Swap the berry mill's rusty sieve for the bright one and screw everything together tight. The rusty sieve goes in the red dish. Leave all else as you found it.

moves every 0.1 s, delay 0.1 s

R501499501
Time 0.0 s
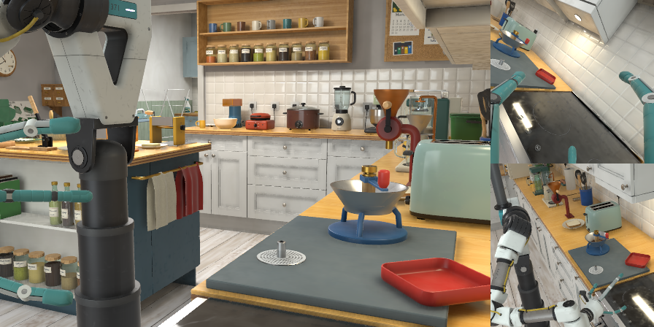C508 R453531384598507518518491402175t500404700i583548700m417548700e334519450

R503499502
R510498507500497501500
R523495515500493502500e510503485
R539492526499487503500e517505475
R553490537498482505500e525506466
R561487547496478508500e531504458
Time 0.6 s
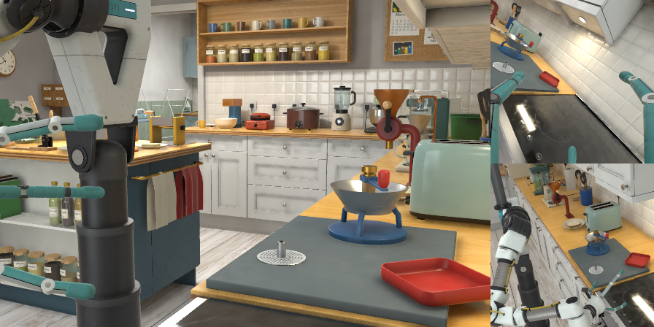C508 R461530390596509527527491404175t500404700i583548700m417548700e339521444

R564485555494476511500e535501451
R562483561491475513500e539496447
R555484562489476515500e540490445
R546485560486478516500e540484446
R535488555483481517500e538479449
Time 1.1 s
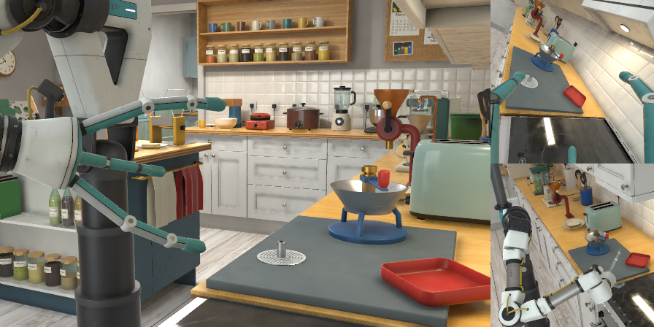C508 R485525415578528555560490420175t500404700i583548700m417548700e354519423

R525490547482484517500e534475454
R515493538481488515500e529472460
R509494529482491513500e523473467
R504496521484494511500e517476474
R501497514488496508500
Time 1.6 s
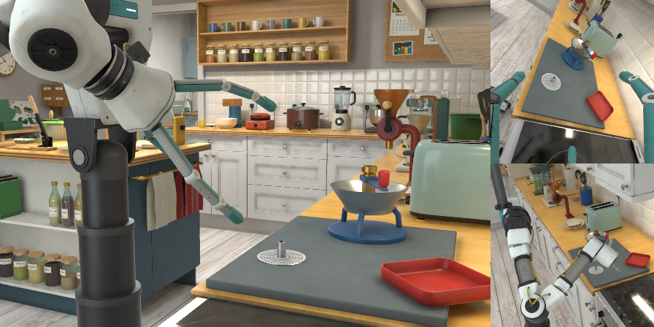C508 R493524432557558558577488437175t500404700i583548700m417548700e366508406

R500498509491498506500
R499498505
hold
hold
hold
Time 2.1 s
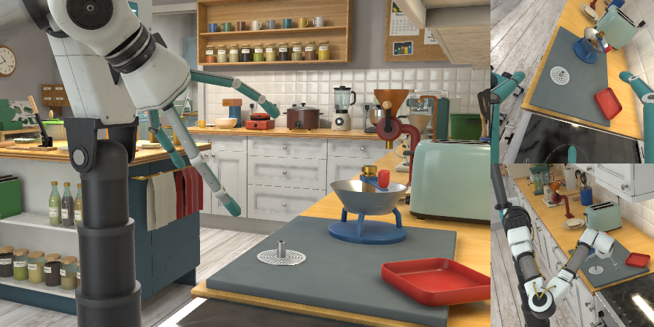C508 R492524434551568553579487441175t500404700i583548700m417548700e369504402

hold
hold
hold
R500498503
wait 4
R500499503
R502499504
R504500506501501501500
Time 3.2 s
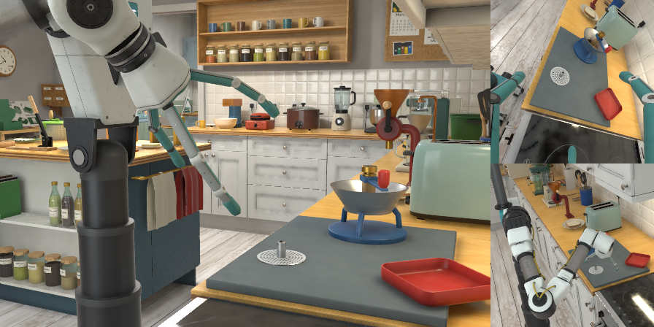C508 R492524434551567553579487441175t500404700i583548700m417548700e369504402

R507500508503501502500e508509502
R511501512504502503500e513513503
R515501516505502503500e518516503
R519502521505503504500e523517503
R523501526506503505500e529518502
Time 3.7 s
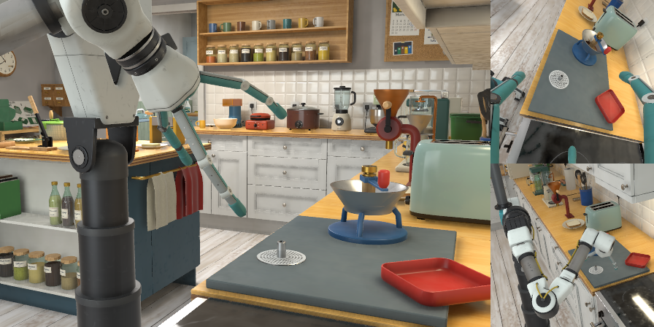C508 R496525438550566556578492438175t500404700i583548700m417548700e375509403

R527500531506503506500e536519503
R530498537507502507500e543518503
R533496542506502507500
R535494547505501508500
R536491552503501509500
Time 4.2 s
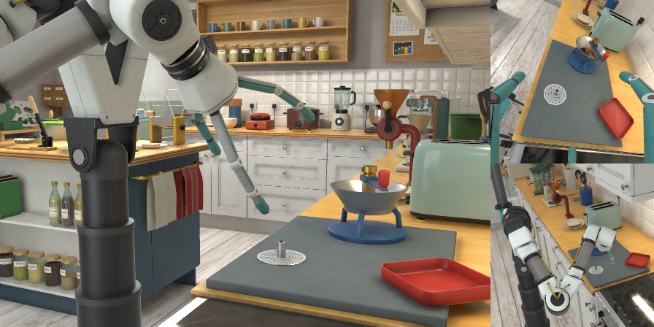C508 R508525452546566560576506436175t500404700i583548700m417548700e395517404

R536488557501501509500e566503503
R535486560499500509500e569497503
R533484563497500508500e571490504
R530483564494500508500e573484506
R526483564492501507500e572477508
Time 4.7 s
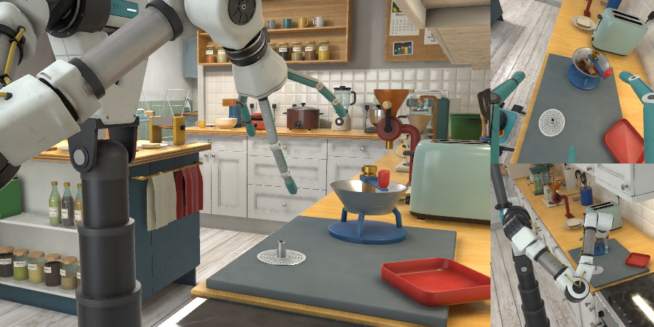C508 R522521475537571560575516436175t500404700i583548700m417548700e426516406

R522484562489501506500e571470509
R518486558488502505500e567465511
R515487554486503503500e564461513
R512489549485504502500e559458515
R510491543484504500500e553456516
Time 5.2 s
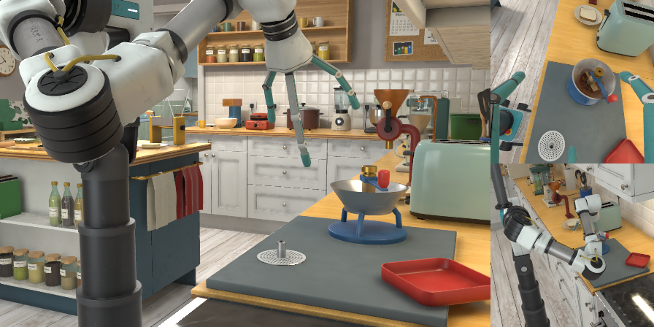C508 R531516498531583547572511432175t500404700i583548700m417548700e455501411

R508493537484505499500e547455516
R507495531484505498500e541456516
R505496525485505497500e535458516
R505497520487505496500e528461514
R504498516488505496500e523466513
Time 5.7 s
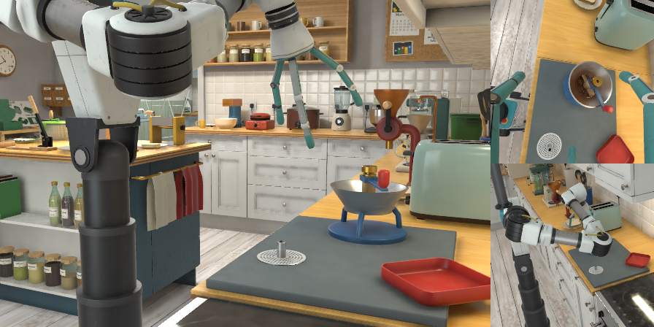C508 R535514510535590525567494426175t500404700i583548700m417548700e473483418

R503498512490504496500e518472512
R502498509492503496500e513478509
R502498506494502497500e508484505
hold
hold
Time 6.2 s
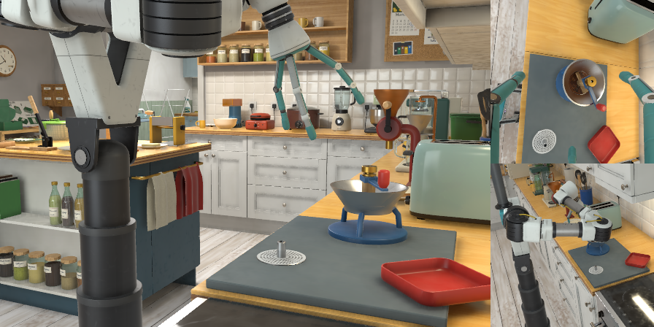C508 R537514513541591511563481424175t500404700i583548700m417548700e479474423

hold
hold
hold
R508494503501506504500t500504500i497498500m503498500
R517489504503512508500t500509500i492495500m508495500
R528487505504517511500t500512500i490494500m510494500
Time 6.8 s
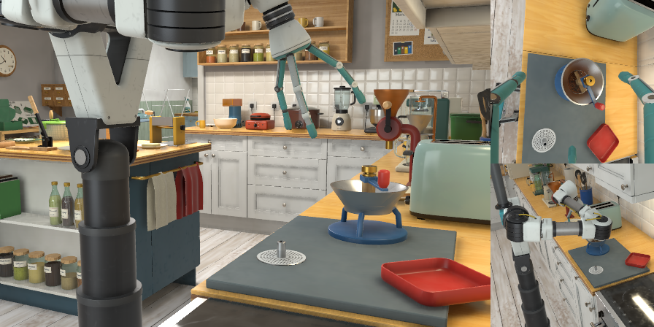C508 R539512513538592510559484421170t500409700i579546700m421545700e481473425

R534489506504519512500t500511500i490495500m510495500
R537496505504520512500t500511500i490495500m510495500
R537503505503520512500t500511500i490495500m510495500
R536512504502520511500t500511500i491494500m509494500
R533518504502520511500t500511500i491494500m509494500
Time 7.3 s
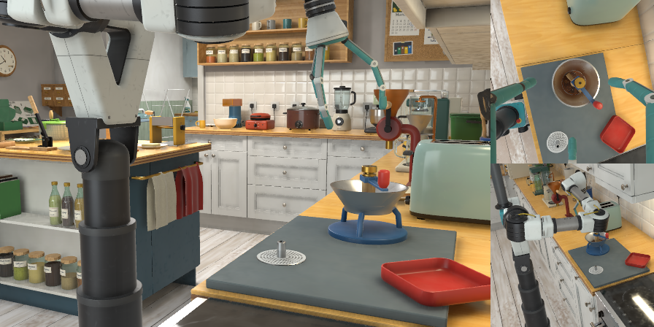C508 R553512514523597506536497407132t500428700i563536700m437536700e488469437

R529524504501520510500t500511500i491494500m509494500
R524528504501520510500t500511500i490495500m510495500
R520532504500520510500t500511500i490495500m510495500
R516534503499520510500t500511500i490494500m510494500e508508527
R511534503498520510500t500512500i490494500m510494500e507507526
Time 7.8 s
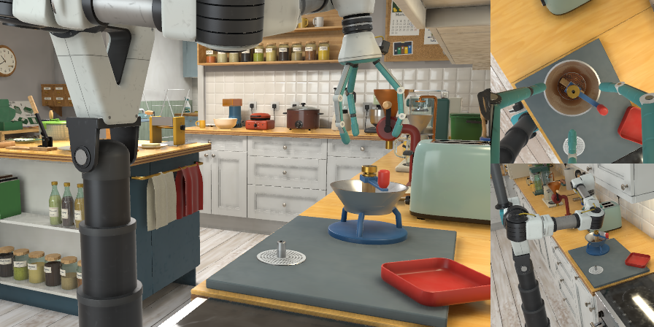C508 R562524515509600502508502400096t500446700i547528700m453528700e493472449

R507531502498519509500t500512500i490494500m510494500
R503522502498514506500t500512500i490494500m510494500
R501512501499508503500t500512500i490494500m510494500
Rt500512500i489494500m511494500
Rt500506500i490494500m510494500
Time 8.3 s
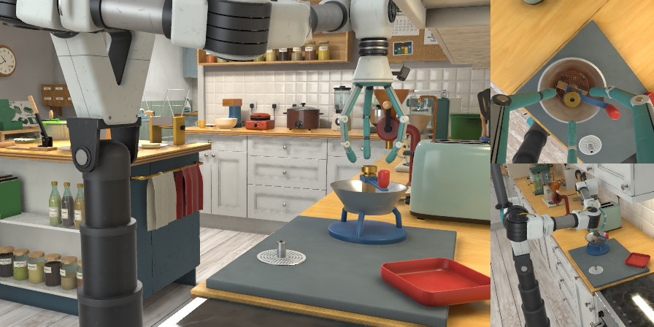C508 R564533515500600500490500401058t500466700i532518700m468518700e495474456

Rt500505500i495497500m505497500
Rt500505499i496498499m504498499
Rt500514497i486492496m514492496
Rt500501500i499500500m501500500
Rt500496501
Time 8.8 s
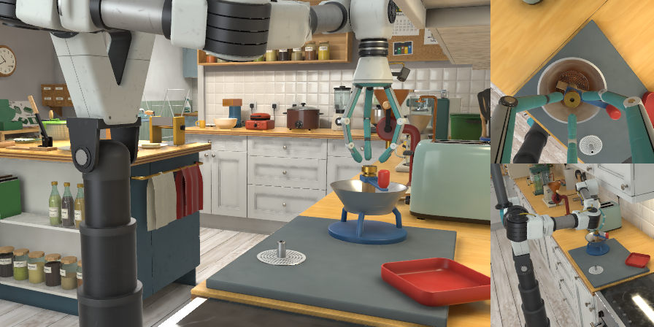C508 R564533515500600500490500401029t500478698i518510698m482510698e495474455

Ri507504502m493504502
hold
hold
R499509500
R499518500t500503500i498498500m502498500
R499519500t500505500i496497500m504497500
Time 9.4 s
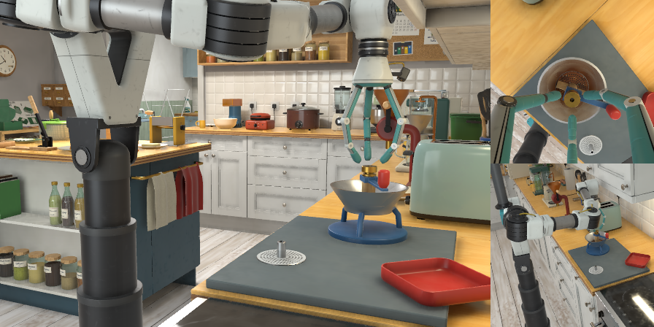C508 R563535515500600500490500401044t500471700i525514700m475514700e494476455

R499513501t500505500
Rt500503499i497498499m503498499
Rt500508498i490495497m510495497
Rt500503499i496498499m504498499
Rt500507499i492496498m508496498
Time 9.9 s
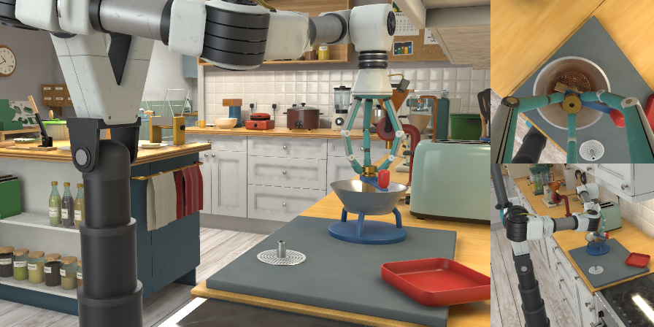C508 R563539515500600500490500401028t500479699i518510698m483509698e494478455

Rt500512497i485491495m513492496
Rt500510497i487493496m511494496
Ri488493496
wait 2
R499499500500493500500t500514495i481490493m517490493
R499499500500486500500t500516495i479489492m519488493
R499499500500480500500i479488492m520488492
R499499501500477500500t500519493i477486490m524488490
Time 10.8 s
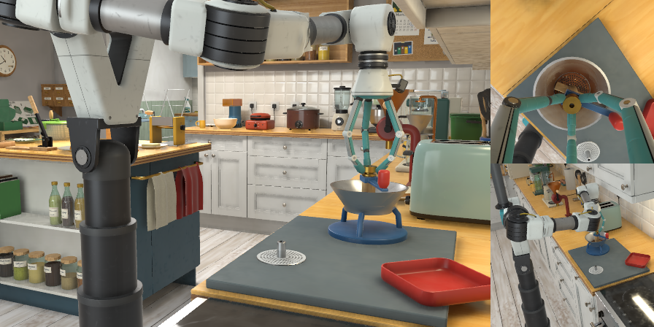C508 R564539515500600500502500400025t500480698i515510698m483507698e494477455

R498499501500476500500t500522492i476483488m529487488
R498499500500475500500t500525491i474480487m534487486
R498499500500474500500t500524491i476478487e501492498
R499499500500473500500i476475487m534490486
R499499500500470500500m534493486
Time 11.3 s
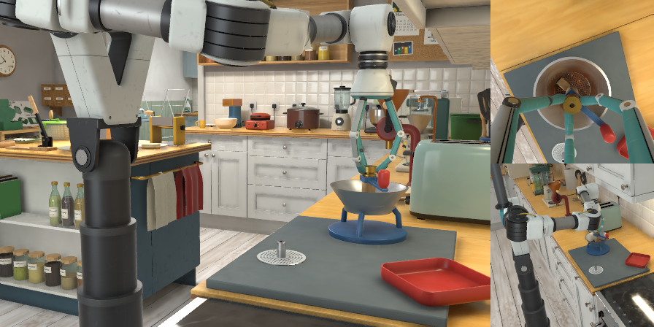C508 R564539515500600500536500407024t500482697i512514698m482503698e494475455

R499498500500467500500i478472487m535495487
R499498500500461500500i480470487m536498487
R500498500500455500500i482467486m536500487
R500498500500445500500i483464486m536503487
R500498501500436500500i483463486m536504487
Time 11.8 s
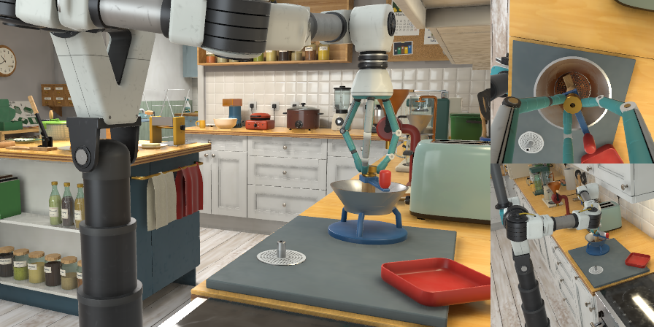C508 R563539515500600500581500441023t500482697i513514698m484502697e494474454

R500498502500430500500e502488500
R500498505500427500500i471472485m528496489
R500498507500427500500t500520493i462485484m521490491
R500497510500426500500t500517494i454493483m513484492
R498497511500426500500t500514495i457499486m509481493
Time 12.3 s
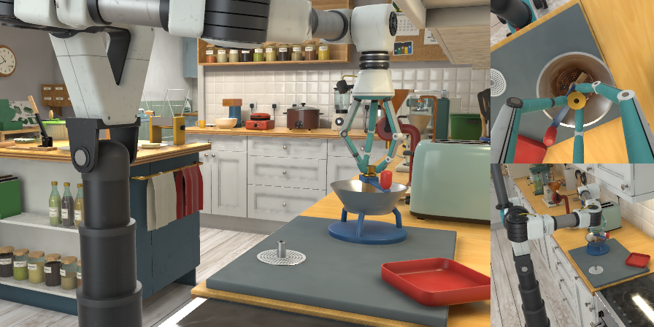C508 R564539513500600499593500537024t500487696i528498698m496514696e495470453

R497497509500426501500t500513496i458499487m511481493e500492500
R497498507500426501500t500516495i460493485m519484490e501492501
R498498504500427501500t501518494i460483482m528488488e501493501
R499498503501427500500i465478482m533493486e501494499
R500498503501427500500i468475482m535497486
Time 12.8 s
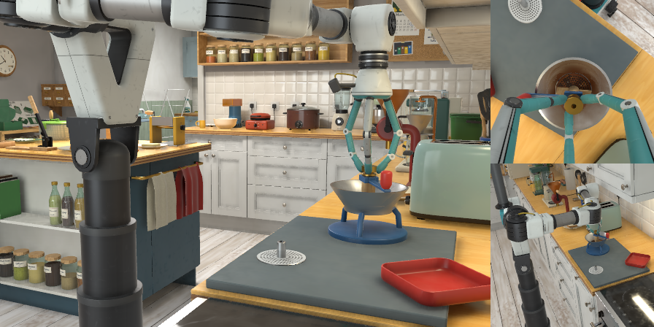C508 R564539514500600500514500599023t500484697i516513699m483503698e495467453

R499498503500427500500
R498498503500429500500i469476484m535497487
R497498502500442500500
R497498501500459500500t500513495i476484489m524492491
R497498501500484500500t500505499i490495497m509498498e500496500
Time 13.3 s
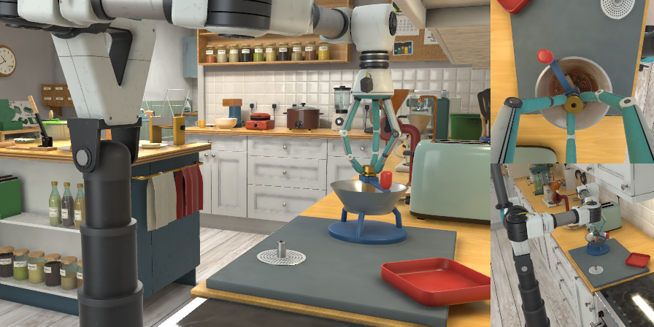C508 R564539515500600500431500572023t500484697i519509699m484506698e495466453

R496498500500507500500t500499500i499502500m499499500
R497498500500533500500i500502500m499501500
R497499500500553501500t500499500i501502500m499501500
R498499500500566501500t500499500i502502500m499501500
R498500501500571500500i502501500e501505503
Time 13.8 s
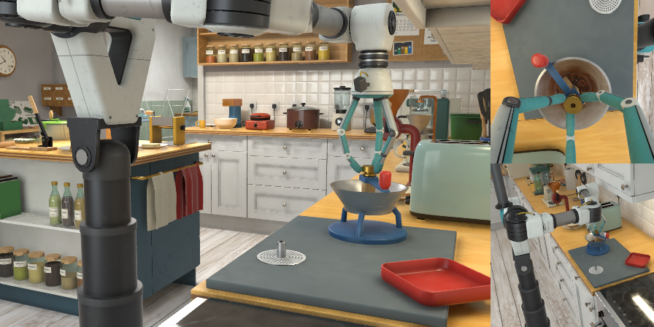C508 R564539515500600500468500595030t500480698i520512699m481508698e495467453

R499500501499573500500t500500499i501500500m499500499
R499499501499573500500m500499499
R499499501500573500500e500505502
R499499501500573500500
R499499501500573500500
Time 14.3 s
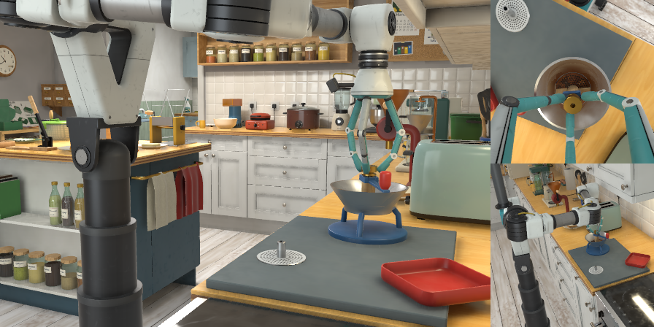C508 R564539515500600500566500575031t500480697i521512699m480507698e495469453

R499499501500573500500e500506502
R499499501500573500500
R500499501500573499500
R499499501500573499500e500507501
R499499501500573500500
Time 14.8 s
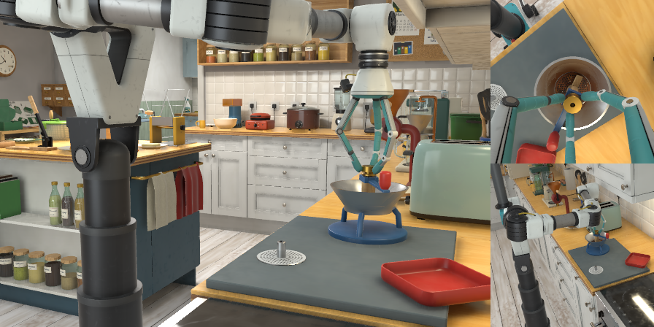C508 R563539515500600500598500481032t500479697i521512699m480507698e495472454

R499499501500573500500t500501500
R500499501500571500500t500495502i498499500m501504502
R500499501500564500500i496498500m503503502e500507503
R499499501499552500500
R499499501499534500500t500500501i499500500m501500500
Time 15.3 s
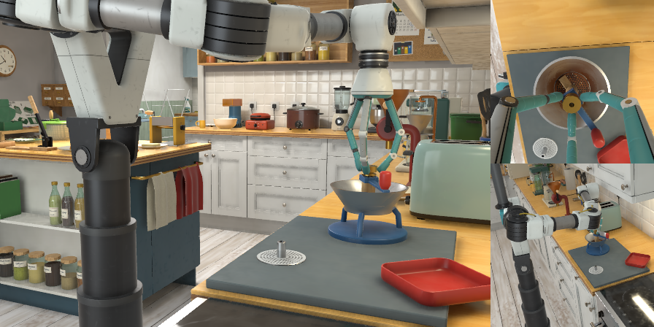C508 R564539515500600500541500409032t500474699i518511699m482510699e494475455

Rt500509498i492495497m509495497
Rt500518495i480488492m520488492
R499499501500502500500t500525491i468482486m530482486
Rt500517495i476487491m522487491
Rt500515495i478489491m521488491
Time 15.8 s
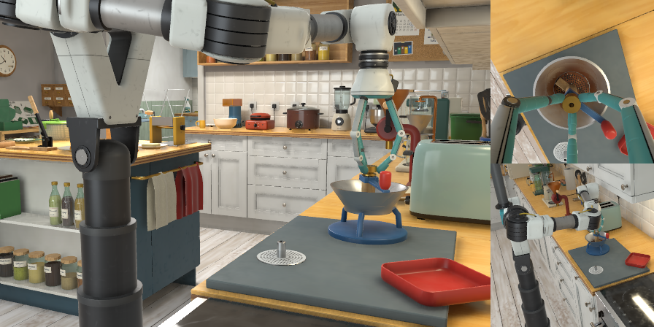C508 R564539515500600500526500403025t500480698i517509698m485509698e494475455

Rt500515495i477488491
Rt500516495m522487491
R499499501500497500500
R499499501500486500500t500514496i479489492m520488492
R499499501500471500500t500513496i481489492m518489492
R499499501500453500500t500512496i482490493m518490493
R499499501500440500500t500511497i483490494m517491493e500491497
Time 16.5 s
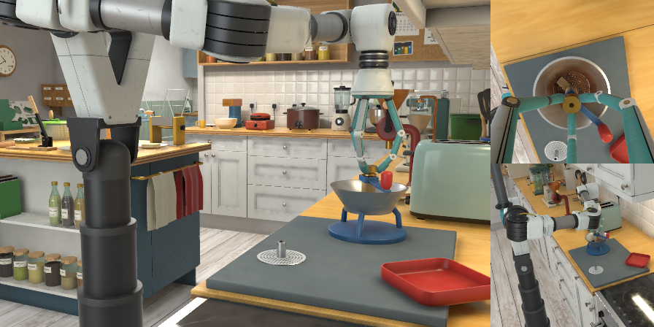C508 R564539515500600500551500414025t500480698i516509698m484508698e494475455

R498499501500432500500t500510497i484491494
R498499501500429500500m516492494
R498499501500427500500t500511497i483490494m517491494
R498499500500427501500t500512497i481489493m519490493e501491499
R498499500500427501500m519490492
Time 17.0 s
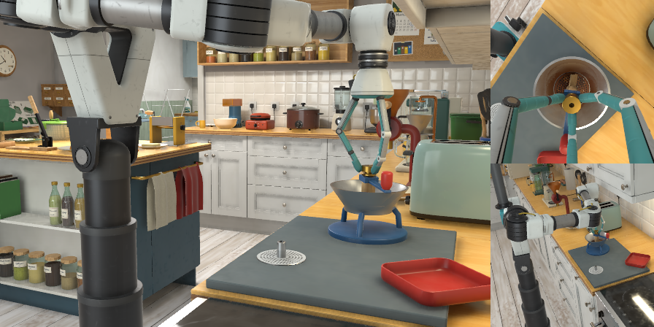C508 R564539515500600500600500497025t500480698i517510698m484509698e495471454

R499499500500427501500
R499499500500427500500
R499499500500427500500e501492500
R499499500500427500500
R499499500500427500500
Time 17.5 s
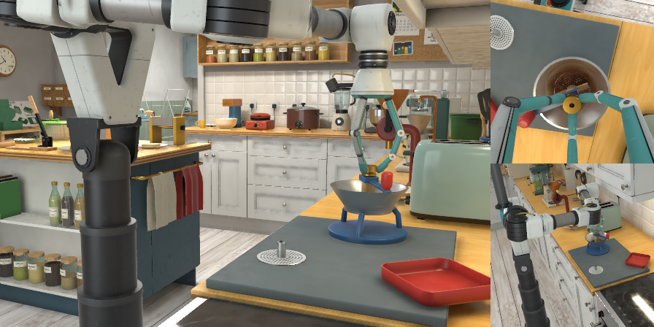C508 R564539515500600500553500585025t500480698i517510698m484509698e495468453

R499498500500427500500
R499498499500427500500e500494499
R499499499500427500500
R499499500500427500500
R499499500500427500500
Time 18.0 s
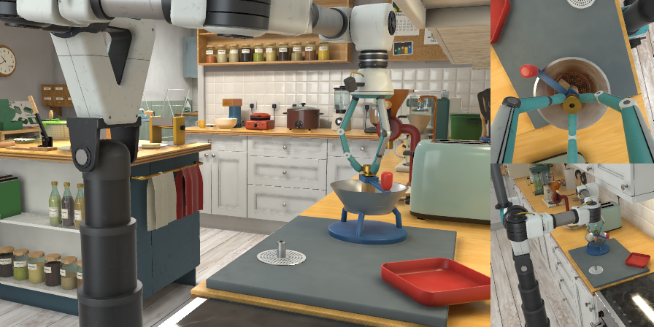C508 R563539515500600500454500589025t500481698i516510698m484509698e495466453

R499499500500427500500e500494500
R500499500500427500500
R500498500500429499500
R500499500500442499500
R499499500500459499500t500508498i486492495m516493495
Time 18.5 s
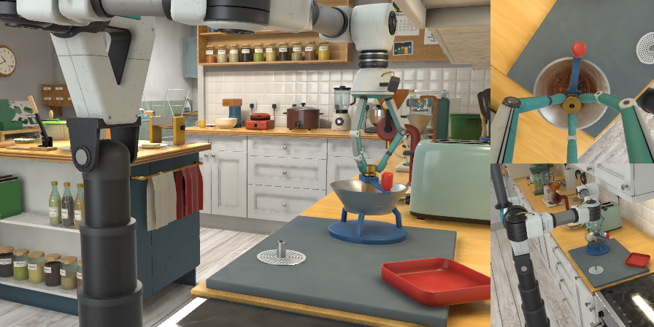C508 R563539515500600500400500509025t500481698i516510698m484509698e495465453

R499499501500484500500t500503499i495497498m506498498
R499499501500507500500t500499500i501500500m499500500
R500499501500533500500t500499500i501500500m499501500e501499502
R499499501500553500500t500498500i502501500m499501500
R499499501499566500500t500498500m499500500
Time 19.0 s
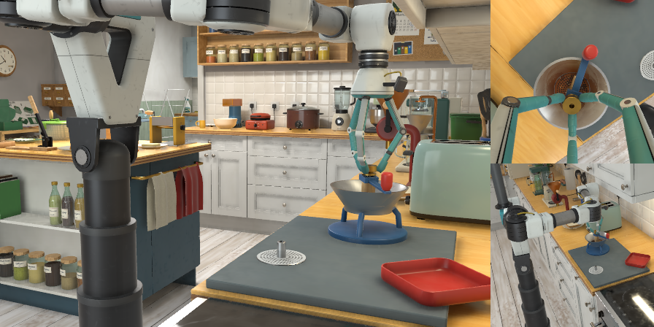C508 R564539515500600500402500522030t500479698i518511699m481512699e495465453

R499499501499571500500t500499500i501501500m499499500
R500499501500572500500e500503501
R500499501500573500500
R499499501500573500500
R499499501500573500500
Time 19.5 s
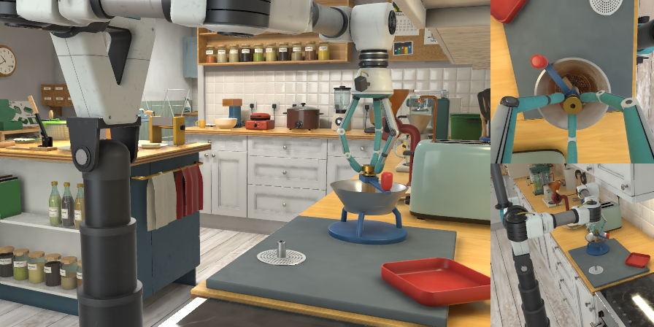C508 R564539515500600500469500595032t500478698i519512699m480511699e495466453

R499499502500573500500i502501500m499501500e499504500
R499499501500573500500t500499500
R499499501500573500500
R499499501500573500500t500498501i501500500m499501500
R499499501500573500500t500498501e500504501
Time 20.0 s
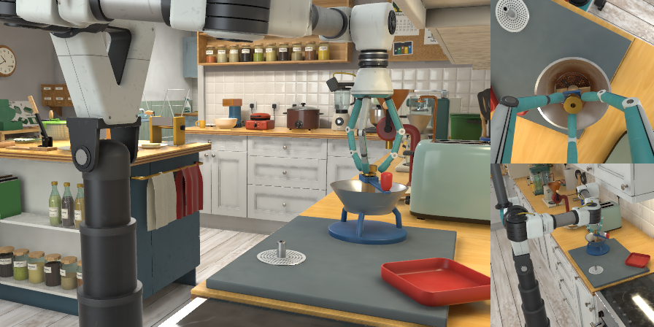C508 R564539515500600500566500575035t500476698i521513699m479512699e495469453

R499499502500573500500t500498501i501500501
R499500501499573500500m499500501
R499500502500573500500
R499500501500573500500
R500499501500572500500e499507502
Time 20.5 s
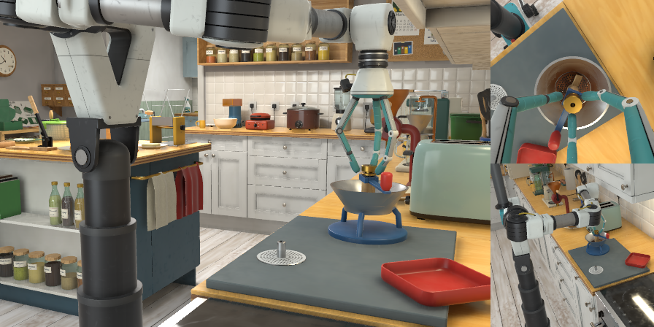C508 R563539515500600500598500480038t500475699i522513700m478512700e495471454

R499499501500572500500
R499499501500571500500t500503500i497498500m503498500
R499499501500564500500t500505500i495497500m505497500
R499499501500553500500t500505500m505497500e500505502
R499499501499534500500t500502500i497498499m504498499
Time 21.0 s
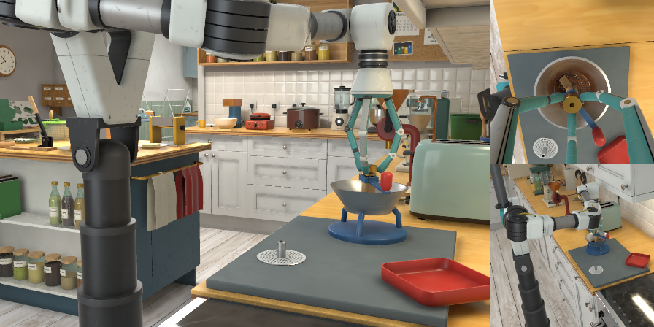C508 R563539515500600500541500409029t500479700i518510700m482510700e494475454

Rt500507498i490495497m510495497
Rt500514495i482491493m517491493
R500499501500502500500t500517494i478489492m520488492
Rt500515495i479489492m519489492
hold
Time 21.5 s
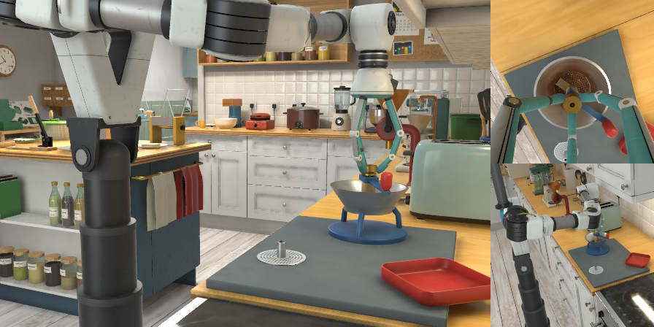C508 R563539515500600500526500403025t500481698i517510699m484508699e494475455

R500498500500499500500
R500498500500489500500
R500498500500475500500
R500499501500457500500
R499498501500442500500t500515495i481487492m521492492
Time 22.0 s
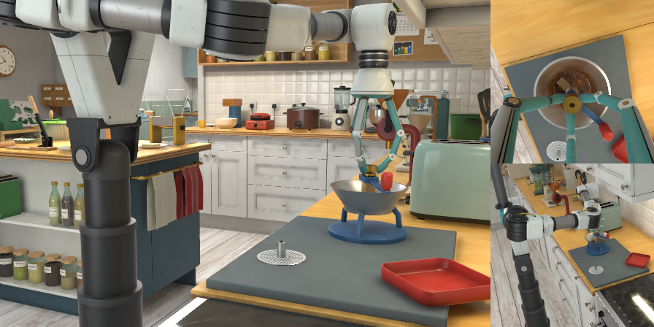C508 R564539515500600500548500412025t500481699i515510699m483507699e494474455

R499498501500433500500e501491499
R499498501500428500500t500510497i487490495m516496495
R499498501500427500500i487490495m515496495
R499498501500427500500e501491499
R499498501500427500500
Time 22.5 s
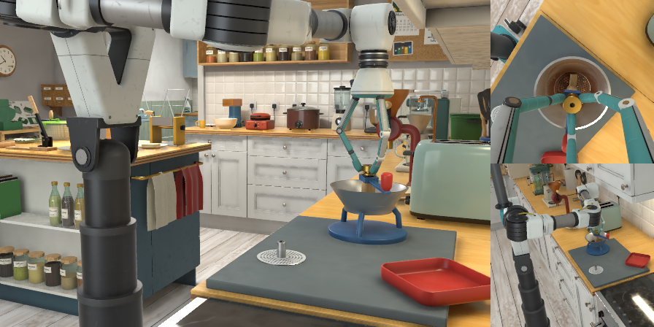C508 R564539515500600500600500492025t500481698i516510699m484508699e495471454

R499498501500427500500
R499498501500427500500e501492499
R499498501500427500500
R499498501500427500500
R499498501500427501500
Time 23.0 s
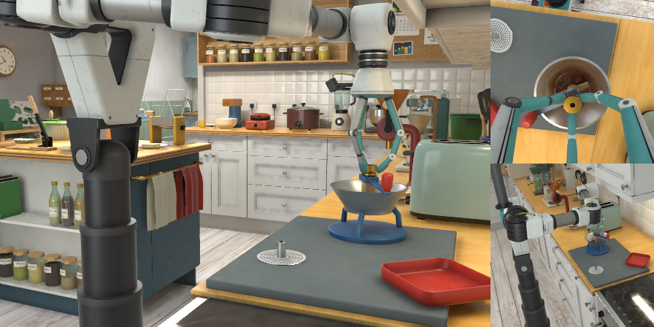C508 R564539515500600500557500582025t500481698i517510699m484509699e495468453

R499498501500427501500e501493502
R499498501500427500500i485489494m515494495
R498498500500427500500
R498498500500427500500
R498498500500427500500e501495501
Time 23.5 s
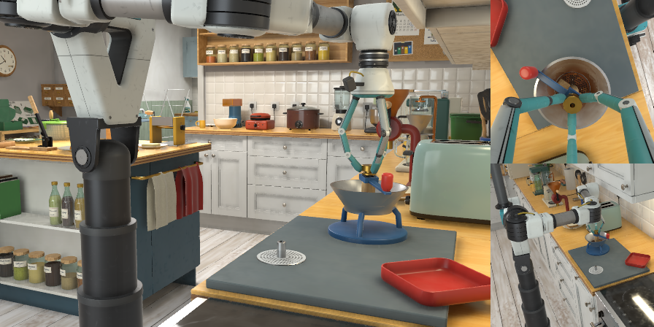C508 R564539515500600500457500590025t500481698i516510699m483509699e495466453

R499498500500427500500t500511497i484487493m518493494
R499498500500427500500t500513496i482486492m521493493
R499498500500428499500t500514495i481486491m522492492
R499498500500439499500e500496499
R499498500500454499500t500512496i484488493m518493493
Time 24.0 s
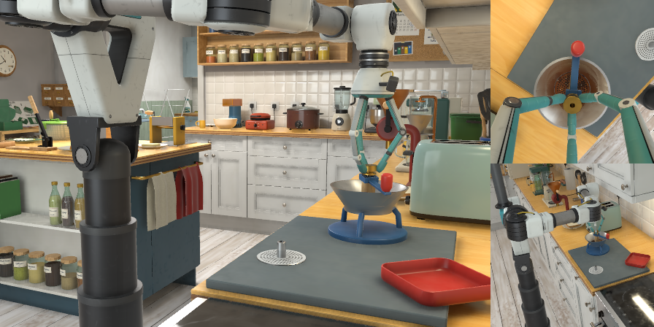C508 R564539515500600500401500512025t500481698i516510699m484509699e495465453

R499498500499479500500t500505499i493495498m508497498
R499498500499502500500t500499500i501500500m499500500
R499498500500528500500t500498500i501500500m499501500
R499499500500550500500t500498500i502500500m499501500e499501499
R499499500500564500500t500498500i502501500m499501500
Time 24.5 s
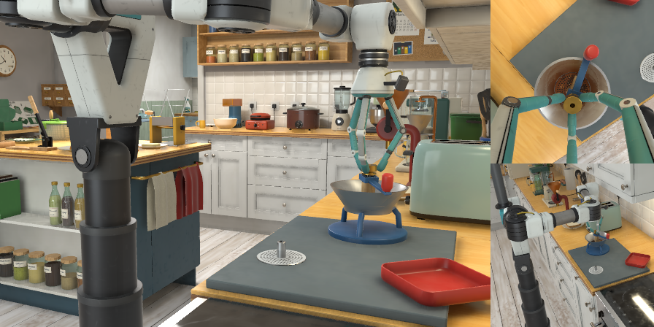C508 R564538515500600500402500518030t500479698i518510699m481510699e495464453

R499499501500570500500t500497500i502502500m498501500
R499499501500572500500t500499500
R499500501500573500500m498500499
R499499501500573500500t500500501i502501500m498501500e500503501
R499499501499573500500t500498501
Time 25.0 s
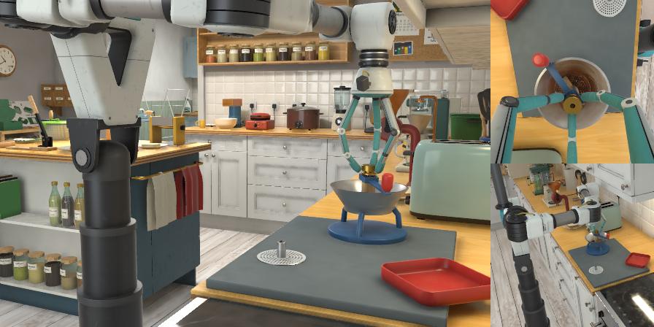C508 R564538515500600500464500593035t500477699i520513699m479512699e495466453

R499499501499573500500
R499500501500573500500i501500500
R499500501500573500500t500499500e500505501
R499499501500573500500
R499498501500573500500
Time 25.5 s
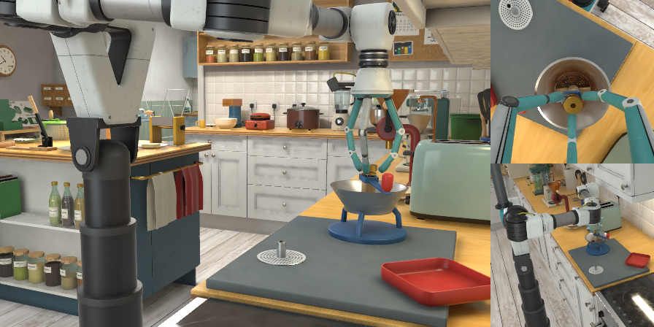C508 R563539515500600500563500578038t500475699i522513699m478512699e495468453

R499498502500573500500
R499499501500573500500e500504501
R499500501500573500500
R500499501499573500500
R499499501500573500500
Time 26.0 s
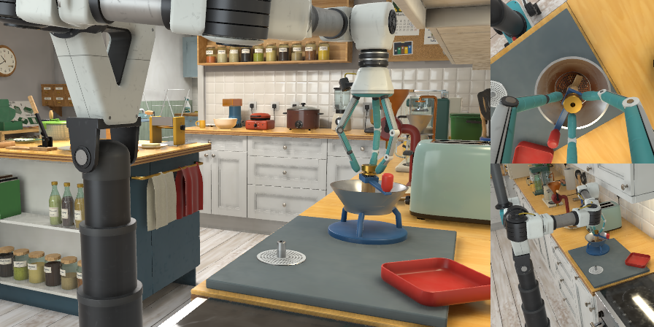C508 R563538515500600500599500485038t500475699i522513699m478512699e495470454

R499499502500573500500
R499500501500572500500t500501500i499499500m502500500e499507501
R499500501499565500500t500505500i496497500m504498500
R500499501499555500500m504498500
R499499502499538500500t500505500i496498500m504498500
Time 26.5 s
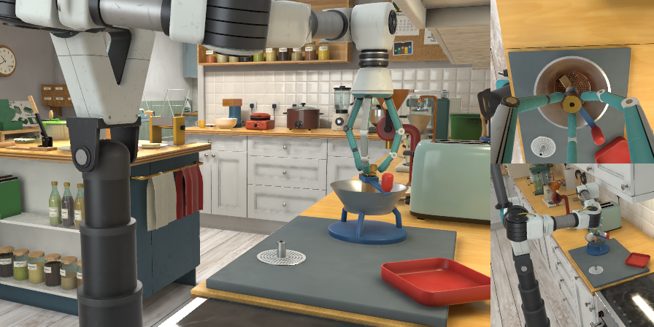C508 R563538515499600500543500410031t500478699i519511699m481511699e494473454

Rt500503499i495498499m505497499
R499499500500508499500t500509497i488494496m511493496
Rt500514495i482490493m517489493
hold
hold
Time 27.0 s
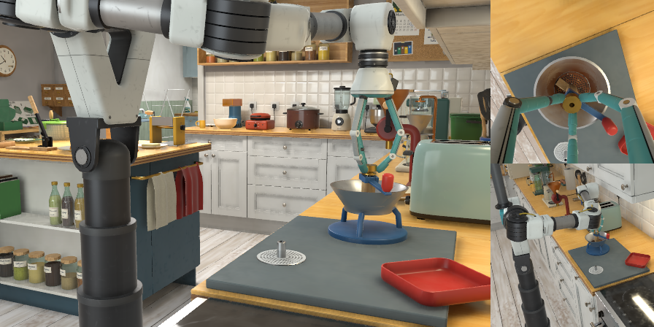C508 R563539515500600500526500403025t500481699i517509699m485510699e494474454

R500499501500486500500t500514496
R500499501500471500500i483490494m516489494
R499498501500452500500t500514495
R499498501500439500500i484488493m518490493
R499498501500431500500t500515495i484487493e501488498
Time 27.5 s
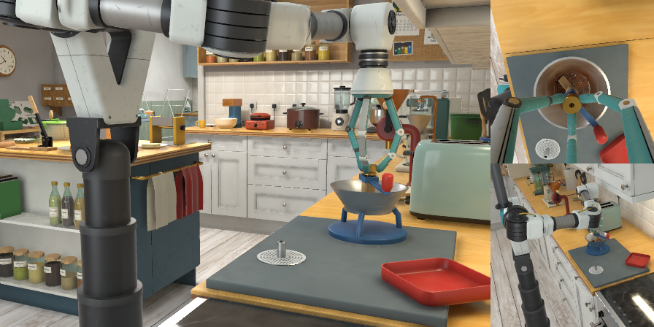C508 R564539515500600500565500424025t500481698i516510699m484509699e494473454

R499498501500428500500
R499498501500428500500
R499498501500427500500
R499498501500427500500
R499498500500427500500e501493500
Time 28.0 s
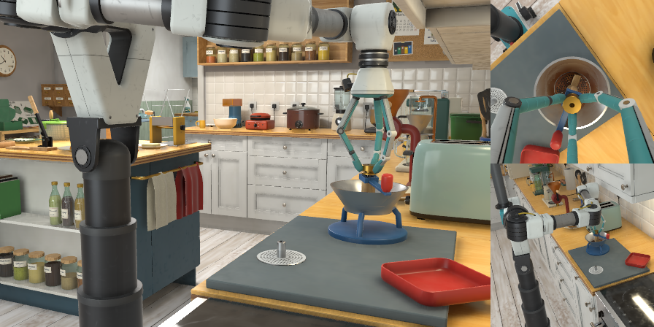C508 R564539515500600500598500517025t500481698i516510699m484509699e495470454

R498498500500427500500
R498498500500427500500
R498498500500427500500i484486493m517488493e501494500
R499498500500427500500
R499498500500427500500
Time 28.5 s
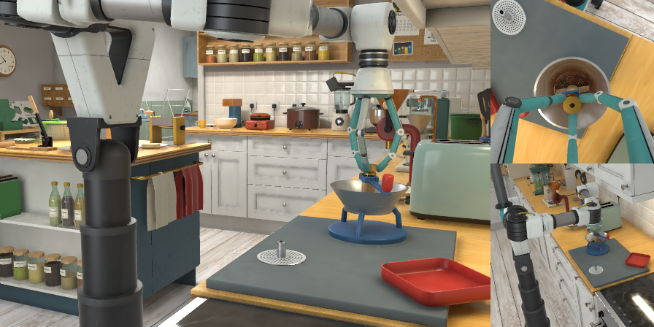C508 R564538515500600500534500594025t500481698i516510699m484509699e495467453

R499498500500427500500e501493501
R499498500499427500500
R499498500499427500500
R499498500500427500500
R499498499500427500500t500514496i485485493m518488493e499496498
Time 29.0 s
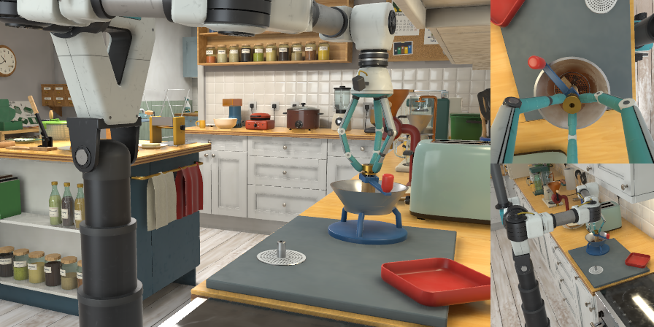C508 R563538515500600500436500577025t500481698i516510699m484509699e495465453

R499498499500427500500
R499498500500429499500
R500498500500442500500
R500498500500459500500t500511497i488489495m514491495
R500498500500484500500t500504499i496496499m505497499e500497501
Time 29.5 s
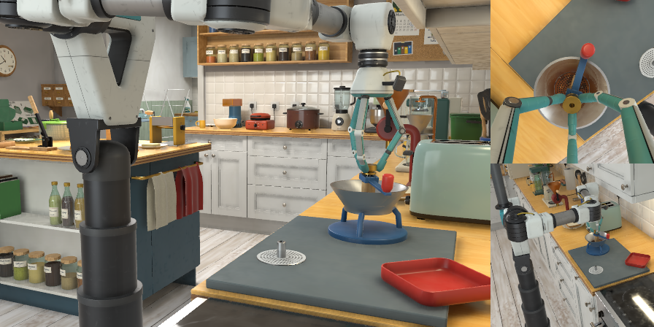C508 R563538515500600500400500497025t500481698i516510699m484509699e495465453

R500498500500507500500t500499500i501500500m499500500
R500499500500533499500t500499500i501500500m499501500
R499499500500554500500t500498500i502501500m499500500
R499499501500566500500t500497500m499499500e499502499
R499499501500571500500t500497500i502502500m498499499
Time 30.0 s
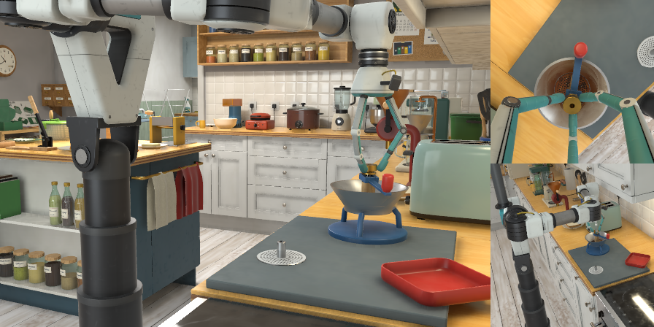C508 R563538515500600500409500541031t500478699i518511699m481511700e495465453

R499499501499572500500t500499500m499500499
R499499501500573500500
R499499501500573500500e500503501
R499499501500573500500i501500500m499501500
R499499501500573500500t500499500i502500500
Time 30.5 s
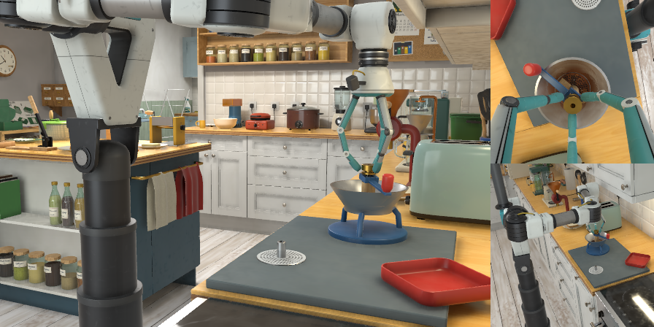C508 R564538515500600500489500599034t500477699i520512699m480512699e495466453

R499500502500573500500t500498501m498501501
R499500502500573500500i501501500e500506502
R499499501500573500500i501501500
R499499501500573500500
R499499501500573500500e500504501
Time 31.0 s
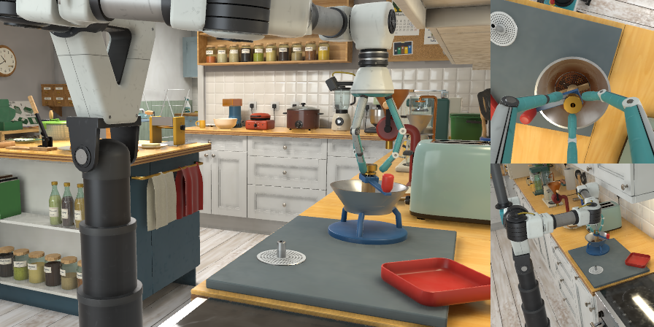C508 R564538515500600500580500560038t500475700i522513699m478513700e495468453

R499500501500573500500
R499499501500573500500
R499499501500573500500
R499499501500573500500e500506502
R500499502500573500500
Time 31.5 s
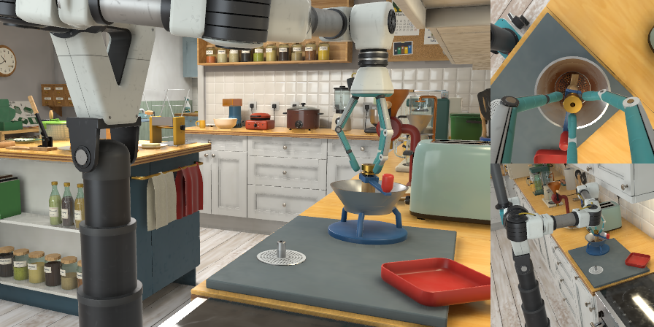C508 R563538515500600500592500461038t500475700i522513699m478513700e495471453

R499499501500571500500t500503500i498499500m502499500
R499499501500563500500t500505500i496498500m504497500
R499499501500552500500t500505500m504497500
R499499501500534500500t500503500i496498500m504498500
R500499501499518500500t500503499i498498499m503499499
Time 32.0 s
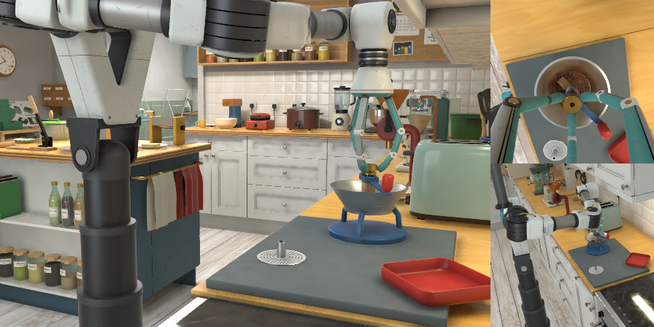C508 R563538515500600500532500405030t500479700i519511699m482510699e494474454

Rt500508497i492495497m508496497
Rt500510497i488494496m511494496
Rt500511497i487494496m512492496
Rm512492496
R499499500500492500500e500497499
R499499500500479500500i487495496
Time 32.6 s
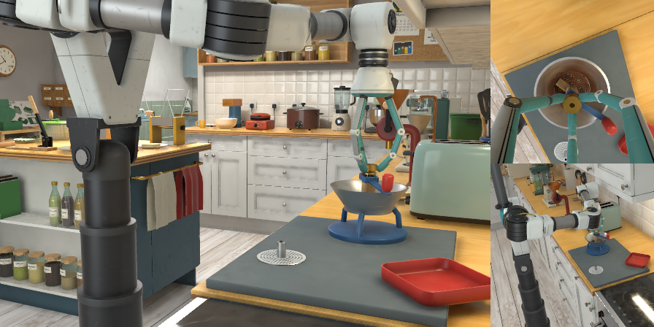C508 R564538515500600500526500404026t500480699i517509699m484509699e494474455

R499499500500462500500
R499499500500446500500t500511497i487494496m514493495e501490498
R499499500500435500500t500513496i485492495m516492494
R499499500500430500500t500515495i483491494m518491493
R499499500500428500500i482490494m519490493
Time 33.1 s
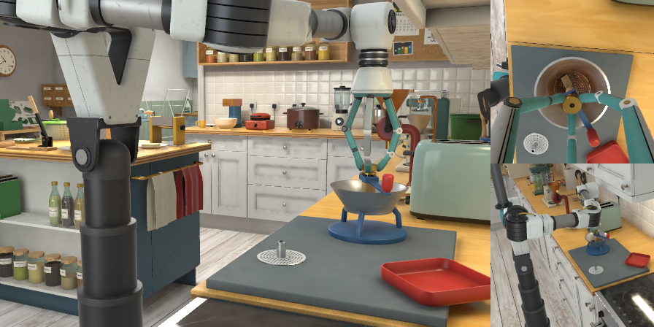C508 R564538515500600500579500439025t500481699i516510698m483509699e495471454

R499499500500427500500i482490493
R499498500500427500500e501491499
R499498500500426500500
R499498500500427500500
R499499500500427500500
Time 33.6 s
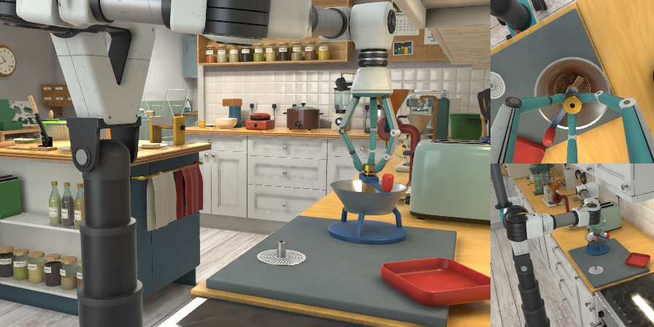C508 R563538515500600500593500537025t500481699i517510698m484509699e495468453

R499499500500427500500
R500498500500427500500e502493502
R500498500500427500500t500509498i488494496m513492495
R500498501500427500500
R499499501500427500500t500510497i486492495m515491494
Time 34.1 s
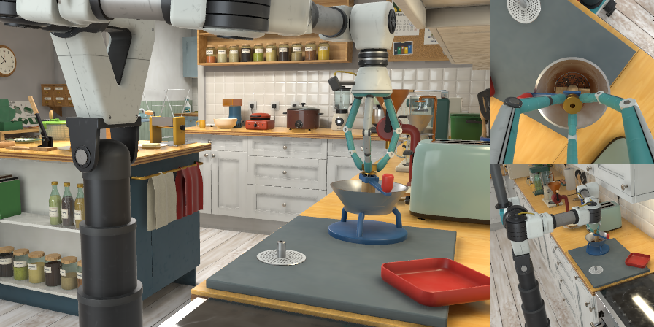C508 R564538515500600500515500599026t500481699i517510699m484509699e495466453

R499499501500427500500t500512496i484491494m517490493e501493501
R499499501500427500500t500511497i486492495m515491494
R499498501500426500500t500512496i484491494m518490493
R499498501500426500500t500508498i489493496m514493495
R499498501500427500500
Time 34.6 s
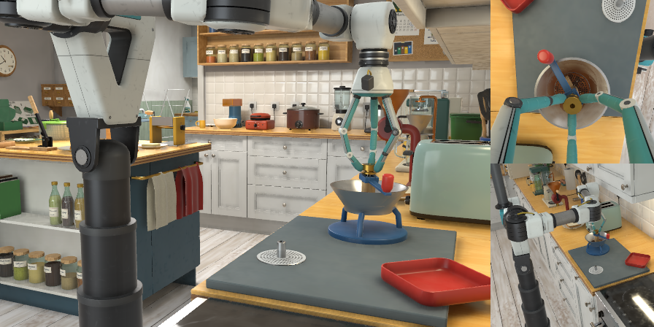C508 R564538515500600500422499562025t500482699i516511698m483509699e495465453

R499498501500435499500t500510497i487491495m517492494e500495499
R499499501500449499500t500509497i489493496m515493495
Rt500504499i494497498m507496498
R499499501500495500500t500499500i499500500m500499500
R499499501500520500500i501501500m499500500
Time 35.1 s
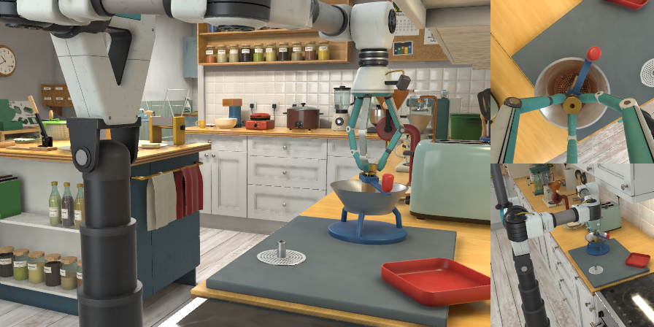C508 R564538515500600500400500493026t500481699i516511698m482509699e495463453

R499499501500541500500t500499500i501501500m499501500
R499499501500556500500t500498500i502501500m498501500
R499499501500563500500t500497500i502501500m498501500e501503502
R499499501500566500500m498501500
R499499501499566500500t500498500
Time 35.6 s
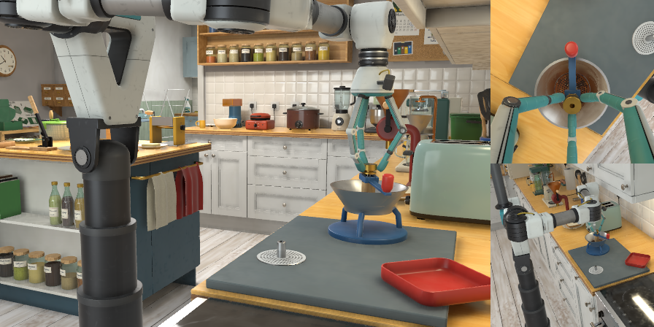C508 R564538515500600500416500554033t500477699i519512699m480511699e495465453

R499499501500566500500t500498500i502500500m499501500e501502502
R499499501500566500500
R499499501500566500500
R499499501500566500500
R499499501500566500500e500504501
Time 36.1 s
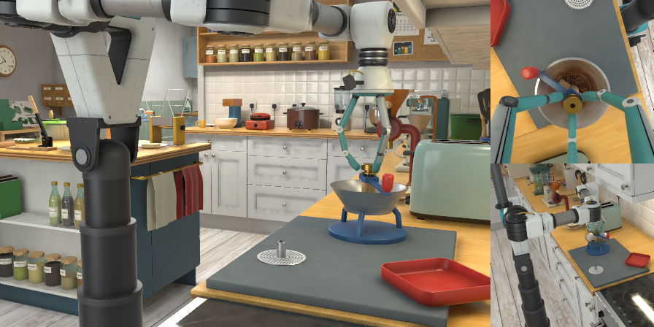C508 R563538515500600500495500600037t500475699i521512699m478512699e495466453

R499500501500566500500
R499499501500566500500t500499500
R499499501500567500500e500503501
R500499501500567500500
R500499502500566500500
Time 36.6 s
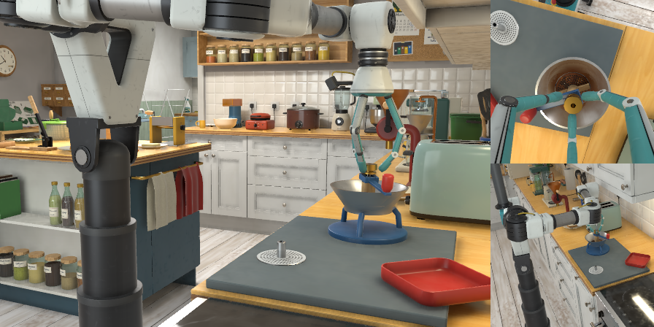C508 R563538515500600500578500562038t500474699i521512699m478512699e495468453

R500499502500566500500
R499499501500566500500
R499499501500566500500e500506502
R499499501500566500500
R499499501500563500500t500504500i497498500m504498500
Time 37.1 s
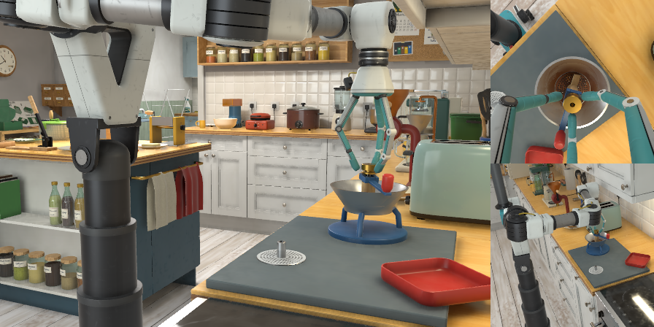C508 R564538515500600500596500473038t500474699i521512699m478512699e495470454

R499500501500556500500e500503501
R499500501499542500500m504498500
R499499501499524500500t500504500i497498500m502499500
Ri495498499m505497498
R499499501500503500500t500507498i490495497m510494497
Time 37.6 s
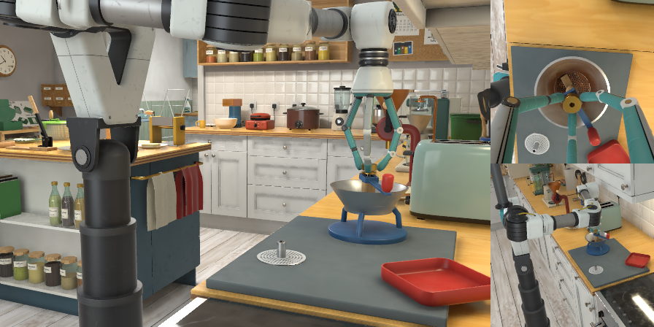C508 R563538515500600500561500421029t500479699i519510699m483510699e495471454

Ri490495497
Rt500508497i488493496m510494496
R499499501500498500500t500509497i487492496m512493496
R499499501500486500500
R499499501500471500500
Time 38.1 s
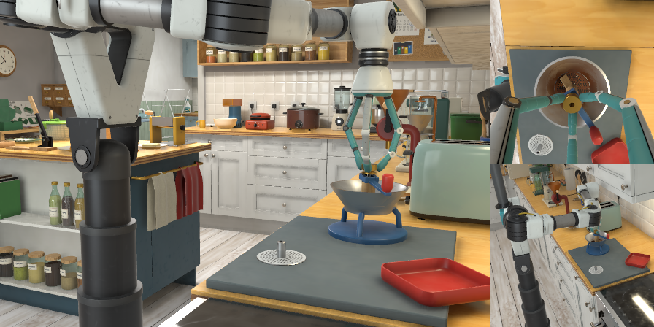C508 R563538515500600500561500421026t500480698i517510699m485509699e495471454

R499499501500454500500
R499498501500442500500
R499498501500435500500
R499498501500432500500e501493500
R499499501500431500500
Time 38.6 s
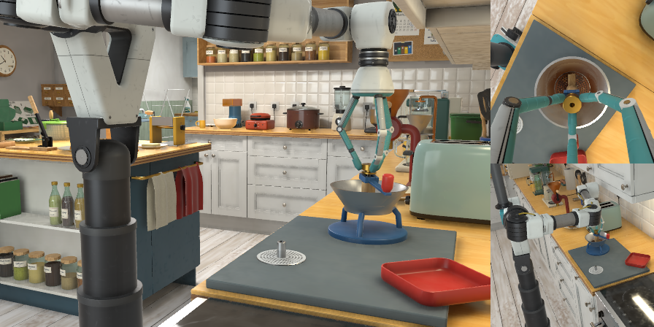C508 R564538515500600500598500480026t500480698i517510699m484509699e495470454

R499499501500431500500
R499499501500431500500e500494499
R499498500500430500500i488491496
R499498500500430500500
R499498500500430500500e501494500
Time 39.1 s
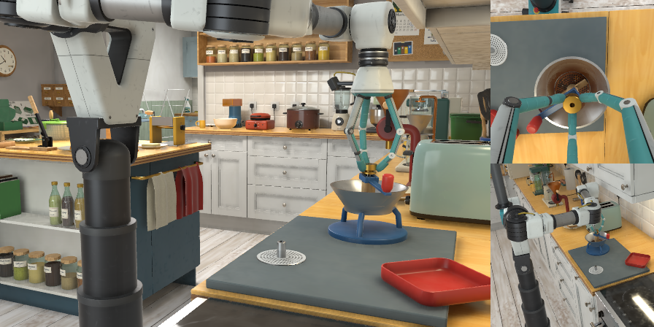C508 R564538515500600500570500571026t500481698i517510699m484510699e495467453

R499499500500431500500t500510497i486489494m514491495
R498499500500431500500t500512497i484487493m516490494
R498499500499431500500t500513496i482486492m518489493
R499498500499430500500e501494502
R499498500499430500500
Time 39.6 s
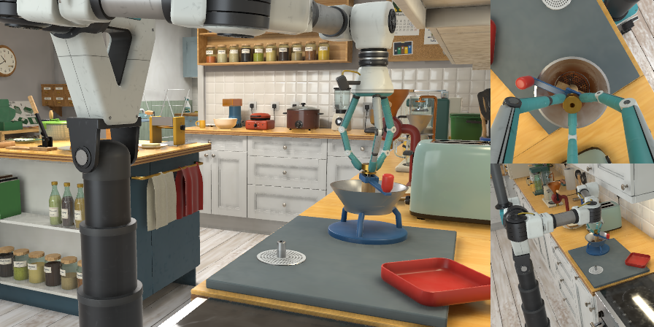C508 R564538515500600500479500598025t500481698i517510699m484509699e495466453

R499498500500431500500
R499498500500431500500
R499498499500431500500e501496501
R499498500500430500500
R499498500500430500500
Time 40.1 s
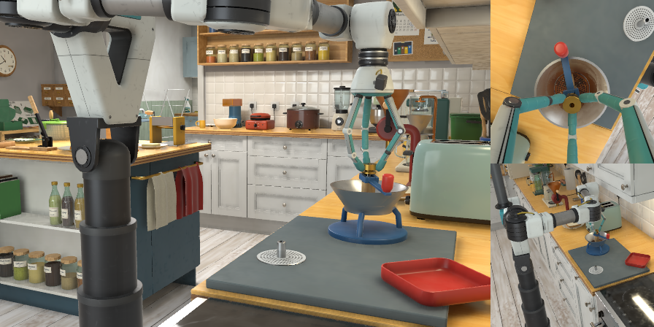C508 R563538515500600500407500536025t500481698i517510698m484509699e495464453

R499498500500430500500
R499499500500433500500e500495500
R500499500500445500500
R500499500500459499500
R500497500500476499500
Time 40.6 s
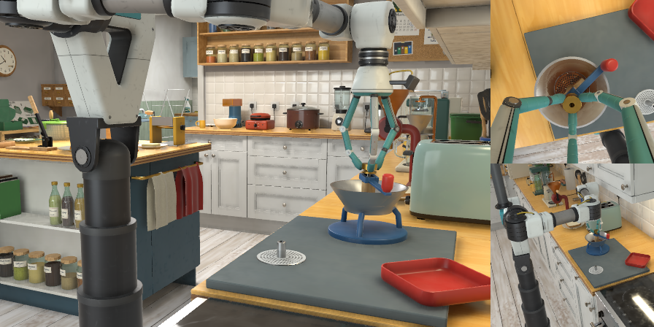C508 R563538515499600500415499447025t500481698i517509698m485509699e495463453

R500496500
R500495500
R500495500
hold
hold
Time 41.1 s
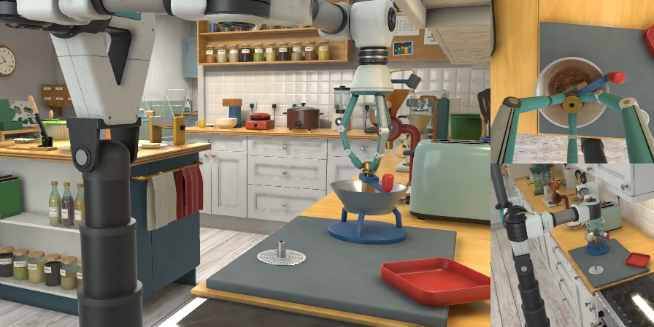C508 R563537515500600500424500435025t500481698i517509698m485509699e495462453

R499497501
hold
hold
Rm517488493
R499496501
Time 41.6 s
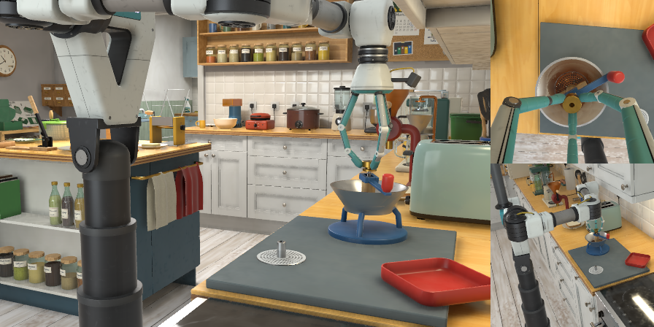C508 R563536515500600500424500435025t500481698i517509698m485509699e495462453

R498490502500501500500
R493485508500503500500
R485482517500505500500t500509497i490492496m509492496
R475484527500507500500
R467490537500507500500t500511497i487490495m511490495
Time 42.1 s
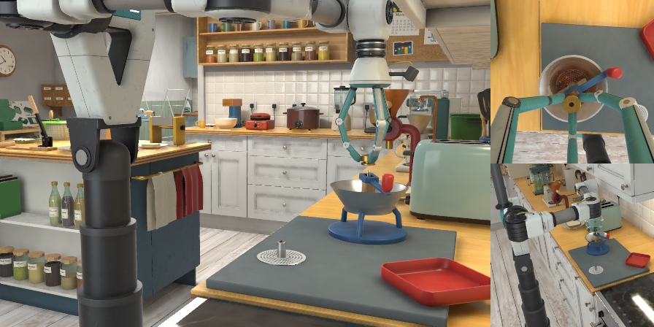C508 R561532518500600500421500438025t500479698i517509698m485509699e495460453

R462502542500508501500t500514496i485490494m513490494e502501509
R461516543500508501500t500515495i483488493m515488493
R464530540500508501500
R468541536500507500500
R472548532500507500500t500515496i484488494
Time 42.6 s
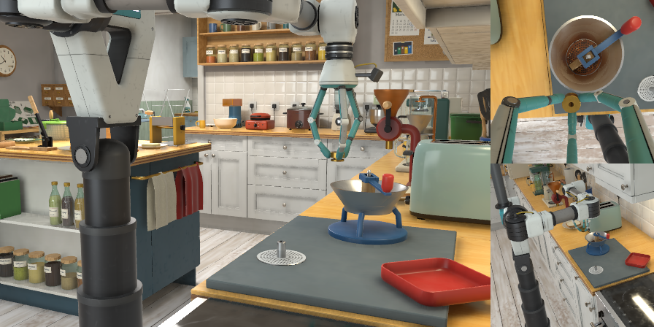C508 R546537534500600500415500447025t500479698i517508698m485508698e496464457

R473551529500507500500
R476552526500508500500
R480554522500508500500
R486552515500507500500
R491546509501506500500
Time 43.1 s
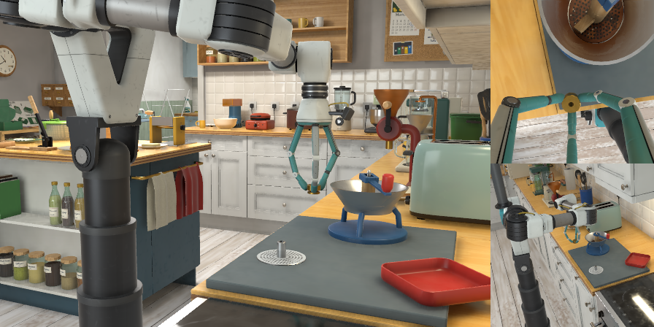C508 R537559545500600499410499457025t500479698i516508698m485508698e496477464

R496534504
R498521502501503500500
R499510501
hold
R499501500500500499500m514488494
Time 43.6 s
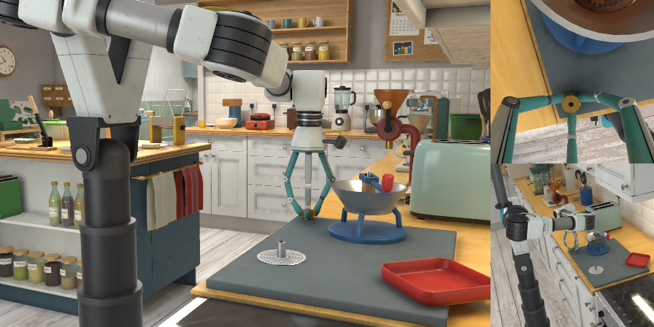C508 R535570546499600500408500461025t500479698i517508698m485508698e495482465

hold
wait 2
Rt500508498i492494497m507494497
R499499500t500501500i500500501m501500500
Rt500499500i501500500m499500500e502496501
R499497500
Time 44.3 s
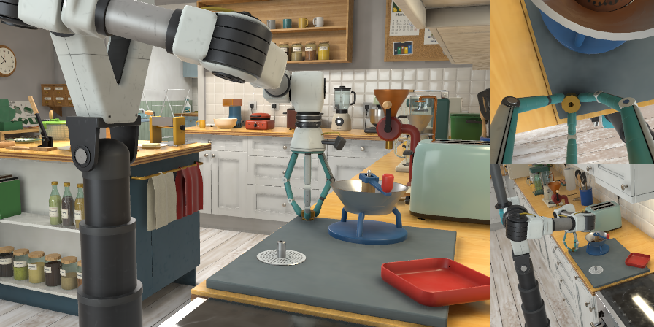C508 R535570546500600500408500461027t500478699i517509699m484509699e495482465

R499487500t500499500i500500499m499500500
R500474500500501500500t500499500i501501500
R503457498500504500500t500492500i508505500m491506500
R506446494501506501500t500489501i511507501m488507501
R512440486502508501500t500493501i509506501
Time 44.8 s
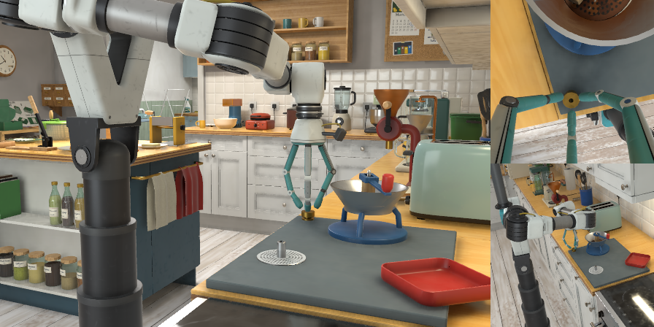C508 R536561546500600501407500464039t500472699i522512699m478512699e496476463

R519439478502508501500
R527443470502509501500m499501500
R532447464502509501500
R536453460502509501500t500499500i500501500m500501500
R538460458502508501500
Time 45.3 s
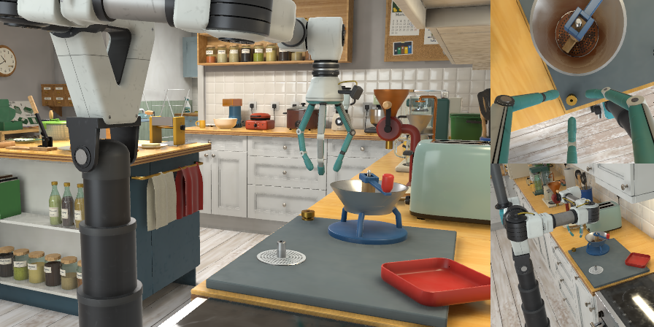C508 R546538535499600504403500475053t500467700i529516699m471516699e495465454

R539475456501508501500e496485486
R538492457502508501500e497492489
R532508464501509501500e498501494
R524516473501509500500e497509494
R513514486501506500500
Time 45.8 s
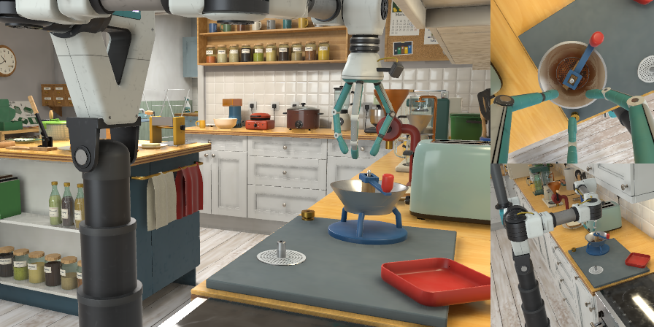C508 R561532518498600507401499487054t500466700i528517699m472517699e494462450

R505508494
R501502499
hold
hold
R500506501
R500513501
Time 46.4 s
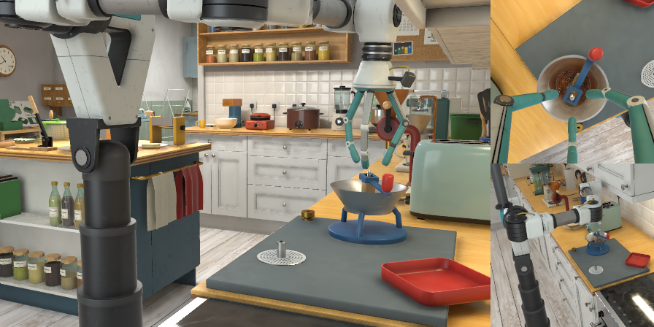C508 R563535515499600508400499491054t500466700i528517699m472517699e494464450

R499520501
R499521501t500503500i498499500m502499500
R499517501t500509500i493496500m507496500
R499511501t500502500i498499500m502499500
Rt500507498i491494498m509494498
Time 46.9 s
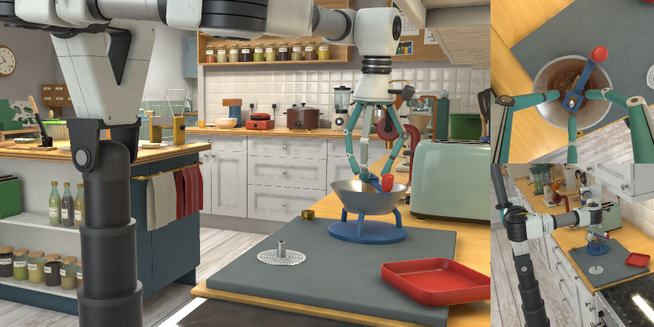C508 R563543515498600508400499491043t500472700i524514699m476514699e494468450

Rt500504500i497498500m503498500
R499500502i497498500m504498500
Rt500503501i501502501m498502501
Rt500505500
Rt500505498i492496498m508496498
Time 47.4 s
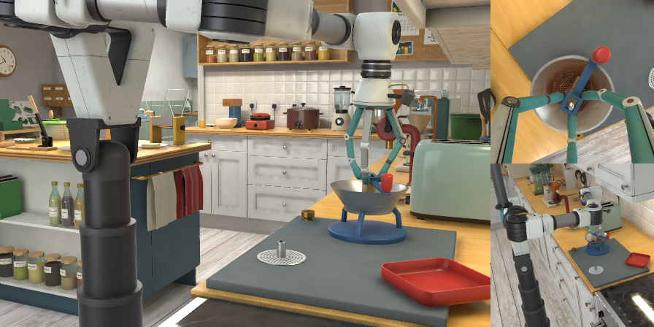C508 R563543515499600508400499491037t500478700i523513700m477513700e494469450

Rt500510497i485491496m516491496
Rt500506498i489493497m511494497
Rt500507498i488494497m512494497
Rt500509498i485494496m513494496
Rt500510497i484493495m515493495
Rm515492495
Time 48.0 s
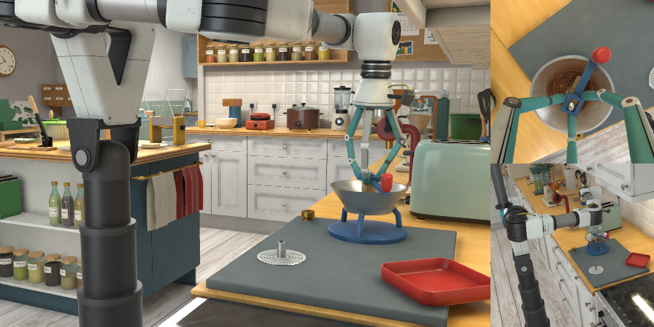C508 R563544515499600508400499491032t500481699i522512699m479511699e494469450

Ri483492495m516492495
Rt500510497
R499497502496500499500m517491495
R499494504492500498500i482492494
R498486504492500498500t500511497i482491494m518491494
R498478503i481491494
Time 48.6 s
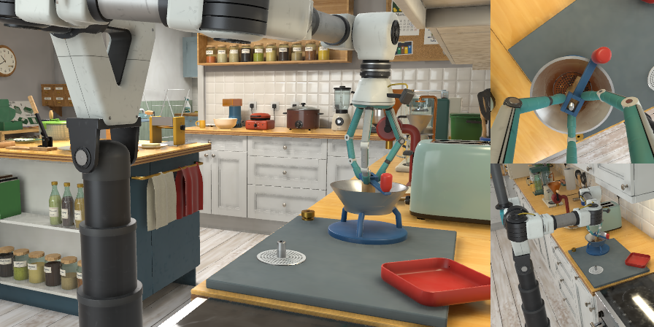C508 R563543515500600503400500491031t500481698i521512699m479511699e495467452

R497475496498502500500
R494476489499503500500t500511496i480490493m519491493
R486479474499504500500t500513496i478489493m521490493
R479484461500504500500e485491458
R473497449500504501500i478489492e479497449
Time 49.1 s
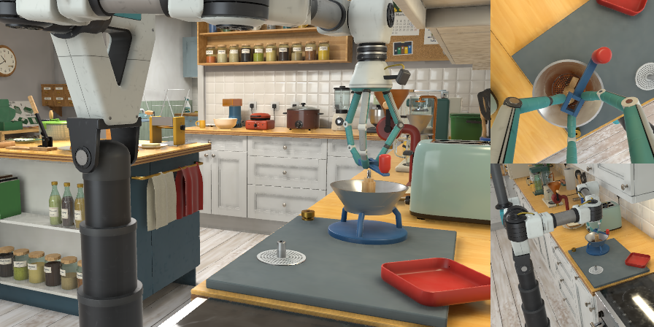C508 R561534510501600500400501494031t500482698i521512699m480511699e492462445

R471511445500504501500
R472528447500504501500
R475540452500505500500
R477549458500505501500
R479554462499505501500
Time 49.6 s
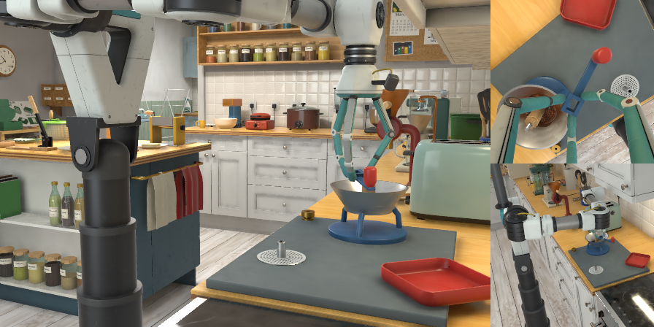C508 R550542488500600500400500501031t500482698i521512699m480511699e481468424

R481556466499504501500
R483557469499504500500
R487552478499504500500e483524487
R492544487
R496530495499502500500
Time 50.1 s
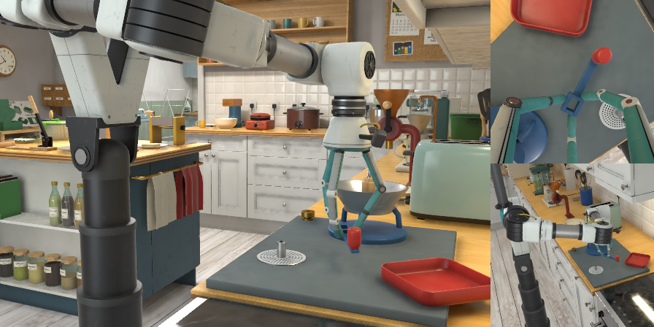C508 R543566475499600500400499507031t500482698i521512699m480511699e473479417

R499517500
R499507502
R500502502500500499500
hold
hold
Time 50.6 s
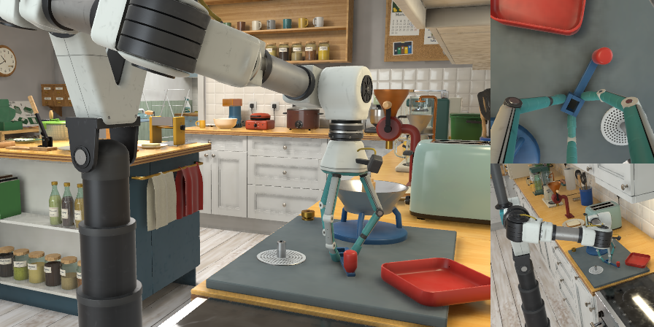C508 R542571474500600500400500508031t500482698i521511699m480511699e473482418

hold
Rt500506498i489495497m511495497
R500500501t500499500i500500501m500500501
Ri501500500m499500500
R499501501t500499500i501501500m498501500
Rt500499500i502501500m498501500
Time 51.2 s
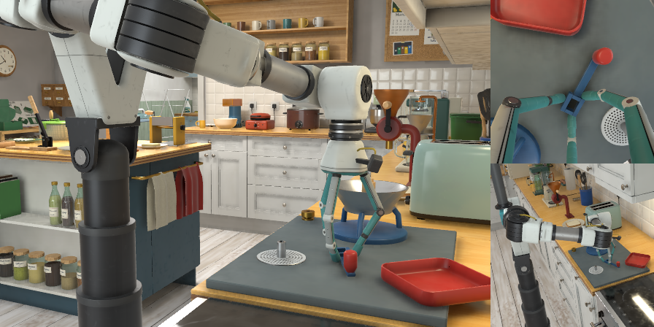C508 R543571474500600500400500508034t500480698i522512699m478511699e473482418

R499500502t500498500i502501500m498502500
R499498502t500488500i508505500m492505500
R499496502t500494501i505503501m495504501
R499487502500502500500i504503501m496503501
R500477502500504500500i498499500m502499500
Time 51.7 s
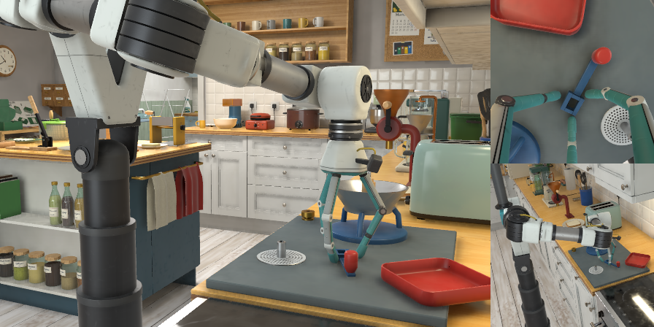C508 R542571474500600500400500508049t500472699i528516700m472516700e472481417

R501471503500510500500i496498500m503498500
R501469504500517500500
R503470508500522500500t500499500
R504471511500524500500m501500500
R506472514500524500500
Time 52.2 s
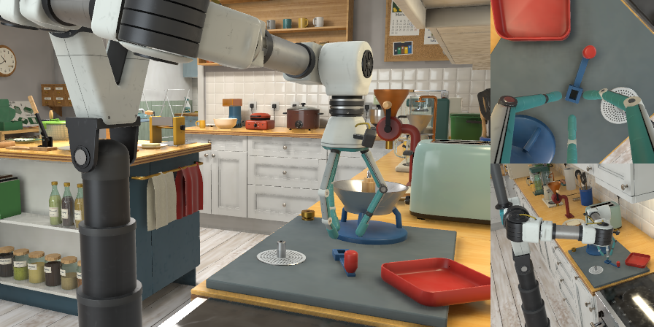C508 R543559476500600500405500531044t500472699i525514700m475514700e474477417

R507473516500524500500
R507473517500524500500
R507474518500524500500e512487511
R507474518500524501500e512487512
R508474518500525500500
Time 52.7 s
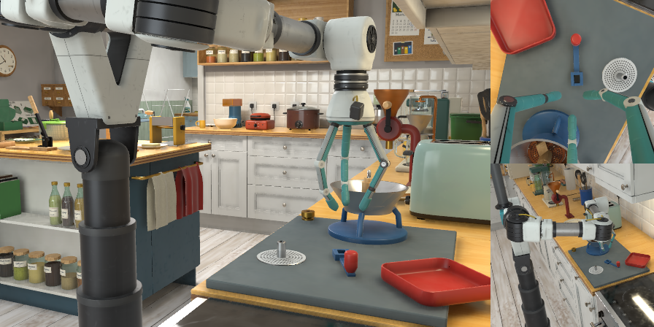C508 R547548482500600500421500562044t500472699i525514700m476514700e478472421

R508475518500525500500
R509475519499524500500
R509476520500524500500
R509477521500524500500
R509478521500524500500
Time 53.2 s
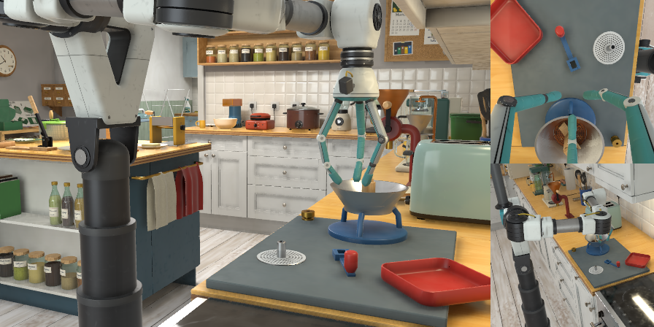C508 R550538490500600500448500585044t500472699i525514700m476514700e483468427

R510479522500524500500
R511481523500524500500
R511484525500525500500
R512487527500525500500
R512490528500524500500
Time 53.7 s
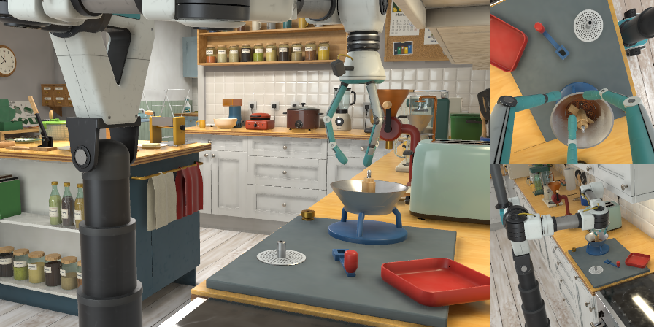C508 R555531499500600500480500598044t500472699i525514700m476514700e488465436

R513495528500524500500
R513499528500524500500e512495527
R513503528500524500500e511500528
R512507527500524499500e511503528
R511512524499524499500e509507527
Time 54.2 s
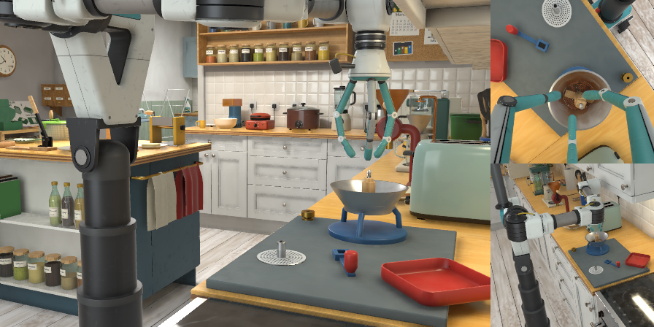C508 R561531510499600500515500599044t500472699i525514700m476514700e493465448

R509514520499523499500e506506521
R506511514500517500500e504506515
hold
hold
hold
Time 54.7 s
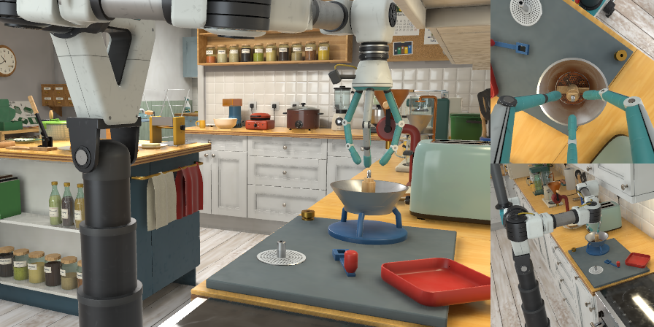C508 R563535515499600500536500593044t500472699i525514700m476514700e495467453

hold
R499512502
R499524502
R499535502
R500536501t500503500i497499500m502499500
R500528501t500505500i495498500m504497500
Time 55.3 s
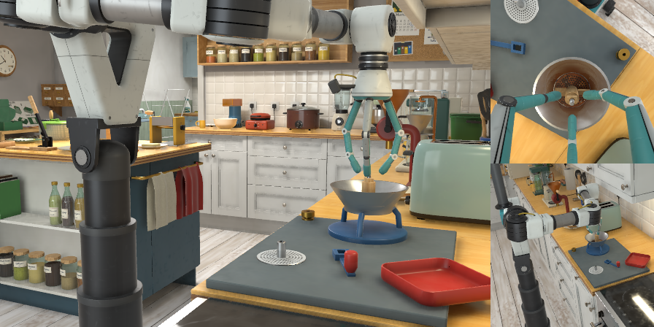C508 R563543515499600500536500593043t500472699i524514700m476514700e495472454

R499517501i495497500m504497500
Rt500505500i496498500m504498500
R499502501t500504499i495497499m505498499
Rt500501500i499499500m502499500
Rt500503499i496497499m504498499
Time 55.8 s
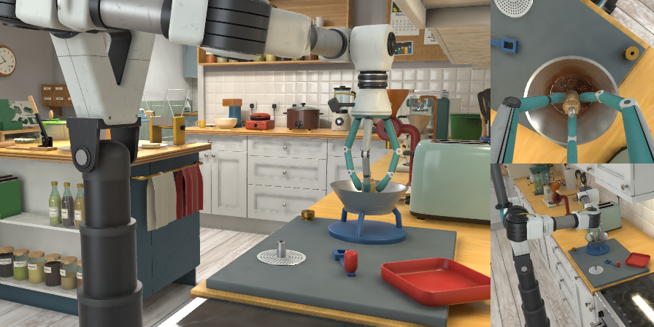C508 R563549515500600500536500593028t500480699i517510699m482510699e494475454

Rt500507498i491495497m508495497
Rt500503500i498499500m502499500
Ri497498499m503498499
Rt500506498i491494497m509495497
Rt500510496i485491494m515491494
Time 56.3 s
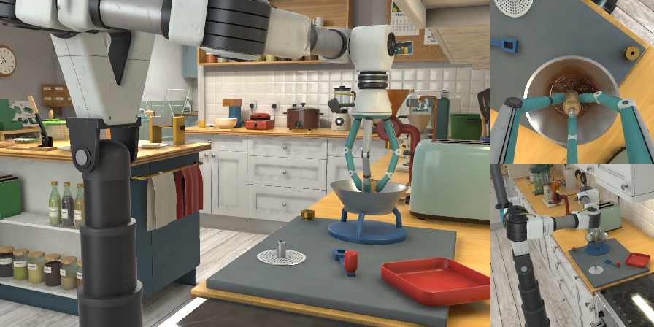C508 R564549515500600500536500593023t500481699i515509699m484509699e494475454

Rt500510496i486492495m514492495
Rt500510497i487492495
hold
hold
R499488501
R499476501
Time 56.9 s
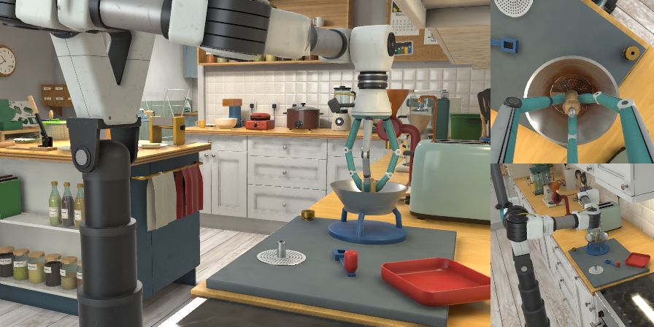C508 R563549515500600500536500593022t500482698i514509698m485509698e494474454

R500465501
R499461501e503479500
R499460501e502477499
R498461501
R494468500i488491495
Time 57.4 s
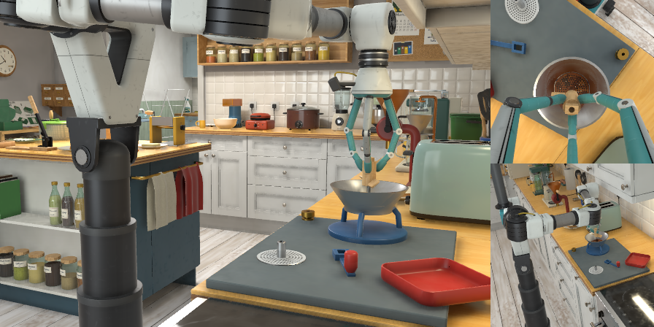C508 R564535515500600500536500593022t500482698i514509698m485509698e495466453

R487476498
R472484494
R457489489
R444496485
R437505483
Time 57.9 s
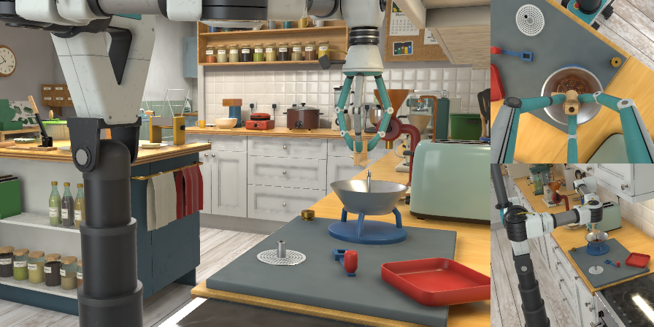C508 R554527513500600500536500593022t500482698i514508698m486509698e491465443

R438519484e477515456
R442532486m512492496
R451546488
R459554491
R469561494
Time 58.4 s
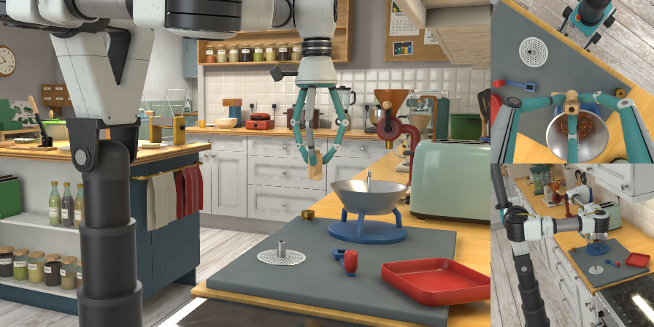C508 R531538506501600500536500593022t500482698i514508698m485509698e482474427

R476562496
R485557498
R492547499
R497532501
R499518502
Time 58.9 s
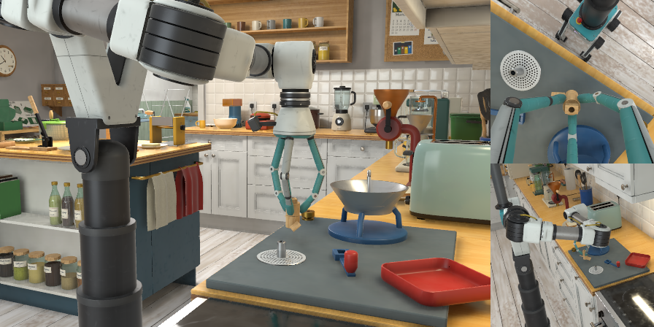C508 R523561504500600500536500593022t500482698i514508698m485509698e477486425

R499507502
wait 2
Rt500507498i491493497m509493497
Rt500502499i497497499m503498499
R500498501t500499500i501500500m499500500
R500496501t500499500i501501500m499501500
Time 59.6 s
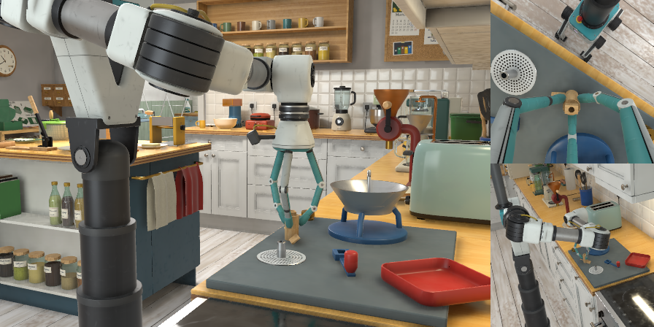C508 R523564504500600500536500593024t500481698i515508699m485509699e477487425

R500487501t500499500i502501500m499501500
R500477501i500500499
R500466502
R502458503
R512451505i502502501m498501500
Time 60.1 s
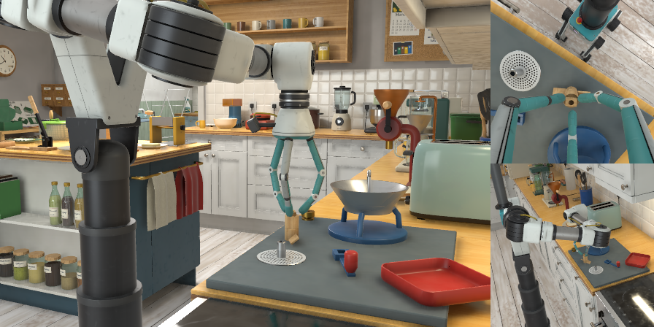C508 R523555504500600500536500593026t500480698i516509698m484510699e478483425

R524447508500501500500t500499501i503502502e516467511
R537450512i503502501m498501501
R547456514t500498501
R555467517m499500501
R560476518499501500500
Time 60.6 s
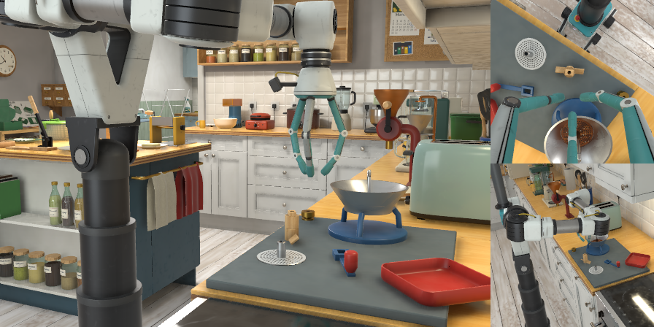C508 R538536508500600500537500593031t500478699i519511699m481511700e486471433

R561487518
R559495518
R549502515500501499500
R537506511
R522505506
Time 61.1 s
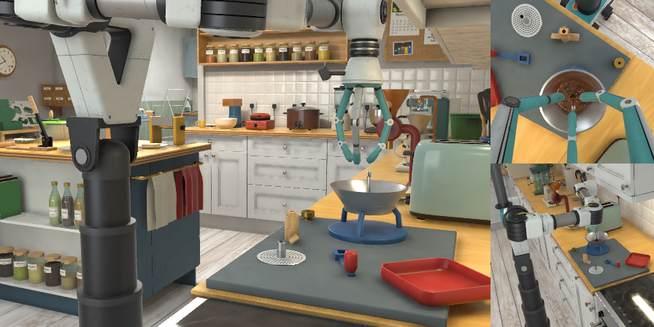C508 R561534515498600500538501592032t500477699i519511699m481511700e494467452

hold
hold
hold
hold
R499510501
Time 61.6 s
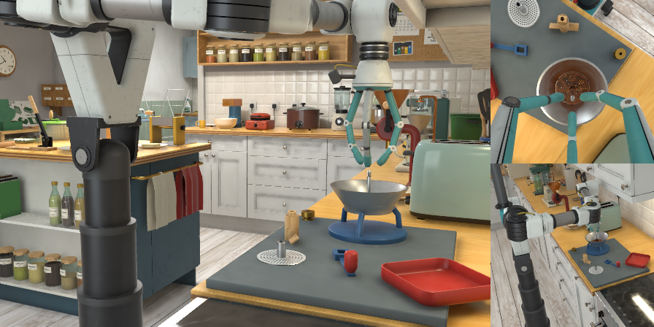C508 R564535515500600500538500592032t500477699i519511699m481511700e495467454

R499521502
R499532502
R500537502
R500538501
R499534501t500502500i498499500m503498499e498516503
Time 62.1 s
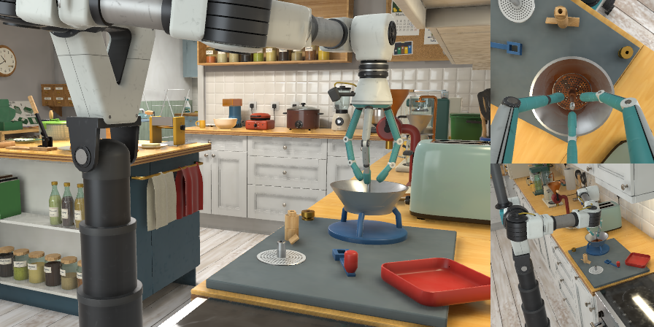C508 R564547515499600500539500592032t500477699i519511699m481511700e494474455

R499525501t500505500i497498500m505497499e499509502
R499515501i497498500m505497500e499506501
Rt500504500i497498500
Rt500503499i496497499m504498499
Rt500501500i499500500m501500500
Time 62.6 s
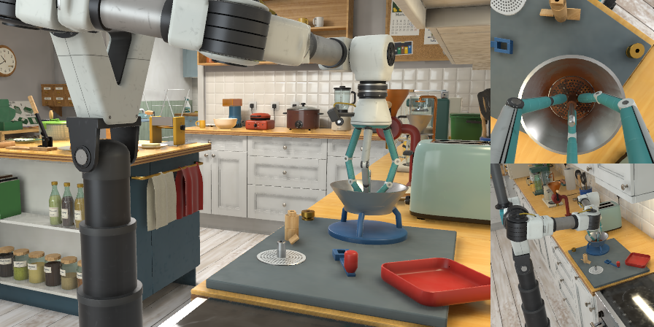C508 R564554515500600500538500592020t500484699i515508699m487508699e494477455

Rt500502499i497499499m504498499
Rt500506498i493496497m508495497
Rt500503501i498498501m501499501
Rt500498501i502501501m500500501
Rt500503499i496497499m506497498
Rt500509496i488493495m513492494
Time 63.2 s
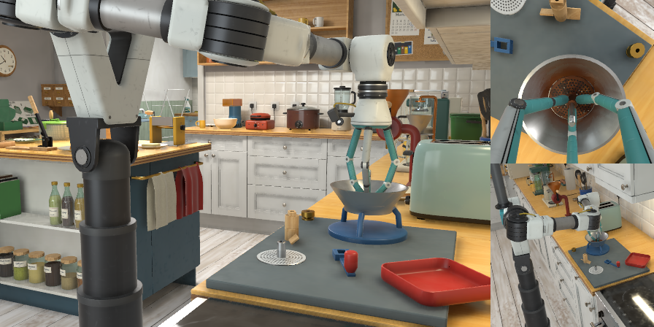C508 R564554515500600500538500592014t500486699i512507699m490506699e494477455

Rt500512496i486492495m515491494
Rt500508498i490494497m511493496
hold
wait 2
R499488501
R499476501
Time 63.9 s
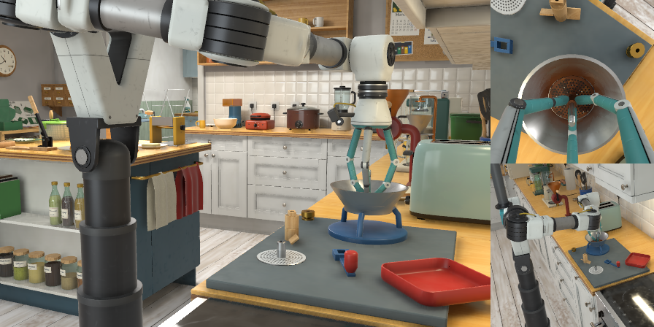C508 R564553515500600500538500592011t500487698i510506699m491506699e494476455

R499465501
R498460501
R499458501t500509497i489492495m512492495
R499458500t500511496i487491494m514491494
R498461496499500498500t500512496i485490494m515490494
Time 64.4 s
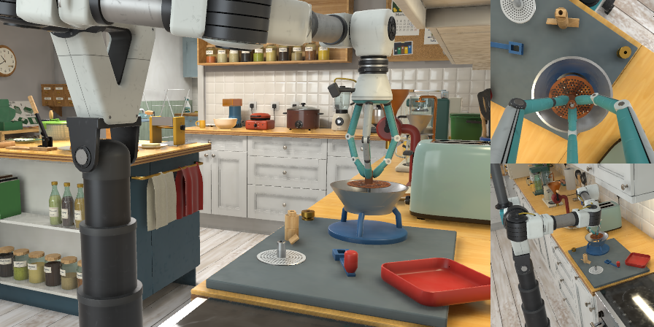C508 R564538515500600500538500592010t500487698i510506698m491505699e495469454

R498466488499500495500e497482483
R496476471498500492500e490487466
R495486454498500490500m515490493e482494451
R492500442498500489500e475503442
R489511437498500490500e469510440
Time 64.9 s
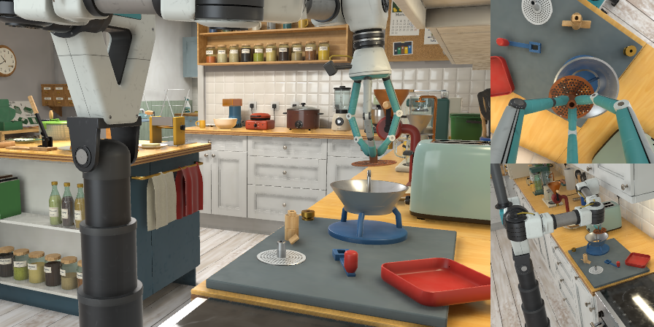C508 R563529502511599498538498592010t500487698i510506699m492505699e490465439

R485524439498500491500e466516443
R483533443498500493500
R485542448
R491545450
R500543449500500502500
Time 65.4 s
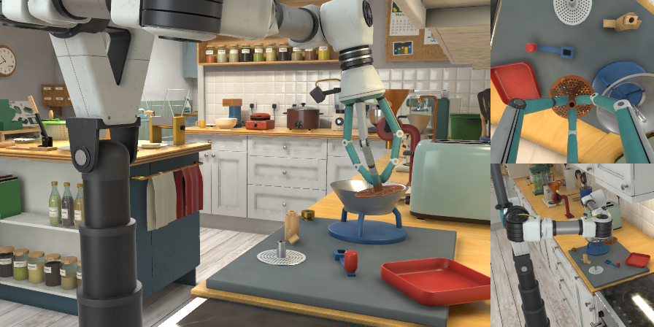C508 R558543478520598496538496592010t500487698i510506699m492505699e476473419

R509538445500500505500
R518529441501500507500
R522522439501500508500i486490493m514489493
R525515438502500508500
R525511440502500509500
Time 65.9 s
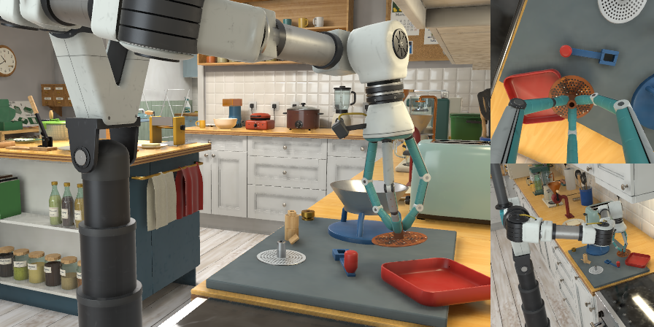C508 R564556453511599498538498592010t500487698i509506698m491505699e473477417

R522509450502500509500
R517506463501500509500e520493525
R510503479
R504500491500500503500
R500499498
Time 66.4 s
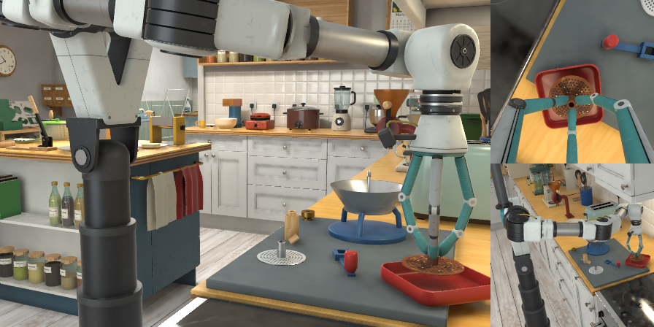C508 R570559438500600500538500592010t500487699i509505698m491505699e479475424

hold
hold
hold
R501505502
R502511502
R503517503
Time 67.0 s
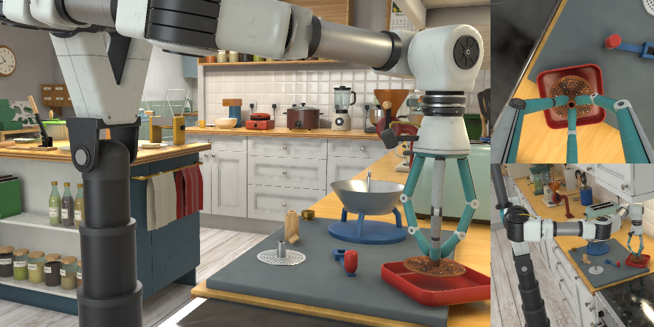C508 R571561438500600500538500592010t500487699i509505698m491505699e480476425

R503519503t500509497i490492495m511492495
R502515503t500503499i497497499m504497499
R501510502t500499500i501500500m499500500
Rt500499500i501501500m499501500
R499498501t500499500i501501500m498501500
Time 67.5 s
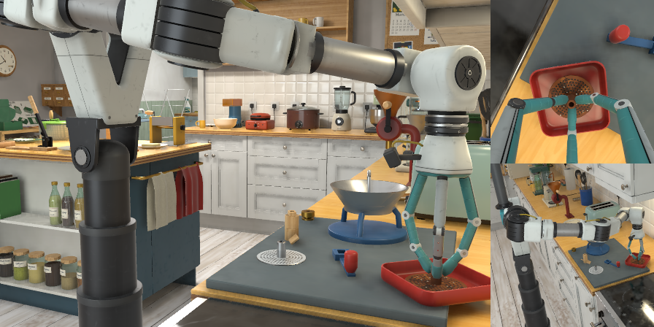C508 R572567438500600500538500592013t500485699i511506699m490505699e481479428

R499488502t500498500i501501500m498501500
R498478503499500498500t500494500i505503500m494503500
R489472508499500496500t500493500i507504500m492505500
R477470514498500493500
R462474522497500491500e464491454
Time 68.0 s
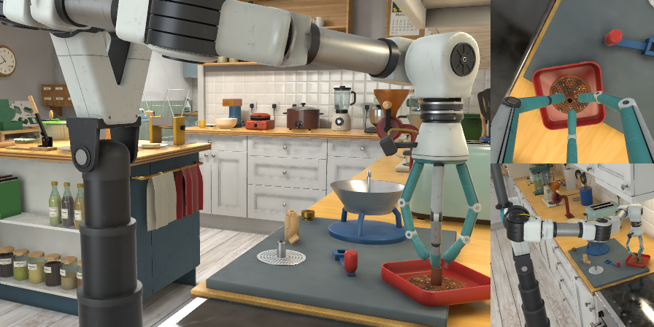C508 R570559440504600499538500592030t500478699i518510699m482510699e477476421

R449478530497500490500t500500501i502501501
R441485536497500490500
R438489539498500491500
R438494540499500495500
R439498540501500500500
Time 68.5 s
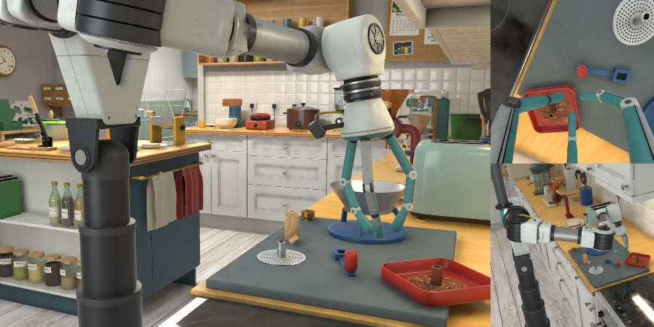C508 R548553453518598494538499592032t500478700i520511700m481511699e460476404

R441503539502500505500e486505491
R442507538503500508500e491505495
R443511537503500510500
R446515535503500511500
R456520528503500511500
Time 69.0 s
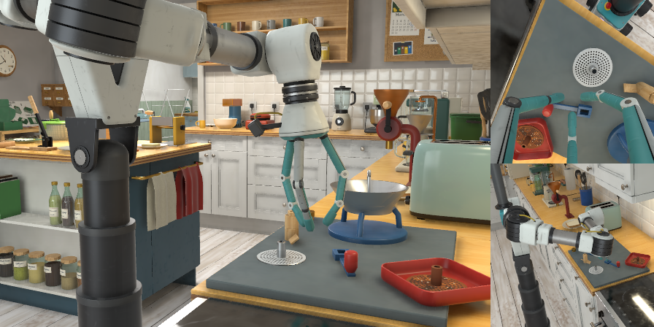C508 R523556468509600497539499592032t500478700i520511700m481511699e456479402

R468523521503500509500
R482518512502500507500
hold
hold
hold
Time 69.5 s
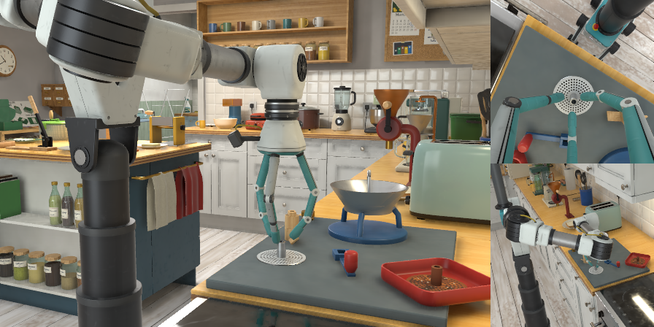C508 R515563473500600500539500592032t500478700i520511700m481511699e456483404

hold
R502508503
R503515505t500504500i497499500m502499500
R503517505t500506500i495497500m504498500
R502511503
R500505502t500502499i498499499m501499499
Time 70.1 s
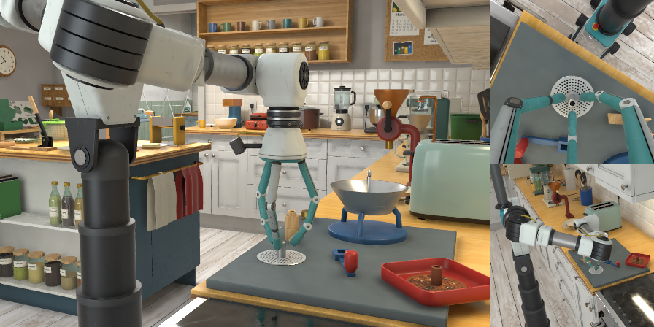C508 R516567474499600500538500592024t500483700i516509700m483510699e457486405

Rt500506498i493496498m507496498
R499500501t500501500i499499500m502499500
Rt500501501i500500501m500500501
Rt500498501
Rt500505498i494497498m505497498
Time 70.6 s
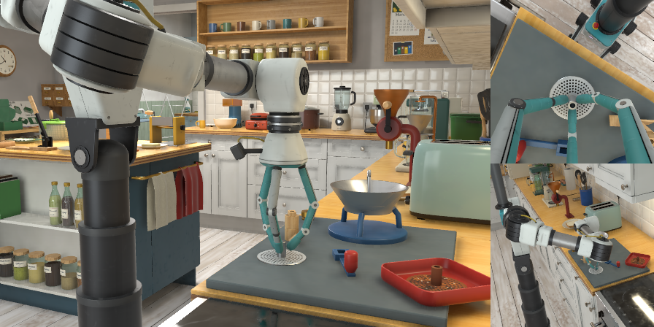C508 R516568474500600500538500592018t500485700i513508700m486508699e457486405

Rt500510496i487493495m513493495
Rt500501500i498499500m502499500
Rt500501500i497498499m502499500
Rt500506499i492494497m507497498
Rt500509497i489493495m510495496
Rt500509497i488492495m511494496
Ri487492495
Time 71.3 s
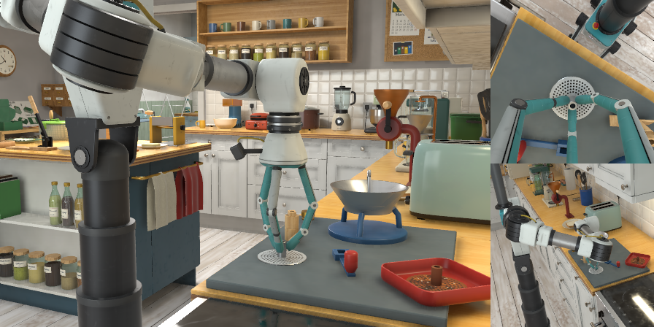C508 R516568474500600500539500592011t500489698i511506699m490506698e457486405

R500499502m511494496
Rt500509497
hold
Ri486491495m512495496
Rt500510497
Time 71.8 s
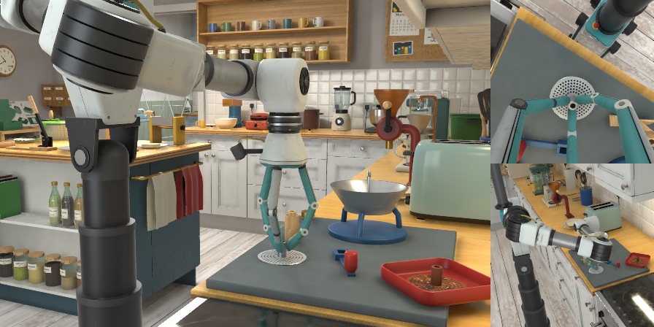C508 R516568474500600500539500592010t500489698i511506699m490505698e457486405

R500493502i485491494m513494495
R500483502i485490494
R505470506i485490493
R513459512
R522453520
R529452527e532473519
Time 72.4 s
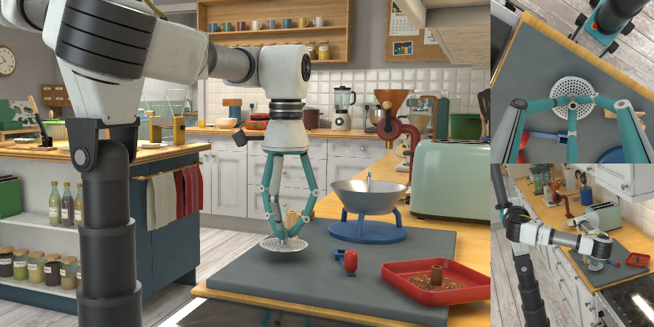C508 R518559476500600500539500592010t500489698i511506699m490505698e461481407

R533453530
R534453532
R535455533
R538460535
R542468538
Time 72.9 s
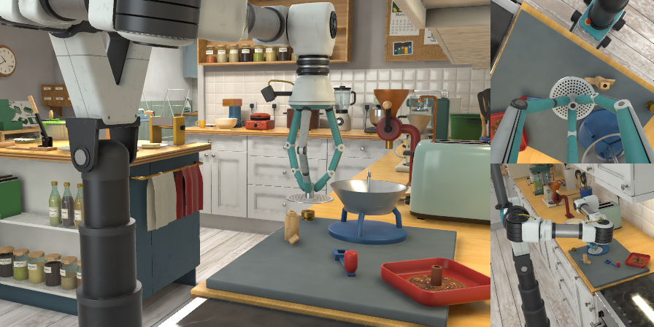C508 R532540488500600500539500592010t500489698i511506699m490505698e476470419

R545475540
R546481542
R547485543t500510496m514495494
R546489541
R542493538
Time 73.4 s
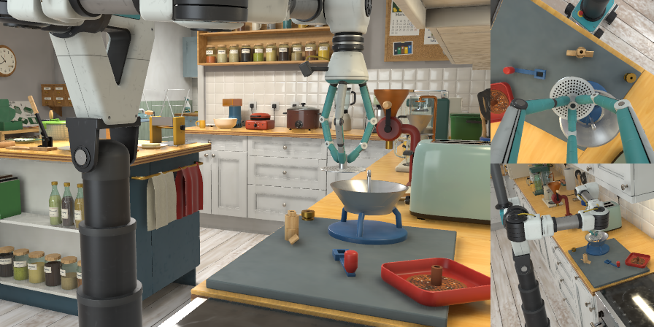C508 R551531504499600500538500592010t500489698i511506699m491506698e490465440

R534497531i483489493m514494495e517494544
R523502522t500510497e511496531
R513505513
R505505506
R502503502
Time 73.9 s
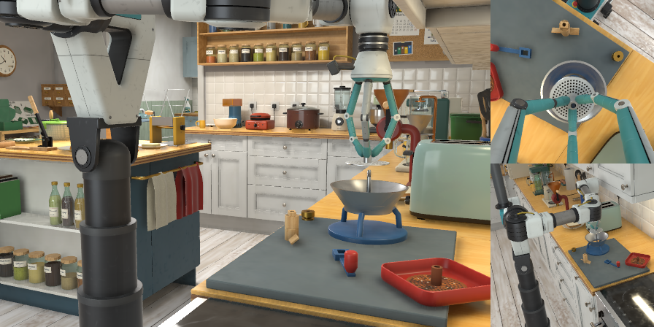C508 R563531514499600500539500592010t500489698i511506699m491506698e495464453

R500501501500500499500
R499500501
hold
hold
R499500502
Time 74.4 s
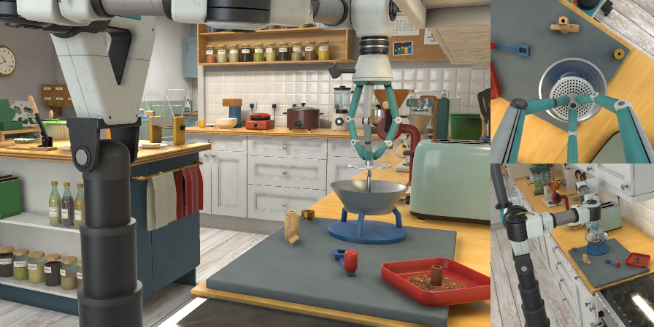C508 R563532515500600500539500592010t500489698i511506699m491506698e495464453

R499502502
R499504502
R499506502i482490492
R499507501
R499507501
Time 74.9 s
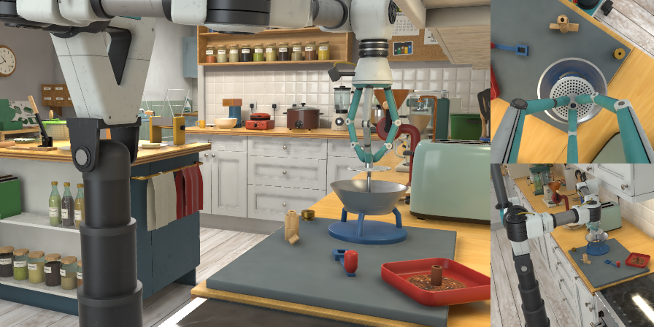C508 R563534515500600500539500592010t500490698i511506699m491506698e495465453

R499505501
hold
hold
hold
R499509501
R499519501
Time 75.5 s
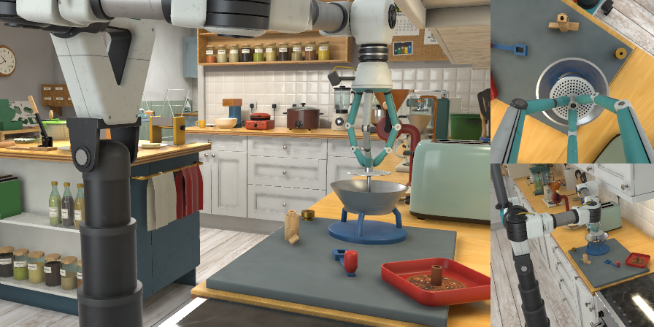C508 R563536515500600500539500592010t500490698i511506699m491506698e495467453

R499530501
R500534501
R499535501
R499533501t501508498i487492495m511495496
R499525502t500503499i495497498m504498499
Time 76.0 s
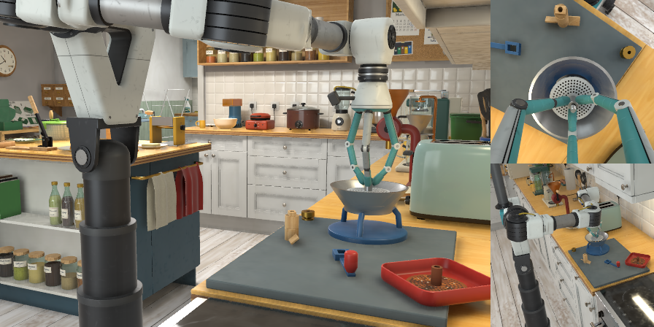C508 R563549515500600500539500592010t500490698i511506699m490506698e494474454

R499516501t500499500i501500500m500501500
Rt500499500i501501500m499501500
R499499501t500498500i501501500m499501500
R499488501t500498500i502501500m498501500e501492499
R499477501t500494500i505502500m495503500e502485498
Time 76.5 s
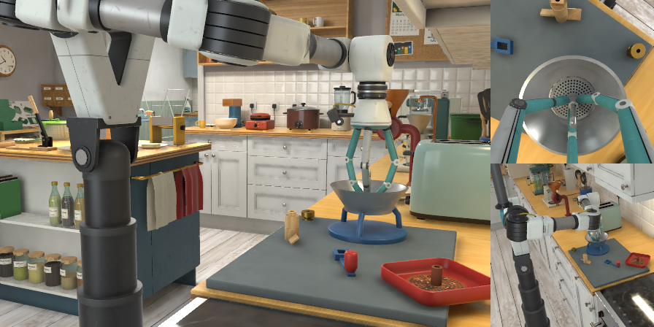C508 R563554515500600500539500592015t500487699i512508699m488507699e494476454

R499467501t500492500i506503500m493504500
R499463501i505503500
R499463501t500496500
R498465501t500496501i503502501m497502501
R493469499t500494501i505503501m495503501
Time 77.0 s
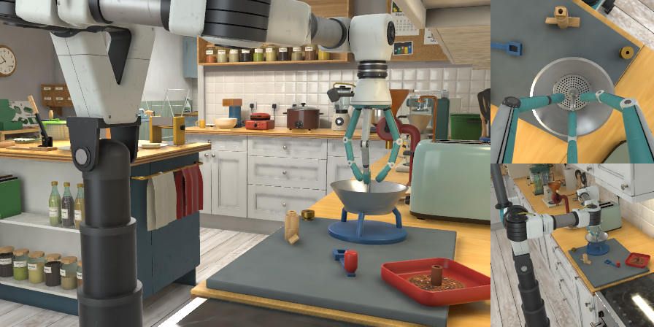C508 R563541515500600500539500592031t500478699i519511699m481511699e495468453

R484474497i505503500
R470478493t500497500m497502500
R455482489
R444492486e483500457
R439504484
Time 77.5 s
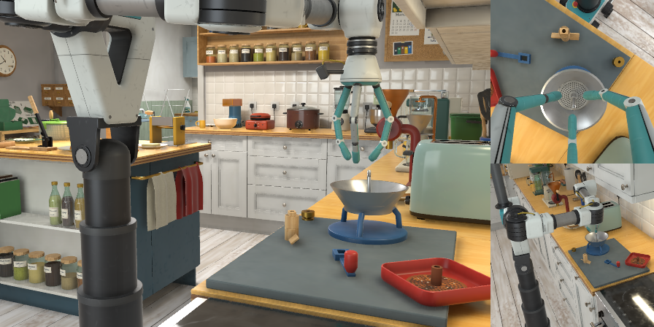C508 R553531512501600500539500592043t500472700i524514699m476514700e491466441

R441520485
R445533486
R450542488
R456547490
R467545494
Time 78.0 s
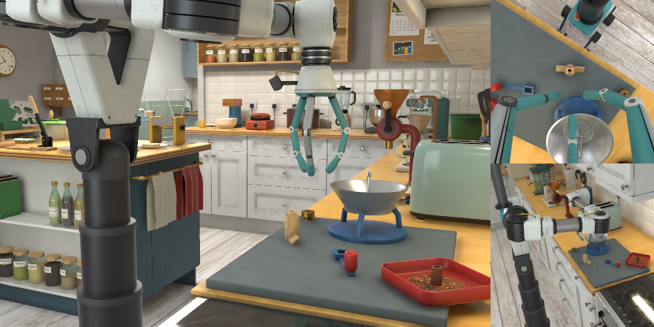C508 R530542506501600500539500592043t500472700i524514699m476514700e481474427

R478539497
R489526500
R495513501
hold
hold
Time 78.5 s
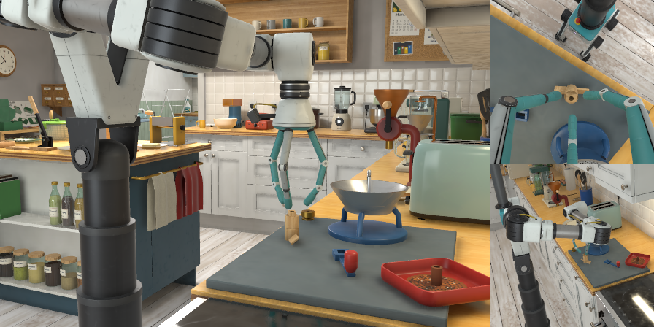C508 R523555504500600500539500592043t500472700i524514699m476514700e478481424

hold
R499507501500502500500
R499516500500504500500
R499523500500506500500
R499524500500507500500t500503500i498498500m502498500
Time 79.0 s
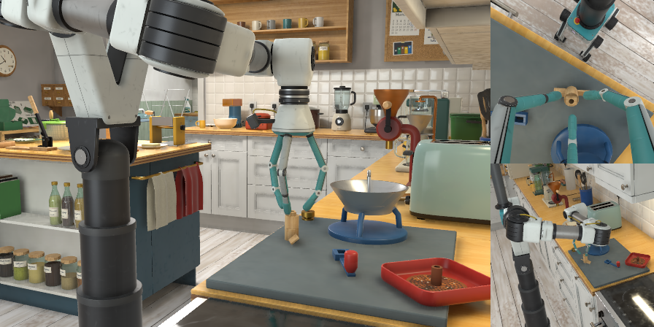C508 R523559504500600500542500591043t500472700i524514699m476514700e478483424

R500519500t500505500i496497500m504497500
R500512501t500505500m504497500
R499506501t500504500i496498500m504498500
Rt500504499i496498499m504498499
Rt500508498i490495497m510495497
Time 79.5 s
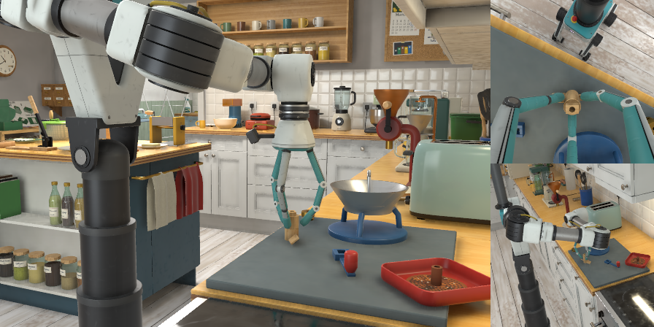C508 R523564504500600500546500589030t500479699i519511699m482511699e477487425

Rt500503500i497498500m503498500
Rt500501500i499499500m502499500
Rt500505498i493496498m507496498
Rt500510496i487492495m514492495
Rt500510497i486492495
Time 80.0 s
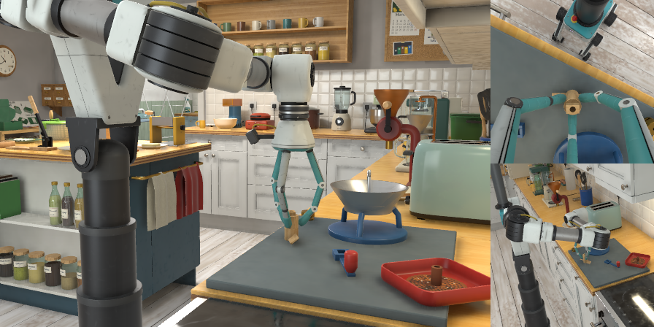C508 R522564504500600500546500589022t500483698i516509699m485509699e477487425

hold
hold
R500488502
R501476502e504484498
R506461503
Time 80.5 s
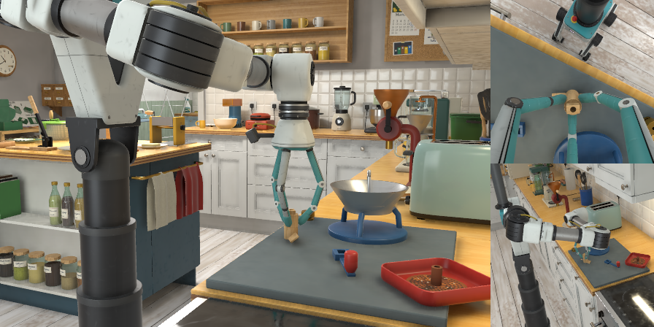C508 R523561504500600500546500589022t500483698i516509698m485509699e477485424

R510451505
R517443506
R521441508
R526441509
R531444510
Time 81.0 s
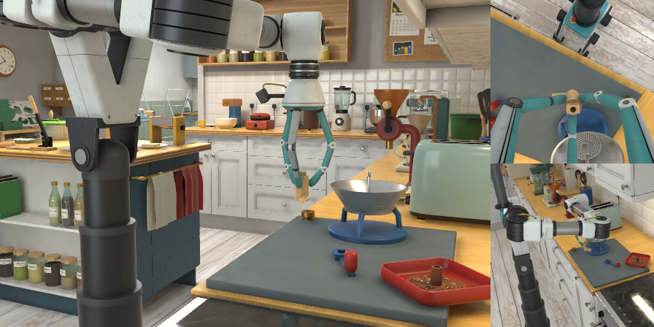C508 R530540506500600500546500589022t500483698i516509698m485509699e482472427

R538450513
R545458514
R552470516
R556482517
R554495517
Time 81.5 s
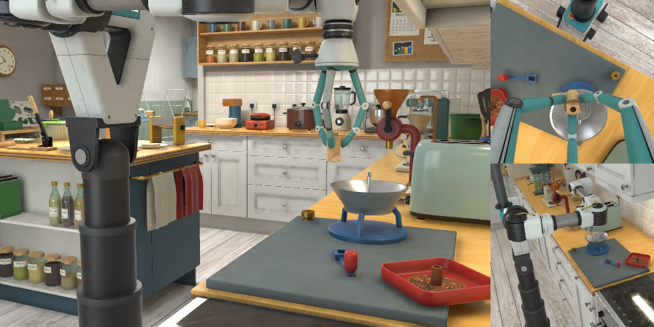C508 R549524511499600500546500589022t500483698i516509698m485509699e491462441

R548504515
R535510511
R523513507
R511511504
R504508502
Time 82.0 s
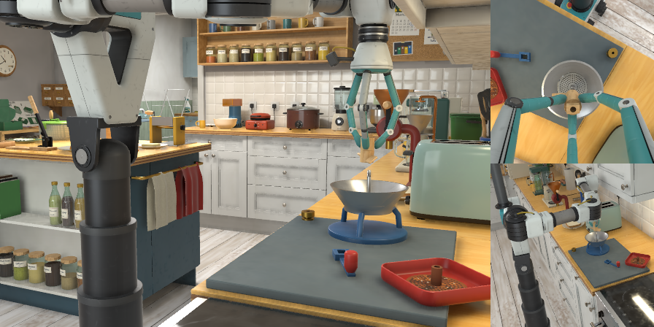C508 R563527515499600500546500589022t500483698i516509698m485509699e495463453

hold
hold
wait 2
R499500501
R499502501
R499507501
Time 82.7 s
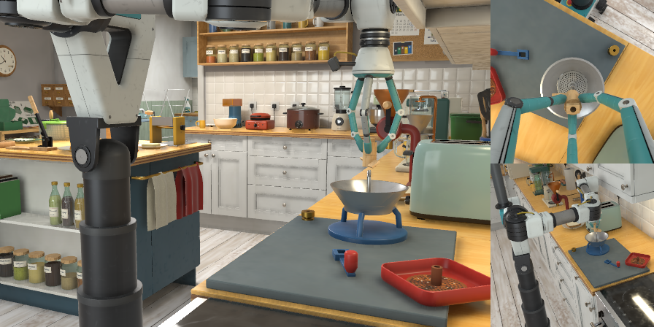C508 R564529515500600500546500589022t500483698i516509698m485509699e495463453

R499512501t500508498m513493495
R499516501
R499517500e500505500
R499517501e500506501
R499516501
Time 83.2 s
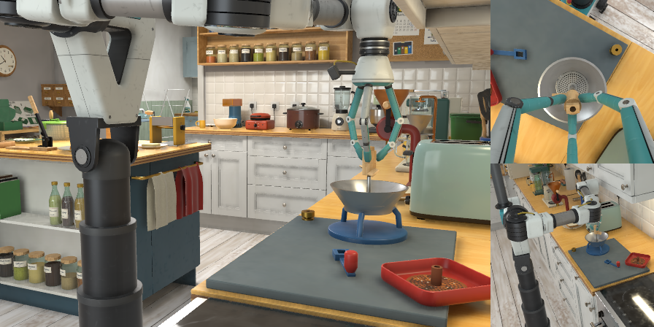C508 R564534515500600500546500589022t500483698i516509698m486508698e495466453

R499511501
hold
hold
hold
R499508501
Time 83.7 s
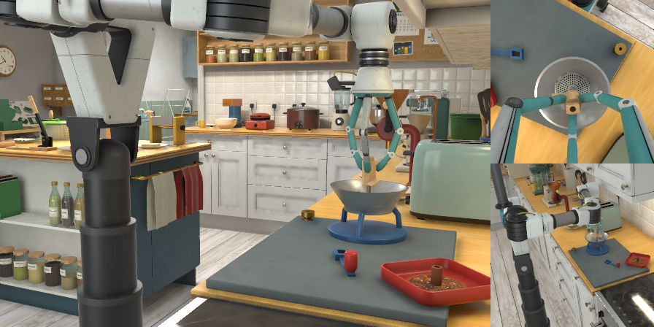C508 R564538515500600500546500589022t500483698i516509698m486508698e495468453

R499517501
R499525501
R499527501t500506498i489495496m510495496
R499523501t500502499i496498499m503499499
R499515501t500499500i501500500m500501500
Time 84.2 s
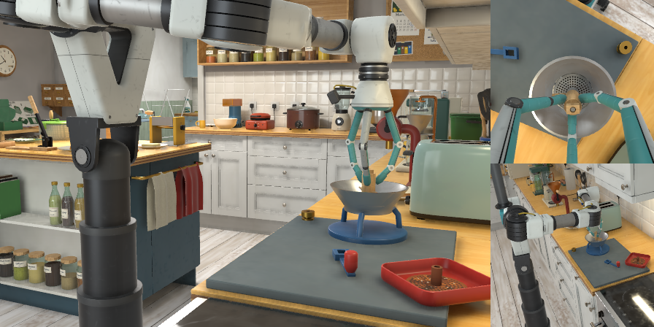C508 R564547515500600500546500589022t500483698i516509698m485508698e494473454

Rt500498500i501500500m499501500
Rt500498500i502500500m499501500
Rt500497500i502501500m498501500
Rt500494500i505503500m494503500
Rt500493501m493504501
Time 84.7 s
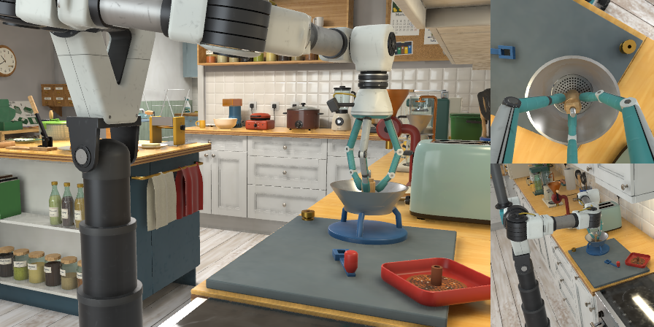C508 R564549515500600500546500589031t500478698i520511699m482510698e494474454

Ri504503501
R499495501t500497501m497502501
R499486501
R499475501
R500467501
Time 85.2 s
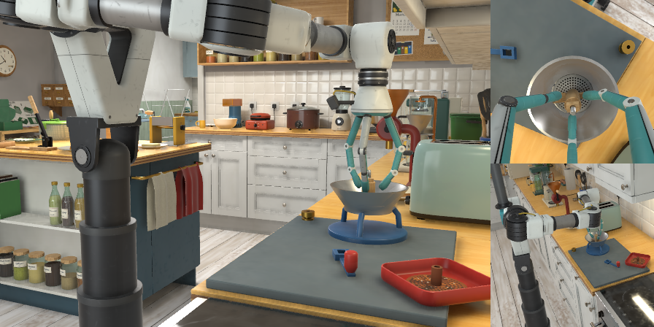C508 R564546515500600500546500589042t500472700i524514700m476514700e494472454

R498467500500498500500t500496500i504502500m496502500
R496473495499492500500t500494500i505503500m495503500
R492481487500486500500e497486484
R486488475500481500500e491490470
R481492464500479500500e486494460
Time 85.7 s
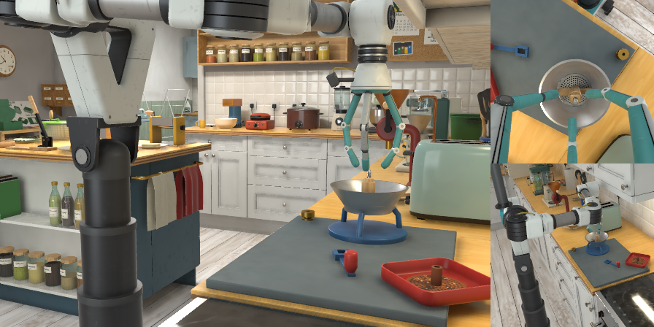C508 R562535511500600500534500594053t500467700i528517700m471517700e494466449

R477497458500478500500
R476501457500477501500
R476506457500477501500
R476511458500476501500
R477516460499476500500
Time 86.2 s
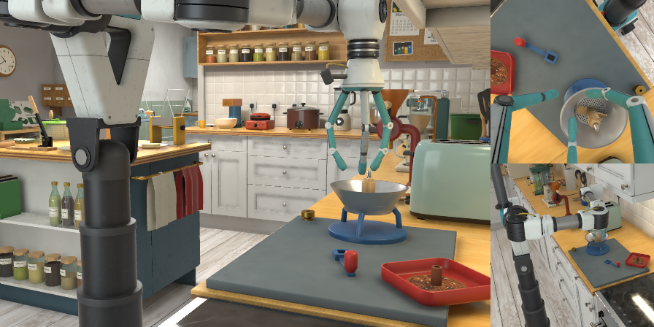C508 R552536493500600500502500600054t500467700i529517700m471517700e485467430

R478521462499476500500
R481526465499477500500
R483531469500477501500
R485537473500477501500
R488539479500477500500e484516485
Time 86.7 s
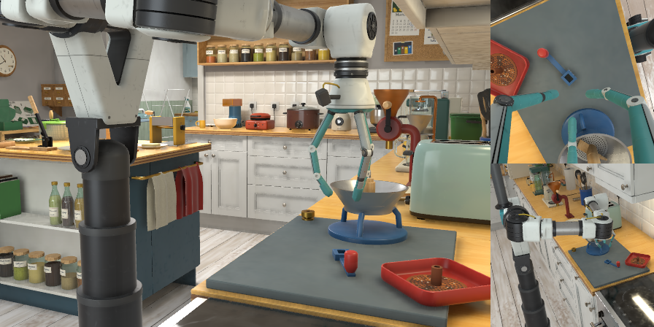C508 R545548478500600500468500595054t500467700i529517700m471517700e475473418

R491540487500477500500e489514491
R495534493500479500500e493513496
R497522498e497509499
R499510500
R500502501499498499500
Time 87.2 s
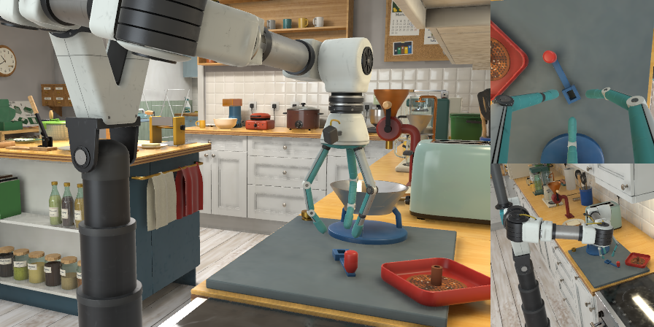C508 R542560474499600500446499584054t500467700i529517700m471517700e472477416

hold
hold
R500508501
R500518501500501500500
R500527502
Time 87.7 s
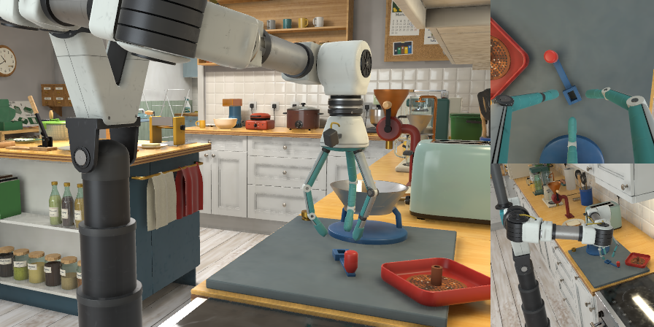C508 R542563474500600500445500584054t500467700i529517700m471517700e472479416

R500528502500502500500t500503500i497498500m503498500
R500522502500501500500t500509500i492495500m507496500
R500514501t500502499i497498499m502499499
Rt500507498i490495497m510494497
Rt500501500i497498500m503498500
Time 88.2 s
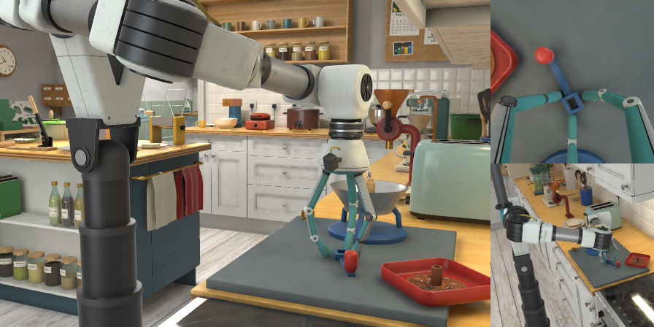C508 R543572474500600500447500584041t500472699i522513699m477513698e472483418

Rt500498501
Rt500502500i499499500m502498500
Rt500509498i491495497m510494497
Rt500516495i483490493m518489493
Ri483490494m518489494
Rt500508498i491494497m512492496
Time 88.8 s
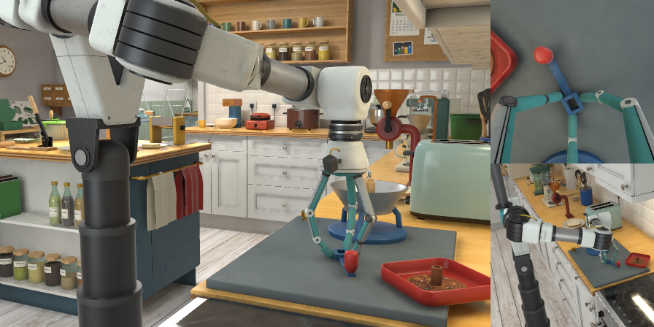C508 R543572474500600500446500584032t500475698i516509698m480512698e472484418

Ri492496497
hold
hold
R500488502
R500476504500499499500
R504461511501499497500
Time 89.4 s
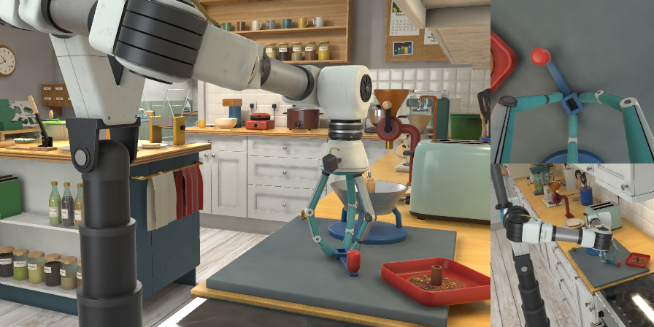C508 R543569474500600500446500584032t500475698i517509698m481512698e472482417

R507452518501498497500
R511447526501498496500t500510498i489496497m513490496
R514445531501498496500t500512497i487495496m515488495e516473511
R515446535501498496500t500514496i485494495m517487493
R516446536501498496500t500513496
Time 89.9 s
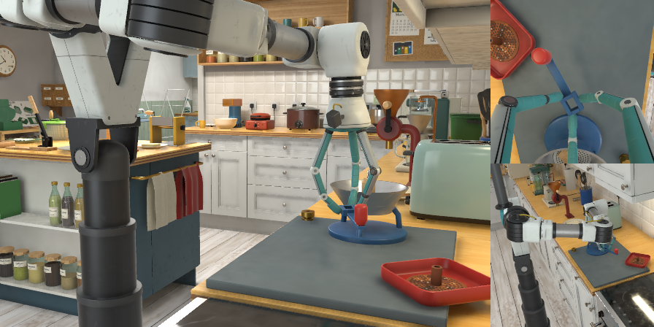C508 R548548484506600502444502583032t500475698i516510698m480512698e477473420

R517449539501498496500
R519453543501498496500
R521463547501498496500
R523474551501498496500
R522490550501498496500
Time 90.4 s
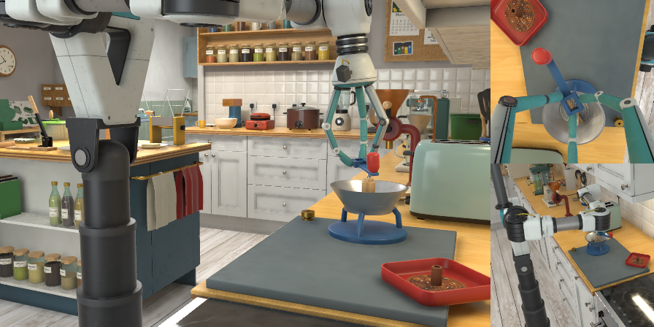C508 R556531501511599504442503581031t500475698i516510697m480512698e486465432

R520503545501498496500
R514513533501498496500e510505522
R509516521501498496500e504508511
R504512511
R501508504
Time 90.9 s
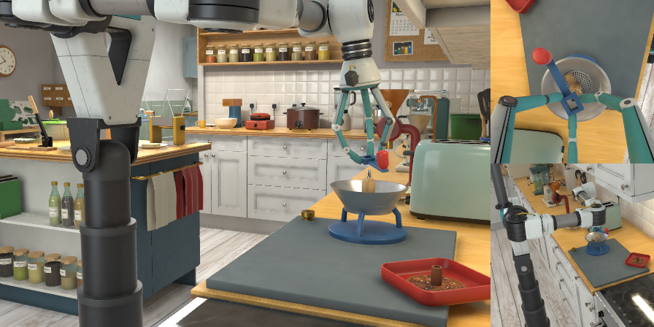C508 R563535514516599506440505580031t500475698i516510697m480512698e491466441

hold
hold
R499500501
hold
hold
R499504501501500500500
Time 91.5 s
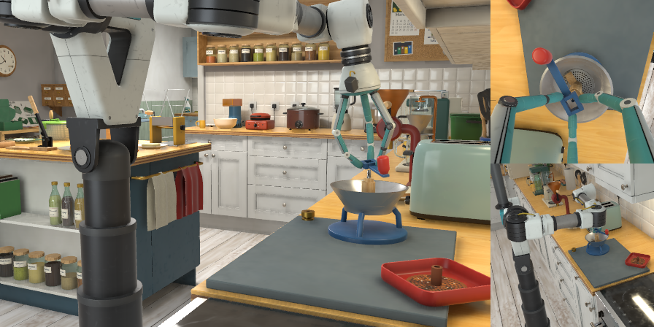C508 R563536514517598506440505580031t500475698i516510697m480512698e490467441

R498509500502499500500
R498513499
R498513498502498500500
R499510499
R499507500
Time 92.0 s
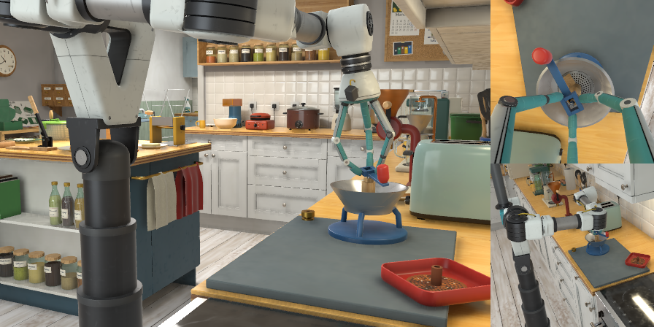C508 R563541514516598509438503579031t500475698i516510697m480512698e489471439

R500503502
hold
R501500504
R501499504
R502499505
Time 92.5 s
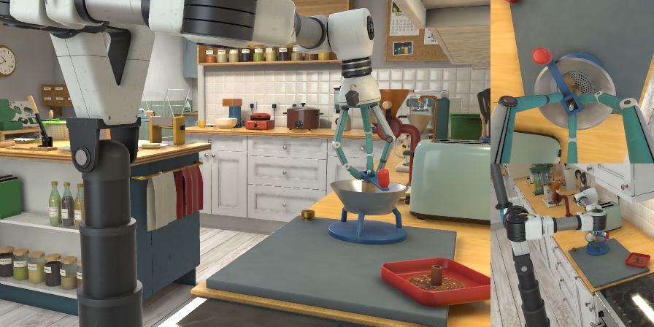C508 R563542514516598509438503579031t500475698i515510697m480512698e489471439

R502499505i487494496m518486493
R502500505499500501500
R501501504499501502500
R502501503497501504500
R502502503496501506500
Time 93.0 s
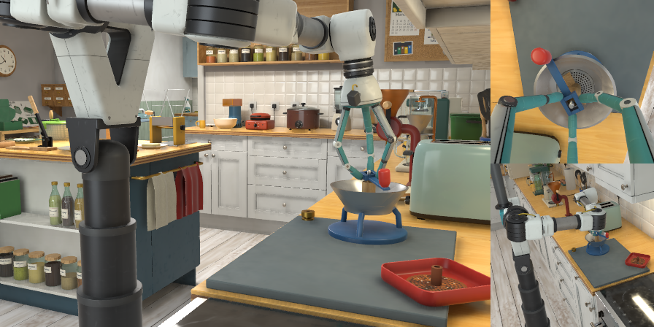C508 R563542515514599508439502579031t500475698i516510698m481512698e491471442

R502502503495500508500
R502502502494500508500
R501502502495500508500
R500501502495500506500
R499501502497500504500
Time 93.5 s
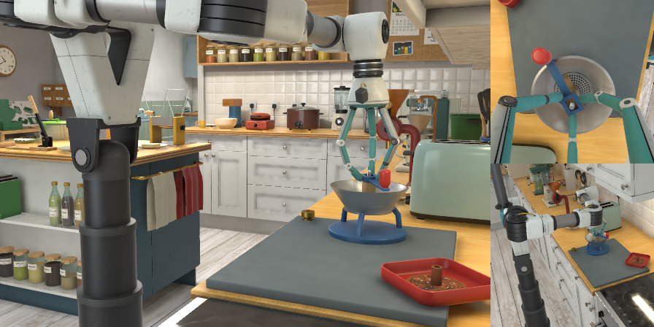C508 R563544515503600502439501579031t500475698i516510698m480512698e494469451

hold
Rt499513496i487495496m519486492
hold
hold
Rt500507499i494498498m510493497
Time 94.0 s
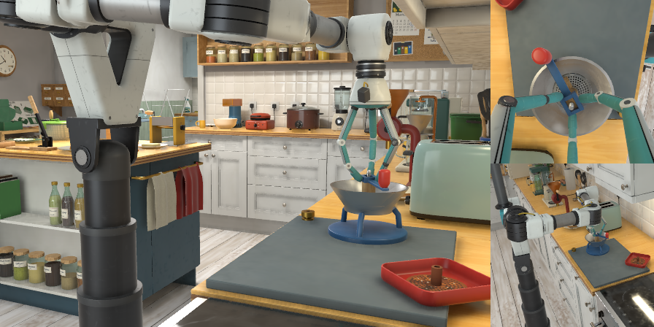C508 R563544515501600500439501579031t500475698i516510698m481512698e495469452

R499498501t500500501i499500500m500500501
Rt500499500i501500500m499500500
R500499501t500499500i501501500m499501500
Rt500499499i502501500m498501499
R500499501t500498500i502502500m498501500
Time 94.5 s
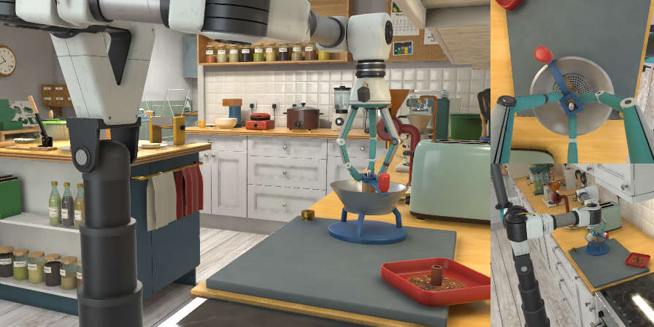C508 R563544515501600500439501579036t500473699i517511698m479514698e495469452

R499497501t500493500i509505501m494503500
R499494501t500493501i509505501m494503501
R499486501t500496501i508504501
R499478501t500502501i501500501m501499501
R497476503500496500500t500505500
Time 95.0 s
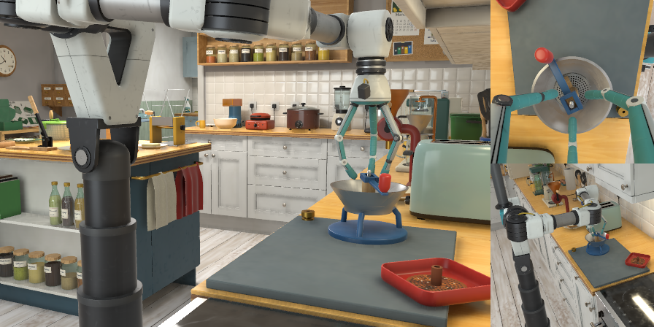C508 R563540515501600500439501579052t500466700i527516699m472516699e495467452

R494478506500492500500t500501500i500499500m500499500
R488484513500486500500t500505499i493496499m506496499
R483489520499481501500t500502500i499500500m501499500e501491504
R479494525499478501500t500506498i493496498m507496498
R477497527499477500500t500499500i503501500m498501500
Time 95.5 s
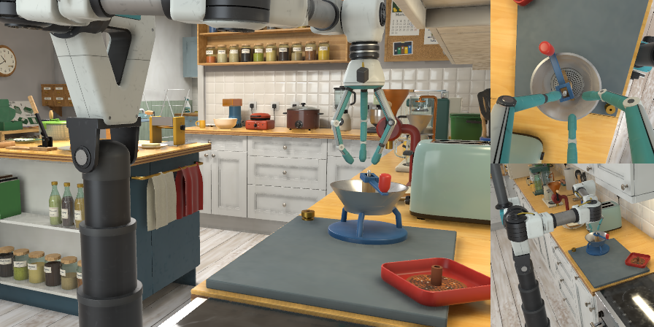C508 R559534520501600500424501565041t500472699i522513699m477513699e495463453

R476501527500477500500
R476504527500477500500m496502501
R477507526500478501500i501501501
R477510526500478501500
R478513525500477501500
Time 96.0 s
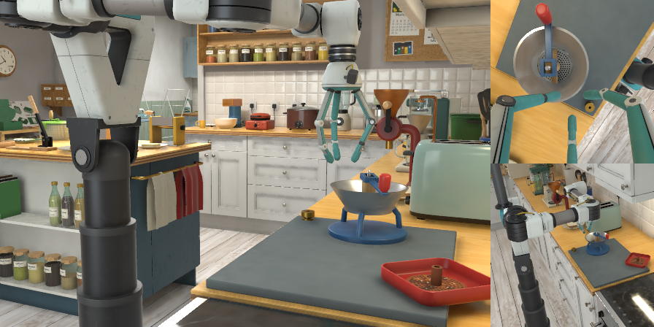C508 R549536531501600500407501538045t500471699i525514700m475514699e496465456

R479516524500477500500
R480518523500477500500
R481521522500477500500
R483523520500477500500
R484525518500477500500
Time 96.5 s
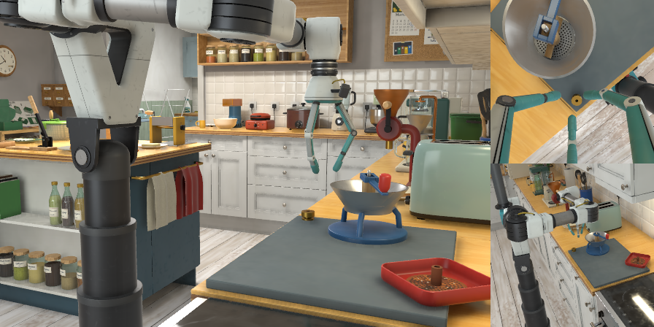C508 R541544540500600500400500505045t500471699i525514700m475514699e496469460

R486527516500478500500
R487529514500478500500
R490531511500477500500e500511508
R491532509500477500500
R494532507500477500500
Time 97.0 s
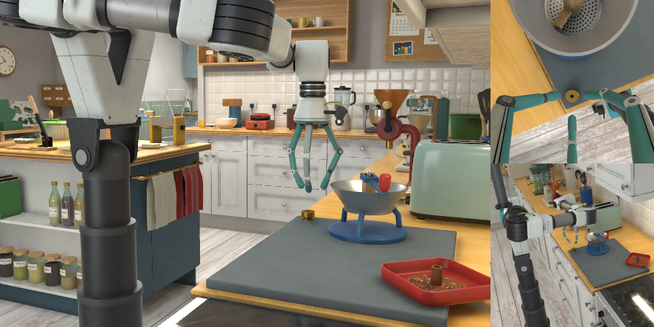C508 R537556545500600500404500472045t500471699i525514700m475514699e496474463

R496530505500479500500
R498520502500485500500
R499510501
R499503500500497500500
hold
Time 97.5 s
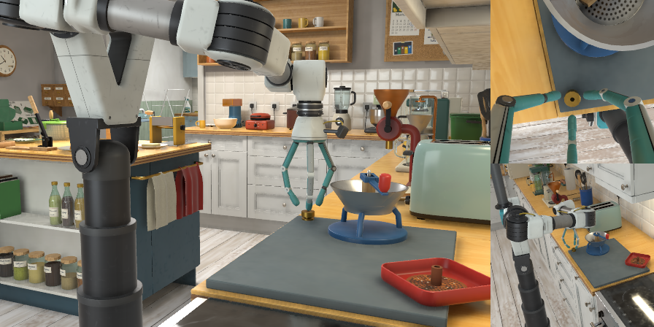C508 R536564546500600500411500454045t500471699i525514700m475514699e496477465

hold
hold
R499509501
R499517501t500502501i497499500m502499501
R499518501t500504501i495497500m504498501
R500512501t500504500m504498500
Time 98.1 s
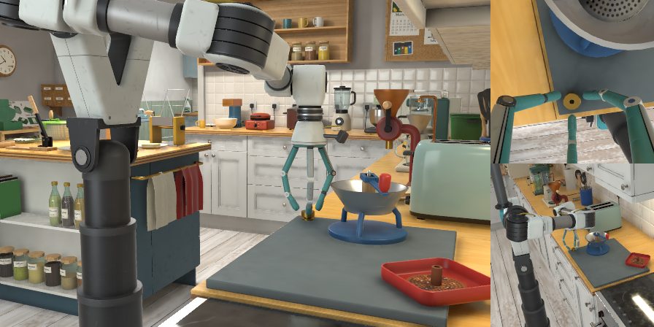C508 R536569546500600500411500454040t500473700i522513700m477513700e496480465

R500506500
Rt500507498i492496498m508495498
Rt500502500i499500500m501499500
Rt500503500i495497499m504498499
R499499501t500506499i490494497m510495497
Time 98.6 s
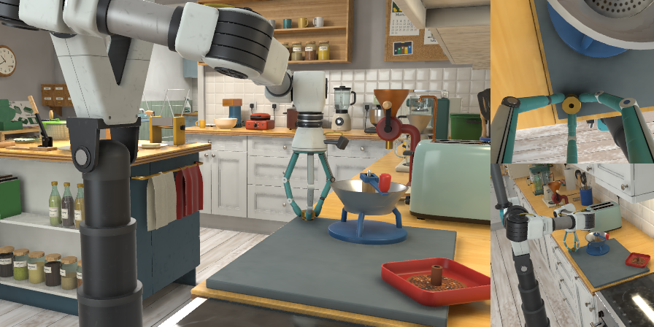C508 R536570546500600500411500454030t500478699i518510699m481510699e495480466

Rt500513495i482490493m518490493
Rt500514495i481489492m518490493
Ri482490493
Rm517489493
hold
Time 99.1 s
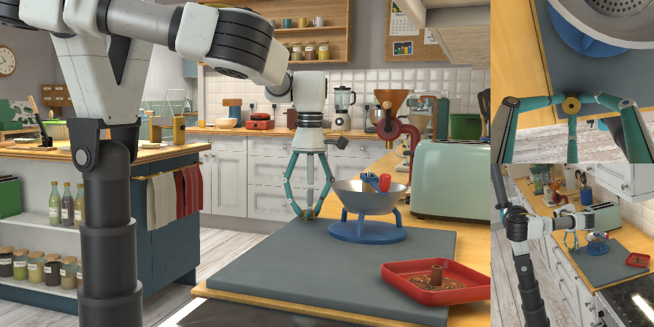C508 R536570546500600500411500454025t500480698i515509698m484510698e495480466

hold
R499488500
R500477500
R503461496
R506452492
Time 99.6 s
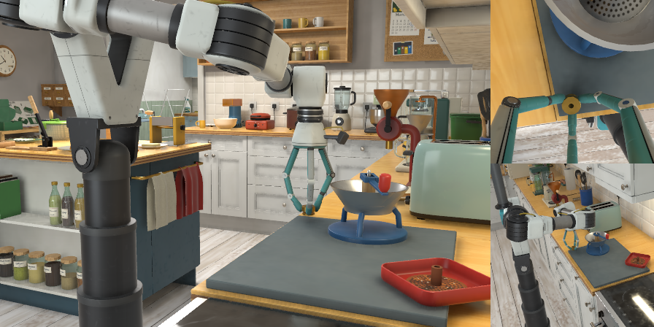C508 R536565546500600500411500454025t500480698i515509698m484509698e496478465

R511444487
R515443483
R518443479
R521446475e500467486
R526451470e499470486
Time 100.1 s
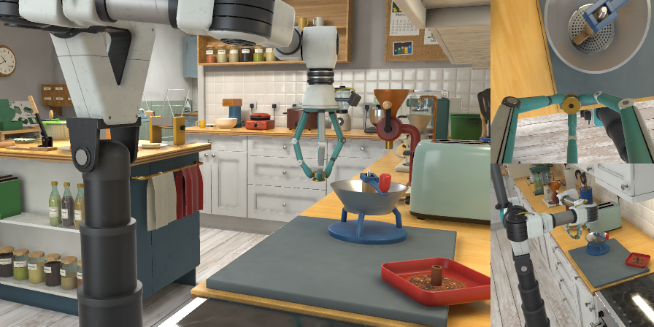C508 R543542538500600500411500454025t500480698i515509698m484509698e497466459

R530458466i483489493
R534469461
R537480458
R536493459
R532502463
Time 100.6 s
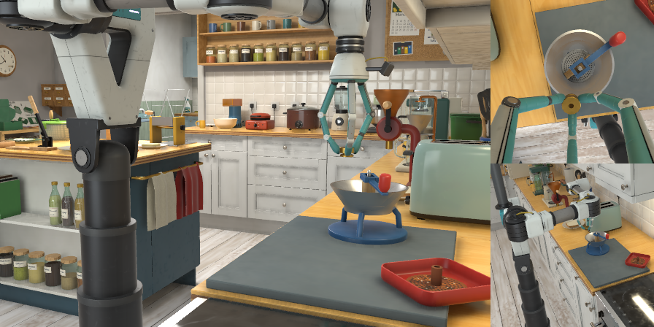C508 R557530522500600500411500454025t500480698i515509698m484509698e496459454

R523509473
R514511483
R506509493
R502506498
R500503501
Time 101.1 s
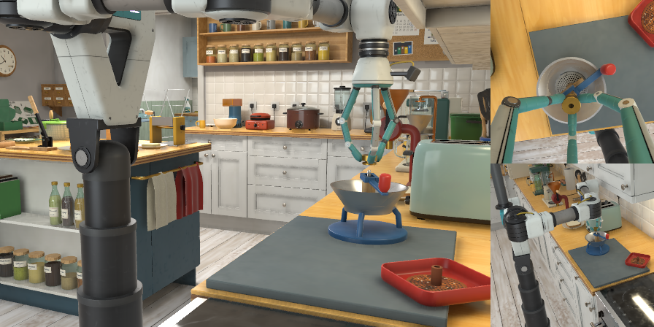C508 R563534515500600500411500454025t500480698i515509698m484509698e495461453

Ri483489493m516488493
hold
hold
R499501502
R499502502
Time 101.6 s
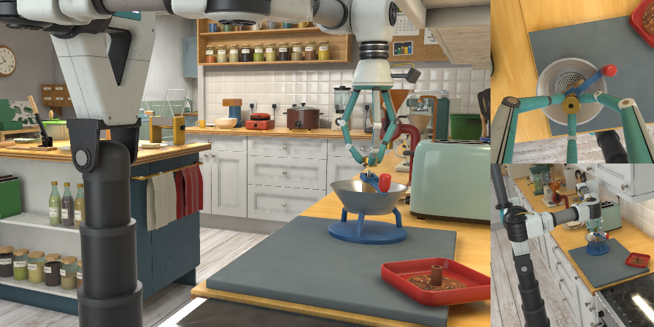C508 R563535515500600500411500454025t500480698i515509698m484509698e495461453

R499504502
R499506501
R499507501
R499507501
R499505501
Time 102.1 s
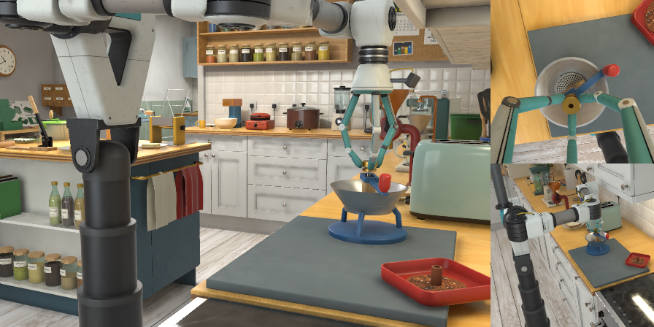C508 R563537515500600500411500454025t500480698i515509698m484509698e495463453

hold
hold
hold
R500499501500514500500e501498502
R500499501500529500500
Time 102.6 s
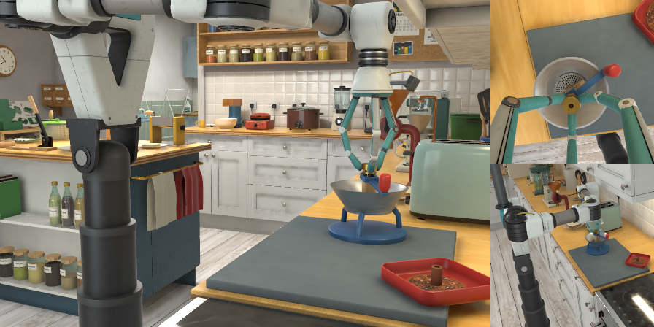C508 R563538515500600500410500457025t500480698i515509698m484509698e495463453

R500499501500548500500
R500500501500560500500e501501502
R500500501500568500500
R500499501499572500500
R500499501499573500500
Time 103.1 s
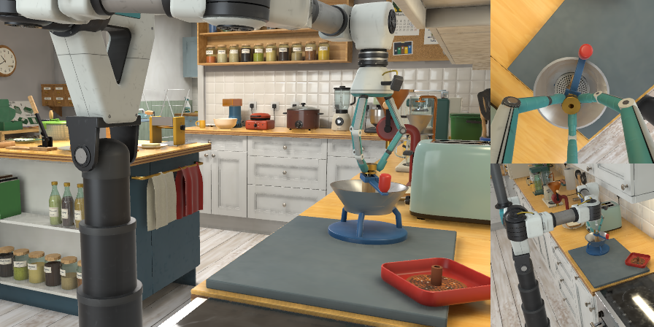C508 R563538515500600500407500536025t500480698i515509698m484510698e495464453

R500500500499573500500e500503501
R500500500500573499500
R500499500500573499500
R500499499500574500500e500503500
R500499499500574500500
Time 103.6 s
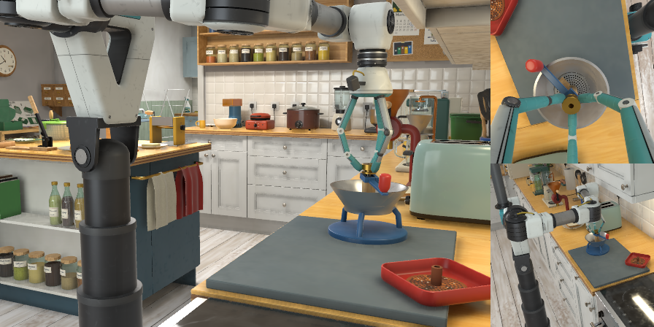C508 R563538515500600500484500599025t500480698i515509698m484510698e495465453

R500500499500574500500t500512497i483488493m515486493
R500500499499573500500e500504502
R499500499500573500500
R499500498500573501500
R498500498500573500500e501503501
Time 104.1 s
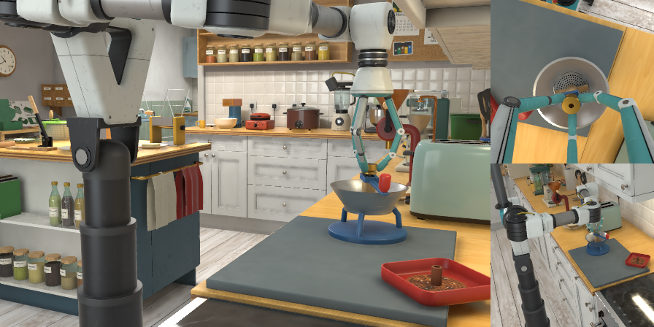C508 R564538515500600500577500563025t500480698i516508698m484509698e495467453

R498500498500573500500
R498499499499573500500
R498500499500574500500
R497500499500574500500
R497500499500571500500e500506501
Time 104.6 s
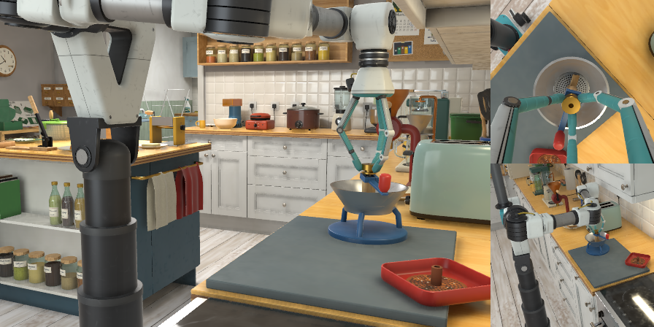C508 R564538515500600500593500464025t500480698i516508698m484509698e495470453

R497499500500558500500
R497500500500541500500t500509497i486492495m511490496
R497500501500516500500t500503499i495497499m504497499
R497500501500493500500t500499500i501500500m499500500
R497500501500467501500t500499500i501501500m499501500
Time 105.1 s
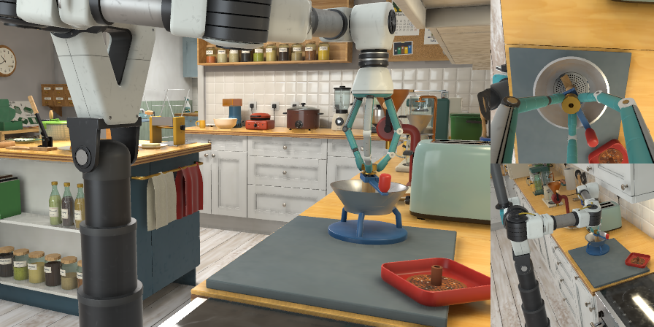C508 R564538515500600500565500424027t500479698i517509699m484510698e495471453

R498500501500446501500t500498500i501501500m498501500
R499499501500434500500t500498500i501499500m498501500e501493500
R499499501500429500500i500499499
R499498500500428500500t500501500
R499499500500427500500t500501500e501493500
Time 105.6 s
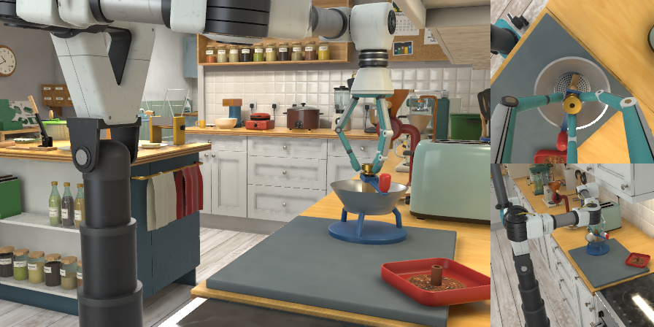C508 R563539515500600500600500501032t500477698i519511699m481511698e495469453

R499499501500427500500
R499499501500427500500i499499500
R499499501500427500500
R499499501500427500500e501495501
R499499501500427500500
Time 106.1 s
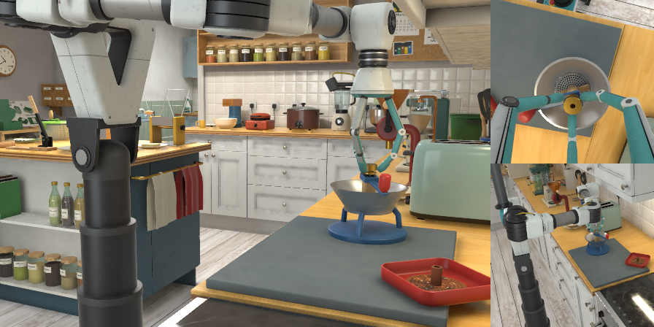C508 R563539515500600500550500587031t500477698i519510698m481511698e495467453

R499499501500427500500
R499499501500427500500e500495500
R499499501500427500500
R499499501500427500500t500499500i502501500m500501500
R499499501500427500500m499501500
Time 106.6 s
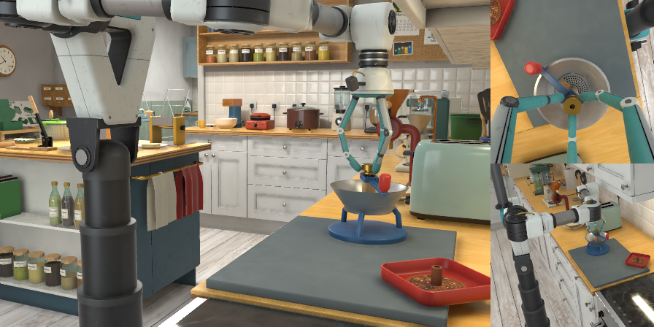C508 R563538515500600500450500586032t500477698i519510698m480511698e495465453

R499499501500427500500e500495500
R499499501500427499500t500499501i501501501m499500501
R499499501500427499500t500499501i501501501m499500501
R499499501500429500500t500500501i499500501m500500501
R500499501500437500500t500504500i496498500m503498500
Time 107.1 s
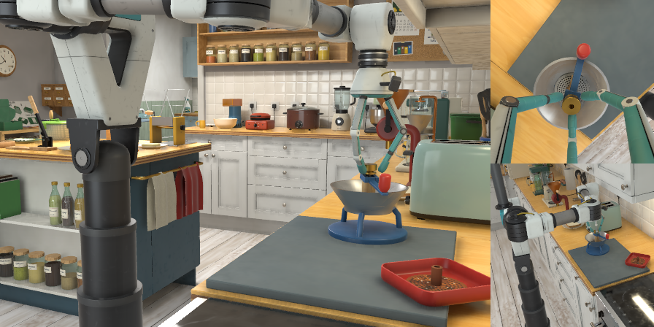C508 R563538515500600500400500500036t500476699i521512699m479512699e495463453

R500499501500448500500i495498500m504498500e500498501
R499499501500466500500t500501500i499500500m501500500
R499499501t500504499i494497498m506497498
Rt500509497i489494496m513494496
Rt500507498i492496497m508495497
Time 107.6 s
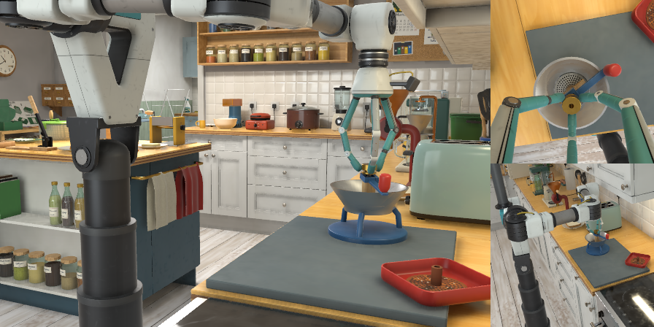C508 R563539515500600500411500454027t500479699i516509699m482510699e495463453

Rt500508498i492495497m510495497
Rt500509497i490493496m512493496
R499499501500507500500i489493496m513493496
R499499501500520500500
R499499501500538500500
R499499500500554500500m512492496e501501501
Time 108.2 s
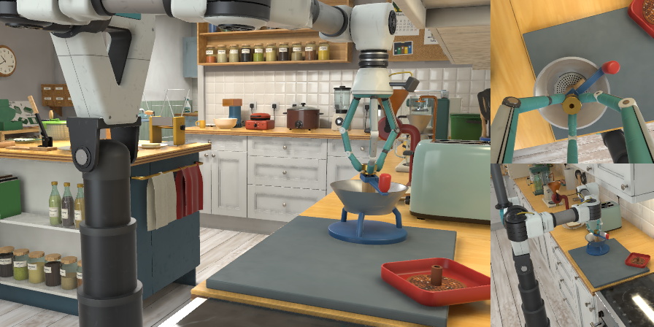C508 R563539515500600500404500471026t500480698i516509698m483510699e495463453

R499499500499565500500
R499499500499570500500
R499499500499572500500t500510497i487493495m513491495
R499499500500573500500t500512497i485492495m515490495e500502500
R499499500500573500500t500513496i483490493m517489493
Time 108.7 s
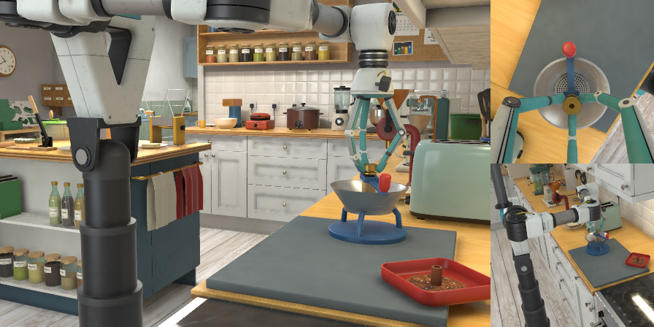C508 R563539515500600500422500563026t500480698i516509698m483510699e495465453

R499499500499573500500t500514496i482490493m519488493
R499499500499573500500t500513496i482489493
R499499500499573500500e499503500
R499499500500573499500
R499499500500573500500
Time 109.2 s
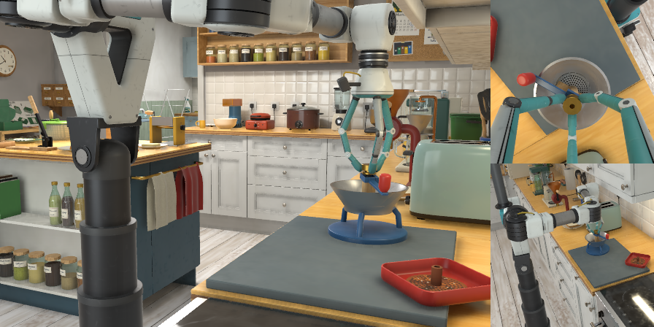C508 R563539515500600500515500599025t500481698i516509698m483510699e495466453

R499499500500573500500e500504501
R499499500500573500500
R499499500500573500500
R498499500500573500500e501503502
R499499500500573500500t500510497i483492494m514490494
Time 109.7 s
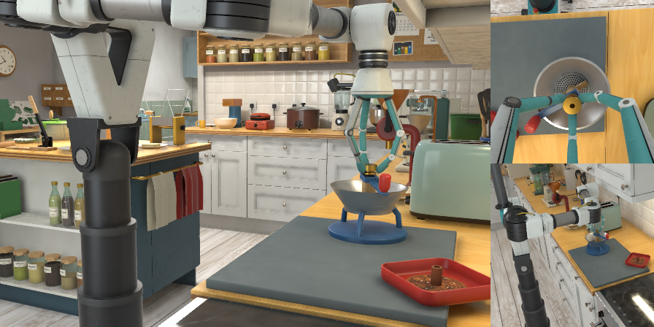C508 R564539515500600500593500536025t500481698i516509699m484510699e495468453

R499499500500573500500t500512497i481491493m516489494
R499499500500574500500t500513496i480490492m517488493
R498499500500574500500
R498499500500565500500t500508498i486494496m511492496e500505501
R498499501500551500500
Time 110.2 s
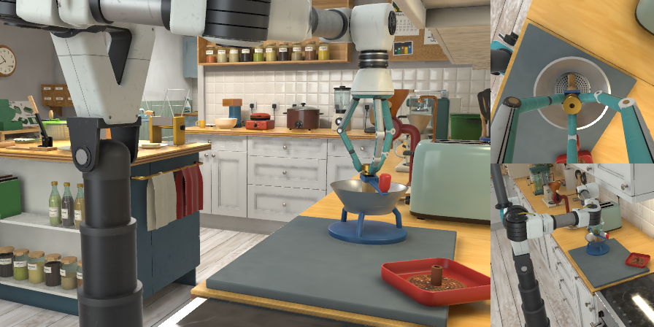C508 R564539515500600500579500439025t500480698i516509699m484510699e495471453

Rt500504499i493497498m505496498
R499499501500505500500t500501500i499500500m501500500
R499499501500479500500t500499500i501500500m499500500
R499499501500455500500t500499500i501501500m499500500
R499499501500439500500t500498500i501500500m499501500
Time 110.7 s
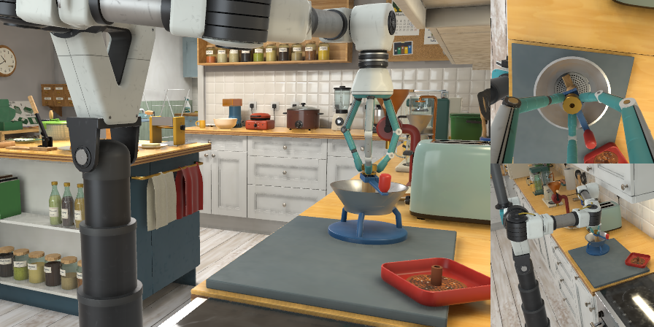C508 R563539515500600500577500436029t500479699i518510699m482510699e495470453

R499499501500431500500t500498500i502500500m498502500e501492500
R499499501500428500500m498501500
R499499500500427500500i502501500m498501500
R499499500500427500500t500499500i502502500m498501500
R499499501500427500500t500498500e501493501
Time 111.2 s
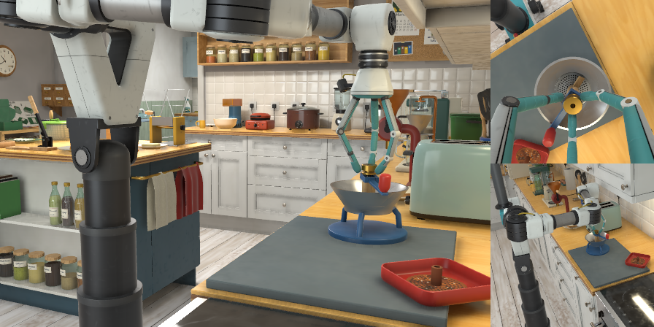C508 R563539515500600500595500532035t500477699i521511699m479512699e495468453

R499499501500427500500
R499499501500427500500
R499499501500427500500
R499499501500427500500e500496500
R499499501500428500500
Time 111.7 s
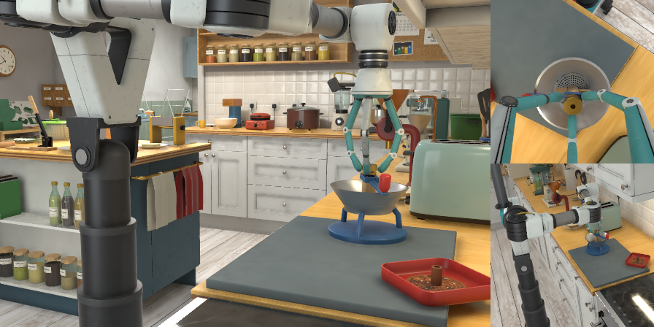C508 R563539515500600500520500598037t500475699i522512699m478512699e495466453

R499499501500427500500
R500499501500427500500e501496502
R500499501500427500500
R500499501500427499500
R499499501500427500500e500496500
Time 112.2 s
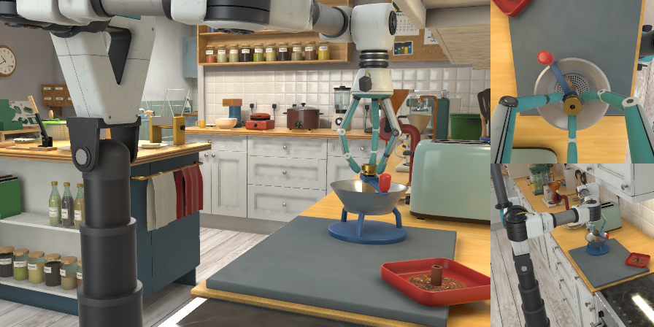C508 R564539515500600500426500567037t500475699i522512699m478512699e495464453

R499499501500427500500
R499499501500427500500
R499499502500432500500t500503500i496498500m503498500
R499499501500441500500e499497499
R499499501500457500500t500503500i496498500m503498500
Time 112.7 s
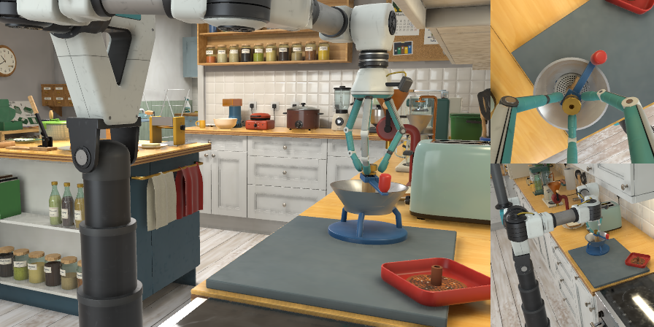C508 R563539515500600500403500474032t500477699i519511699m481511699e495463453

R499499501500475500500t500503501m503498501
Rt500501500i498499500m502499500
Rt500507498i491495497m509495497
Rt500513495i484491494m517491493
Rt500515495i481489492m520489492
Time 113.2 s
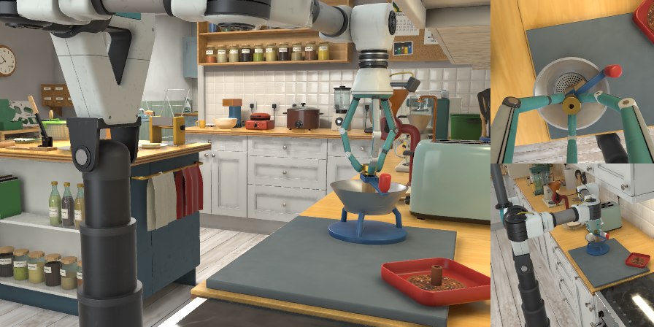C508 R563539515500600500411500454026t500479699i515509699m483509699e495463453

R499499501500502500500t500509497i488494496m513493495
R499499501500514500500i489494496
R499499501500529500500
R499499501500547499500
R499499501500560499500e500500499
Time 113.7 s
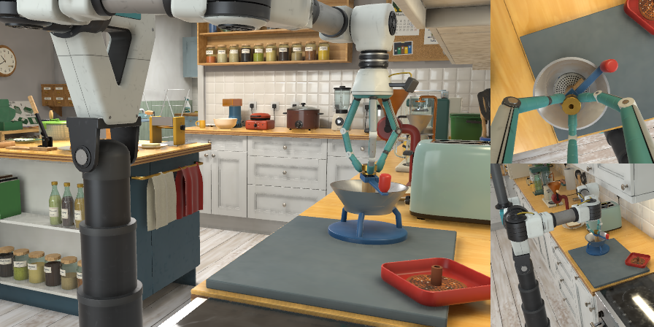C508 R563539515500600500402500479025t500480698i516508698m484510699e495463453

R499499501500568500500i487495496m511491496
R499499501500572500500
R500499501500573500500
R500499501500573500500
R500499501500573500500i486495495m512490495e500501501
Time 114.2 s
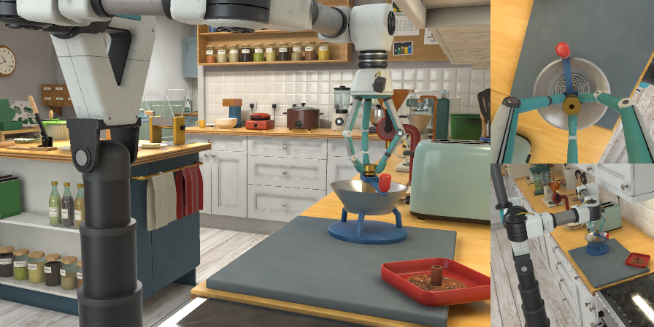C508 R563539515500600500429500571025t500480698i516508698m483510699e495465453

R500499500500573500500t500511497i483494494m514488494
R500499500499573500500t500512496i481492493m516487493
R500499500499573500500t500513496i480491493m517486493
R500499500500573500500
R500499500500573500500e500503501
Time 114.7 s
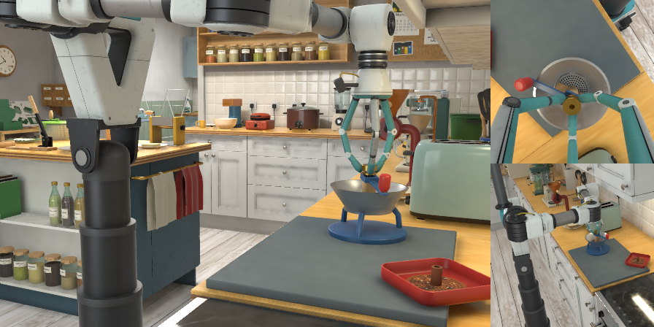C508 R563539515500600500526500597025t500481698i516509698m484510699e495466453

R500499500500573500500i480492493
R500499500500573500500
R499499499500573500500
R499499499500573500500e500506501
R499499499499574500500
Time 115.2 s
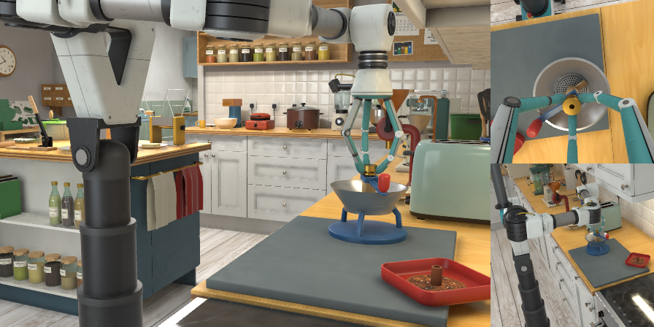C508 R563539515500600501596500527025t500481698i516509698m484510699e495468453

R499499499499574500500
R499499499500573500500e501504502
R499499499500570500500
R498499499500558500500
R498499499500541500500t500509498i484494495m513489495
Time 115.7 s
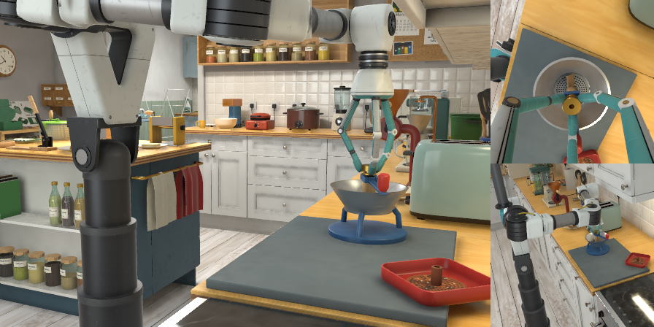C508 R564539515500600500574500433025t500481698i516509698m483510699e495470453

R498499499500517500500t500503499i495498498m504496498
R498499500500493500500t500499500i501500500m499500500
R498499500500467500500i501501500m499501500
R498499500500446500500t500499500i501501500m498501500e501494500
R498499500500434500500t500499500i501501500m498502500
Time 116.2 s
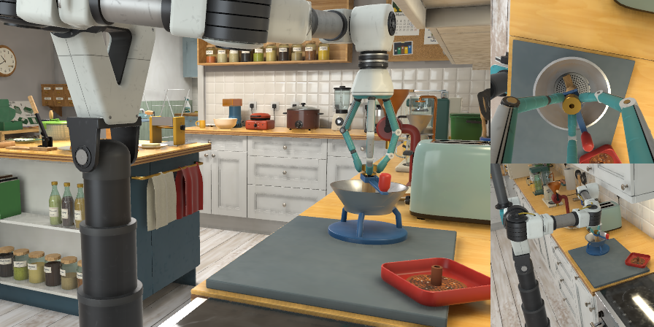C508 R564539515500600500582500443029t500478698i518510699m482510699e495470453

R499498500500429500500
R498499501500427500500i501500500e502492501
R499499501500427500500t500501500
R499499501500427500500
R499499501500427500500t500500499i501501500m499500500
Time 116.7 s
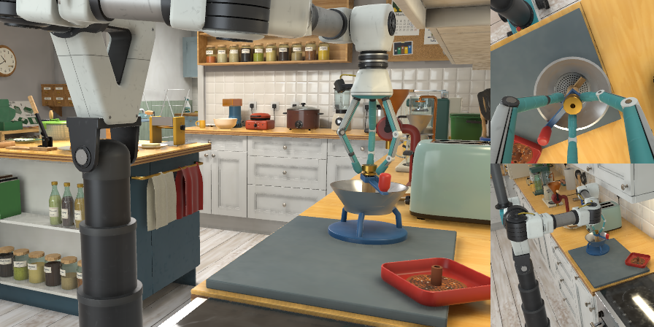C508 R563539515500600500591500541032t500478698i519511699m480512699e495467453

R499499501499427500500t500499500i502501500e501494502
R499499501499427500500
R499499501500427500500t500498501i501501500m499501500
R499499501500427500500t500498501i501501500
R499499501500427500500t500498501m499501501e501496501
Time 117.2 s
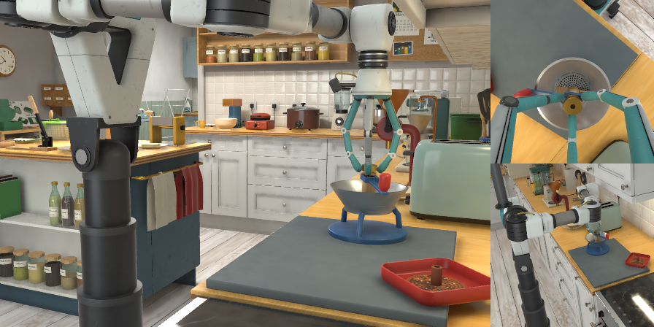C508 R563539515500600500510500599036t500476699i521512699m479513699e495466453

R499499501500427500500
R499499501500427500500
R499499501500427500500
R500499501500427500500e501497502
R500499501500427500500
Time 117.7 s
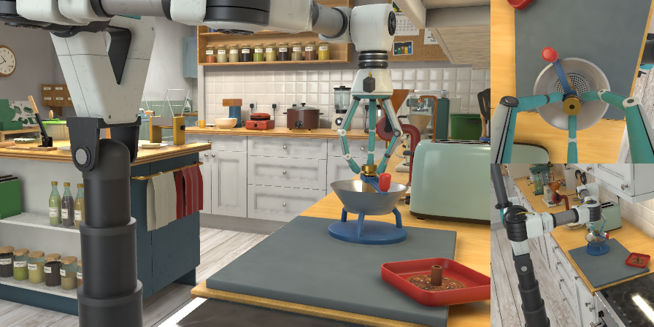C508 R563539515500600500419500559038t500475699i522513699m478513700e495465453

R499499501500427500500
R499499501500429500500t500503500i499499501m503498500e500496500
R499499501500437500500t500505500i497498501m505497500
R499499501500448500500t500505500i496498500m505497500
R499499502500466500500t500501500i499500500m501499500
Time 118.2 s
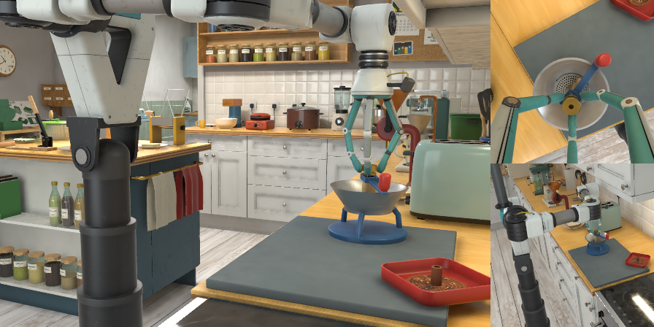C508 R563539515500600500405500468031t500479700i520511700m481511700e495463453

Rt500506498i493496497m508495497
Rt500510496i487492495m514492494
Rt500506498i492496498m509495497
Rt500506498i494496498m509495497
Rt500508498i492494498m510494497
R499499501500507500500t500510497i489493496m513492495
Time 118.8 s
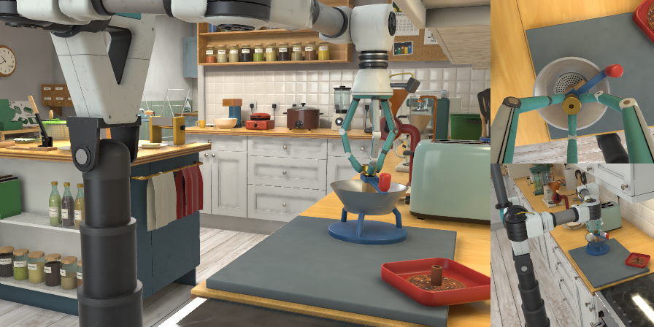C508 R563539515500600500411499454026t500480699i516510698m483510699e495463453

R499499501500520500500
R499499501500538499500e500499499
R499499501500554499500m511491496
R499499500500565500500
R500499500500570500500
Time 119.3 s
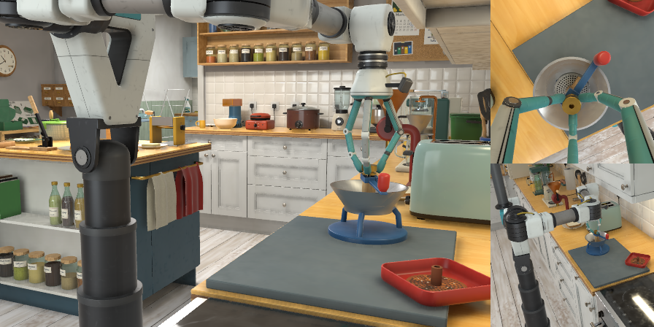C508 R563539515500600500400500506025t500480698i516509698m484510699e495463453

R500499500500573500500e501501502
R500499501500573500500t500510497i488494496m512489495
R500499500500573500500t500511497i486492495m514488494
R500499500500573500500t500513496i484491494m516486493
R500499500499573500500t500514496i483490494m517486493
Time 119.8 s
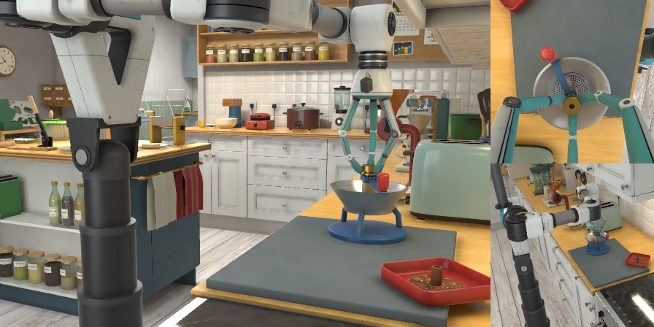C508 R563539515500600500455500589025t500481698i516509698m484510699e495465453

R499499500499573500500i483490493e499503500
R499499500499573500500m517485493
R499499500500573500500
R499499499500573500500e500502500
R499499499500573500500
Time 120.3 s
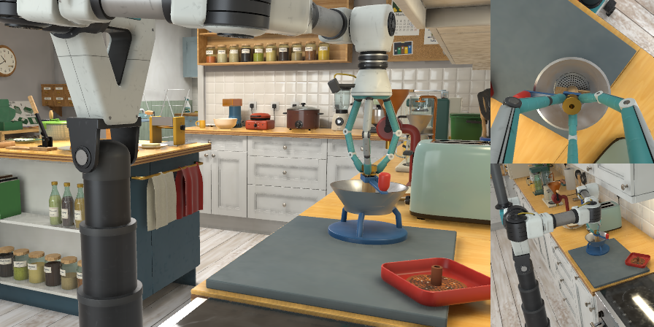C508 R563539515500600500554500584025t500481698i516509698m484510699e495467453

R499499499500573500500
R499499499500574500500
R498499499500574500500
R498499500499573500500i482491493m515485493e500506503
R498499500499573500500
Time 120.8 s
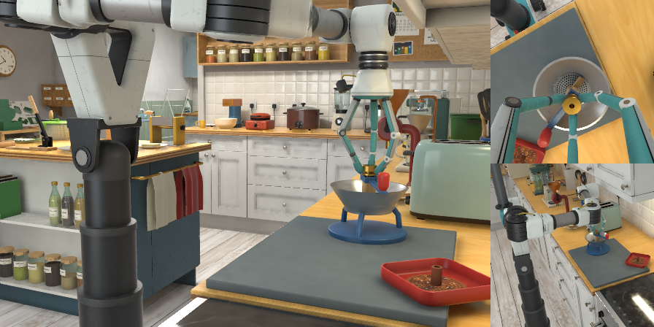C508 R564539515500600500600500495025t500481698i516509698m485510699e495469453

R498499500500573500500e500503501
R498499500500565500500
R498499500500551500500
Rt500507498i491495497m508492497
R498498500500505500500t500501500i500500501m500500501
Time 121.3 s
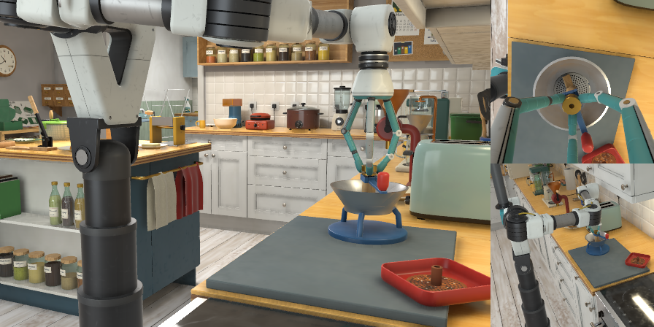C508 R564539515500600500563500423025t500481698i516509698m484510699e495470453

R498498500500479500500t500499500i501501500m499501500
R498499500500456500500t500499500i501501500m498501500
R499499501500439500500t500498499i501500499m498501499e501494501
R499499501500431500500t500498500i501500500m498501500
R499499501500428500500t500498500i501500500
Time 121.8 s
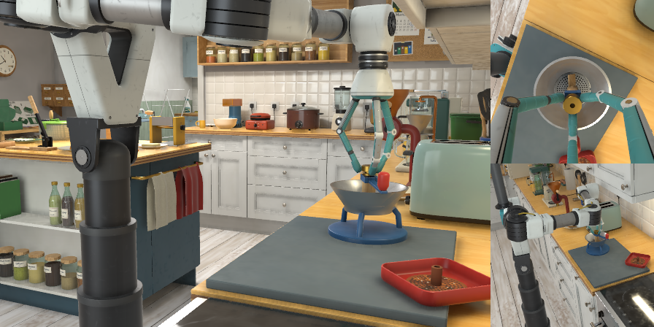C508 R564539515500600500595500470031t500478698i519511698m482512699e495469453

R499500501500427500500t500499500m498501500
R499499501500427500500e501492500
R499499501500427500500
R499498501500427500500i501501500m498500500
R499499501500427500500t500499501i502501500
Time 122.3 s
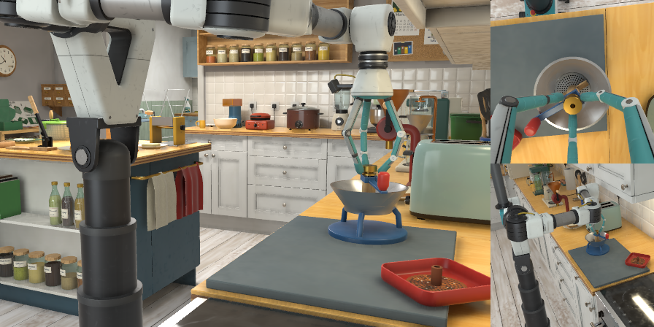C508 R563539515500600500574500567034t500477698i520512699m480512699e495467453

R499499501500427500500t500498501
R499499501500427500500i501501501e501495501
R499499501500427500500
R499499501500427500500
R499499501500427500500
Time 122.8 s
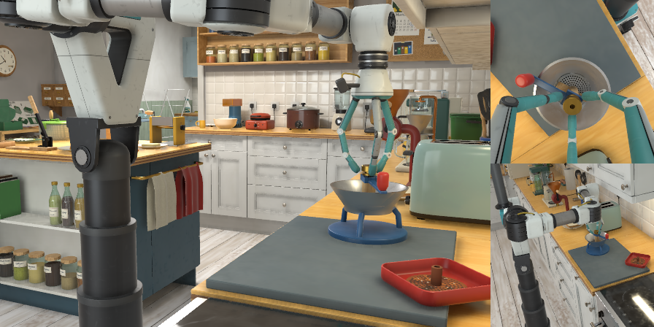C508 R563539515500600500479500598038t500475699i522513700m478512699e495465453

R500499501500427500500m499501501e501495502
R500499501500427500500i501500500
R499499501500428500500
R499499501500428500500
R499499501500427499500e500496499
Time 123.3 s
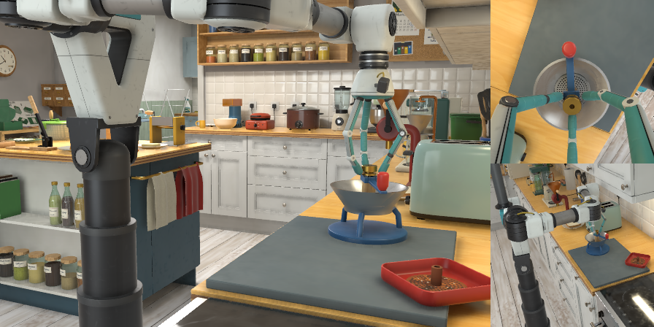C508 R563539515499600500405499531039t500475699i523513700m477513700e495464453

R499499501500432499500t500504501i495497500m505497500
R499499501500441500500
R499499501500457500500t500505500i495497500m505497500
R499499501500475500500t500504499i496498499m504498499
Rt500509497i490494497m511494496
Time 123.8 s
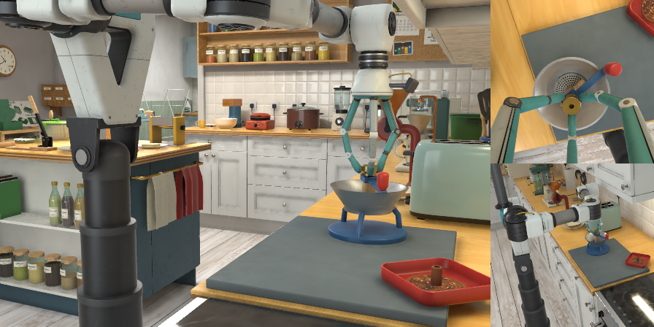C508 R563539515500600500410500456029t500479700i517510700m481510700e495463453

Rt500511496i488493495m515493494
Rt500510497m513494496
Rm513495496
R499499500500502500500t500510497i488492495m515495495
R499499500500513500500
R499499500500528500500
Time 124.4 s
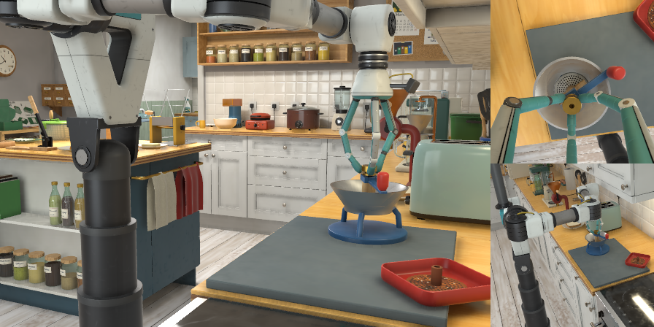C508 R563539515500600500410500457026t500480699i516509699m483509699e495463453

R499499500500547500500t500511497i487492495m516494495e500500500
R499499500499561500500t500513496i484492494m517491494
R499499500499569500500t500514495i481491493m518490493
R499499500499572500500t500515495i480490492m519489492
R499499500500573500500e500503501
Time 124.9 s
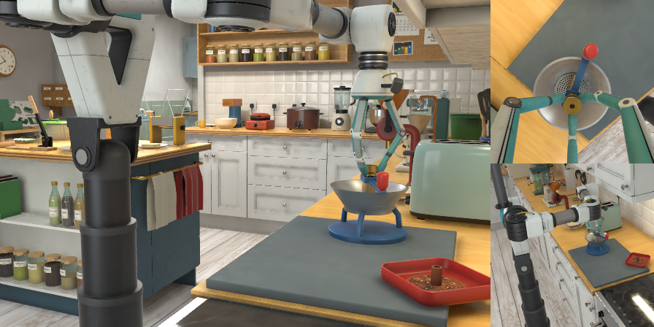C508 R564540515500600500407500536025t500481698i516509699m484510699e495464453

R498498500500574500500t500514496
R498498500500573500500t500511497i483491494m516491494
R498498500500573500500t500513496i481490493m519490493e501502501
R498499500500573500500t500514496i480490493m520489493
R498499500500573500500i480490492
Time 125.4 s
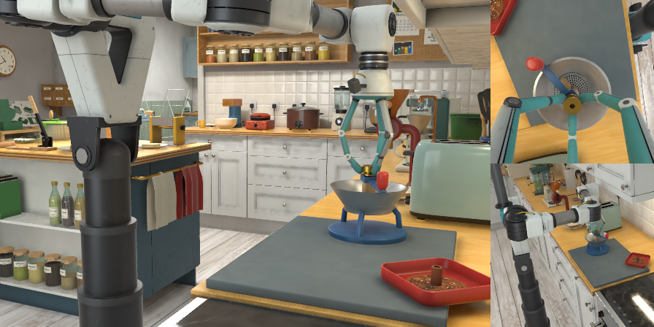C508 R564540515500600500484500599025t500481699i516509699m484510699e495465453

R498498500500573500500
R499499500500573500500e501503502
R499499501500573500500
R499499501500573500500t500508498i486493495m513492495
R499499501500573500500
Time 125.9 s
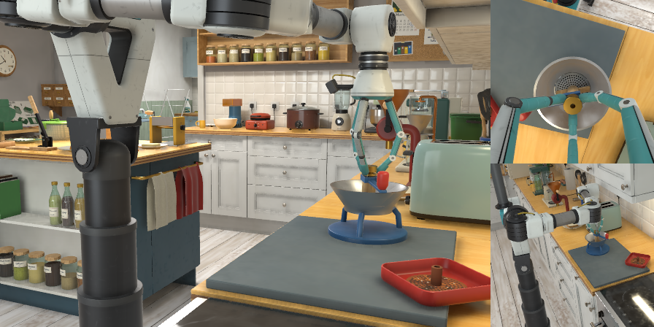C508 R564540515500600500578500563025t500481699i517510699m484510699e495467453

R499499501500573500500i485493495e500503501
R499499501499573500500
R499499501499573500500
R499499501500573500500
R499499500500571500500
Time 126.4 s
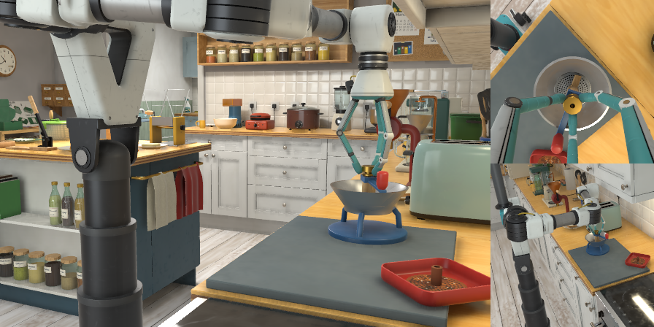C508 R563540515500600500594500465026t500481699i517509699m484510699e495469453

R499499500500559500500e499504500
R499499500500541500500t500507498i488496496m510495497
R499499501500516500500t500502499i496499499m503498499
R499499501500493500500t500499500i500501500m499500500
R499499501500470500500t500499500i501501500m499500500
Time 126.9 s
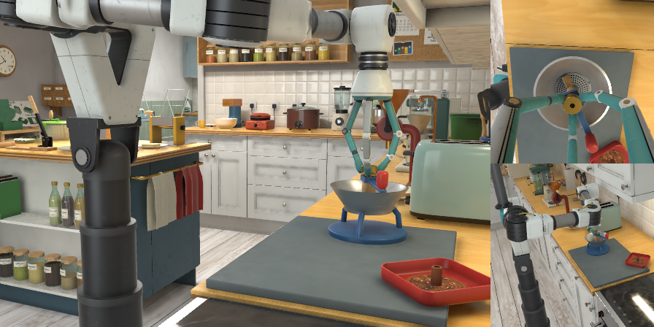C508 R563540515500600500565501424028t500480699i518510699m483510699e495470453

R499499501500453500500t500498500i501501500m498501500
R499499501500442499500t500498500i502501500m498502500
R499499501500438500500t500497500i503501500m497502500e501494501
R499499501500436500500m498501500
R500499501500436500500m498501500
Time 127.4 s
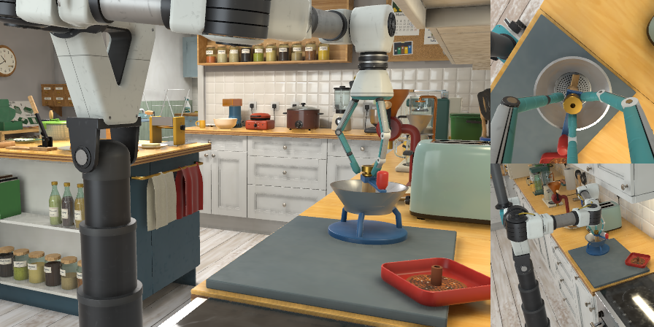C508 R563540515500600500600500491035t500476699i521512699m480512699e495469453

R499499502500436500500t500499500
R499499501500436500500t500499500e501495501
R499499501500436500500i501501500m499500500
R499499501500436500500
R499499501500437500500t500499500e501495501
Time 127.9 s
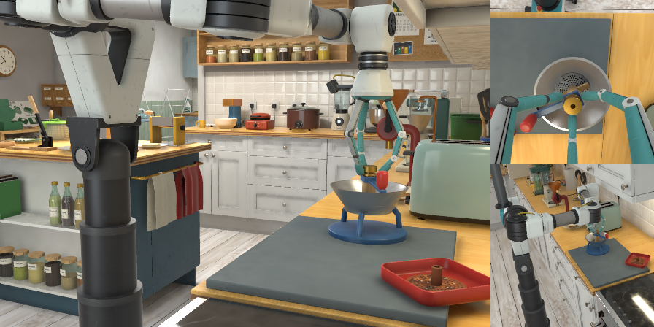C508 R563540515500600500568500574038t500475699i522513699m478513699e495467453

R499499501500437500500
R500499501500436500500
R499499501500436500500
R499499501500436500500e501496501
R499499501500437500500t500502500i498499500m502499500
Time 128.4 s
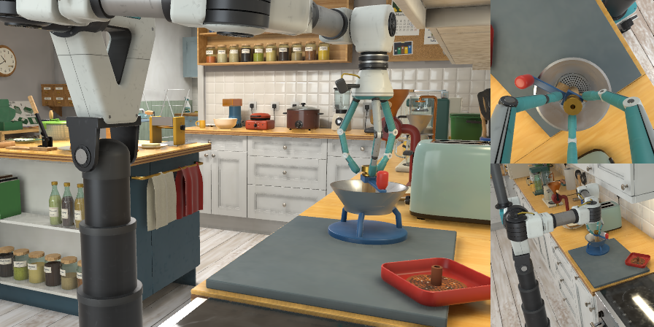C508 R563540515500600500483500599039t500474699i523513699m478513699e495465453

R499499501500443500500t500504500i496498500m504498500
R499499501500451500500
R499499501500468500500t500504500i496498500m504498500
R499499501500483500500t500501500i499499500m502499500
R499499501t500505499i493496498m508496498
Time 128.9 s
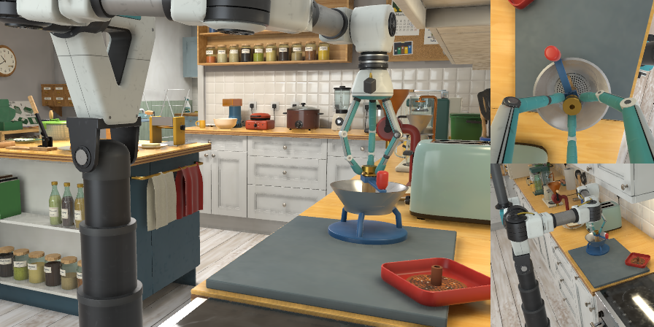C508 R563539515500600500429500571030t500479699i518510699m480510700e495465453

Rt500509497i488493496m515493495
Rt500505499i493496498m510496497
Rt500505498i492495497m511495496
R499499501500507500500t500511496i485491494m518492493
R499499501500521500500t500515495i480488492m523489491e499498499
R499499501500537500500t500515495m523489491
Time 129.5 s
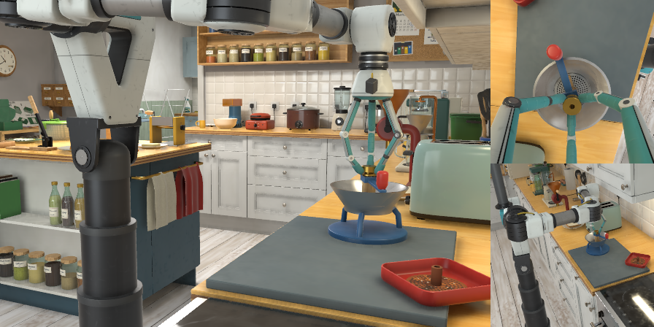C508 R563540515499600500434499575025t500481698i516508698m483509699e495465453

R499498500499550500500t500515495i479490491
R499499500499559500500i478490491m522488491
R499499501500563500500t500516495i476489491m523486491e500504501
R499498501500565499500t500514495i478489491m522487491
R499498501500565499500
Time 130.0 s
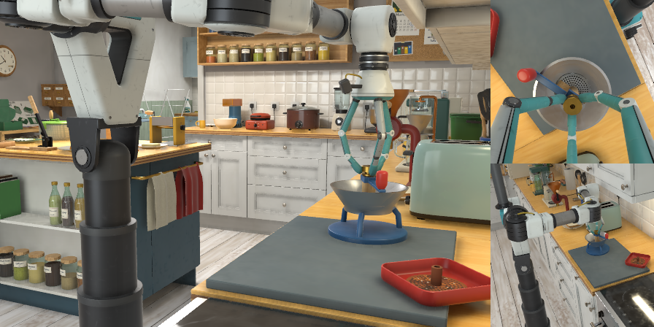C508 R563540515500600500508500600025t500482698i516509698m483509699e495466453

R499499501500565500500e501502502
R499499501500565500500
R499498500500565500500
R499498500500565500500
R499499500500563500500e500503500
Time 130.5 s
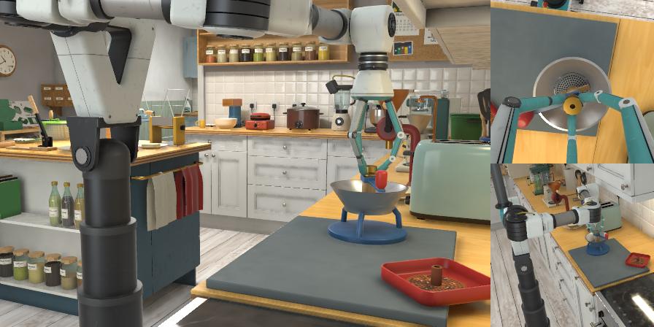C508 R563540515500600500585500553025t500482698i517509698m483509698e495467453

R499499500499559500500t500514496i477490491m521487492
R499498500499552500500
R499498501499544500500t500516495i475489490m522486491
R499499500500538500500t500518494i471488488m525484489
R499499500500534500500t500521492i468486486m528483487
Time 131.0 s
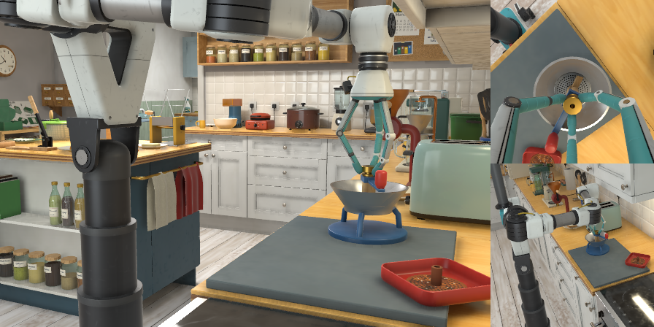C508 R563540515500600500599500483024t500482698i517509698m484509698e495469453

R499498500500532500500t500523492i467485485m530482486
R499498500500532500500
R499498501500532500500t500522492i465486485m528481486e500501501
R500498501500532500500
R500498501500532500500i464490485m525479487
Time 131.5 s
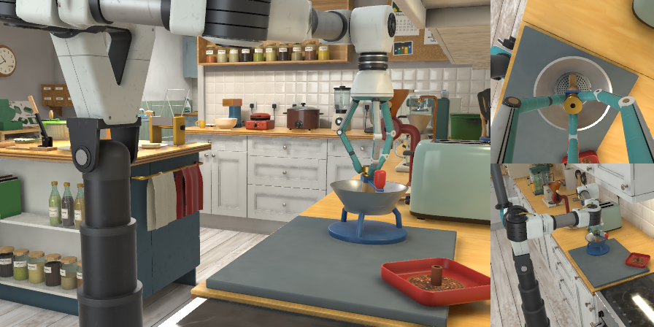C508 R563540515500600500581500441024t500482698i519506698m486510698e495470453

R500498501500532500500
R500498501499533500500i463492485m524477487
R500499500499533500500i462493485m524474486
R499498500499533500500t501522492i462496485m523472486e500502502
R499498500500533500500t501522492i462499485m521469485
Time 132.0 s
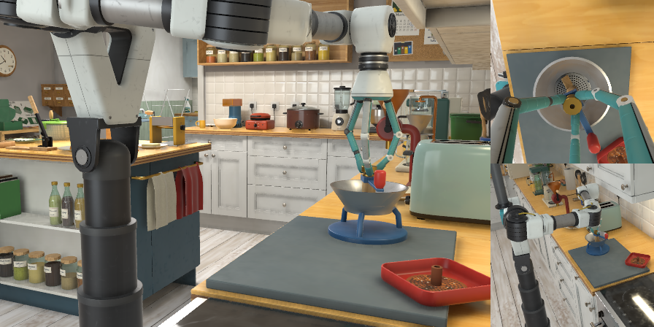C508 R564540515500600500547500412023t500482697i518501697m488514698e495471454

R499498499500527500500t501522492i462502485m520467485
R499498499500517500500t501522492i461504485m519465485
R498498499t501522492i461505486m519463485
Rt501522492i461507486m518462484
Rt501522492i460508486m517460484
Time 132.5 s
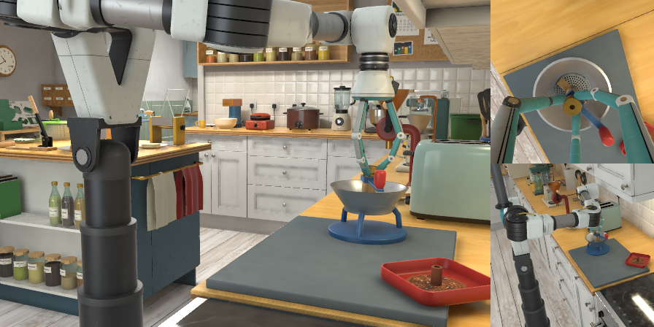C508 R564540515499600500525500403023t500482697i517500697m488515698e495472454

hold
Rt501517494i470502490m518472488
Rt500506499i491501498m506491498
R498497499t500499500i501500500m499500500
Rt500499500i501501500m498500500
R499495499t500498500i500502500m497500500
R499487500t500499500i500503500m498501500
R498477500500500499500t500499500m498501500
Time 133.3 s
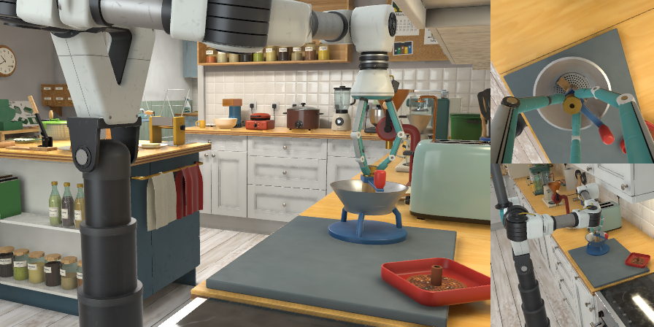C508 R564539515499600500524500403029t500479698i520500698m486516698e495471454

R494471500501494496500t500491500i507510500m491502500e498485487
R489470499501488492500t500484501i512515501m485503501
R483473497501483489500t500480501i516516501m481505501
R478476496501481488500t500481501i515513501m481507501
R475478495500480487500t500482501i515511501m483508500
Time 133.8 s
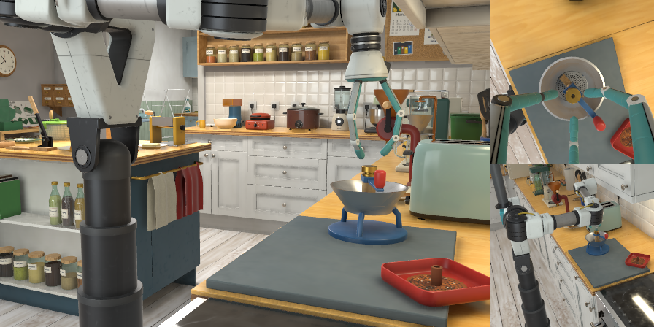C508 R561528514509600501537498407065t500459699i534518699m468520699e492467444

R473480496500480487500t500487501i512508501m486506500
R472481496499480487500t500494500
R472482496498480488500i503502500
R471484496497480488500
R471485496496480487500
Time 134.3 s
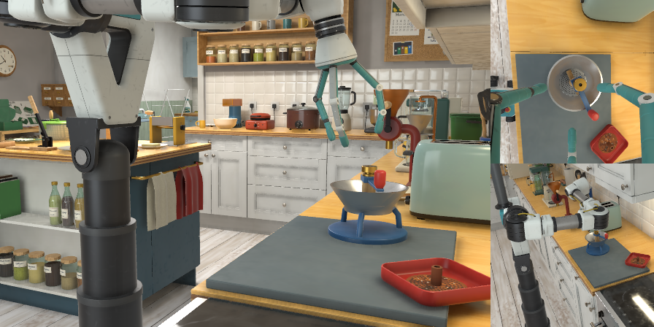C508 R551520512527596505561488421098t500444700i548527700m452528700e485466430

R472487496496481487500
R474488496496482487500
R481492498497487491500
hold
hold
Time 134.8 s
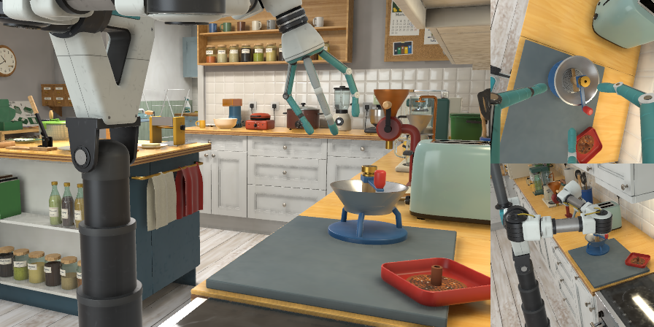C508 R542515510541591509574472439098t500445699i548528700m452528700e478466420

hold
hold
hold
hold
hold
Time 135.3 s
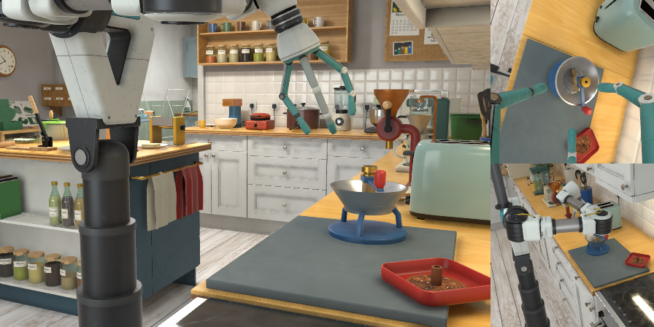C508 R542515510542591509575472440098t500445699i548528700m452528700e478466420

hold
hold
hold
hold
hold
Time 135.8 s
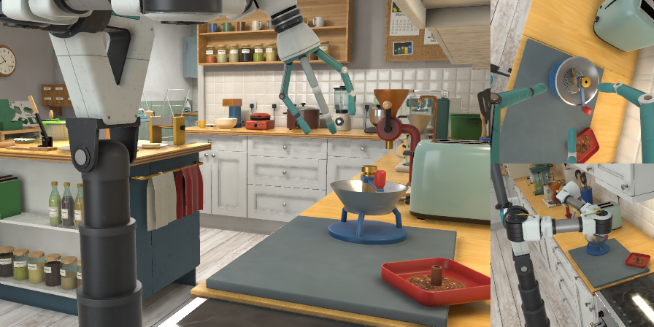C508 R542515510541591509575472440098t500445699i548528700m452528700e478466421

done
